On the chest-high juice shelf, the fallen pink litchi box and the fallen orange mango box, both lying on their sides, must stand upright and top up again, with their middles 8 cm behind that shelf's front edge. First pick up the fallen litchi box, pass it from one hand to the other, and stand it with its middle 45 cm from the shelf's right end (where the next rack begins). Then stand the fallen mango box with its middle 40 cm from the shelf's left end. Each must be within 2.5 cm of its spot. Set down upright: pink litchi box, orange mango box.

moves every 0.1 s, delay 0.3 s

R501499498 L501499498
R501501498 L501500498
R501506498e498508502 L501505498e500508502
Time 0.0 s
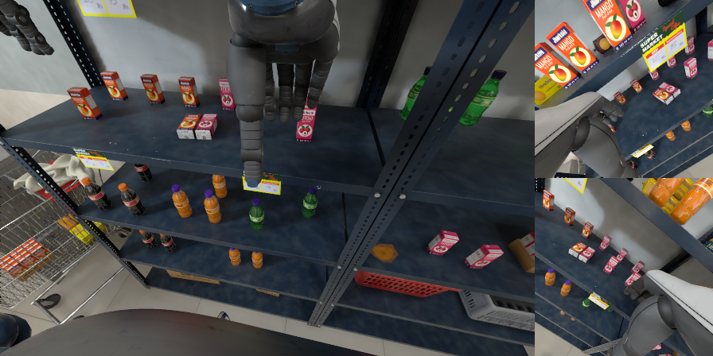C543 R494545322500600500520500598136t521485675i530648677m506649678r482650673l460647646e602482302 L373528362500600499480499402136t521515675i530352677m506351678r482350673l460353646e320534258 E511543

R501513498e499516502 L501513498e500515502
R501520498e499523502 L502521498e500522502
R501525499e498525503 L501525498e500526501
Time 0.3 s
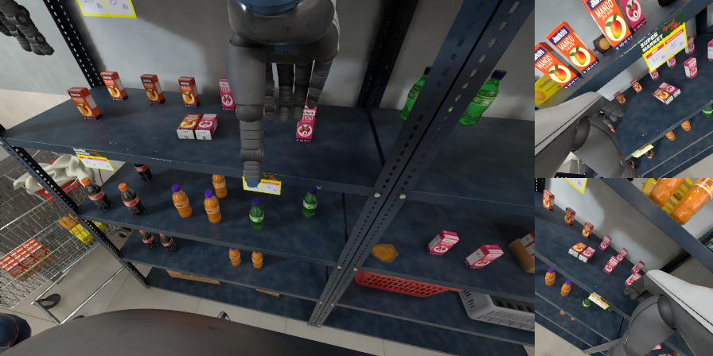C543 R494545322500600500520500598136t521485675i530648677m506649678r482650673l460647646e602482303 L373528362500600499480499402136t521515675i530352677m506351678r482350673l460353646e320534258 E511543

R501527499e498526503 L501526498e499527501
R501526498e498525503 L501525498e499527501
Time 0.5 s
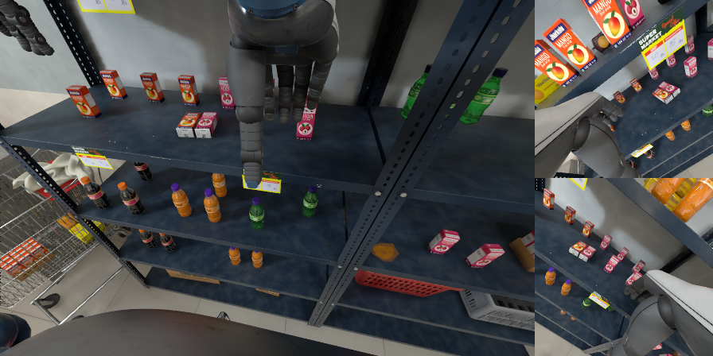C543 R494545322500600500520500598136t521485675i530648677m506649678r482650673l460647646e602482303 L373528362500600499480499402136t521515675i530352677m506351678r482350673l460353646e320534258 E511543

R501523498e499524502 L501522498e500524502
R502521498e499524502 L501521498e500524503
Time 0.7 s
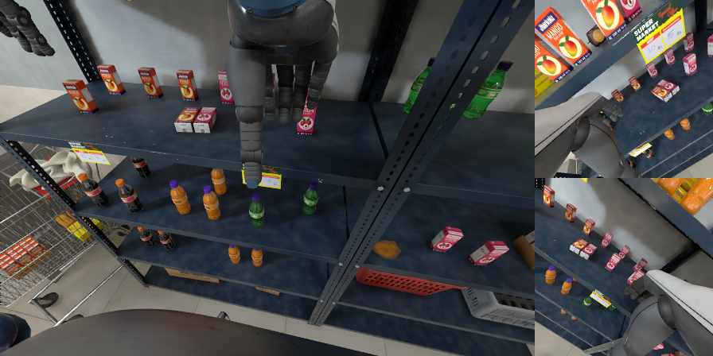C543 R494546322500600500520500598136t521485675i530648677m506649678r482650673l460647646e602483303 L373529362500600499480499402136t521515675i530352677m506351678r482350673l460353646e320534258 E511543

R502520498e499524502 L501520498e500523503
R502520498e499523502 L502520498e500523502
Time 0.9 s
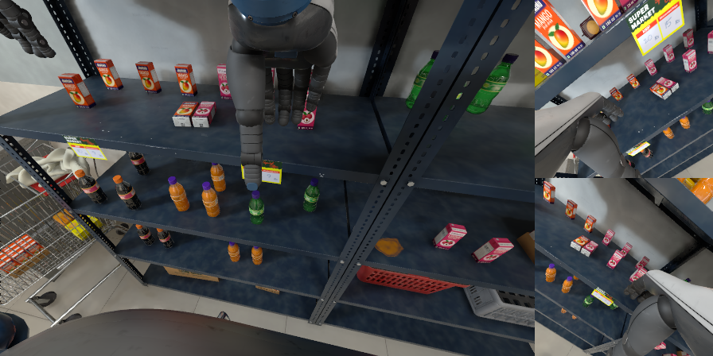C543 R494547322500600500520500598136t521485675i530648677m506649678r482650673l460647646e602483303 L373530362500600499480499402136t521515675i530352677m506351678r482350673l460353646e320535257 E511543

R501522498e498523502 L501521498e500523502
R501522498e498523502 L501521498e500523502
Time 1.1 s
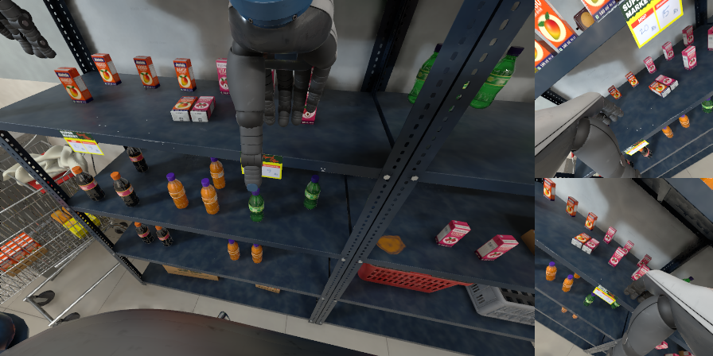C543 R494547322500600500520500598136t521485675i530648677m506649678r482650673l460647646e602483303 L373530362500600499480499402136t521515675i530352677m506351678r482350673l460353646e320535257 E511543

R501521498e498523502 L501521498e500523502
R501519499e498522501 L501519498e500522502
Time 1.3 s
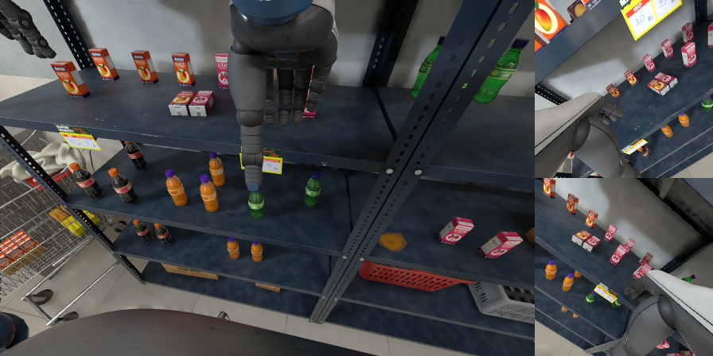C543 R494547322500600500520500598136t521485675i530648677m506649678r482650673l460647646e602483303 L373530362500600499480499402136t521515675i530352677m506351678r482350673l460353646e320535257 E511543

R501518499e498522500 L501517498e501521503
R501513498e499519499 L501512498e501517504
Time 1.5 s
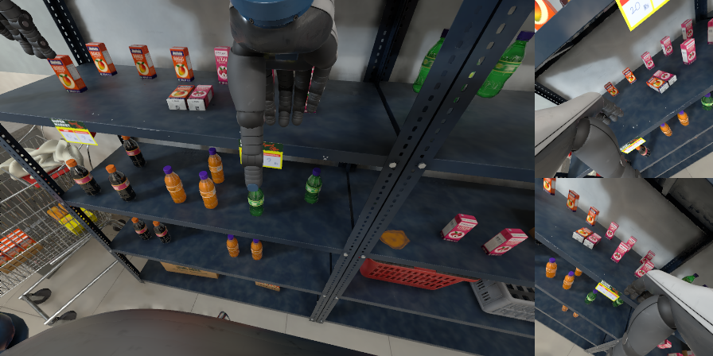C543 R494547322500600500520500598136t521485675i530648677m506649678r482650673l460647646e602483303 L373530362500600499480499402136t521515675i530352677m506351678r482350673l460353646e320535257 E511543

R501506498
hold
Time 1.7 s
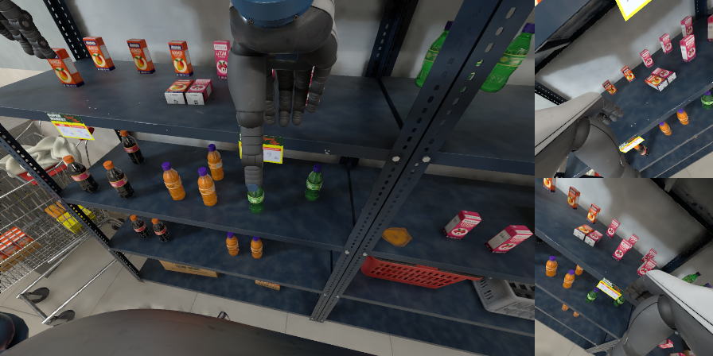C543 R494547322500600500520500598136t521485675i530648677m506649678r482650673l460647646e602483303 L373530362500600499480499402136t521515675i530352677m506351678r482350673l460353646e320535257 E511543

hold
hold
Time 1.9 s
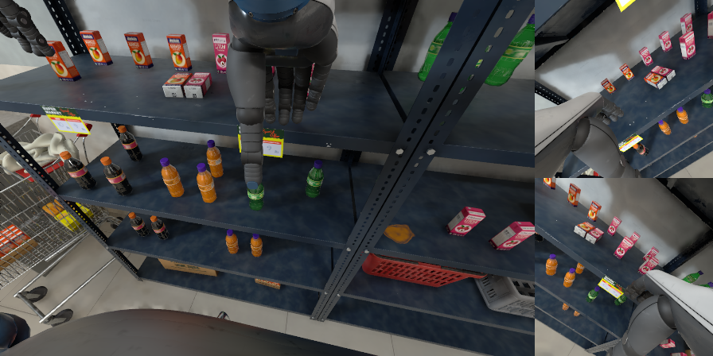C543 R494545322500600500520500598136t521485675i530648677m506649678r482650673l460647646e602482303 L373529362500600499480499402136t521515675i530352677m506351678r482350673l460353646e320534258 E511543

hold
hold
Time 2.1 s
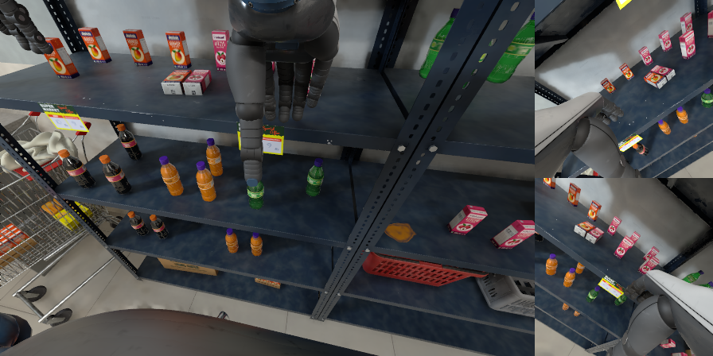C543 R494545322500600500520500598136t521485675i530648677m506649678r482650673l460647646e602482302 L373528362500600499480499402136t521515675i530352677m506351678r482350673l460353646e320533258 E511543

E506493
E527471
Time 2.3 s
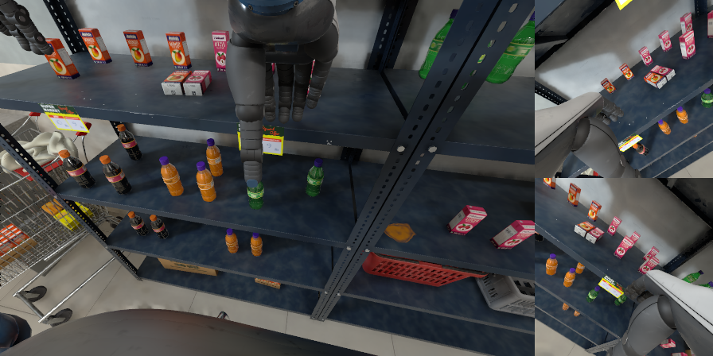C543 R494545322500600500520500598136t521485675i530648677m506649678r482650673l460647646e602482303 L373528362500600499480499402136t521515675i530352677m506351678r482350673l460353646e320533258 E511543

E555440
E578414
L501499498 E583408
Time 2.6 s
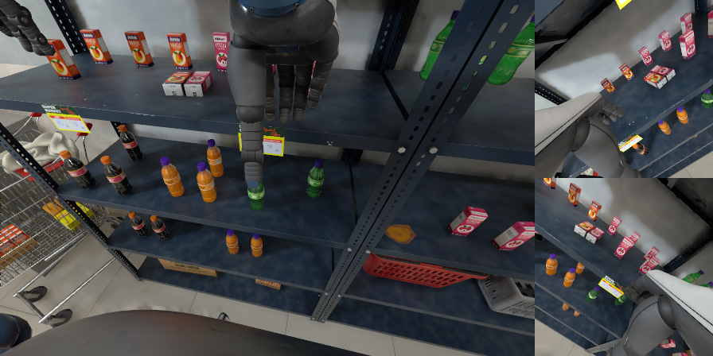C543 R495545322500600500521500598136t521485675i530648677m506649678r482650673l460647646e603482302 L374528363500600499479499402136t521515675i530352677m506351678r482350673l460353646e320534259 E512543

E567426
hold
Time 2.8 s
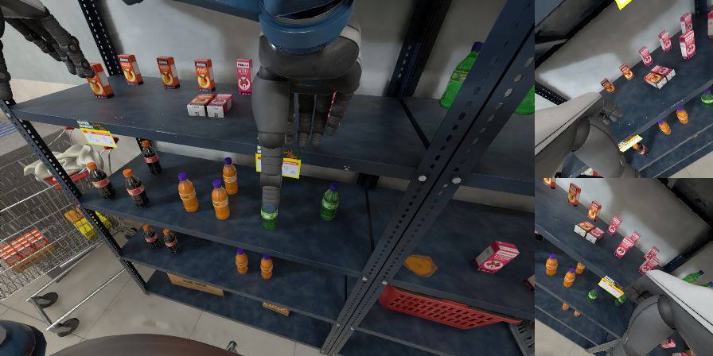C536 R505548320500600500531500595136t521485675i530648677m506649678r482650673l460647646e610485288 L389531374500600499468499405136t521515675i530352677m506351678r482350673l460353646e324536277 E518536

hold
hold
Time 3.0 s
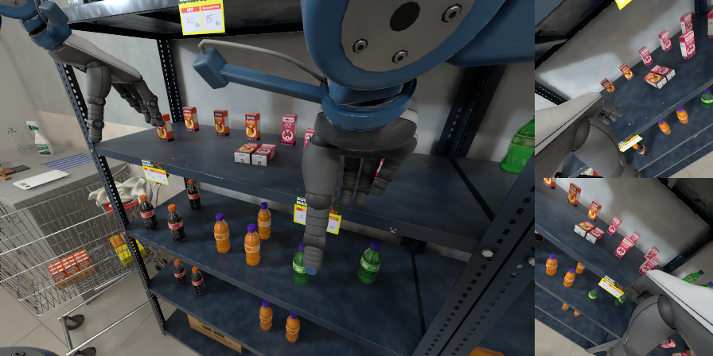C525 R521552316500600500548500588136t521485675i530648677m506649678r482650673l460647646e618489266 L416535389500600499452499412136t521515675i530352677m506351678r482350673l460353646e335540305 E528524

hold
hold
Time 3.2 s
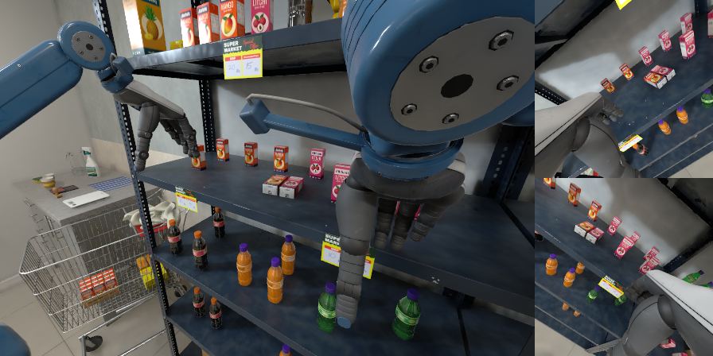C519 R528554313500600500555500583136t521485675i530648677m506649678r482650673l460647646e621491255 L431537395500600499445499417136t521515675i530352677m506351678r482350673l460353646e342542318 E533519

hold
hold
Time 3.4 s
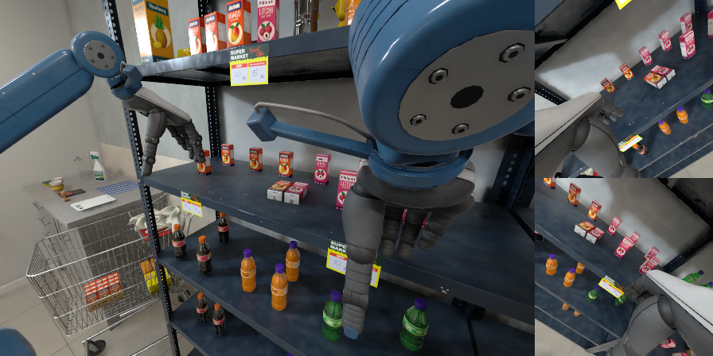C518 R529554313500600500556500583136t521485675i530648677m506649678r482650673l460647646e621491253 L433537396500600499444499417136t521515675i530352677m506351678r482350673l460353646e344542320 E534518

L505501502501500498500
L511504506503500496500
L521510513505499493500
L530514518507499490500
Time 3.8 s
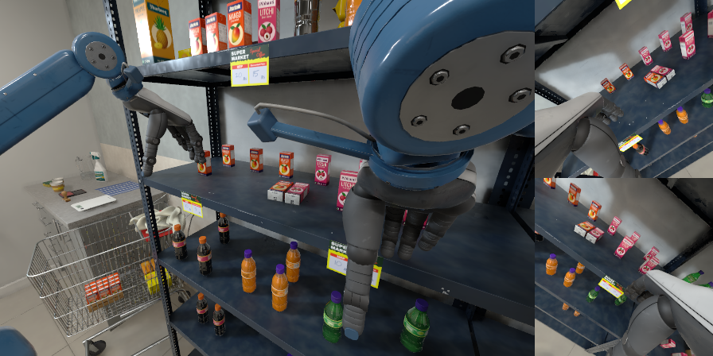C518 R529554313500600500556500583136t521485675i530648677m506649678r482650673l460647646e621491253 L433537396501600500444500417136t521515675i530352677m506351678r482350673l460353646e344543321 E534518

L537514519508498489500
L540510514508498491500
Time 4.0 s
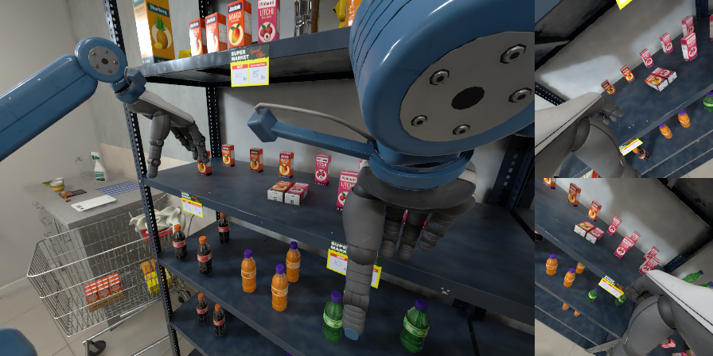C518 R529554313500600500556500583136t521485675i530648677m506649678r482650673l460647646e621491253 L436539398503600502444503417136t521516675i530352677m506351678r482350673l460353646e344544321 E534518

L540505507508498494500
L538501502507498496500
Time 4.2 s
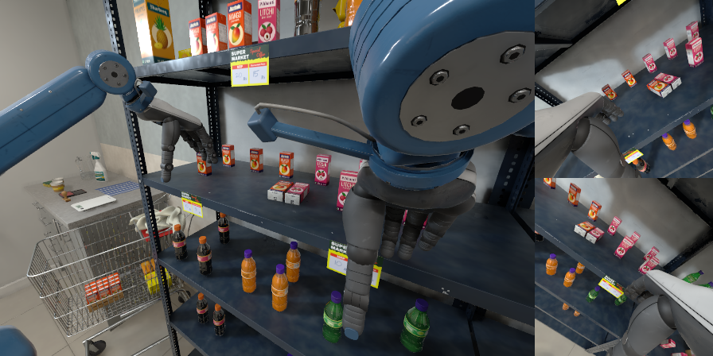C518 R529554313500600500556500583136t521485675i530648677m506649678r482650673l460647646e621491253 L443542403511599506445511417136t521516675i530351677m506351678r482350673l460353646e344547322 E534518

L536500500506498497500
Re499502503 L537500500505498498500e536542551
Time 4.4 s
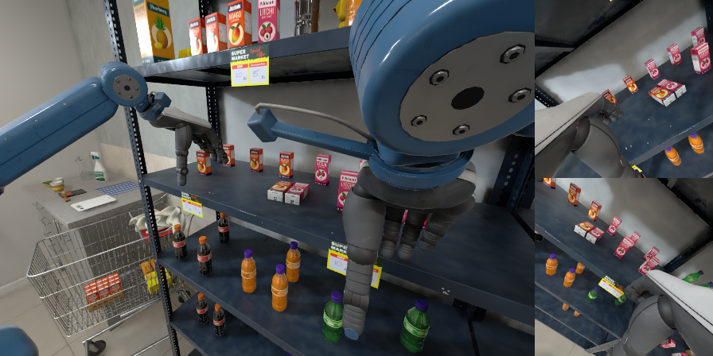C518 R530554313500600500556500583136t521485675i530648677m506649678r482650673l460647646e621491253 L451544406516598511447518417136t521516675i530351677m506351678r482350673l460353646e345549324 E534518

L539501501505498498500
L545499500506497499500
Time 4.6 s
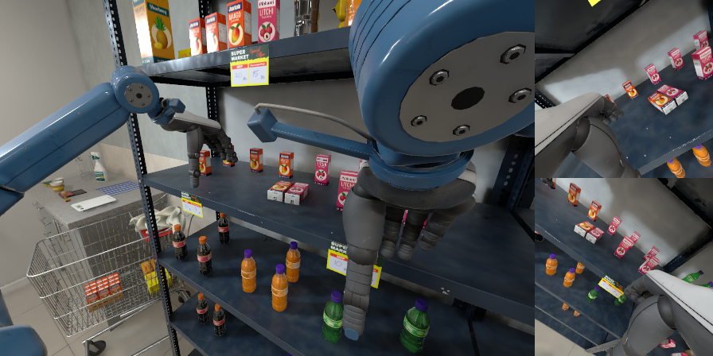C518 R529554313500600500556500583136t521485675i530648677m506649678r482650673l460647646e621491253 L458544407517597516449523417136t521516675i530351677m506351678r482350673l460353646e347553330 E534518

L549500499507497499500e549523547
L548500499507497499500e543515537
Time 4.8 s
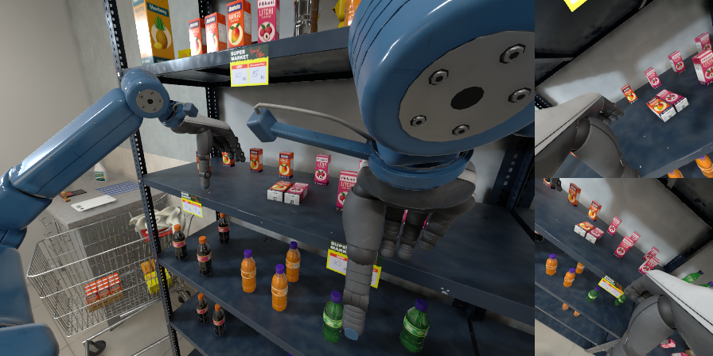C518 R529554313500600500556500583136t521485675i530648677m506649678r482650673l460647646e621491253 L464544407519596519451526417136t521516675i530351677m506351678r482350673l460353646e353561339 E534518

L547499499507498499500
L547499499507498498500
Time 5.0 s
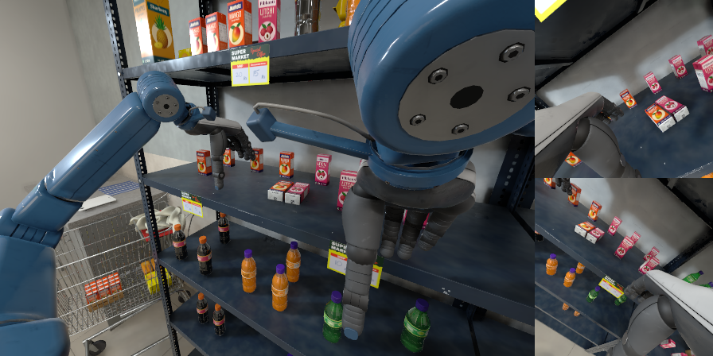C518 R529554313500600500556500583136t521485675i530648677m506649678r482650673l460647646e621491253 L474544408520595524453530417136t521516675i530351677m506351678r482350673l460353646e362567349 E534518

L547500499507498498500
L547501500506498498500
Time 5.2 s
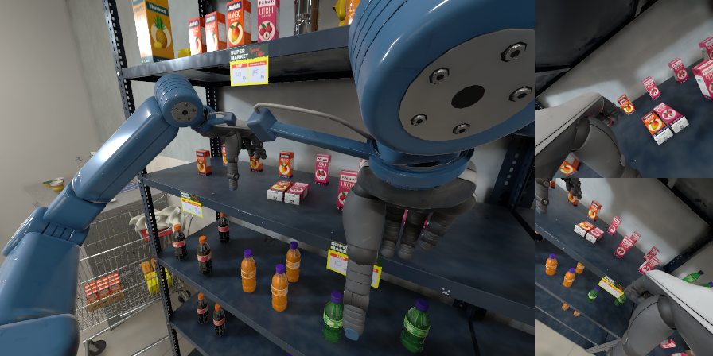C518 R529554313500600500556500583136t521485675i530648677m506649678r482650673l460647646e621491253 L483544408520594529455535417136t521516675i530351677m506351678r482350673l460353646e371570357 E534518

L546501500506497498500
L545500500507497498500
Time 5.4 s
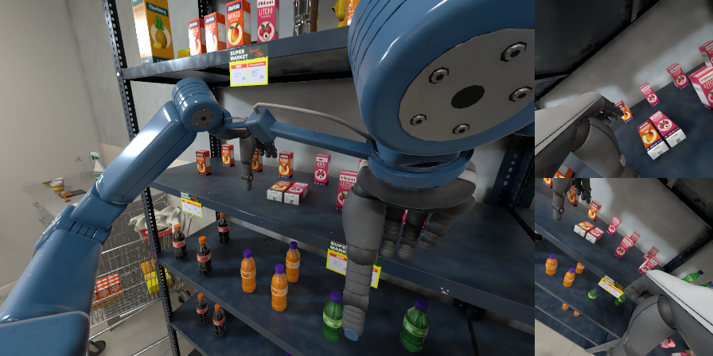C518 R529554313500600500556500583136t521485675i530648677m506649678r482650673l460647646e621491253 L492544409520592533457539418136t521516675i530351677m506351678r482350673l460353646e380572363 E534518

L542500499507498499500
L532500499505499499500
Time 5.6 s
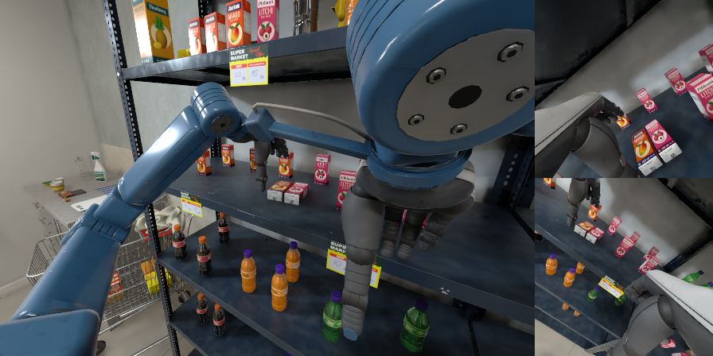C518 R529554313500600500556500583136t521485675i530648677m506649678r482650673l460647646e621491253 L502545410521591537459542419136t521516675i530351677m506351678r482350673l460353646e389574369 E534518

L521500498503499499500
L509499498
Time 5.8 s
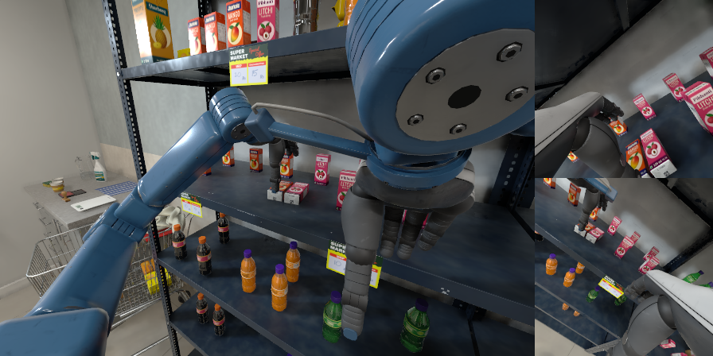C518 R529554313500600500556500583136t521485675i530648677m506649678r482650673l460647646e620491253 L511545410521588542462547420136t521516675i530351677m506351678r482350673l460353646e398575373 E534518

hold
hold
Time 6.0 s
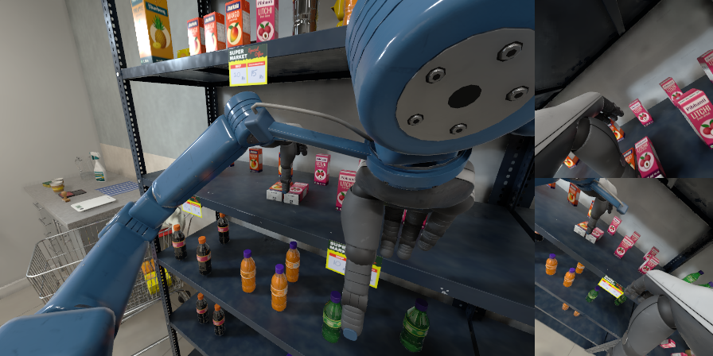C518 R529554313500600500556500583136t521485675i530648677m506649678r482650673l460647646e620491253 L516545411521587544462549421136t521516675i530351677m506351678r482350673l460353646e405576376 E534518

hold
R501499498
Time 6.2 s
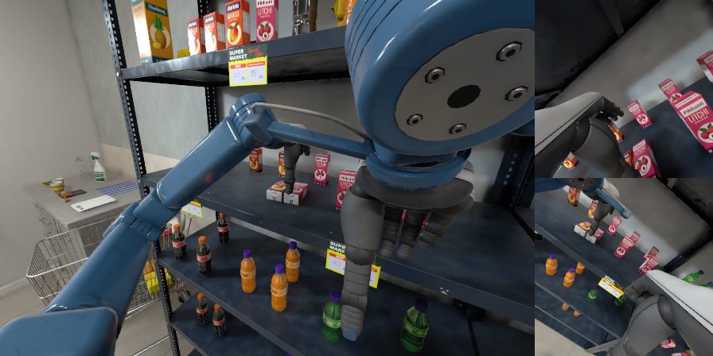C518 R529554313500600500556500583136t521485675i530648677m506649678r482650673l460647646e620491253 L518545410521587545463550422136t521516675i530351677m506351678r482350673l460353646e407576377 E534518

hold
hold
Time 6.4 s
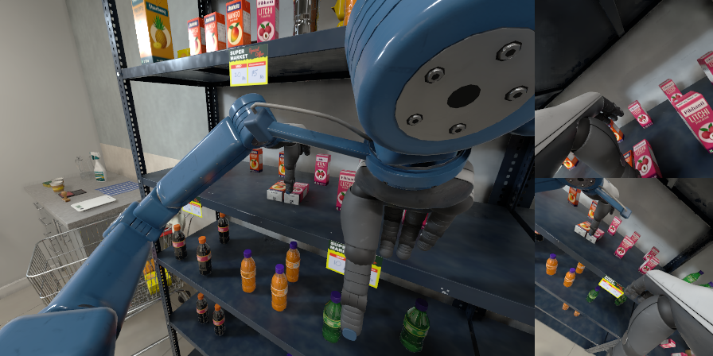C518 R529554313500600500556500583136t521485675i530648677m506649678r482650673l460647646e620491254 L518545410521587545463550422136t521516675i530351677m506351678r482350673l460353646e407576377 E534518

L501498497
L501497497
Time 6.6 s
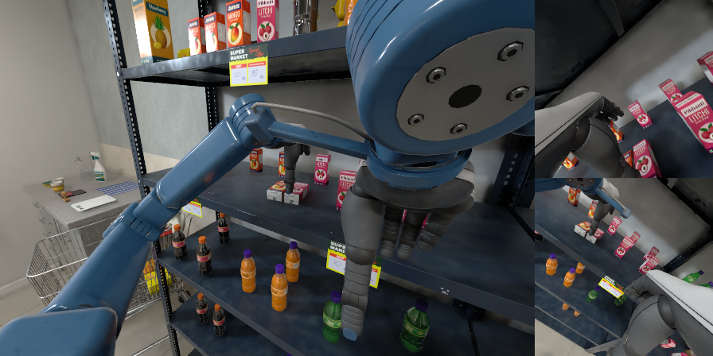C518 R529554313500600500556500583136t521485675i530648677m506649678r482650673l460647646e620491253 L518545411521587545463550422136t521516675i530351677m506351678r482350673l460353646e407577377 E534518

hold
hold
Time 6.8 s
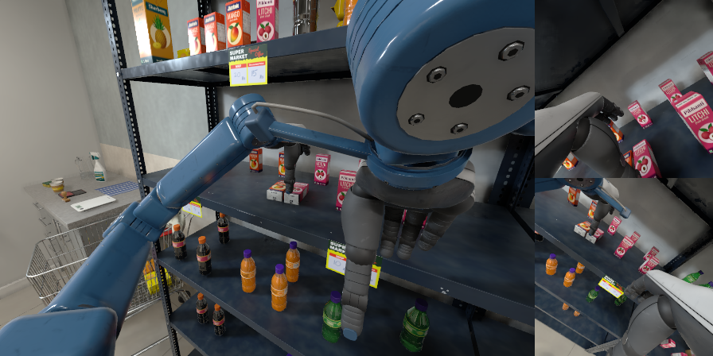C518 R529554313500600500556500583136t521485675i530648677m506649678r482650673l460647646e620491253 L518545411521587545463550422136t521516675i530351677m506351678r482350673l460353646e407577377 E534518

hold
L501501499499500501500t500497501i500503501m500503500r500503500l500502501
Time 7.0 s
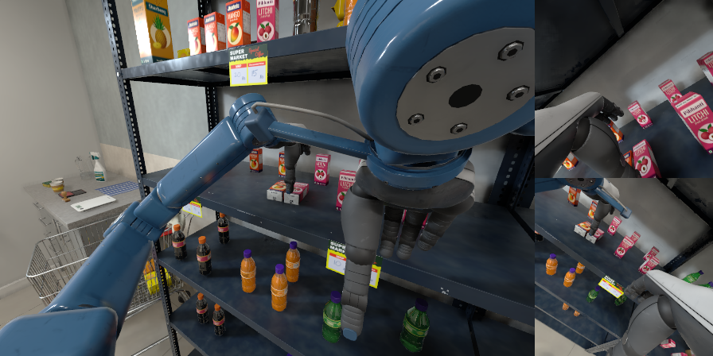C518 R529554313500600500556500583136t521485675i530648677m506649678r482650673l460647646e620491253 L518545410521587545463550422136t521516675i530351677m506351678r482350673l460353646e407576377 E534518

L501504499496500502500t500496501i500505501m500505500r500505500l500503502
L502509501491500504500t500495501m500505500r500505500
L503514502487500506500t500496501i500502500m500502500l500502501
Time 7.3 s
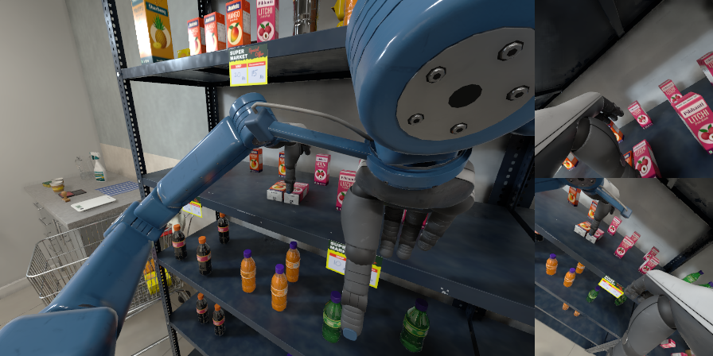C518 R529554313500600500556500583136t521485675i530648677m506649678r482650673l460647646e620491253 L518545410521587545463550422136t521515675i530352677m506351678r482350673l460353646e408576377 E534518

L504518503485500507500t500499500m500501500e515496505
L504519504484500508500m500501500e511489504
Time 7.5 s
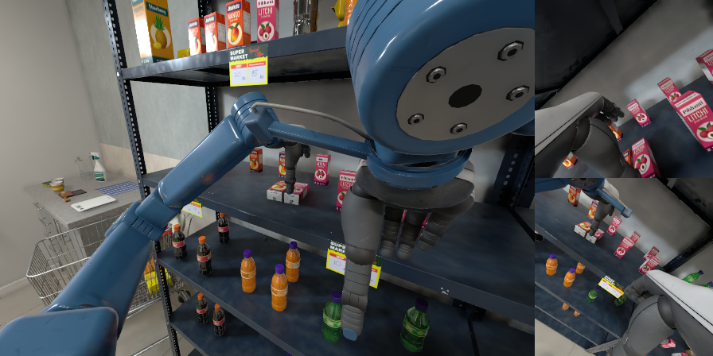C518 R529554313500600500556500583136t521485675i530648677m506649678r482650673l460647646e620491254 L518546411520589542462546420135t522512676i530356678m506355678r482354673l460355647e408576377 E534518

L504519503484500508500e507484503
L504517503485500507500e504482502
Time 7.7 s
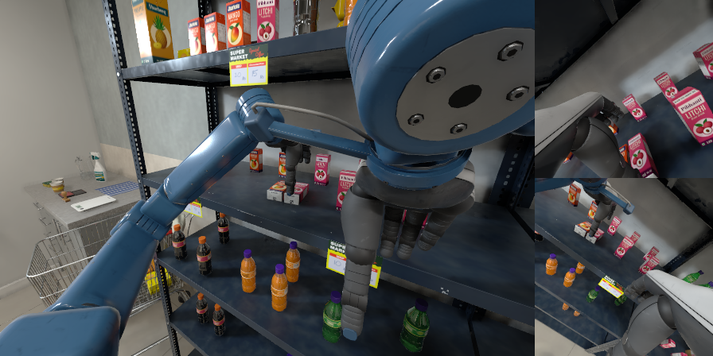C518 R529554313500600500556500583136t521485675i530648677m506649678r482650673l460647646e620491253 L519551411515594530460533415132t522510677i530357678m506356678r482356673l461359649e412575378 E534518

L503516502487500506500e501483501
L502513503489500505500t500497500i500502500m500502500r500502500l500502501e502485501
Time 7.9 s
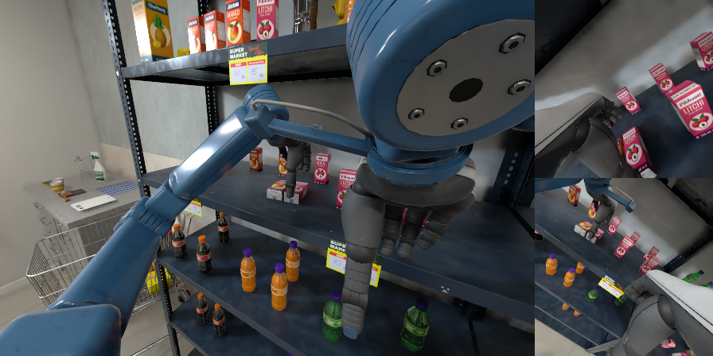C518 R529553313500600500556500583136t521485675i530648677m506649678r482650673l460647646e620491253 L519554412510597521458524412132t522510677i530357678m506356678r482356673l461359649e413574379 E534518

L502509502492500504500t500494500i500505500m500505500r500505500l500505502e502487501
L501506500495500502500t500491500i500508500m500508500r500508500l500505502e501492501
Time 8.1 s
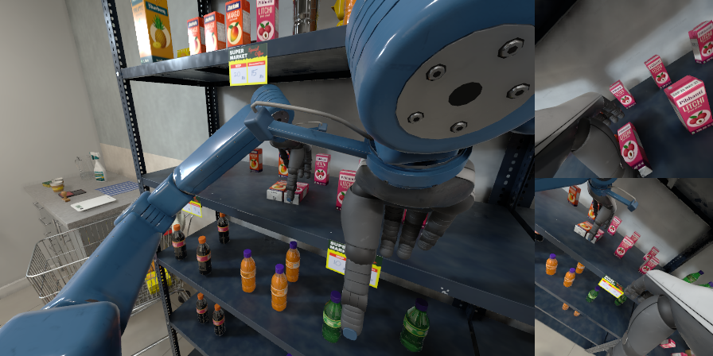C518 R529554312500600500556500583136t521485675i530648677m506649678r482650673l460647646e620491253 L520558412505599511457512410132t522510676i530357678m506357678r482356673l461359649e414570379 E534518

Lt500495500i500505500m500505500r500505500l499503501
L500499498500500500500t499500500i500505500m500505500r500505500
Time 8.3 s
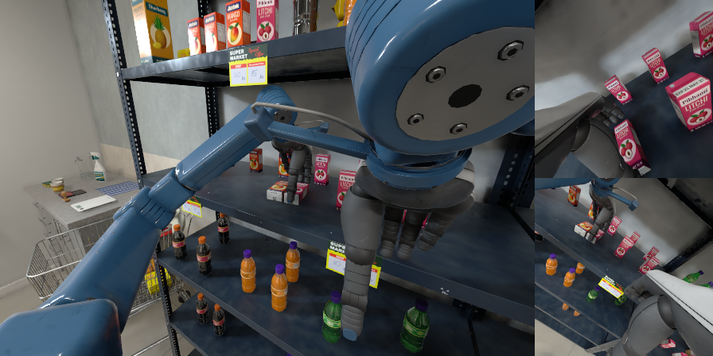C518 R529554312500600500556500583136t521485675i530648677m506649678r482650673l460647646e620491253 L520562412501600502457502410126t522507677i530360678m506359678r482358673l461363651e414565379 E534518

Lt499497500i500501500m500501500r500506500l499498499
Lt500489501i500504501m500502500
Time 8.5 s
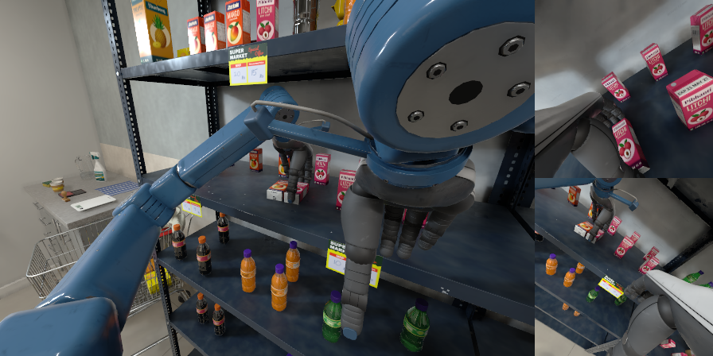C518 R529554312500600500556500583136t521485675i530648677m506649678r482650673l460647646e620491253 L520562412500600500457500410117t522503677i530364678m506363678r482362673l462369653e414564379 E534518

Lt501481501i500507501m500504500r500504500l499496499
Lt501475501i500513501m500506500
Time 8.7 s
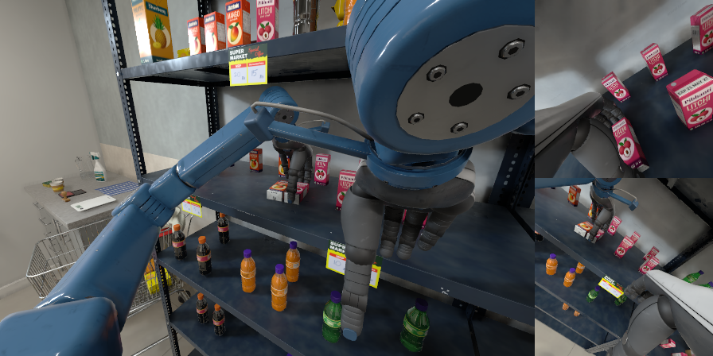C518 R529554312500600500556500583136t521485675i530648677m506649678r482650673l460647646e620491253 L520562412500600500457500410116t521503677i530366678m506365678r482365673l462371654e414564379 E534518

Lt501476500i500514501m500507500
Lt501476500i500515501m500508500r500502500l499499500
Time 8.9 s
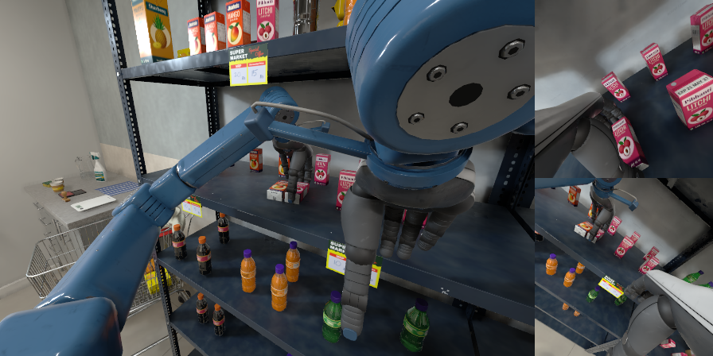C518 R529554312500600500556500583136t521485675i530648677m506649678r482650673l460647646e620491253 L520562412500600500457500410110t521498677i530367678m506366678r482369673l462372655e414564379 E534518

hold
hold
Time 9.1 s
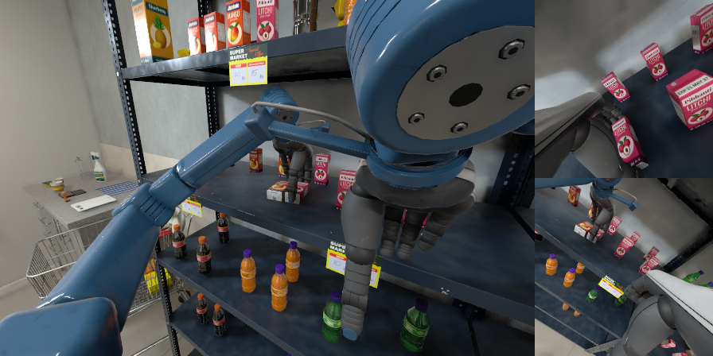C518 R529554312500600500556500583136t521485675i530648677m506649678r482650673l460647646e620491253 L520562412500600500457500410108t521495677i530367678m506366678r482370673l461369654e414564379 E534518

R501497500501502501500t500503501i500497501m500497500r500497500l500498501 L500495497503500499500
R503495501503504503500t500506501i500493501m500493500r500493500l500495503 L499492496506500497500
R505492504505508506500t500510501i500491501m500490500r500490500l500493504 L498486495511500495500
R506489506507510508500t500510500i500491500m500489500r500490500l500494503 L497482494514500493500
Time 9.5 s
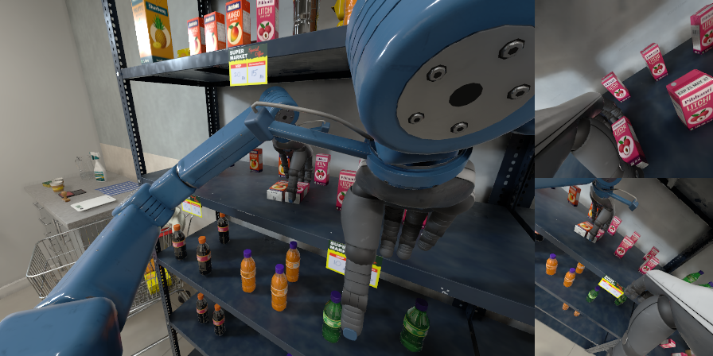C518 R529554312500600500556500583136t521485675i530648677m506649678r482650673l460647646e620491253 L520562412500600500457500410107t521495677i530367678m506366678r483371673l461369654e414564379 E534518

R507487509508513509500t500510500i500491500m500490500r500490500l501493503 L498478492517500492500
R507487509509514509500t500510500i500490500m500490500r500490500l500494503 L498479490517501491500
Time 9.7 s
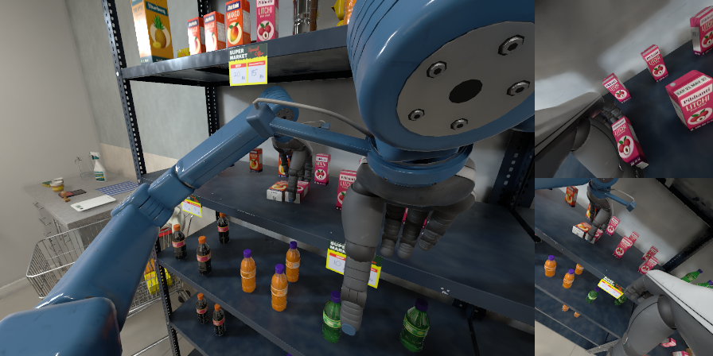C518 R529553313498600502558500581136t521488676i530644678m506646678r482646673l460645647e621491253 L520561412501600503457504410107t521495677i530367678m506366678r483372673l460369654e413564379 E534518

R508487510509514509500t500510500i500490500m500490500r500490500l500494502 L499481488514505491500
R507487510509514509500t500511500i500490500m500489500r500489500l500494502 L500484485510509490500
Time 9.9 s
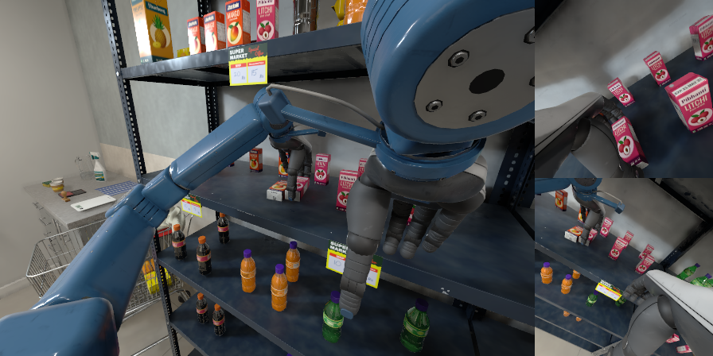C518 R530551315493600506564500577122t521495677i530638678m506638678r482639673l460639650e622491251 L519558412506599513458514411107t521495677i530367678m506366678r483372673l460369654e409565378 E534518

R507487511509514510500t500511500i500490500m500489500r500489500l500492502 L501486481507513490500
R507487510509514510500t500511500i500489500m500489500r500489500l500491501 L502488478504516490500
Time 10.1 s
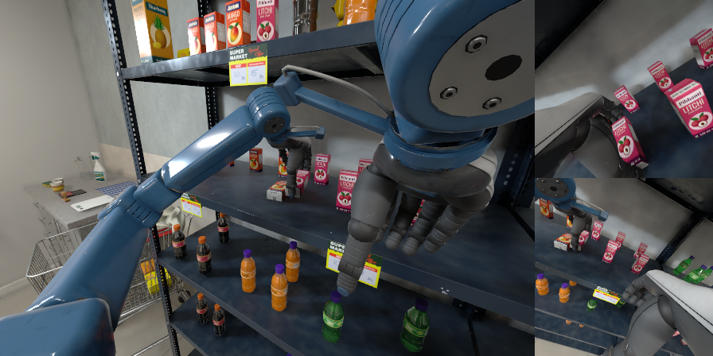C518 R531549318487598513571500570109t521501677i530631678m506632678r482632673l461633653e623491249 L519554411512596525459528413107t521495677i530367678m506366678r483372673l460369654e405565377 E534518

R507487510509514510500t500510500i500489500m500489500r500490500l500490500 L502488477503518490500e467506483
R507487509510514509500t500510500i500490500m500490500r500495500l500490500 L503488477503518490500
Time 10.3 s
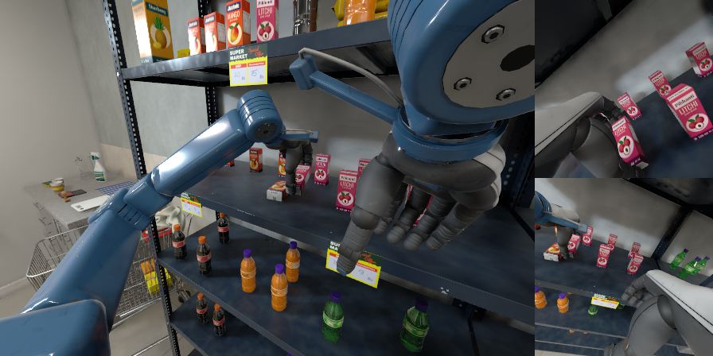C518 R532546321482596521578501563096t521508677i530625678m506625678r482626673l461629654e624491248 L520550409520593532456537418107t521495677i530367678m506366678r483372673l460369654e400567375 E534518

R507488509509514509500t500504500i500498500m500499500r500495500l500493500e500497496 L503488478503518490500
R506488509509514509500t500498500i500499500m500499500r500499500l500499500 L503488478502518489500
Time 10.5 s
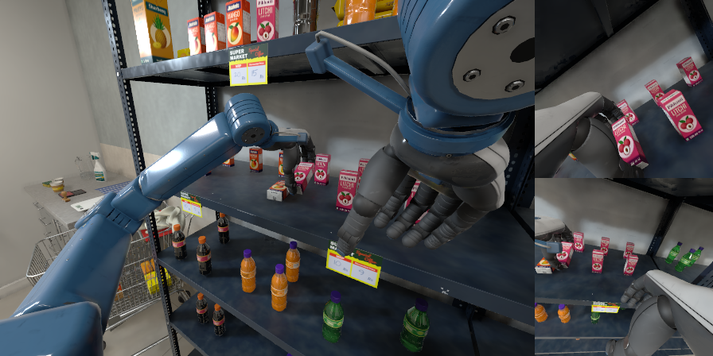C518 R533543324478593528583503555082t521515677i530618678m506618678r482618673l461623655e626491247 L521548405529590533450543425107t521495677i530367678m506366678r482372673l460369654e394568372 E534518

R506487510509514510500t500499500i500498500m500498500r500496500l500498500 L503488478502518489500
R506487510509514510500i500499500m500499500 L503489478502518489500
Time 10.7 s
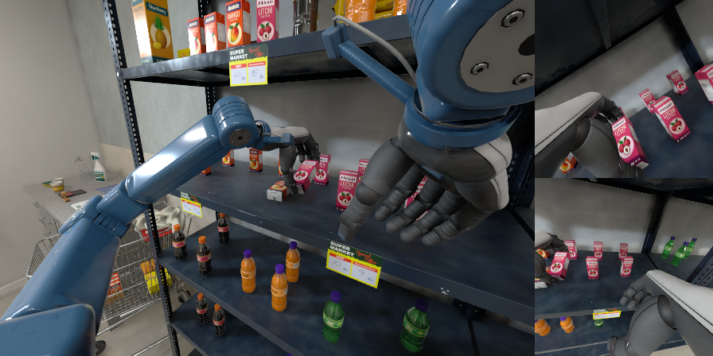C518 R535541326475590537588506547068t521521677i530611678m506611678r482613673l461616655e626491246 L522546401538587531444549433107t521495677i530367678m506366678r482372673l460369654e387569368 E534518

R507488510509514510500t500511499i500494499m500498499 L504489479503518490500
R506488510509515509500t500501500i500499500m500499500 L504489479503518490500
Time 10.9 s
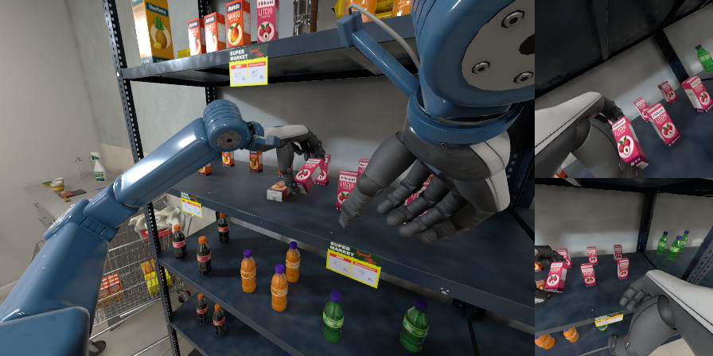C518 R536538329473585544592509538068t521522677i530611678m506611678r482611673l461613655e626490245 L523544397547584528439554441107t521495677i530367678m506366678r482372673l460369654e382570365 E534518

R506488510509515509500t500501500i500499500m500499500 L504489479503518489500
R505487510509514509500i500502500 L503489480502518489500
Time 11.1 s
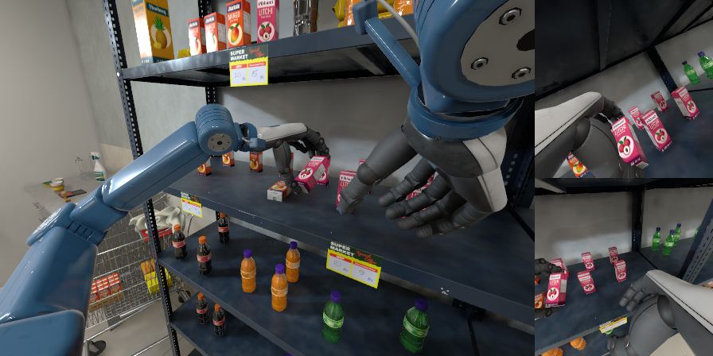C518 R537535333471579554595515528066t521522677i530609678m506609678r482609673l461612655e626490244 L524541391558579522436560452107t521495677i530367678m506366678r482372673l460369654e375571360 E534518

R505488510509514510500 L503489481502518489500
R505488510509514510500 L505489480502518490500
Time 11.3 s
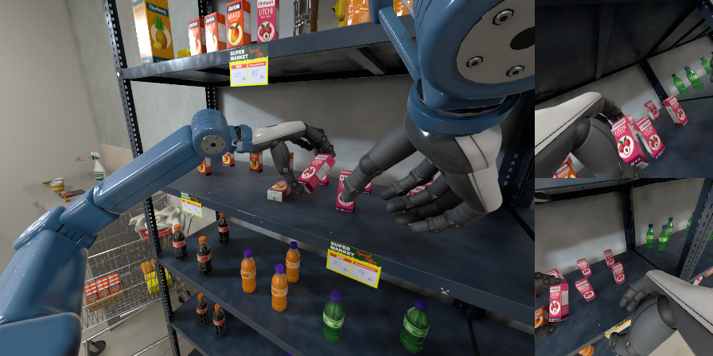C518 R538533335472575560596519521059t522527676i530606678m506608677r482609673l461612655e626490244 L525540388563575518435564460107t521495677i530367678m506366678r482372673l460369654e373571358 E534518

R505489511509514510500 L507490478502517490500
R505488510509514509500 L509490476502516489500
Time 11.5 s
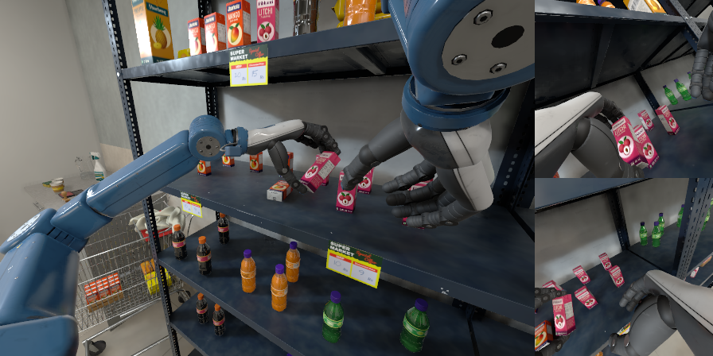C518 R539530338474569567596524513062t521525676i530607678m506608678r482609673l461612655e625489245 L526538383570570511435570470107t521495677i530367678m506366678r482372673l460369654e370572356 E534518

R505488510509513509500 L514493471502514488500
R504488509508512508500e491496505 L517496466501511487500e515527508
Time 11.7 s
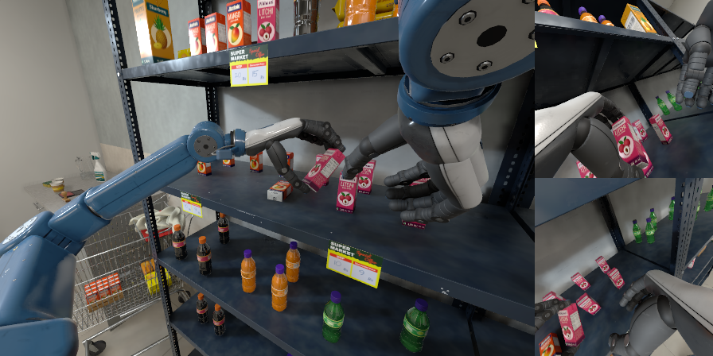C518 R541528341476563574595531505062t521525676i530608678m506608678r482609673l461612655e624488245 L528535379576565504437575479107t521495677i530367678m506366678r482372673l460369654e369573355 E534518

R503492506506510506500 L517499469501507489500
R501494502504506504500 L512499477500503492500
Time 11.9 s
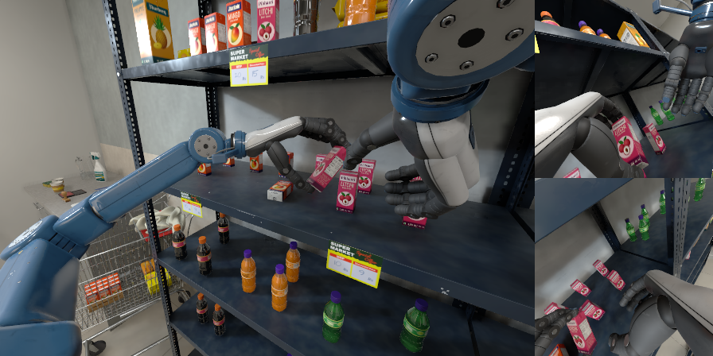C518 R542526344479557580593537498062t521525676i530608678m506608678r482609673l461612655e623488246 L529533374580560497440579488107t521495677i530367678m506366678r482372673l460369654e370577356 E534518

R501496500502503502500 L506499487
R501498499501501501500
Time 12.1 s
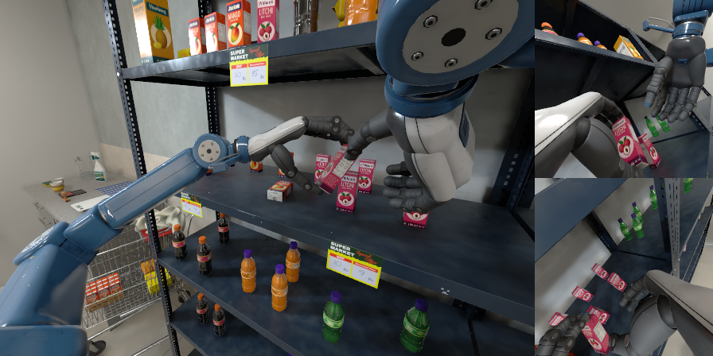C518 R543523346483551584590543492062t521525676i530608678m506608678r482609673l461612655e621487247 L533532367584553491447584494107t521495677i530367678m506366678r482372673l460369654e373582357 E534518

L501499498500501500500
hold
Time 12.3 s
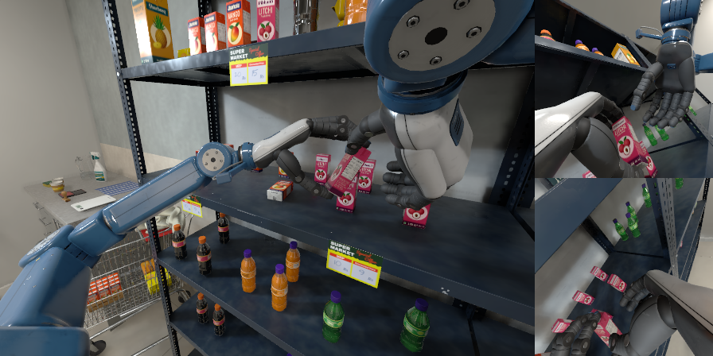C518 R543522347486548587588546489062t521525676i530608678m506608678r482609673l461612655e620486247 L535532363587548489452587495107t521495677i530367678m506366678r482372673l460369654e374584358 E534518

hold
hold
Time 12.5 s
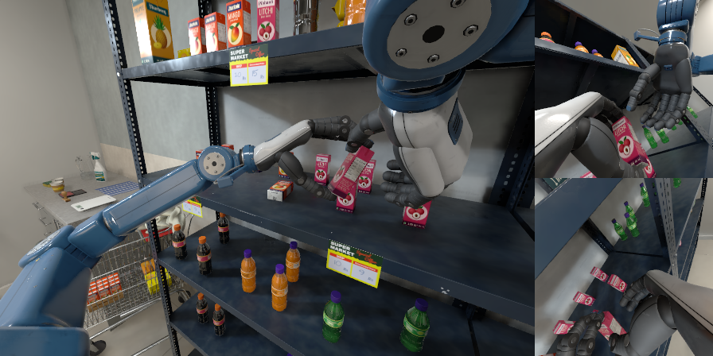C518 R543521348487547587588547488062t521525676i530608678m506608678r482609673l461612655e620486248 L536532362588547489453588495107t521495677i530367678m506366678r482372673l460369654e374584358 E534518

hold
hold
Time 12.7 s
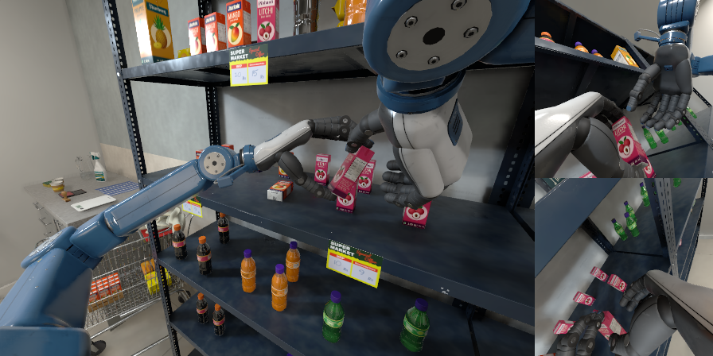C518 R543521348487547587588547488062t521525676i530608678m506608678r482609673l461612655e620486248 L536532362588547488453588495107t521495677i530367678m506366678r482372673l460369654e375585358 E534518

R500498496
R500498496 L501498497
R500498496
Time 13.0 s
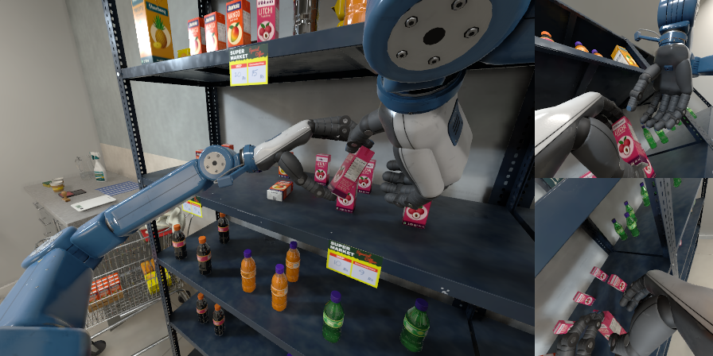C518 R543521348487547587588547488062t521525676i530608678m506608678r482609673l461612655e620486248 L536532362588547488453588495107t521495677i530367678m506366678r482372673l460369654e375585358 E534518

hold
L500499498
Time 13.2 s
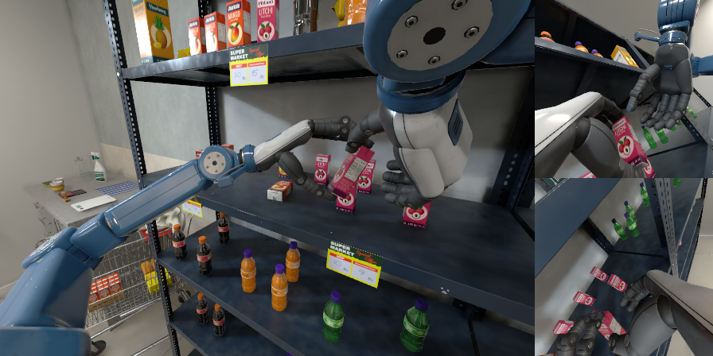C518 R543521348487547587588547488062t521525676i530608678m506608678r482609673l461612655e620486247 L536532362588547488453588495107t521495677i530367678m506366678r482372673l460369654e375585358 E534518

hold
R500499499
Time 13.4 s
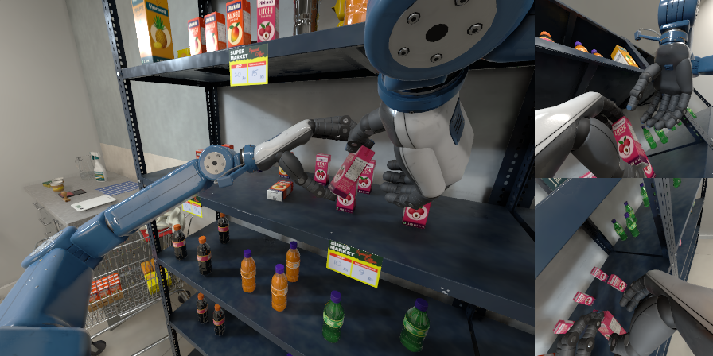C518 R543521347487547587588547488062t521525676i530608678m506608678r482609673l461612655e620486247 L536532362588547488453588495107t521495677i530367678m506366678r482372673l460369654e375585358 E534518

R499500502500501500500
R498503506499502500500t500502500i500498500m500498500r500498500l500498500
R495507513499503500500t500505500i500495500m500495500r500495500l500495500
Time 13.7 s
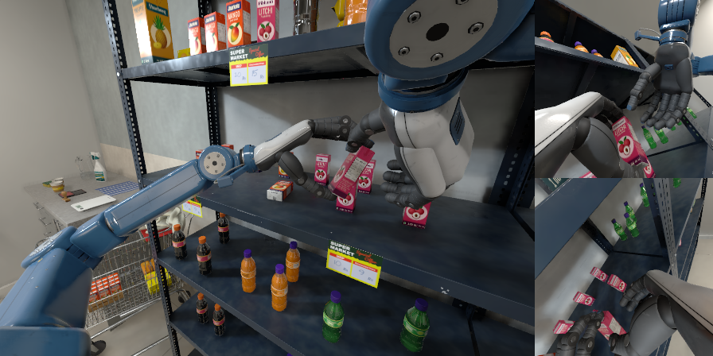C518 R543521347487547587588547488062t521525676i530608678m506608678r482609673l461612655e620486247 L536532362588547488453588495107t521495677i530367678m506366678r482372673l460369654e375585358 E534518

R493509519498504500500
R493510523t500502500i500499500m499500500l500497500 Lt500477500i499515501
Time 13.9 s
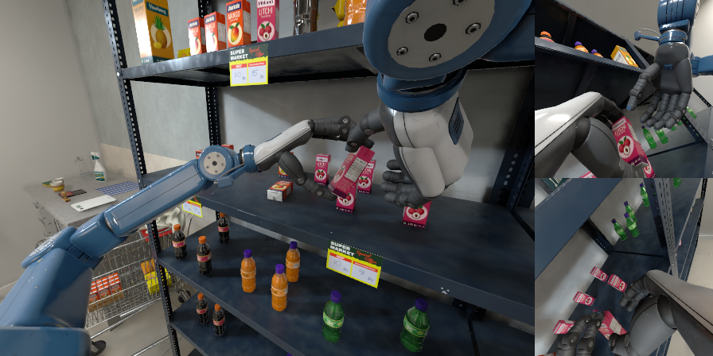C518 R543521348487547587588547488062t521525676i530608678m506608678r482609673l461612655e619486248 L536532362588547488453588495107t521495677i530367678m506366678r482372673l460369654e375585358 E534518

R495511521500502500500t500510499i500496500m500498500
R498510516t500499500i500501500m500500501
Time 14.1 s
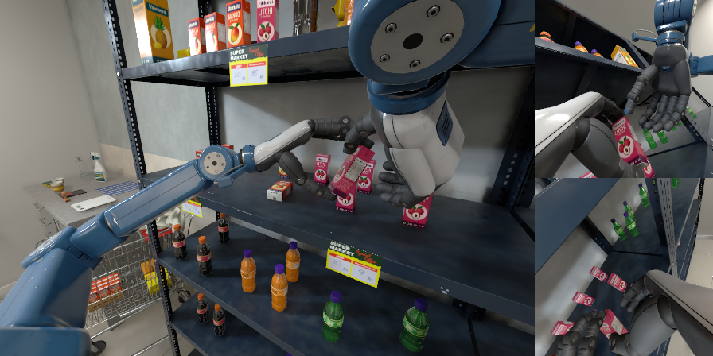C518 R542523350489548587587546486058t522527676i530606678m506606678r482606673l461609655e617486251 L536532362588547488453588495107t521495677i530367678m506366678r482372673l460369654e375585358 E534518

R500506511t500505500i500497500m500497500r500496500l500496500
R500504506t500499501i500499500m500499500r500498500l500498500
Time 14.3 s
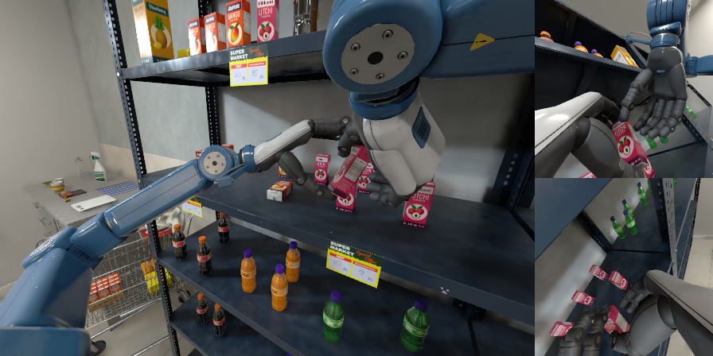C518 R541525355491550586587546483053t522529676i530603678m506604678r482604673l461607655e614486255 L536532362588547488453588495107t521495677i530367678m506366678r482372673l460369654e375585358 E534518

R500502503t500504500i500495500m500495499r500496500l500496500
Rt500504500i500493500m500493500r500495500l500495500
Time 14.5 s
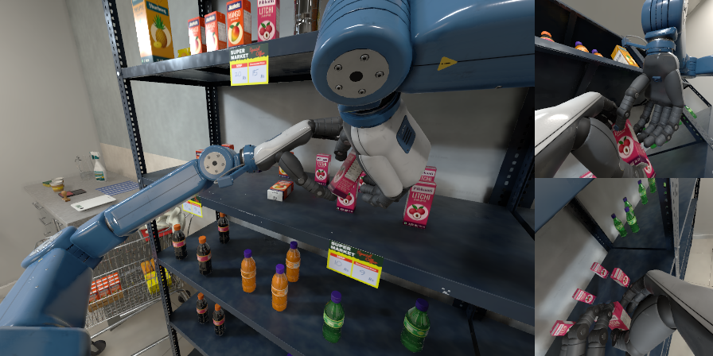C518 R540527359492549587587546482047t522534676i530602678m506603678r482604673l461607655e612487258 L536532362588547488453588495107t521495677i530367678m506366678r482372673l460369654e375585358 E534518

Ri500496500m500495500
Rt500504500i500495500m500495500r500495500l500495500
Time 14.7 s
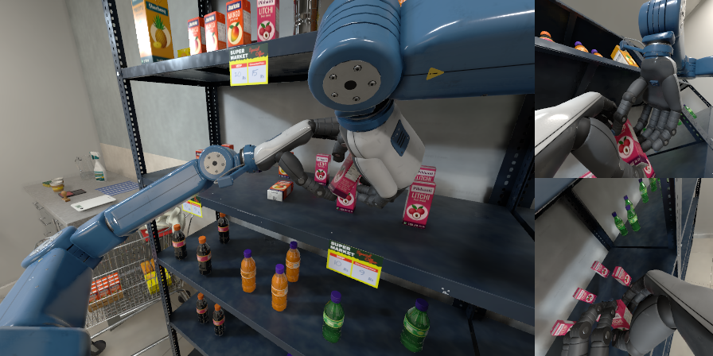C518 R540528361492549587587546482047t522534677i530601678m506602678r482601673l461604655e612488259 L536532361588547488453588495107t521495677i530367678m506366678r482372673l460369654e375585358 E534518

Rt500503500i500496500m500495500r500495500l500495500
Rt499504500i500495500m500495500r500495500l500495500
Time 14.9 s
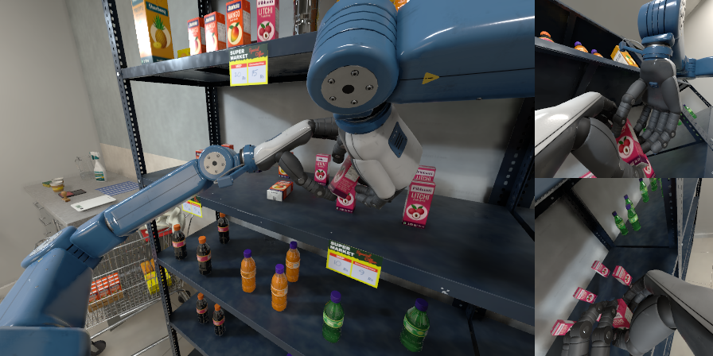C518 R540529362491549587587546482041t522535677i530597678m506598678r482599673l461602655e612488260 L536532361588547488453588495107t521495677i530367678m506366678r482372673l460369654e375585358 E534518

Rt499504500i500501500m500501500r500501500l500495500
Rt500504500
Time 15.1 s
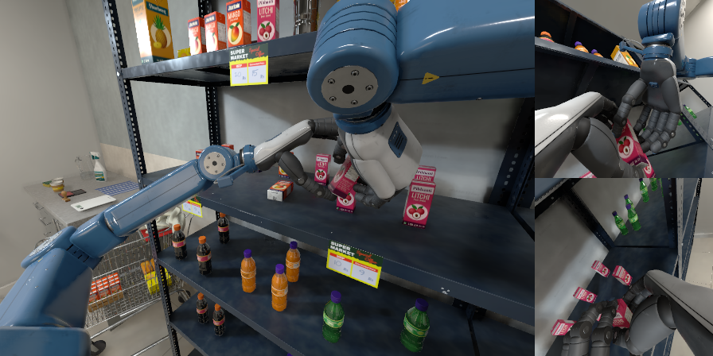C518 R540529362491549587587546482037t522538677i530595678m506596678r482596673l461599655e612488260 L536532361588547488453588495107t521495677i530367678m506366678r482372673l460369654e375585358 E534518

Rt501506498i500495499m500497499r500498499l500496500
Rt501514496i500488497m500492498
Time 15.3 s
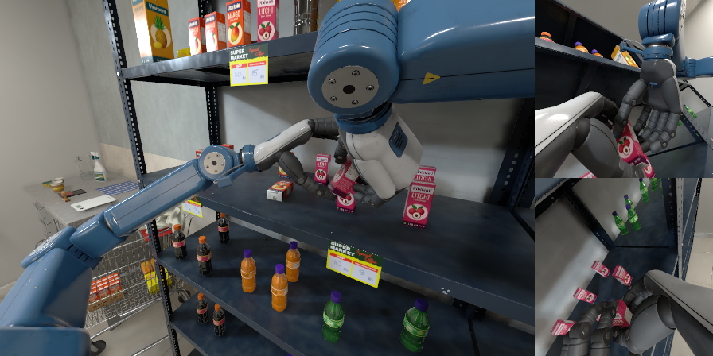C518 R540529362492549587587546482031t521540677i530592678m506593678r482593673l461594655e612488259 L536532362588547488453588495107t521495677i530367678m506366678r482372673l460369654e375585358 E534518

Rt502521493i500484496m500489497r500495499
Rt502522493m501491497
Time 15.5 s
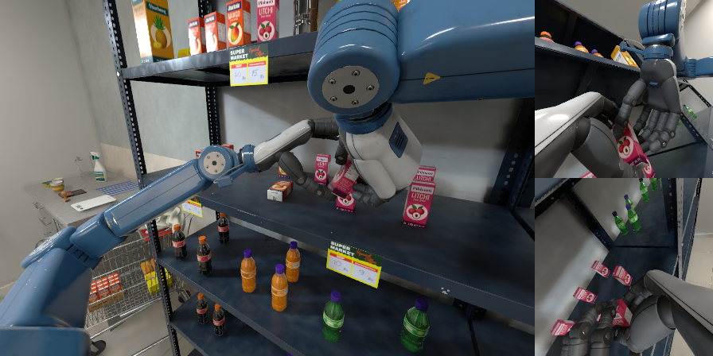C518 R540529362491549587587546483032t521542677i530594678m506595678r482595673l460592655e612488259 L536532362588547488453588495107t521495677i530367678m506366678r482372673l460369654e375585358 E534518

Rr500496499
hold
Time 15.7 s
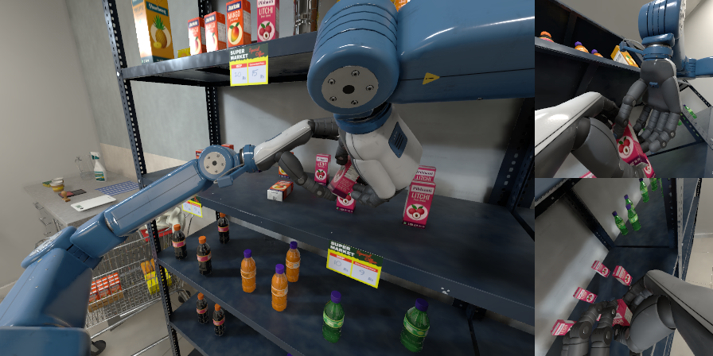C518 R540529362492549587587546482029t522543676i530592678m505593678r482594673l460590655e612488259 L536532361588547488453588495107t521495677i530367678m506366678r482372673l460369654e375585358 E534518

hold
Lt501484500i500511501m500506500
Lt500495500i500503500m500502500
Lt500501500i500499500m500499500
Lr500499500l500499500
Li500499500m500499500r500498500l500498499
Lt500501500m500499500
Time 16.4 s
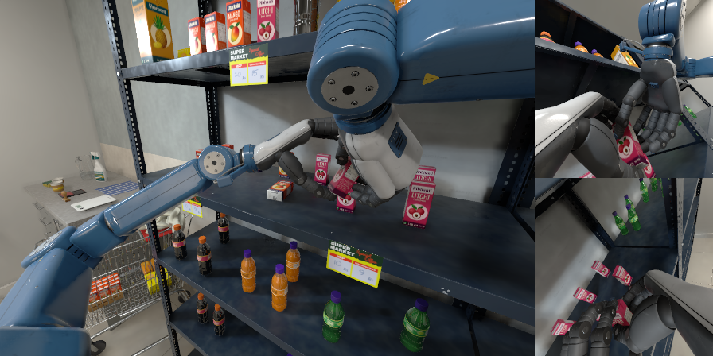C518 R540529362491549587587546483028t522543676i530591678m506592678r482593673l460590655e612488260 L536532361588547488453588495109t521497677i530366678m506366678r482372673l460369654e375585358 E534518

Lt500503500i500497500m500497500r500496500l500495498
Lm500497500
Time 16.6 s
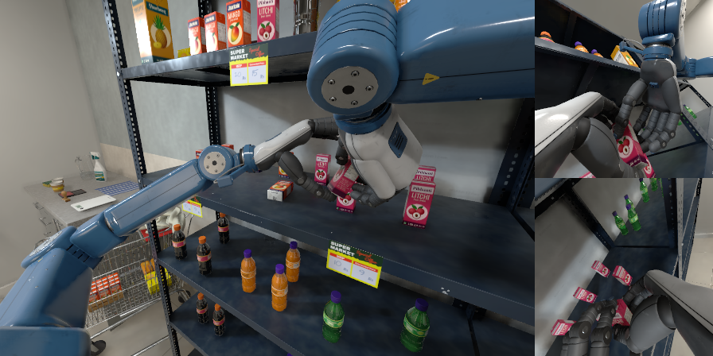C518 R540529362491549587587546483028t522543676i530591678m506592678r482593673l460590655e612488260 L536532361588547488453588495111t521498677i530365678m506365678r482371673l461370654e375585358 E534518

Lt500503500m500498500r500497500
Lt500503500r500495500l500497499
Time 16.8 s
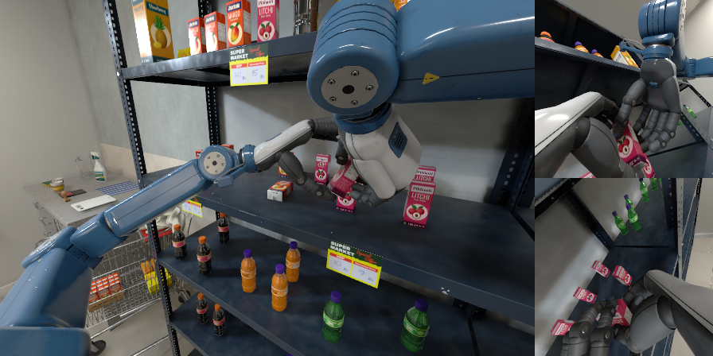C518 R540529362491549587587546483027t522543676i530591678m506592678r482593673l460590655e612488260 L536532361588547488453588495112t521498677i530364678m506364678r482370673l461371654e375585358 E534518

L500498498t501504500r500494500l500495498
L497497498t501507500i500496500m500496500r500492500l500492496
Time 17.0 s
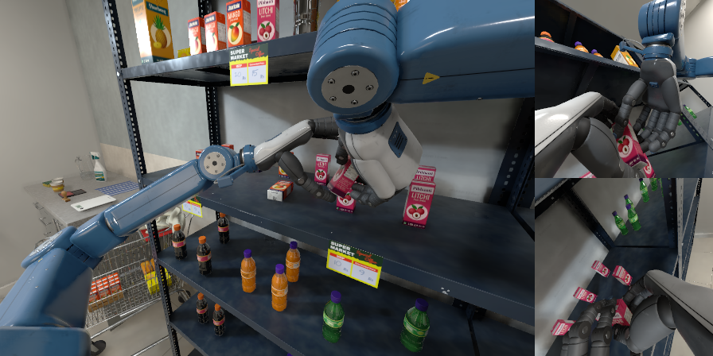C518 R540529362491549587587546483027t522543676i530591678m506592678r482593673l460590655e612488260 L536532361588547488453588495117t520500677i530362678m506362678r482367673l461366652e375585358 E534518

L492494499t501509499i500494500m500493500r500491500l499492496
L483490500t500507499i500497501m500493500r500493500l499493497
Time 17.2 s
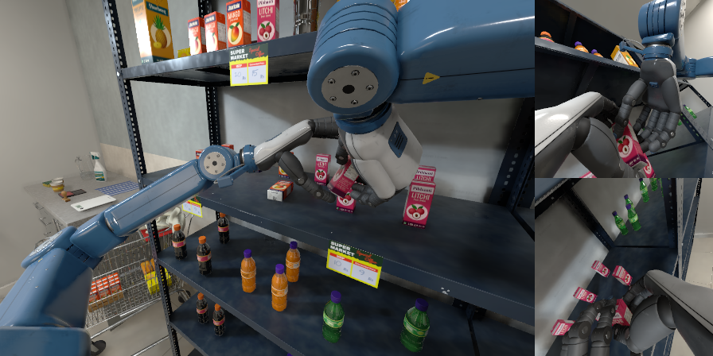C518 R540529362491549587587546482027t522543676i530591678m506592678r482593673l460590655e612488260 L536532361588547488453588495119t520503677i530362678m506362678r482364673l461364652e375585358 E534518

R499499498 L475485502i500497500r500496500
R497501500500499498500 L466482505
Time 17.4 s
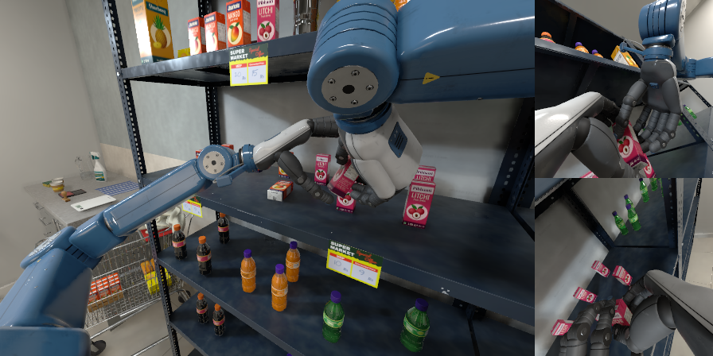C518 R540529362491549587587546482027t522543676i530591678m506592678r482593673l460590655e612488259 L535532362588547488453588495127t521507677i530359678m506359678r482359673l461361650e374585358 E534518

R495504504501498496500 L461482509501500502500
R491509510502495491500 L458487516503501504500e487503487
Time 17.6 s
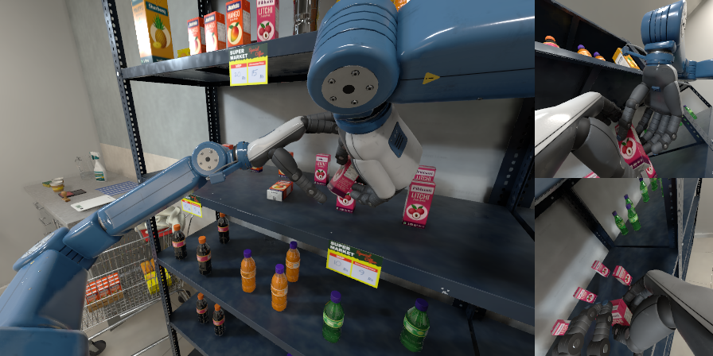C518 R540529362491549587587546483027t522543676i530591678m506592678r482593673l460590655e612488259 L531529362588546489453588495135t521512676i530356678m506355678r482354673l460356648e372584356 E534518

R487513514503493488500 L458492522505501506500e492507491
R484517517504492485500 L458497528506502507500e497509495
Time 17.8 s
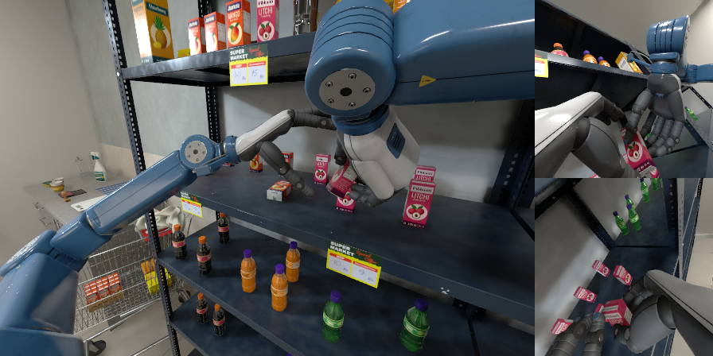C518 R539529363491549587588545483027t522543676i530591678m506592678r482593672l460590655e611488260 L524526364588546489453588495136t521513676i530354678m506354678r482353673l460355647e369584353 E534518

R483518518505492484500 L459499530506502507500e501507499
R483518518505492484500 L461500530506502507500e501503500
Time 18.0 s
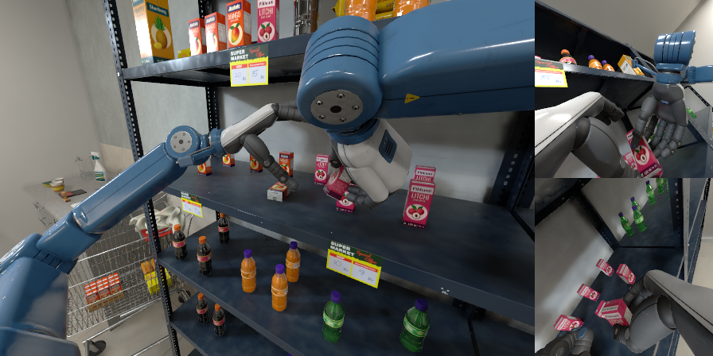C518 R537532366491548587591539488027t522543676i530591678m506592678r482593672l460590655e610488262 L516524368587549490451587498136t521513676i530354678m506354678r482353673l460355647e365584350 E534518

R483517518505492484500 L465500526506501507500
R484516516505492485500 L474499518505501506500
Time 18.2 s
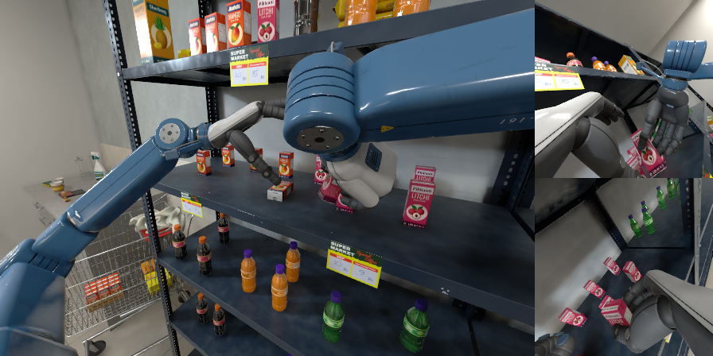C518 R534535370491547588595529494027t522543676i530591678m506592678r482593672l460590655e606488265 L507524374585553492447585502136t521513676i530354678m506354678r482353673l460355647e364586348 E534518

R486515514504492487500t500522494i499486496 L484499510503500505500
R490511510503494490500 L493499503
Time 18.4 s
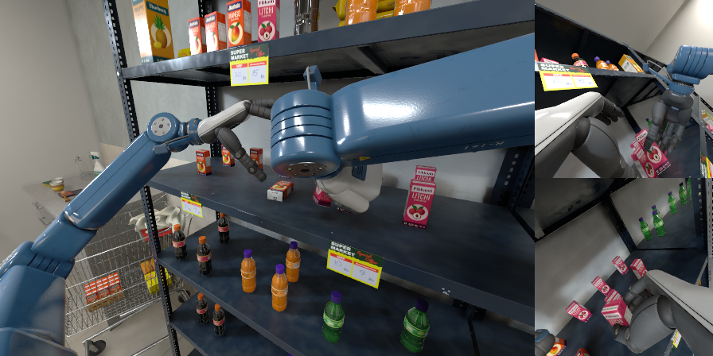C518 R531539374491545589598519500027t522543676i530591678m506592678r482593672l460590655e601488267 L499524380582556493444583506136t521513676i530354678m506354678r482353673l460355647e364587347 E534518

R494506505502497494500
R498502501501499497500
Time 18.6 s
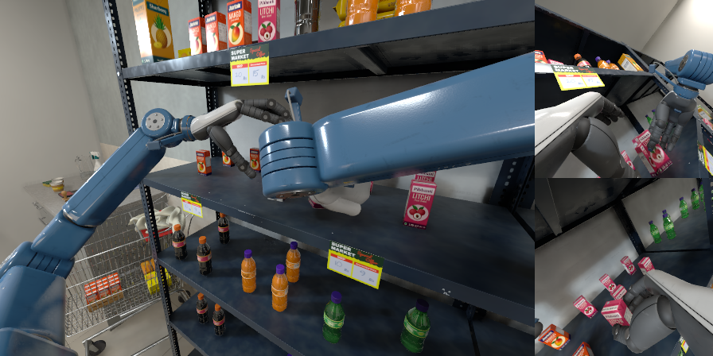C518 R527543377491543590599508506027t522543676i530591678m506592678r482593672l460590655e597488270 L494525384581559494442581509136t521513676i530354678m506354678r482353673l460355647e364587347 E534518

hold
R500499498
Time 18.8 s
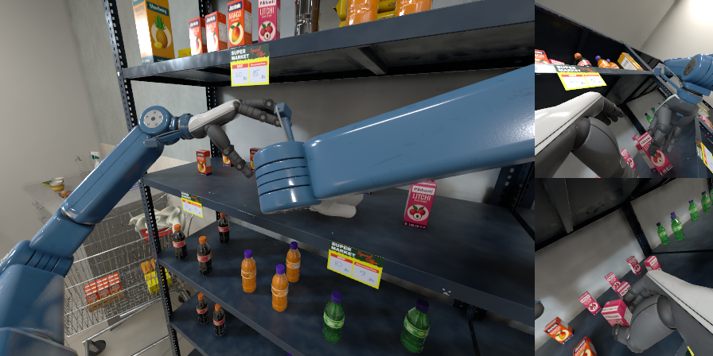C518 R525545380490542590599501510028t522543676i530591678m506592678r482592672l460590655e594488272 L493525385580560495440580509136t521513676i530354678m506354678r482353673l460355647e364586347 E534518

hold
hold
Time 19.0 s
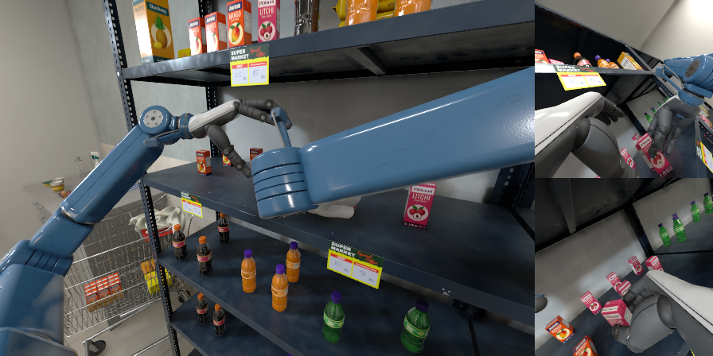C518 R525545381491542590599500510028t522543676i530591678m506592678r482592672l460590655e593488273 L493525385579561495440579509136t521513676i530354678m506354678r482353673l460355647e364586347 E534518

R501500498
R501502498
R502506498
R501511497e498505505
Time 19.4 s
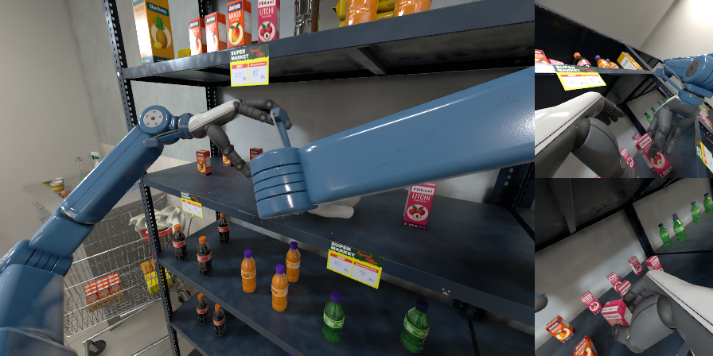C518 R525545380491542590599500510028t522543676i530591678m506592678r482592672l460590655e592488273 L493525385579561495440579509136t521513676i530354678m506354678r482353673l460355647e364586347 E534518

R501512497501500501500t500521493i499487496m500493498r501497499e498505505
R500510498
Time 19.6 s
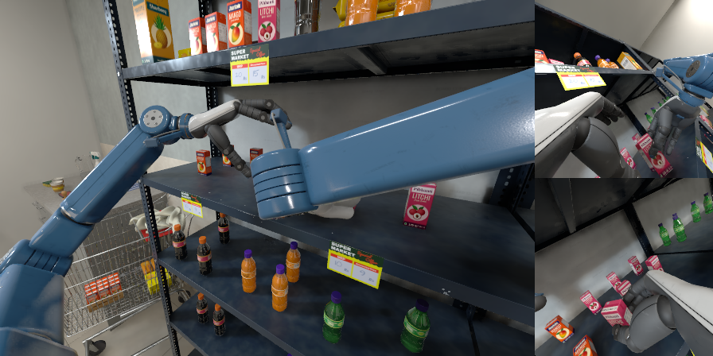C518 R525546381491542590599500510028t522543676i530591678m506592678r482592672l460590655e593488274 L493525385579561495440579509136t521513676i530354678m506354678r482353673l460355647e364586347 E534518

R501506498
R501503498t500521494
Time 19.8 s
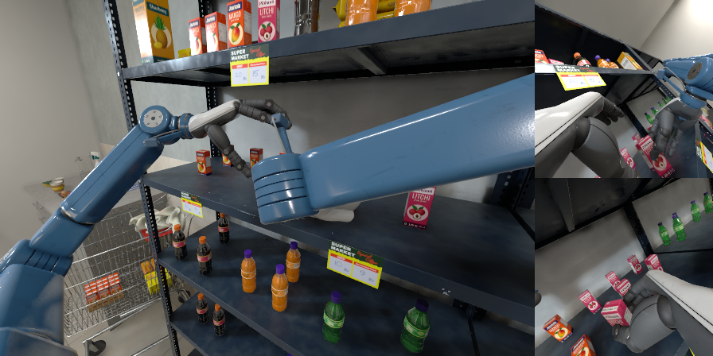C518 R525548380491542590599500510028t522543676i530591678m506592678r482592672l460590655e593489274 L493525385579561495440579509136t521513676i530354678m506354678r482353673l460355647e364586347 E534518

R501500498t500510498i500494499m500497499r500499500
Rt500500501i500501500m500501500r500501500
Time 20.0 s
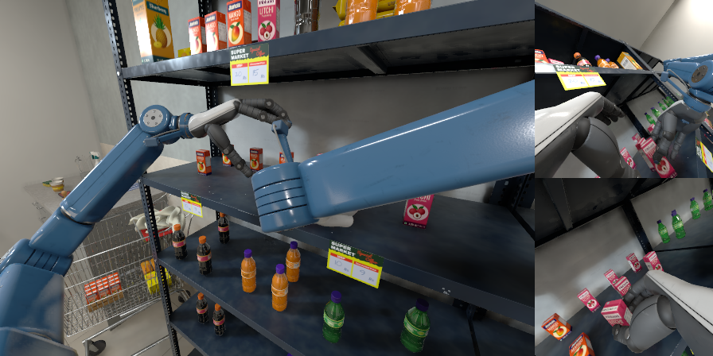C518 R525551380490541591599501511028t522543676i530591678m506592678r483592672l460590655e592490275 L493525385579561495440579509136t521513676i530354678m506354678r482353673l460355647e364586347 E534518

Rt500499500l500501500
Ri500501500m500501500r500501500
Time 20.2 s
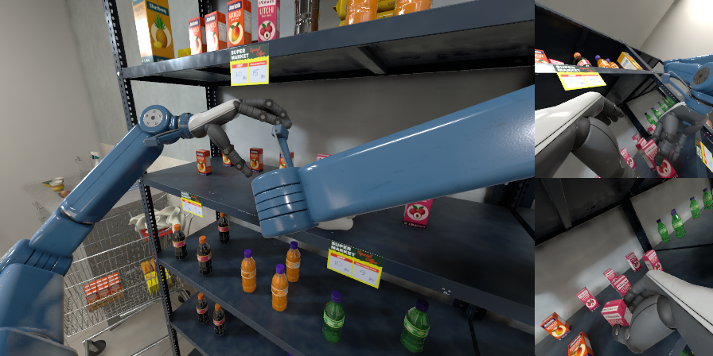C518 R525551380490541591599501511028t522542676i530591678m506592678r483592672l460590655e592490275 L493525385579561495440579509136t521513676i530354678m506354678r482353673l460355647e364586347 E534518

Rt500500499i500501500m500501500r500501500l500502500 L500498498
Rt500500499i500502500m500502500r500502500l500502500
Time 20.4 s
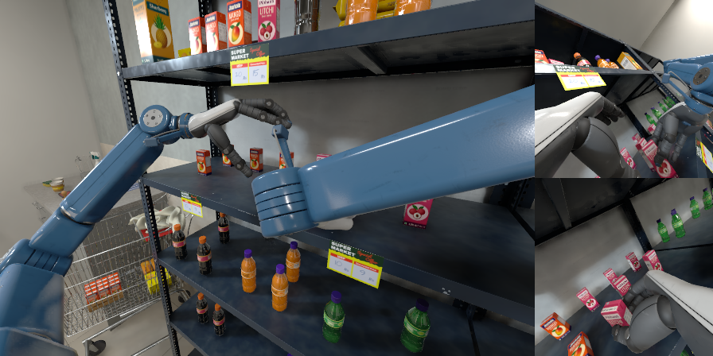C518 R525551380490541591599501510029t522541677i530591678m506592678r483592672l460590655e592490275 L493525385579561495440579509136t521513676i530354678m506354678r482353673l460355647e364586347 E534518

Rt500495500i500505500m500505500r500506500l500506500
Rt499494500i500505500m500505500l500509500
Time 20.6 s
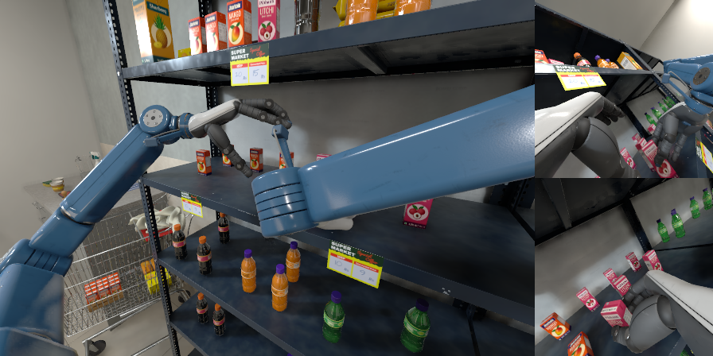C518 R525552380490541591599501510032t522540677i530593678m506593678r483593672l460591655e592490275 L493525385579561495440579509136t521513676i530354678m506354678r482353673l460355647e364586347 E534518

Rl500509500
R500499498
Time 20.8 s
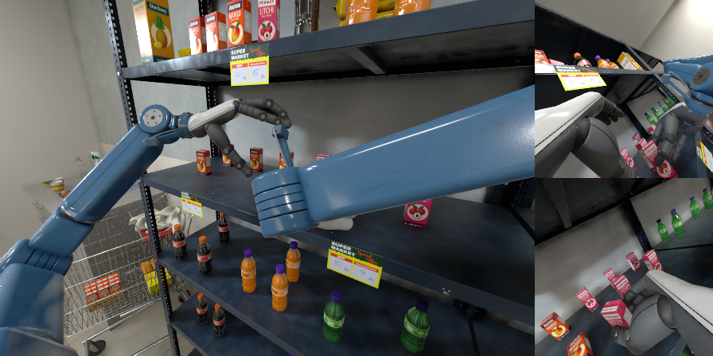C518 R525552380490541591599501510033t522540676i530594678m506594678r483595672l460592655e592490275 L493524385579561495440579509136t521513676i530354678m506354678r482353673l460355647e364586347 E534518

Rl501502500
hold
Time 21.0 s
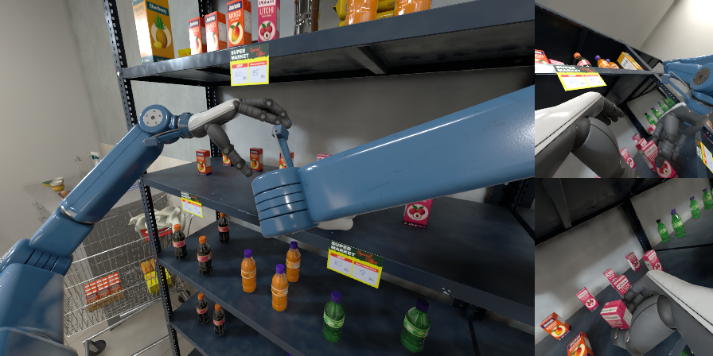C518 R525552380490541591599501510043t522534676i530598678m506598678r483599672l460600655e592490275 L493524385579561495440579509136t521513676i530354678m506354678r482353673l460355647e364586347 E534518

hold
R501497495t500498500i500503500m500502500r500503500l500503500 L499502502502500502500t500496501i500501500m500502500r500502500
R501496491t500495500i500506500m500506500r500506500l500506500 L497506507504500504500t500492501i500504500m500506500r500505500l500502501
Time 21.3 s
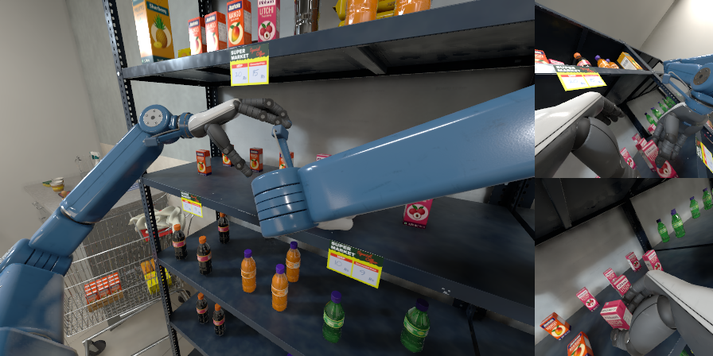C518 R525552380490541591599501510043t521534676i530598678m506599678r483599672l461602655e592490275 L493524385579561495440579509136t521513676i530354678m506354678r482353673l460355647e364586347 E534518

R502492484t500491500i500509500m500509500r500509500l500509500 L495512515507501508500t500489500i500507500m500509500r500508500l501504503
R503490477t500492500i500508500m500508500r500508500l500508500 L493517522510501511500t500489500i500509500m500510500r500510500l501506503
R504485470498500500500 L491520528511500513500t500490500i500509500m500510500r500510500
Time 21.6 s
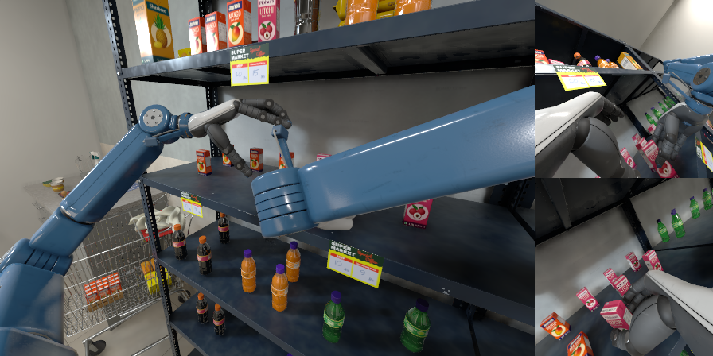C518 R525552380490541591599501510044t521534676i530599678m506599678r483600672l461603655e592490275 L493525385579561495439579509136t521512676i530355678m506354678r482354673l460355647e364585347 E534518

R504481464496501501500 L491522530512500514500t500490500i500510500m500510500r500510500l500505502
R504475459493503503500 L490523530513500515500t500490500i500510500m500511500r500510500l499504502
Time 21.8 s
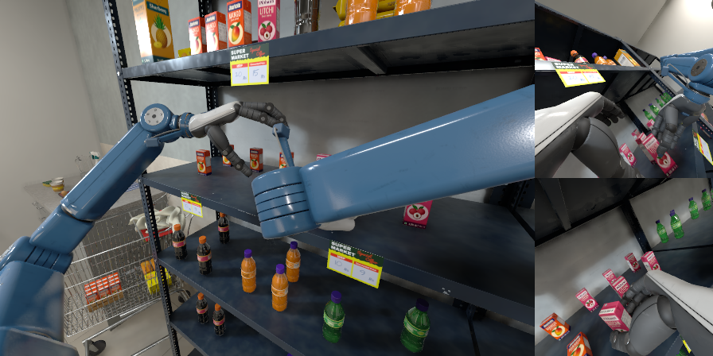C518 R525550378490541591599501510054t521529676i530604678m506604678r483605672l461608655e593489274 L492528389576565498436576513123t521504677i530360678m506360678r482359673l460356648e364584348 E534518

R503472456489504505500 L492522529513500515500t500496500i500510500m500511500r500511500l499504502
R503470456485505507500e511484473 L497520526513500515500t500497500i500504500m500505500r500505500l499505502
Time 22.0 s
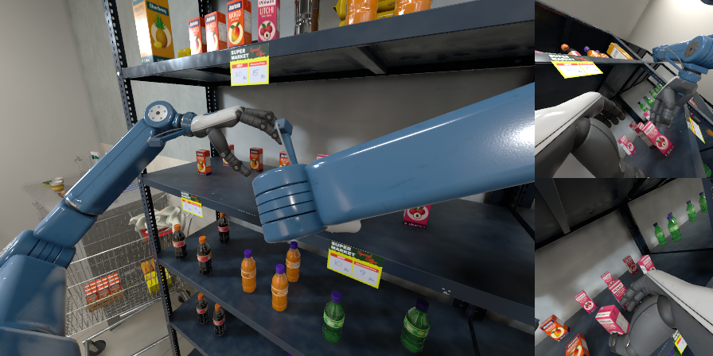C518 R526548372490542590599501510063t521525676i530609678m506609678r483610672l461612655e595487271 L490532395570571503430569519110t521498677i530366678m506366678r482366673l462364651e365581350 E534518

R504469456484505507500e504475464 L504519521513500515500t500497500i500504500m500503500r500504500
R504470458484505507500e501476465 L515515514513501516500t500498500i500501500l500505501
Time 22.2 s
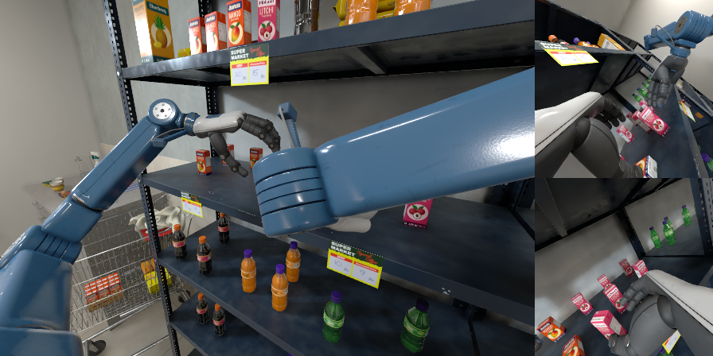C518 R527544364491545589600503508064t521524676i530609678m506609678r483610672l461613655e597484266 L487538402563577509424559525097t521491677i530373678m506373678r482372673l462368653e368580353 E534518

R503472460485505507500e499478466 L524511506513501516500t500490500i500505500m500503500l500505500
R502479470488504505500e495481471 L531507502513501515500t500499500i500501500m500501500l500501500
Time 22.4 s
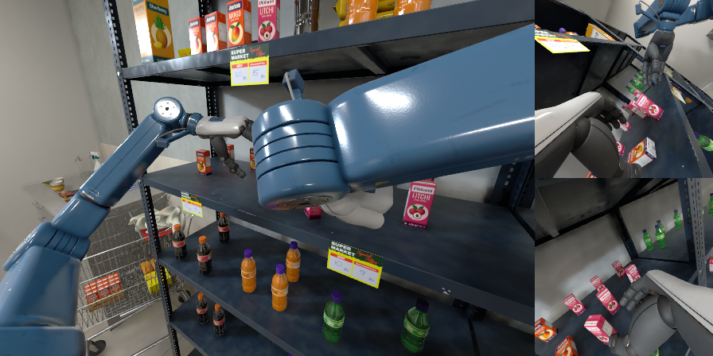C518 R528538355492553584600508505064t521524676i530609678m506609678r483610672l461613655e600480260 L486542408555582515418549530090t521490677i530378678m506379678r482378673l461370654e371579356 E534518

R502486480492502503500e495487481 L534508501513501515500t500495500i500503500m500502500l500501500
R500493490e498496494 L533507500513502514500t500504500i500499500m500499500
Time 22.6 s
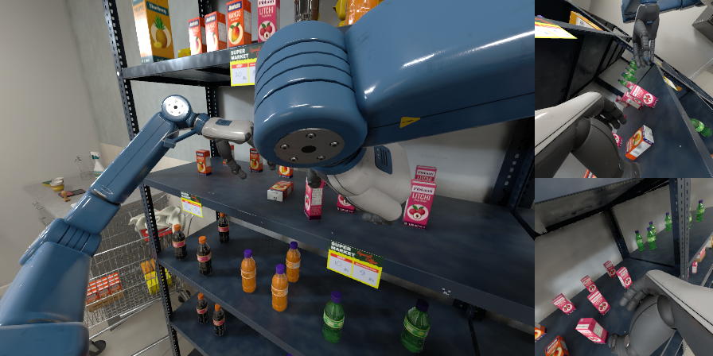C518 R529532345492563577599514498064t521524676i530609678m506609678r483610672l461613655e601473249 L489547413544587524413535535087t521487677i530379678m506380678r482379673l461375655e380578363 E534518

R500497496498500501500e500500501 L530507500512502512500l500501500
L523505500509501509500
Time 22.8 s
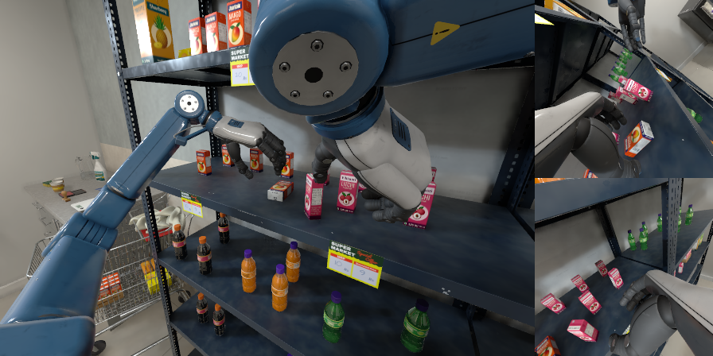C518 R529529340492567574598517495064t521524676i530609678m506609678r483610672l461613655e600471245 L493549414537588529411525538080t521483677i530381678m506381678r482379673l461376655e384577365 E534518

L514502499506501506500
L506499497
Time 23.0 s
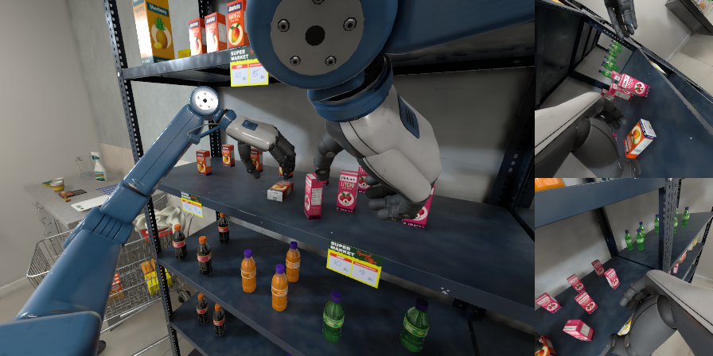C518 R529528338492570571598518494064t521524676i530609678m506609678r483610672l461613655e599469243 L499551415528589536409512541080t521483677i530382678m506381678r482380673l461377655e391576370 E534518

hold
hold
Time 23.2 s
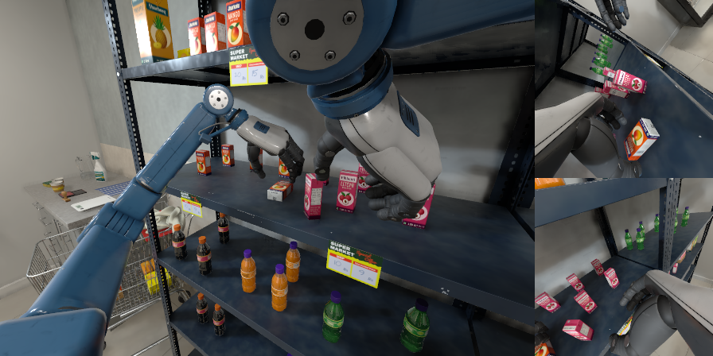C518 R529528338491570571598518494064t521524676i530609678m506609678r483610672l461613655e599469243 L503552416522588542409503542084t521486677i530381678m506380678r482380673l461377655e396575372 E534518

L501499498
hold
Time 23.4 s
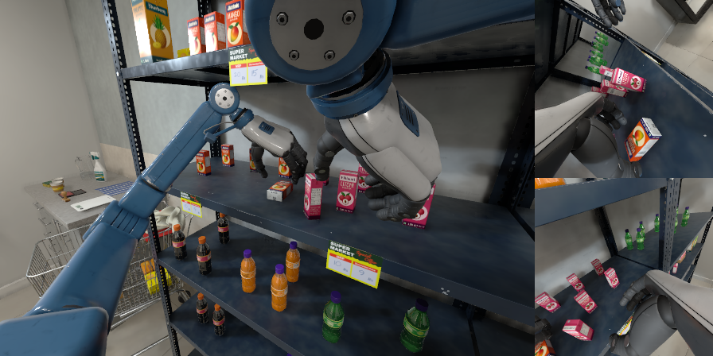C518 R529528338491570571598518494064t521524676i530609678m506609678r483610672l461613655e599469243 L505552416520588544410500543085t521486677i530380678m506380678r482380673l461377655e398574373 E534518

hold
hold
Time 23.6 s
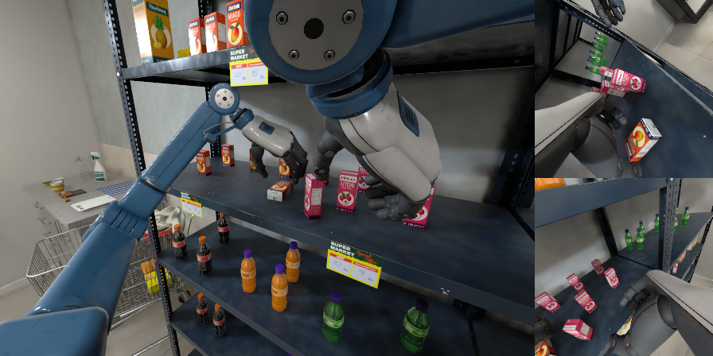C518 R529528338491570571598518494064t521524676i530609678m506609678r483610672l461613655e599469243 L505552416521587544410500543085t521486677i530380678m506380678r482380673l461377655e398574373 E534518

R501499499 L501499498
hold
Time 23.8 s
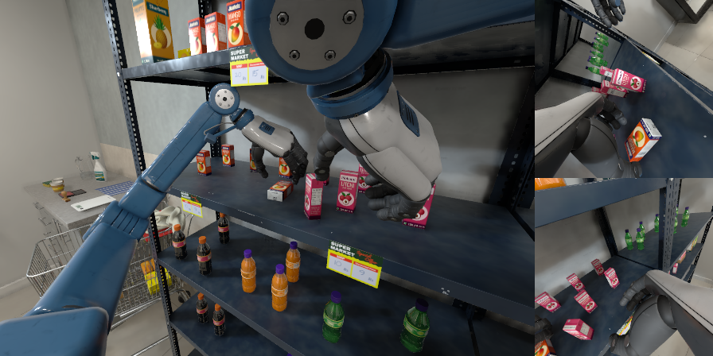C518 R529528338491570571598518494064t521524676i530609678m506609678r483610672l461613655e599469243 L505552416521587544410500543085t521486677i530380678m506380678r482380673l461377655e398574373 E534518

hold
hold
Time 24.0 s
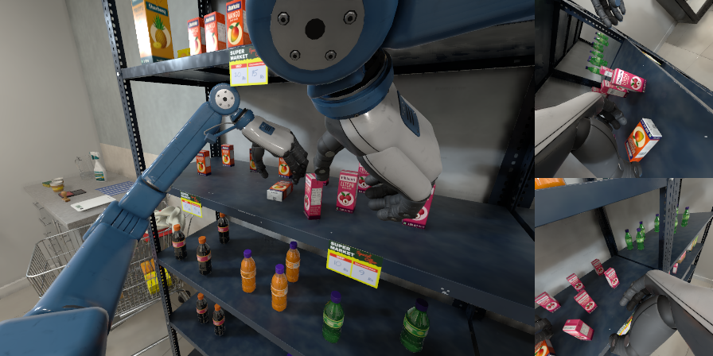C518 R529528338491570571598518494064t521524676i530609678m506609678r483610672l461613655e599469243 L505553416521587544410500543085t521486677i530380678m506380678r482380673l461377655e398574373 E534518

L501500499499500501500t500497500i500503500m500503500r500503500l500503500
L502502499496500502500t500496500i500504500m500505500r500505500l500504500
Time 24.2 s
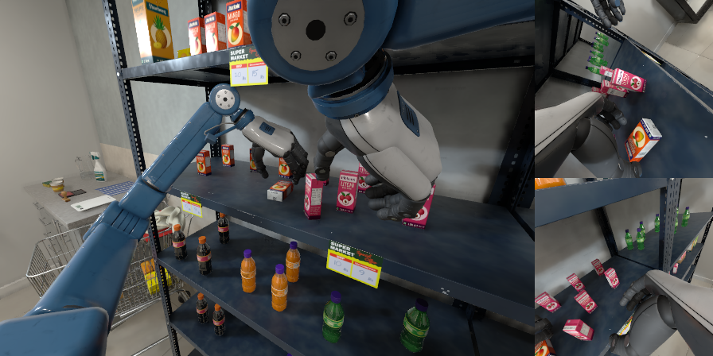C518 R529528338491570571598518494064t521524676i530609678m506609678r483610672l461613655e599469243 L505553416521587544410500543085t521486677i530380678m506380678r482380673l461377655e398574373 E534518

L503505500492500504500t500496500i500504500m500505500r500505500l500504500
L504508502488500506500t500496500i500505500m500505500r500505500l500504500
L505511503485500507500t500496500
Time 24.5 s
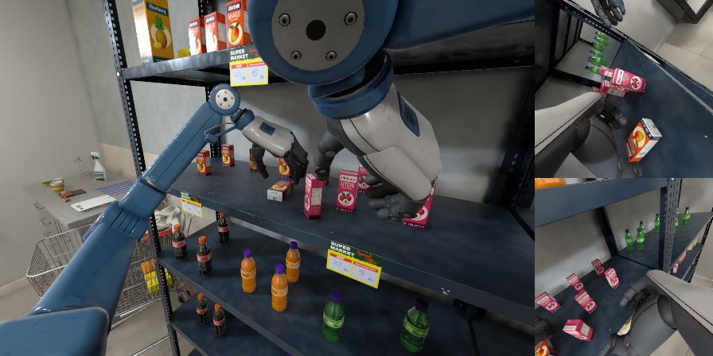C518 R529528338491570571598518494064t521524676i530609678m506609678r483610672l461613655e599469243 L505553416520588543410500543084t521486677i530381678m506381678r482380673l461378655e399574373 E534518

L505512503484500508500t500495500
L504512503485499508500t500501500
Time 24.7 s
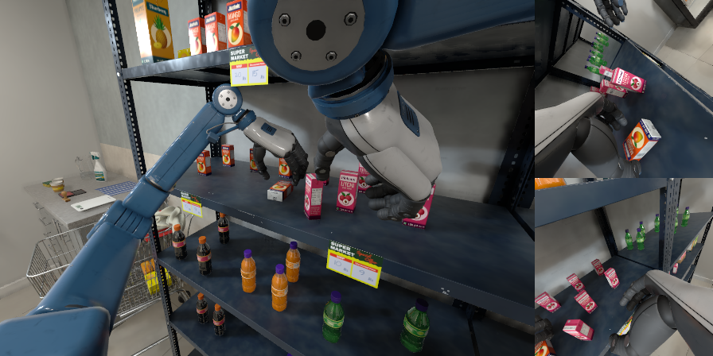C518 R529528338491570571598518494064t521524676i530609678m506609678r483610672l461613655e599469243 L506554416519590539410500543077t521483677i530384678m506385678r483384673l461381655e401574374 E534518

L504510502487499507500t500498500i500502500m500502500r500502500l500502500
L503508501490500505500t500495500i500506500m500505500r500505500l500506500
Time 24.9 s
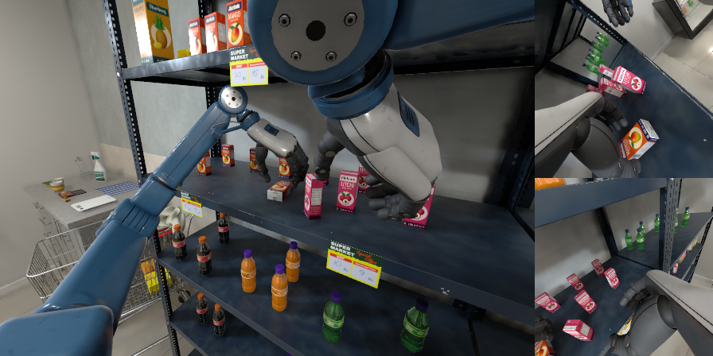C518 R529528338491570571598518494064t521524676i530609678m506609678r483610672l461613655e599469243 L506557417514595529410500543072t522481677i530387678m506387678r483387673l461384655e405573376 E534518

L502504500494500503500t500491500i500509500m500508500r500508500l500509500
Lt500490500i500506500m500505500r500505500l500509500
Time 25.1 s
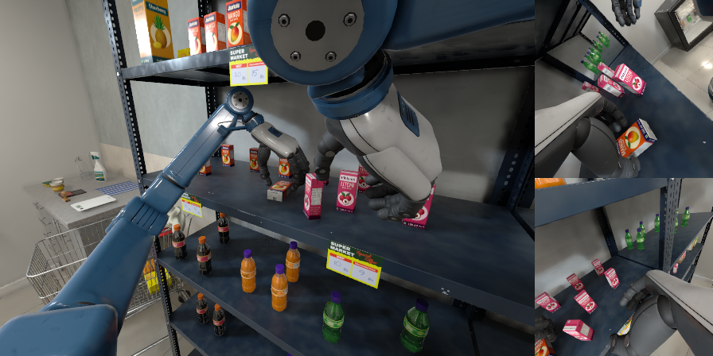C518 R529528338491570571598518494064t521524676i530609678m506609678r483610672l461613655e599469243 L506560417509598518410500543070t522479677i530388678m506388678r483387673l461384655e410573378 E534518

Lt500496500i500506500m500505500r500505500l500504500
Lt500500499i500502500m500501500r500505500l500503500
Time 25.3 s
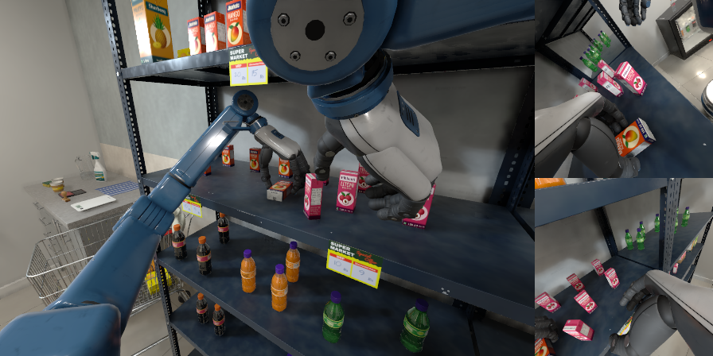C518 R529528338491570571598518494064t521524676i530609678m506609678r483610672l461613655e599469243 L507562417505599510410500543066t522478677i530390678m506390678r483389673l461387655e413573379 E534518

L500498498500500500500t500496499i500504499m500501500r500506500l500504500
Lt501485497i500508498m500504499r500505500l500505500
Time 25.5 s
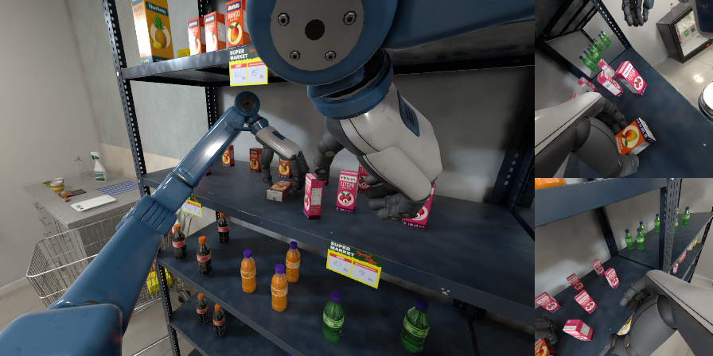C518 R529528338491570571598518494064t521524676i530609678m506609678r483610672l461613655e599469243 L507563417504600508410500543055t522472677i530396678m506395678r483394673l461393655e414573379 E534518

Lt501477495i500512497m500507498r500504500l500504500
Lt501477495i500513498r500504499
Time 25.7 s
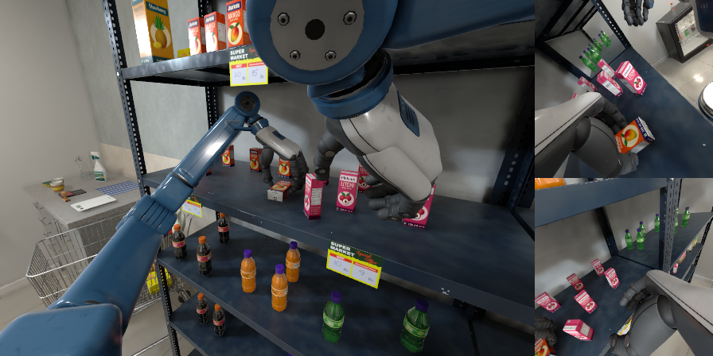C518 R529528338491570571598518494064t521524676i530609678m506609678r483610672l461613655e599469243 L507562417504600508410500543052t522471676i530398678m506397678r483398673l461395655e415572379 E534518

Lt501477495i500514497m500506499r500505499l500502500
hold
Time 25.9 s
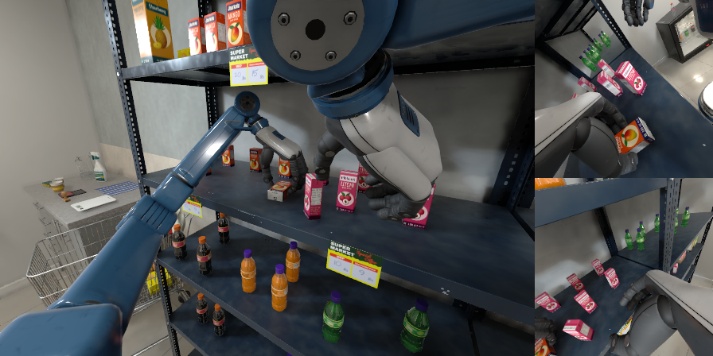C518 R529528338491570571598518494064t521524676i530609678m506609678r483610672l461613655e599469243 L507562417504600508410500543048t522468676i530400678m506397678r483400673l461398655e415572379 E534518

hold
hold
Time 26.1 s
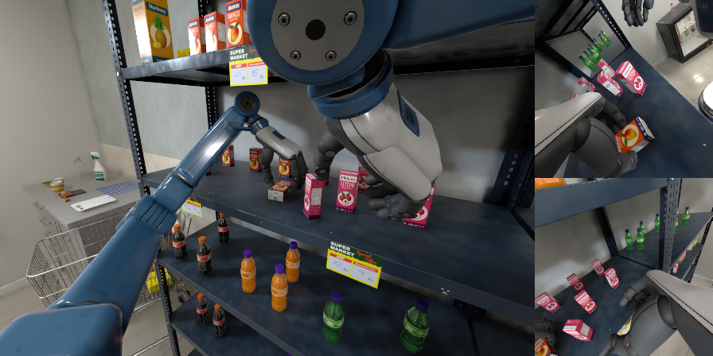C518 R529528338491570571598518494064t521524676i530609678m506609678r483610672l461613655e599469243 L507562417504600508410500543046t522467676i530400678m506400677r482400673l461401655e415573379 E534518

hold
hold
hold
L499498498
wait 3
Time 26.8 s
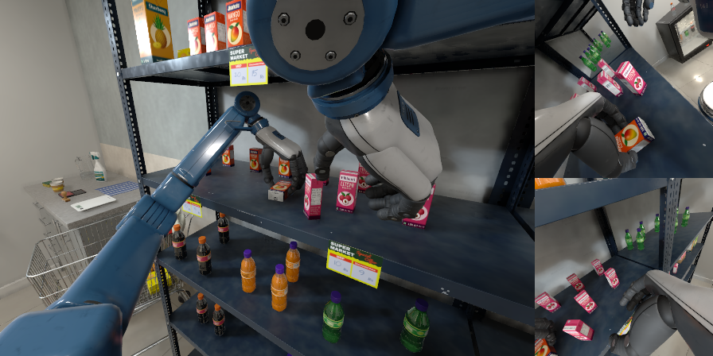C518 R529528338491570571598518494064t521524676i530609678m506609678r483610672l461613655e599469243 L507562417504600508410500543045t522467676i530400678m506400678r482400673l461401655e415572379 E534518

L500495497502500499500
L500491496505500498500
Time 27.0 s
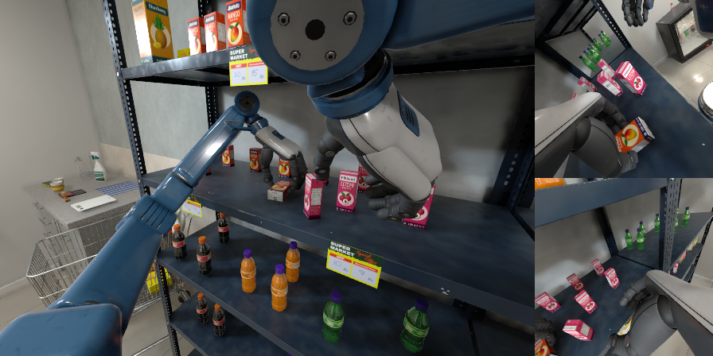C518 R529528338491570571598518494064t521524676i530609678m506609678r483610672l461613655e599469243 L507562417504600508410500543045t522467676i530400678m506400678r482401673l461401655e414572379 E534518

L498484495510500496500
L497479493515500493500
L494476492517500492500t499477494
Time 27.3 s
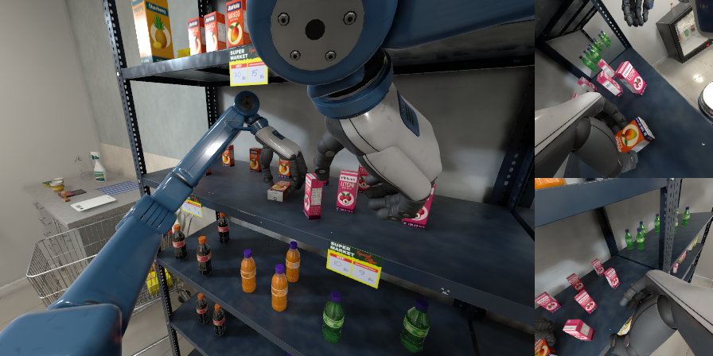C518 R529528338491570571598518494064t521524676i530609678m506609678r483610672l461613655e599469243 L507562417504600509410500543045t522467676i530400678m506400678r482401673l461401655e414572379 E534518

L490477494518500491500e473499491
L482482498517501491500
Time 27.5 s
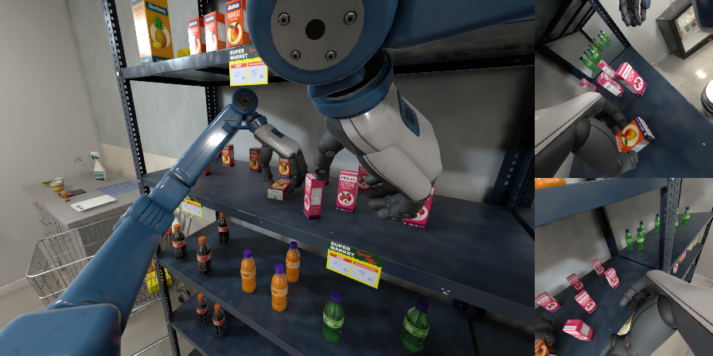C518 R529528338491570571598518494064t521524676i530609678m506609678r483610672l461613655e599469242 L506560417506599515409500542045t523467676i530400678m506400678r482401673l461401655e412572378 E534518

L472488502517501490500
L464494504517501490500
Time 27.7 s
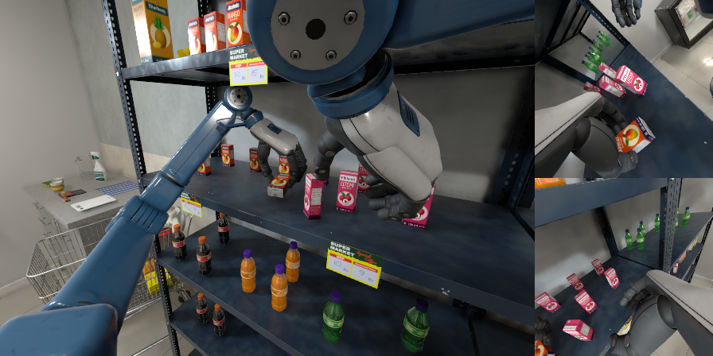C518 R529528338491570571598518494064t521524676i530609678m506609678r483610672l461613655e599469242 L506555417512596527409499542045t522467676i530400678m506400678r482401673l461401655e408572377 E534518

L460496505517501490500
L462497505515501491500
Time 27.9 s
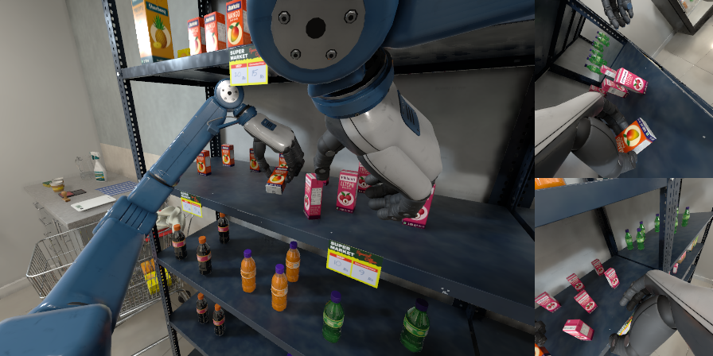C518 R529527338491570571598518494064t521524676i530609678m506609678r483610672l461613655e599469243 L502551417519589541410500543045t521467676i530400678m506400678r482401673l461401655e396573373 E534518

L466496504513501492500t501478495
L471497503512501493500
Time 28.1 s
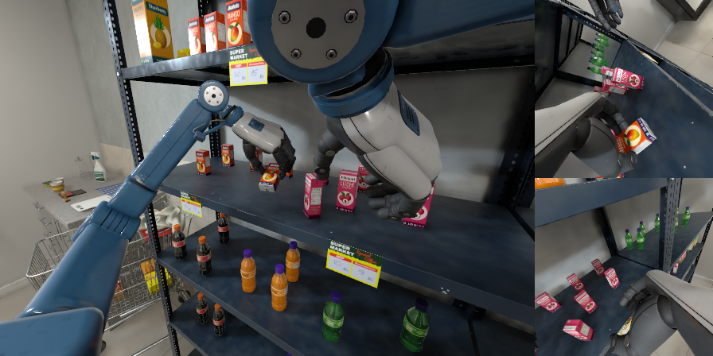C518 R529528338491570571598518494064t521524676i530609678m506609678r483610672l461613655e599469243 L497550419524584549410501543045t521467676i530400678m506400678r482401673l461401655e390574369 E534518

L477497503510501495500e457486464
L480498502508501496500e462476464
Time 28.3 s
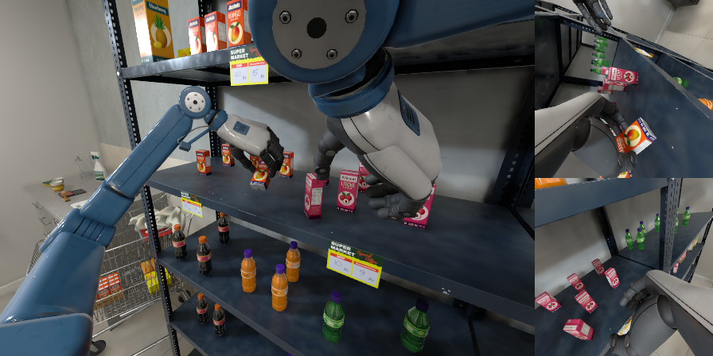C518 R529528338491570571598518494064t521524676i530609678m506609678r483610672l461613655e600469243 L489549421530576558410502544045t521467676i530400678m506400678r482401673l461401655e379575362 E534518

L482497501507501496500
L482497501508501496500e463456455
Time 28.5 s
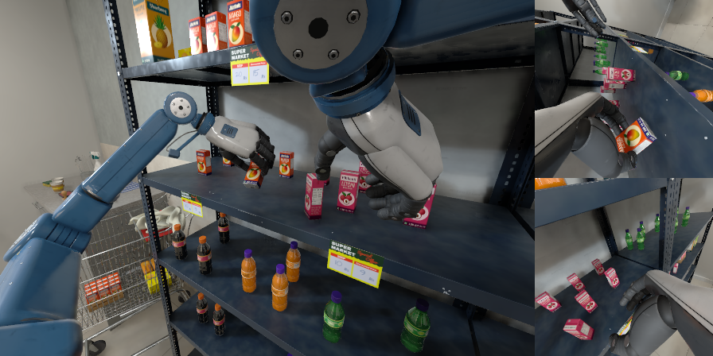C518 R529528338491570571598518494064t521524676i530609678m506609678r483610672l461613655e600469243 L484548422534569564410503544045t521467676i530400678m506400678r482401673l461401655e369574354 E534518

L480497502509501495500e466452452
L477497502510501494500e472459453
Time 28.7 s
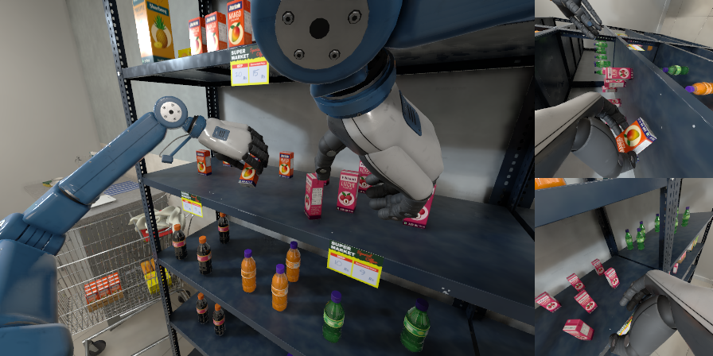C518 R529528338491570571598518494064t521524676i530609678m506609678r483610672l461613655e600469243 L480548423536564568411503545045t521467676i530400678m506400678r482401673l461401655e360569347 E534518

L475497503510500494500
L473499504511500494500
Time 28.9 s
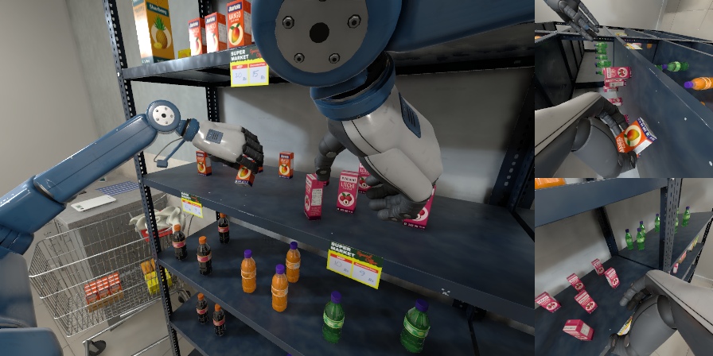C518 R529528338491570571598518494064t521524676i530609678m506609678r483610672l461613655e600469243 L476548424539559571411503546045t521467676i530400678m506400678r482401673l461401655e352560337 E534518

L470499506513501493500
L467498506514501492500
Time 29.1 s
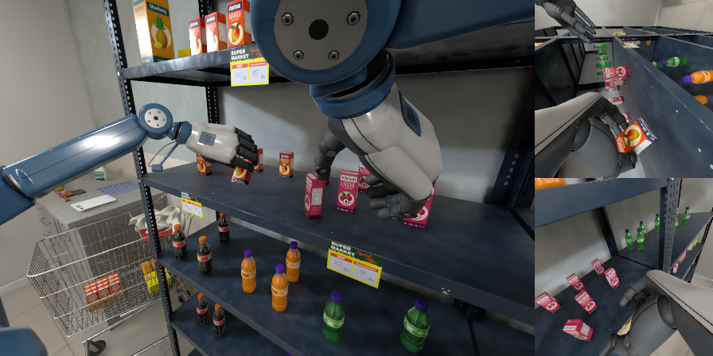C518 R529528338491570571598518494064t521524676i530609678m506609678r483610672l461613655e600469243 L472547425541553574412504547045t521467676i530400678m506400678r482401673l461401655e346551327 E534518

R500499498 L468499505514500493500t502479495i499513497
L472500504514499493500
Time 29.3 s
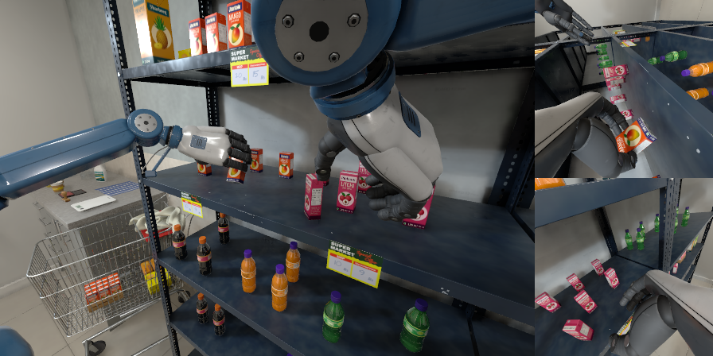C518 R529528338491570571598518494064t521524676i530609678m506609678r483610672l461613655e600470243 L467546427543545578412504547045t521467676i530400678m506400678r482401673l461401655e342547320 E534518

L481503500515498494500
L490506497516497495500
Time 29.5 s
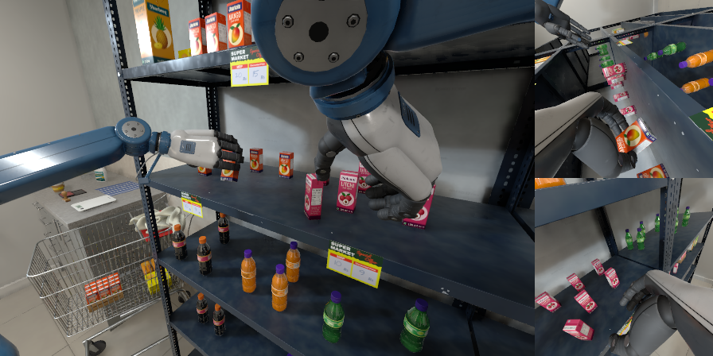C518 R529528339491570571598518494064t521524676i530609678m506609678r483610672l461613655e600470243 L461546428546534582412505548045t521467676i530400678m506400678r482401673l461401655e339547312 E534518

L497508494515496496500
L500508494512496497500
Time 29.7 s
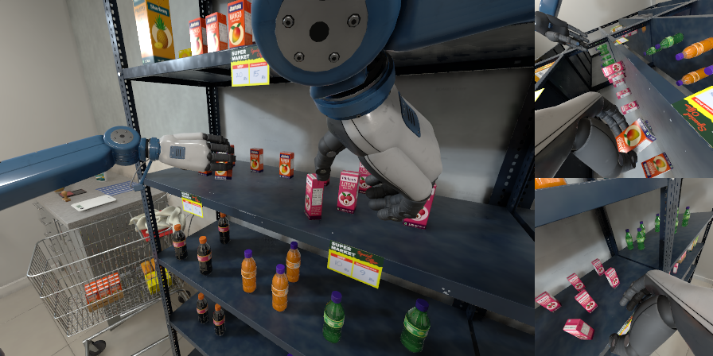C518 R529528339491570571598518494064t521524676i530609678m506609678r483610672l461613655e600470243 L455545430548524585412505548045t522467676i530400678m506400678r482402673l461401655e337551307 E534518

L501507494511496497500
L501506495509497498500
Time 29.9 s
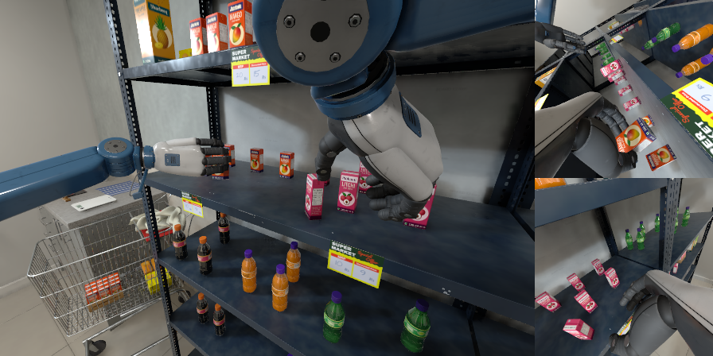C518 R530528338491570571598518494064t521524676i530609678m506609678r483610672l461613655e600470243 L452546430547512588412504547045t522467676i530400678m506400678r482402673l461401655e335555304 E534518

L502504494508498498500
L502502495505499499500
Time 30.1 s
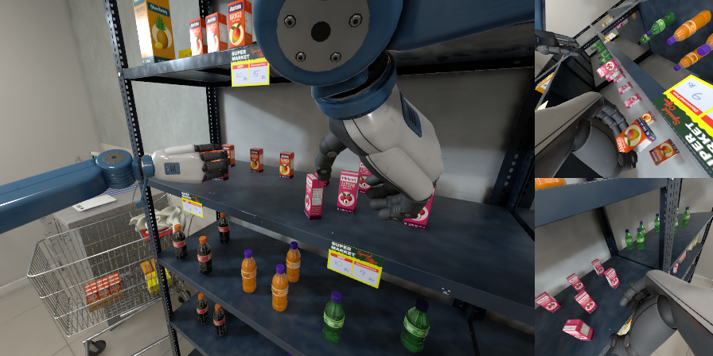C518 R530528339491570571598518494064t521524676i530609678m506609678r483610672l461613655e600470243 L452547429544503590410502544045t522467676i530400678m506400678r482402673l461401655e334560301 E534518

L501500497503499500500
hold
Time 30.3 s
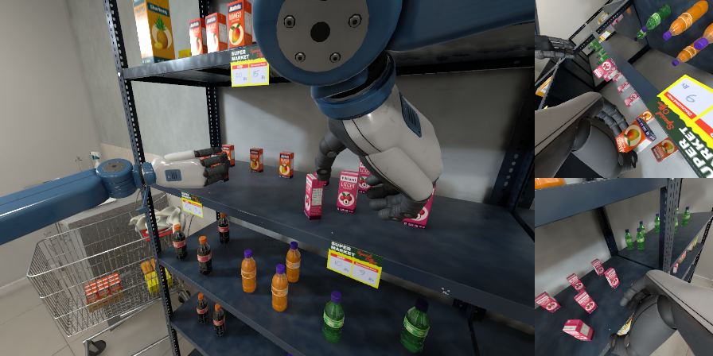C518 R530528339491570571598518494064t521524676i530609678m506609678r483610672l461613655e600470243 L452548429542496591409501542045t522467676i530400678m506400678r482402673l461401655e333565300 E534518

hold
hold
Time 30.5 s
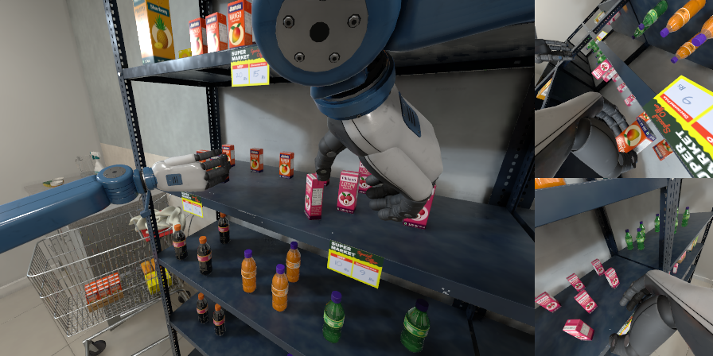C518 R530528339491570571598518494064t521524676i530609678m506609678r483610672l461613655e600470243 L452549428541491591409500541045t522467676i530400678m506400678r482402673l461401655e333568299 E534518

hold
L501500496e501508502
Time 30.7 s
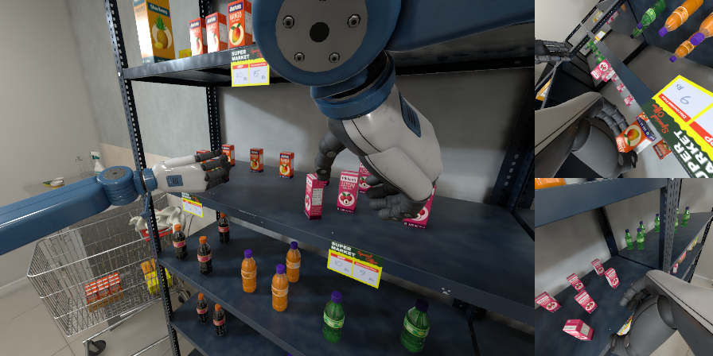C518 R530528339491570571598518494064t521524676i530609678m506609678r483610672l461613655e600470243 L452549428540491591409499540045t522467676i530400678m506400678r482402673l461401655e333568299 E534518

L501503495t500478495r501504499e500511500
L501507493501500501500e501512500
L500510492501500502500e500512497
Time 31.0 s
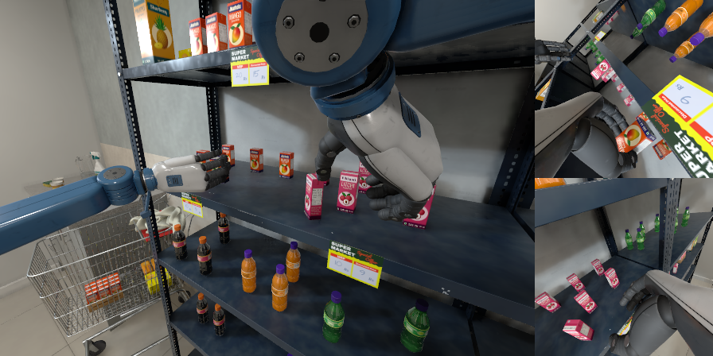C518 R530528339491570571598518494064t521524676i530609678m506609678r483610672l461613655e600470243 L452549428540491591409499541045t522467676i530400678m506400678r482402673l461401655e333568299 E534518

L501511492e500512497
L500508494e501511499
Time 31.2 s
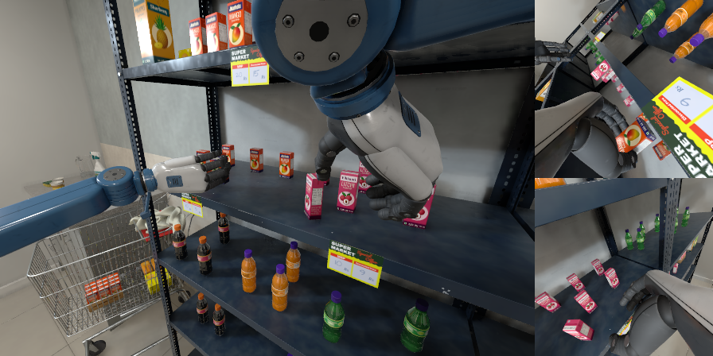C518 R529528339491570571598518494064t521524676i530609678m506609678r483610672l461613655e600470243 L452550427540491591409499541045t522467676i530400678m506400678r483402673l461401655e333571299 E534518

L501505496e501508501
L501502498e501508502
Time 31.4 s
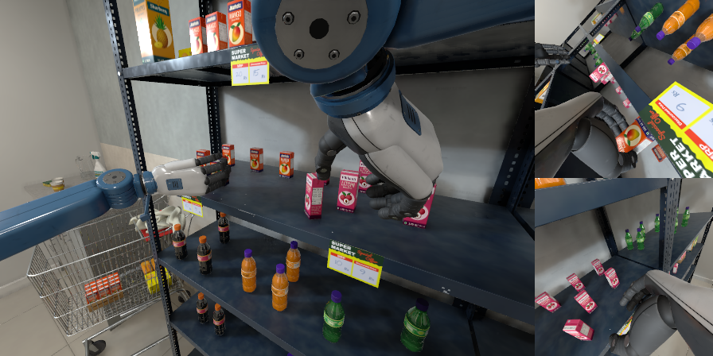C518 R530527339491570571598518494064t521524676i530609678m506609678r483610672l461613655e600469243 L452552426541491591409498541045t522467676i530400678m506400678r483402673l461401655e333572298 E534518

hold
hold
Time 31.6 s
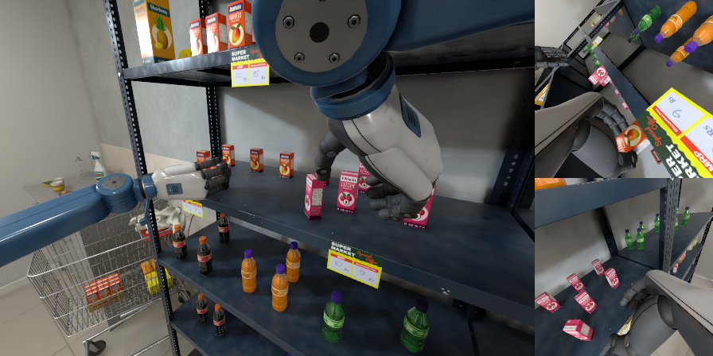C518 R530528339491570571598518494064t521524676i530609678m506609678r483610672l461613655e600470243 L452555425541491591409497540045t522467676i530400678m506400678r483402673l461401655e333575297 E534518

L500499498
hold
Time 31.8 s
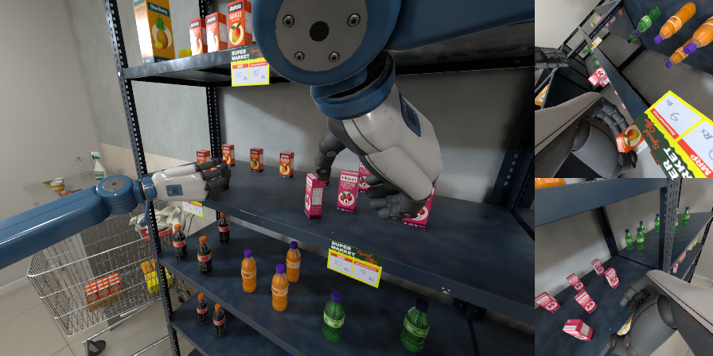C518 R530528339491570571598518494064t521524676i530609678m506609678r483610672l461613655e600470243 L452555425541491591409497540045t521467676i530400678m506400678r483402673l461401655e333576297 E534518

hold
Lt500489498i499507499m500502499r500502500
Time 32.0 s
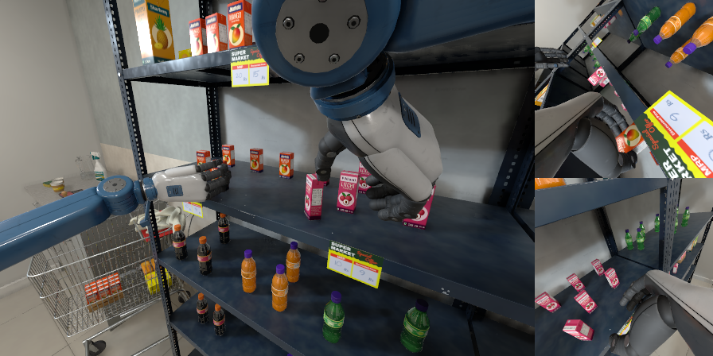C518 R530528339491570571598518494064t521524676i530609678m506609678r483610672l461613655e600470243 L452556425541491591409497541045t521467676i530400678m506400678r483402673l461401655e333577297 E534518

L500499498t501500500i500501500m500501500r500501500
Lt500501500i500499500m500499500r500499500l500499500
hold
Lt500500499i500499500m500499500r500499500l500498500
Lt500501500i500499500m500499500r500499500l500498500
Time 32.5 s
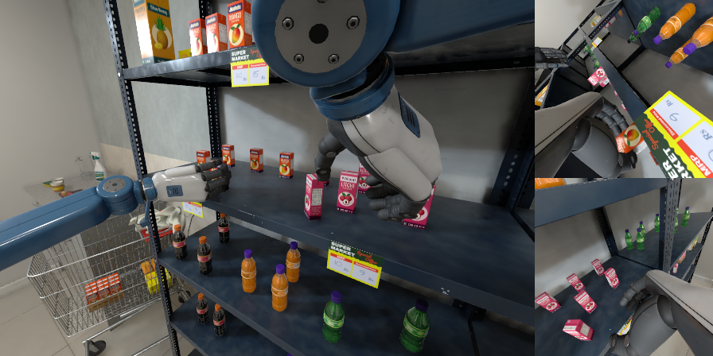C518 R529528339491570571598518494064t521524676i530609678m506609678r483610672l461613655e600470243 L452556425541491591409497541047t521468676i529399678m506400678r483402673l461401655e333577297 E534518

Lt500505500i500495500m500495500r500494500l500494500
Lt500507501i500492500m500493500r500488499l500489500
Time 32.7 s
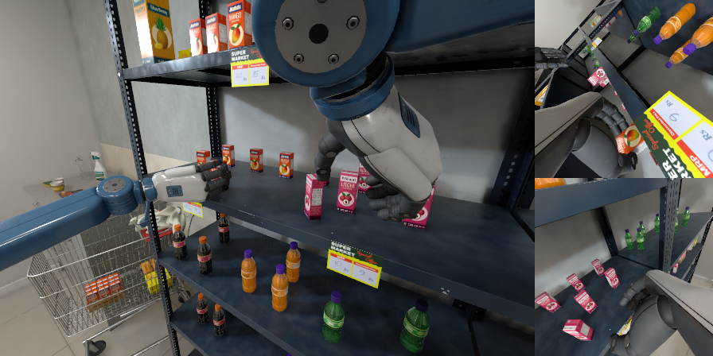C518 R529528339491570571598518494064t521524676i530609678m506609678r483610672l461613655e600470243 L452556425541491591409497541049t521469676i530398678m506399678r483401673l461400655e333577297 E534518

Li500494500m500494500r500491500l500490500
Li500498500
hold
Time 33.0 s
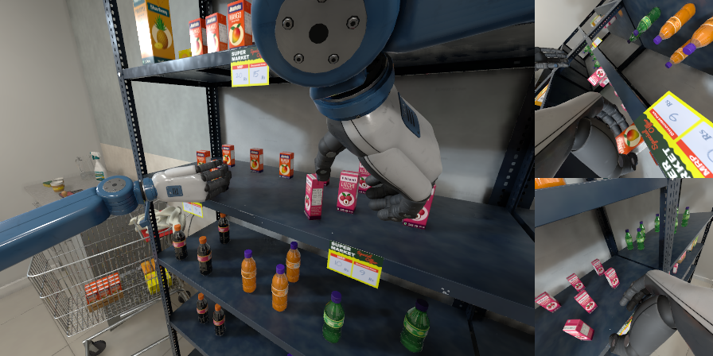C518 R529528339491570571598518494064t521524676i530609678m506609678r483610672l461613655e600470243 L452556425541491591409497541053t521471676i530396678m506397678r483399673l461398655e333577297 E534518

hold
L500498497t500502500i500498500m500498500r500498500l500497500
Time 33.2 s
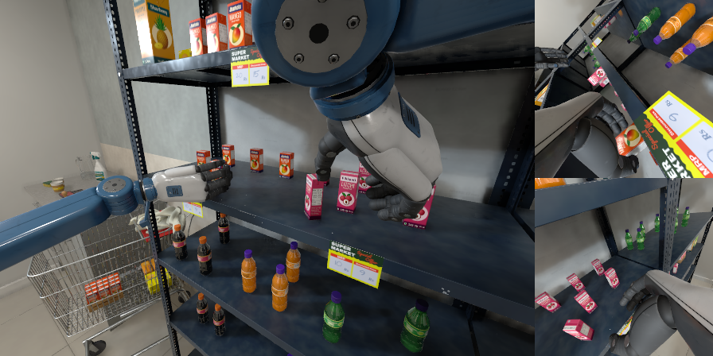C518 R529528339491570571598518494064t521524676i530609678m506609678r483610672l461613655e600470243 L452556425541491591409497541063t521475677i530391678m506392678r483390672l461389655e333577297 E534518

L499498494t500505500i500494500m500494500r500495500l500494500
L496497488t500508500i500491500m500491500r500492500l500491500e498508491
L492496480t500508500i500492500m500492500r500492500l500492500e498513485
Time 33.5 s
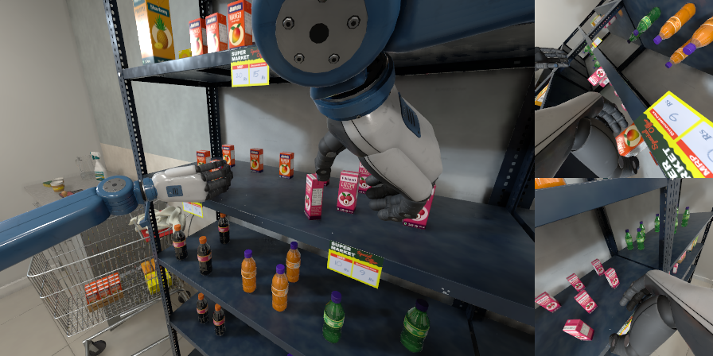C518 R529528339491570571598518494064t521524676i530609678m506609678r483610672l461613655e600470243 L452556425541491591409497541064t521477677i530391678m506391678r483390673l461388655e333577297 E534518

L487494471e497518476
L484493463e497524468
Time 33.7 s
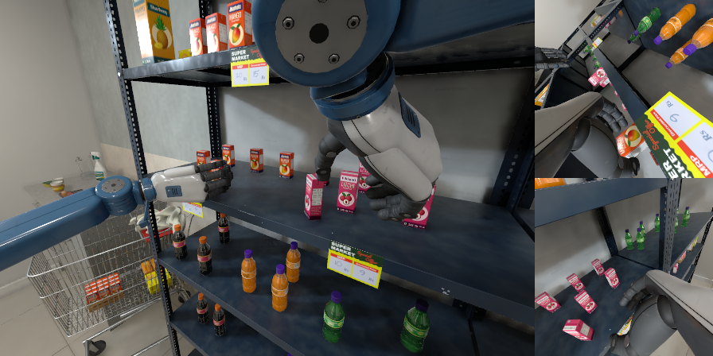C518 R530528339491570571598518494064t521524676i530609678m506609678r483610672l461613655e600470243 L452556424541491591409497541071t521480677i530387678m506387678r483386673l461383655e333577297 E534518

L482493457e499530463
L481493455e502532462
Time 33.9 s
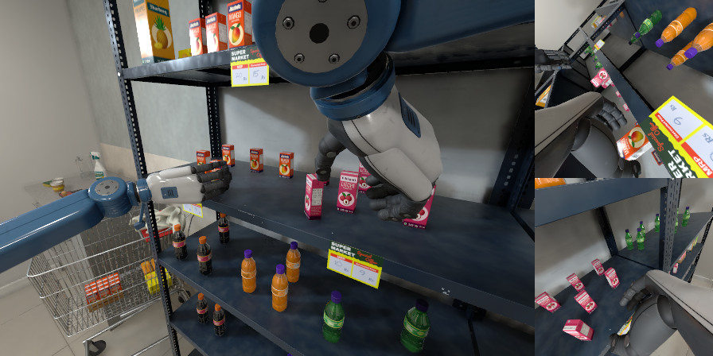C518 R529528339491570571598518494064t521524676i530609678m506609678r483610672l461613655e600469243 L450555420541491591409497540082t521485677i530382678m506382678r483381673l461377655e332579293 E534518

L484494461
L489494471
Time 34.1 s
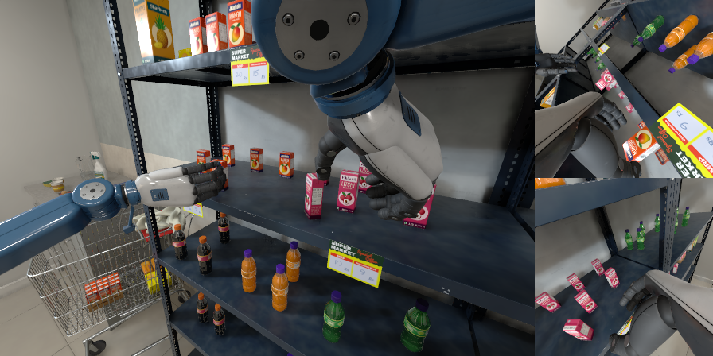C518 R529528339491570571598518494064t521524676i530609678m506609678r483610672l461613655e600470243 L446554412540491591409497540084t521486677i530381678m506381678r483380673l461377655e331583286 E534518

L494496483
hold
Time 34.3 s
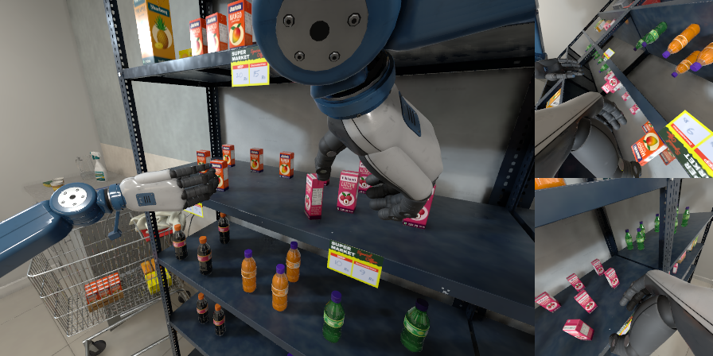C518 R530528339491570571598518494064t521524676i530609678m506609678r483610672l461613655e600470243 L442553404540491591409497540084t521486677i530381678m506381678r483380673l461377655e331589278 E534518

hold
hold
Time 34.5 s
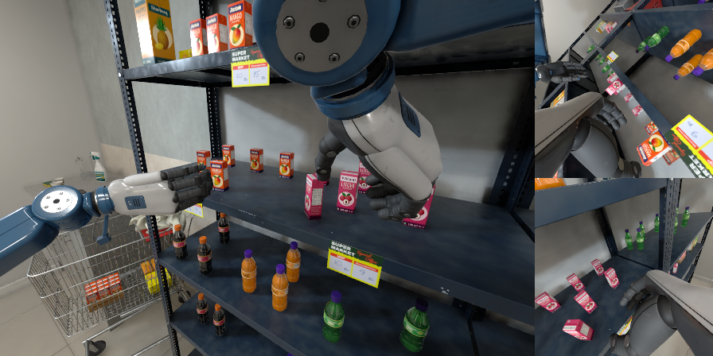C518 R530528339491570571598518494064t521524676i530609678m506609678r483610672l461613655e600470244 L440552399540491591409497540084t521486677i530381678m506381678r483380673l461377655e332593272 E534518

hold
hold
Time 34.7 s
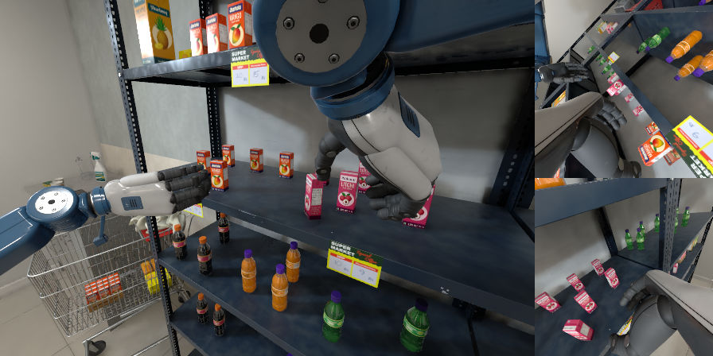C518 R530528339491570571598518494064t521524676i530609678m506609678r483610672l461613655e600470244 L440552398541491591409497540084t521486677i530381678m506381678r483380673l461377655e332593270 E534518

hold
hold
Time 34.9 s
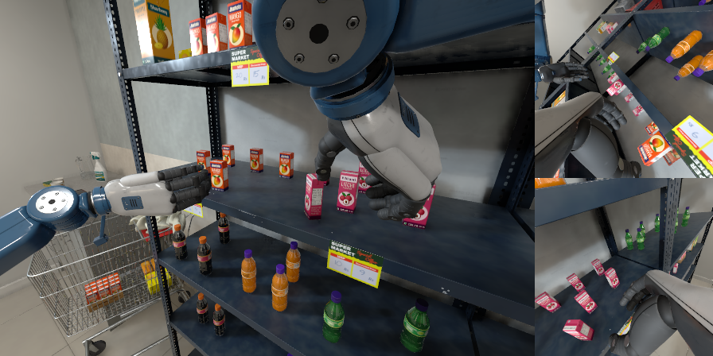C518 R530528339491570571598518494064t521524676i530609678m506609678r483610672l461613655e600470244 L440552398541491591409497541084t521486677i530381678m506381678r483380673l461377655e332593270 E534518

L501498498
hold
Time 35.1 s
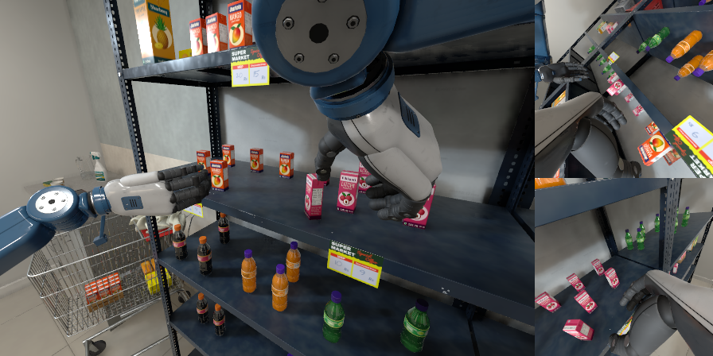C518 R530528339491570571598518494064t521524676i530609678m506609678r483610672l461613655e600470244 L440552398541491591409497541084t521486677i530381678m506381678r483380673l461377655e332593270 E534518

hold
hold
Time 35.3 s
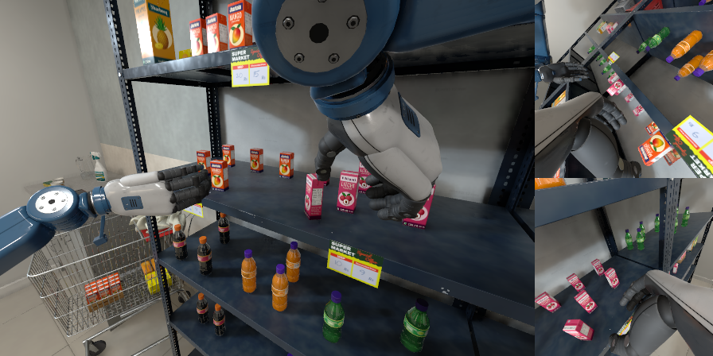C518 R530528339491570571598518494064t521524676i530609678m506609678r483610672l461613655e600470244 L440552398541491591409497541084t521486677i530381678m506381678r483380673l461377655e332593271 E534518

hold
hold
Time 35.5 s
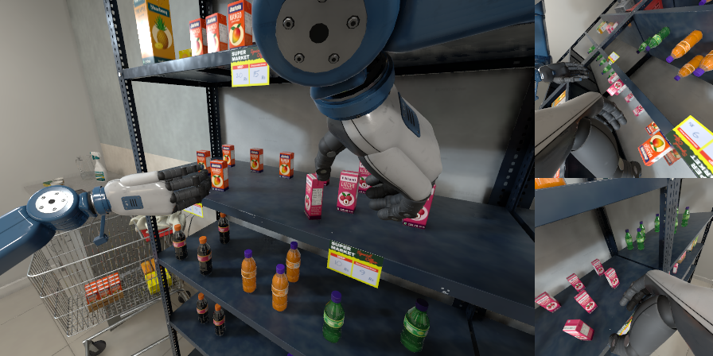C518 R530528339491570571598518494064t521524676i530609678m506609678r483610672l461613655e600470244 L440552398541491591409497541084t521486677i530381678m506381678r483380673l461377655e332593270 E534518

hold
hold
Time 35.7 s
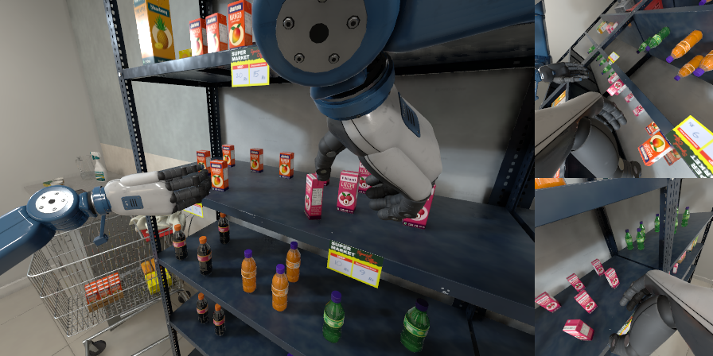C518 R530528339491570571598518494064t521524676i530609678m506609678r483610672l461613655e600470244 L440552398541491591409497541084t521486677i530381678m506381678r483380673l461377655e332593271 E534518

hold
hold
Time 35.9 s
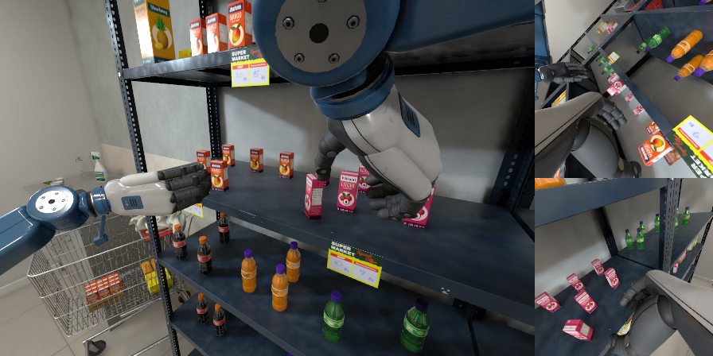C518 R530528339491570571598518494064t521524676i530609678m506609678r483610672l461613655e600470244 L440552398541491591409497541084t521486677i530381678m506381678r483380673l461377655e332593271 E534518

done
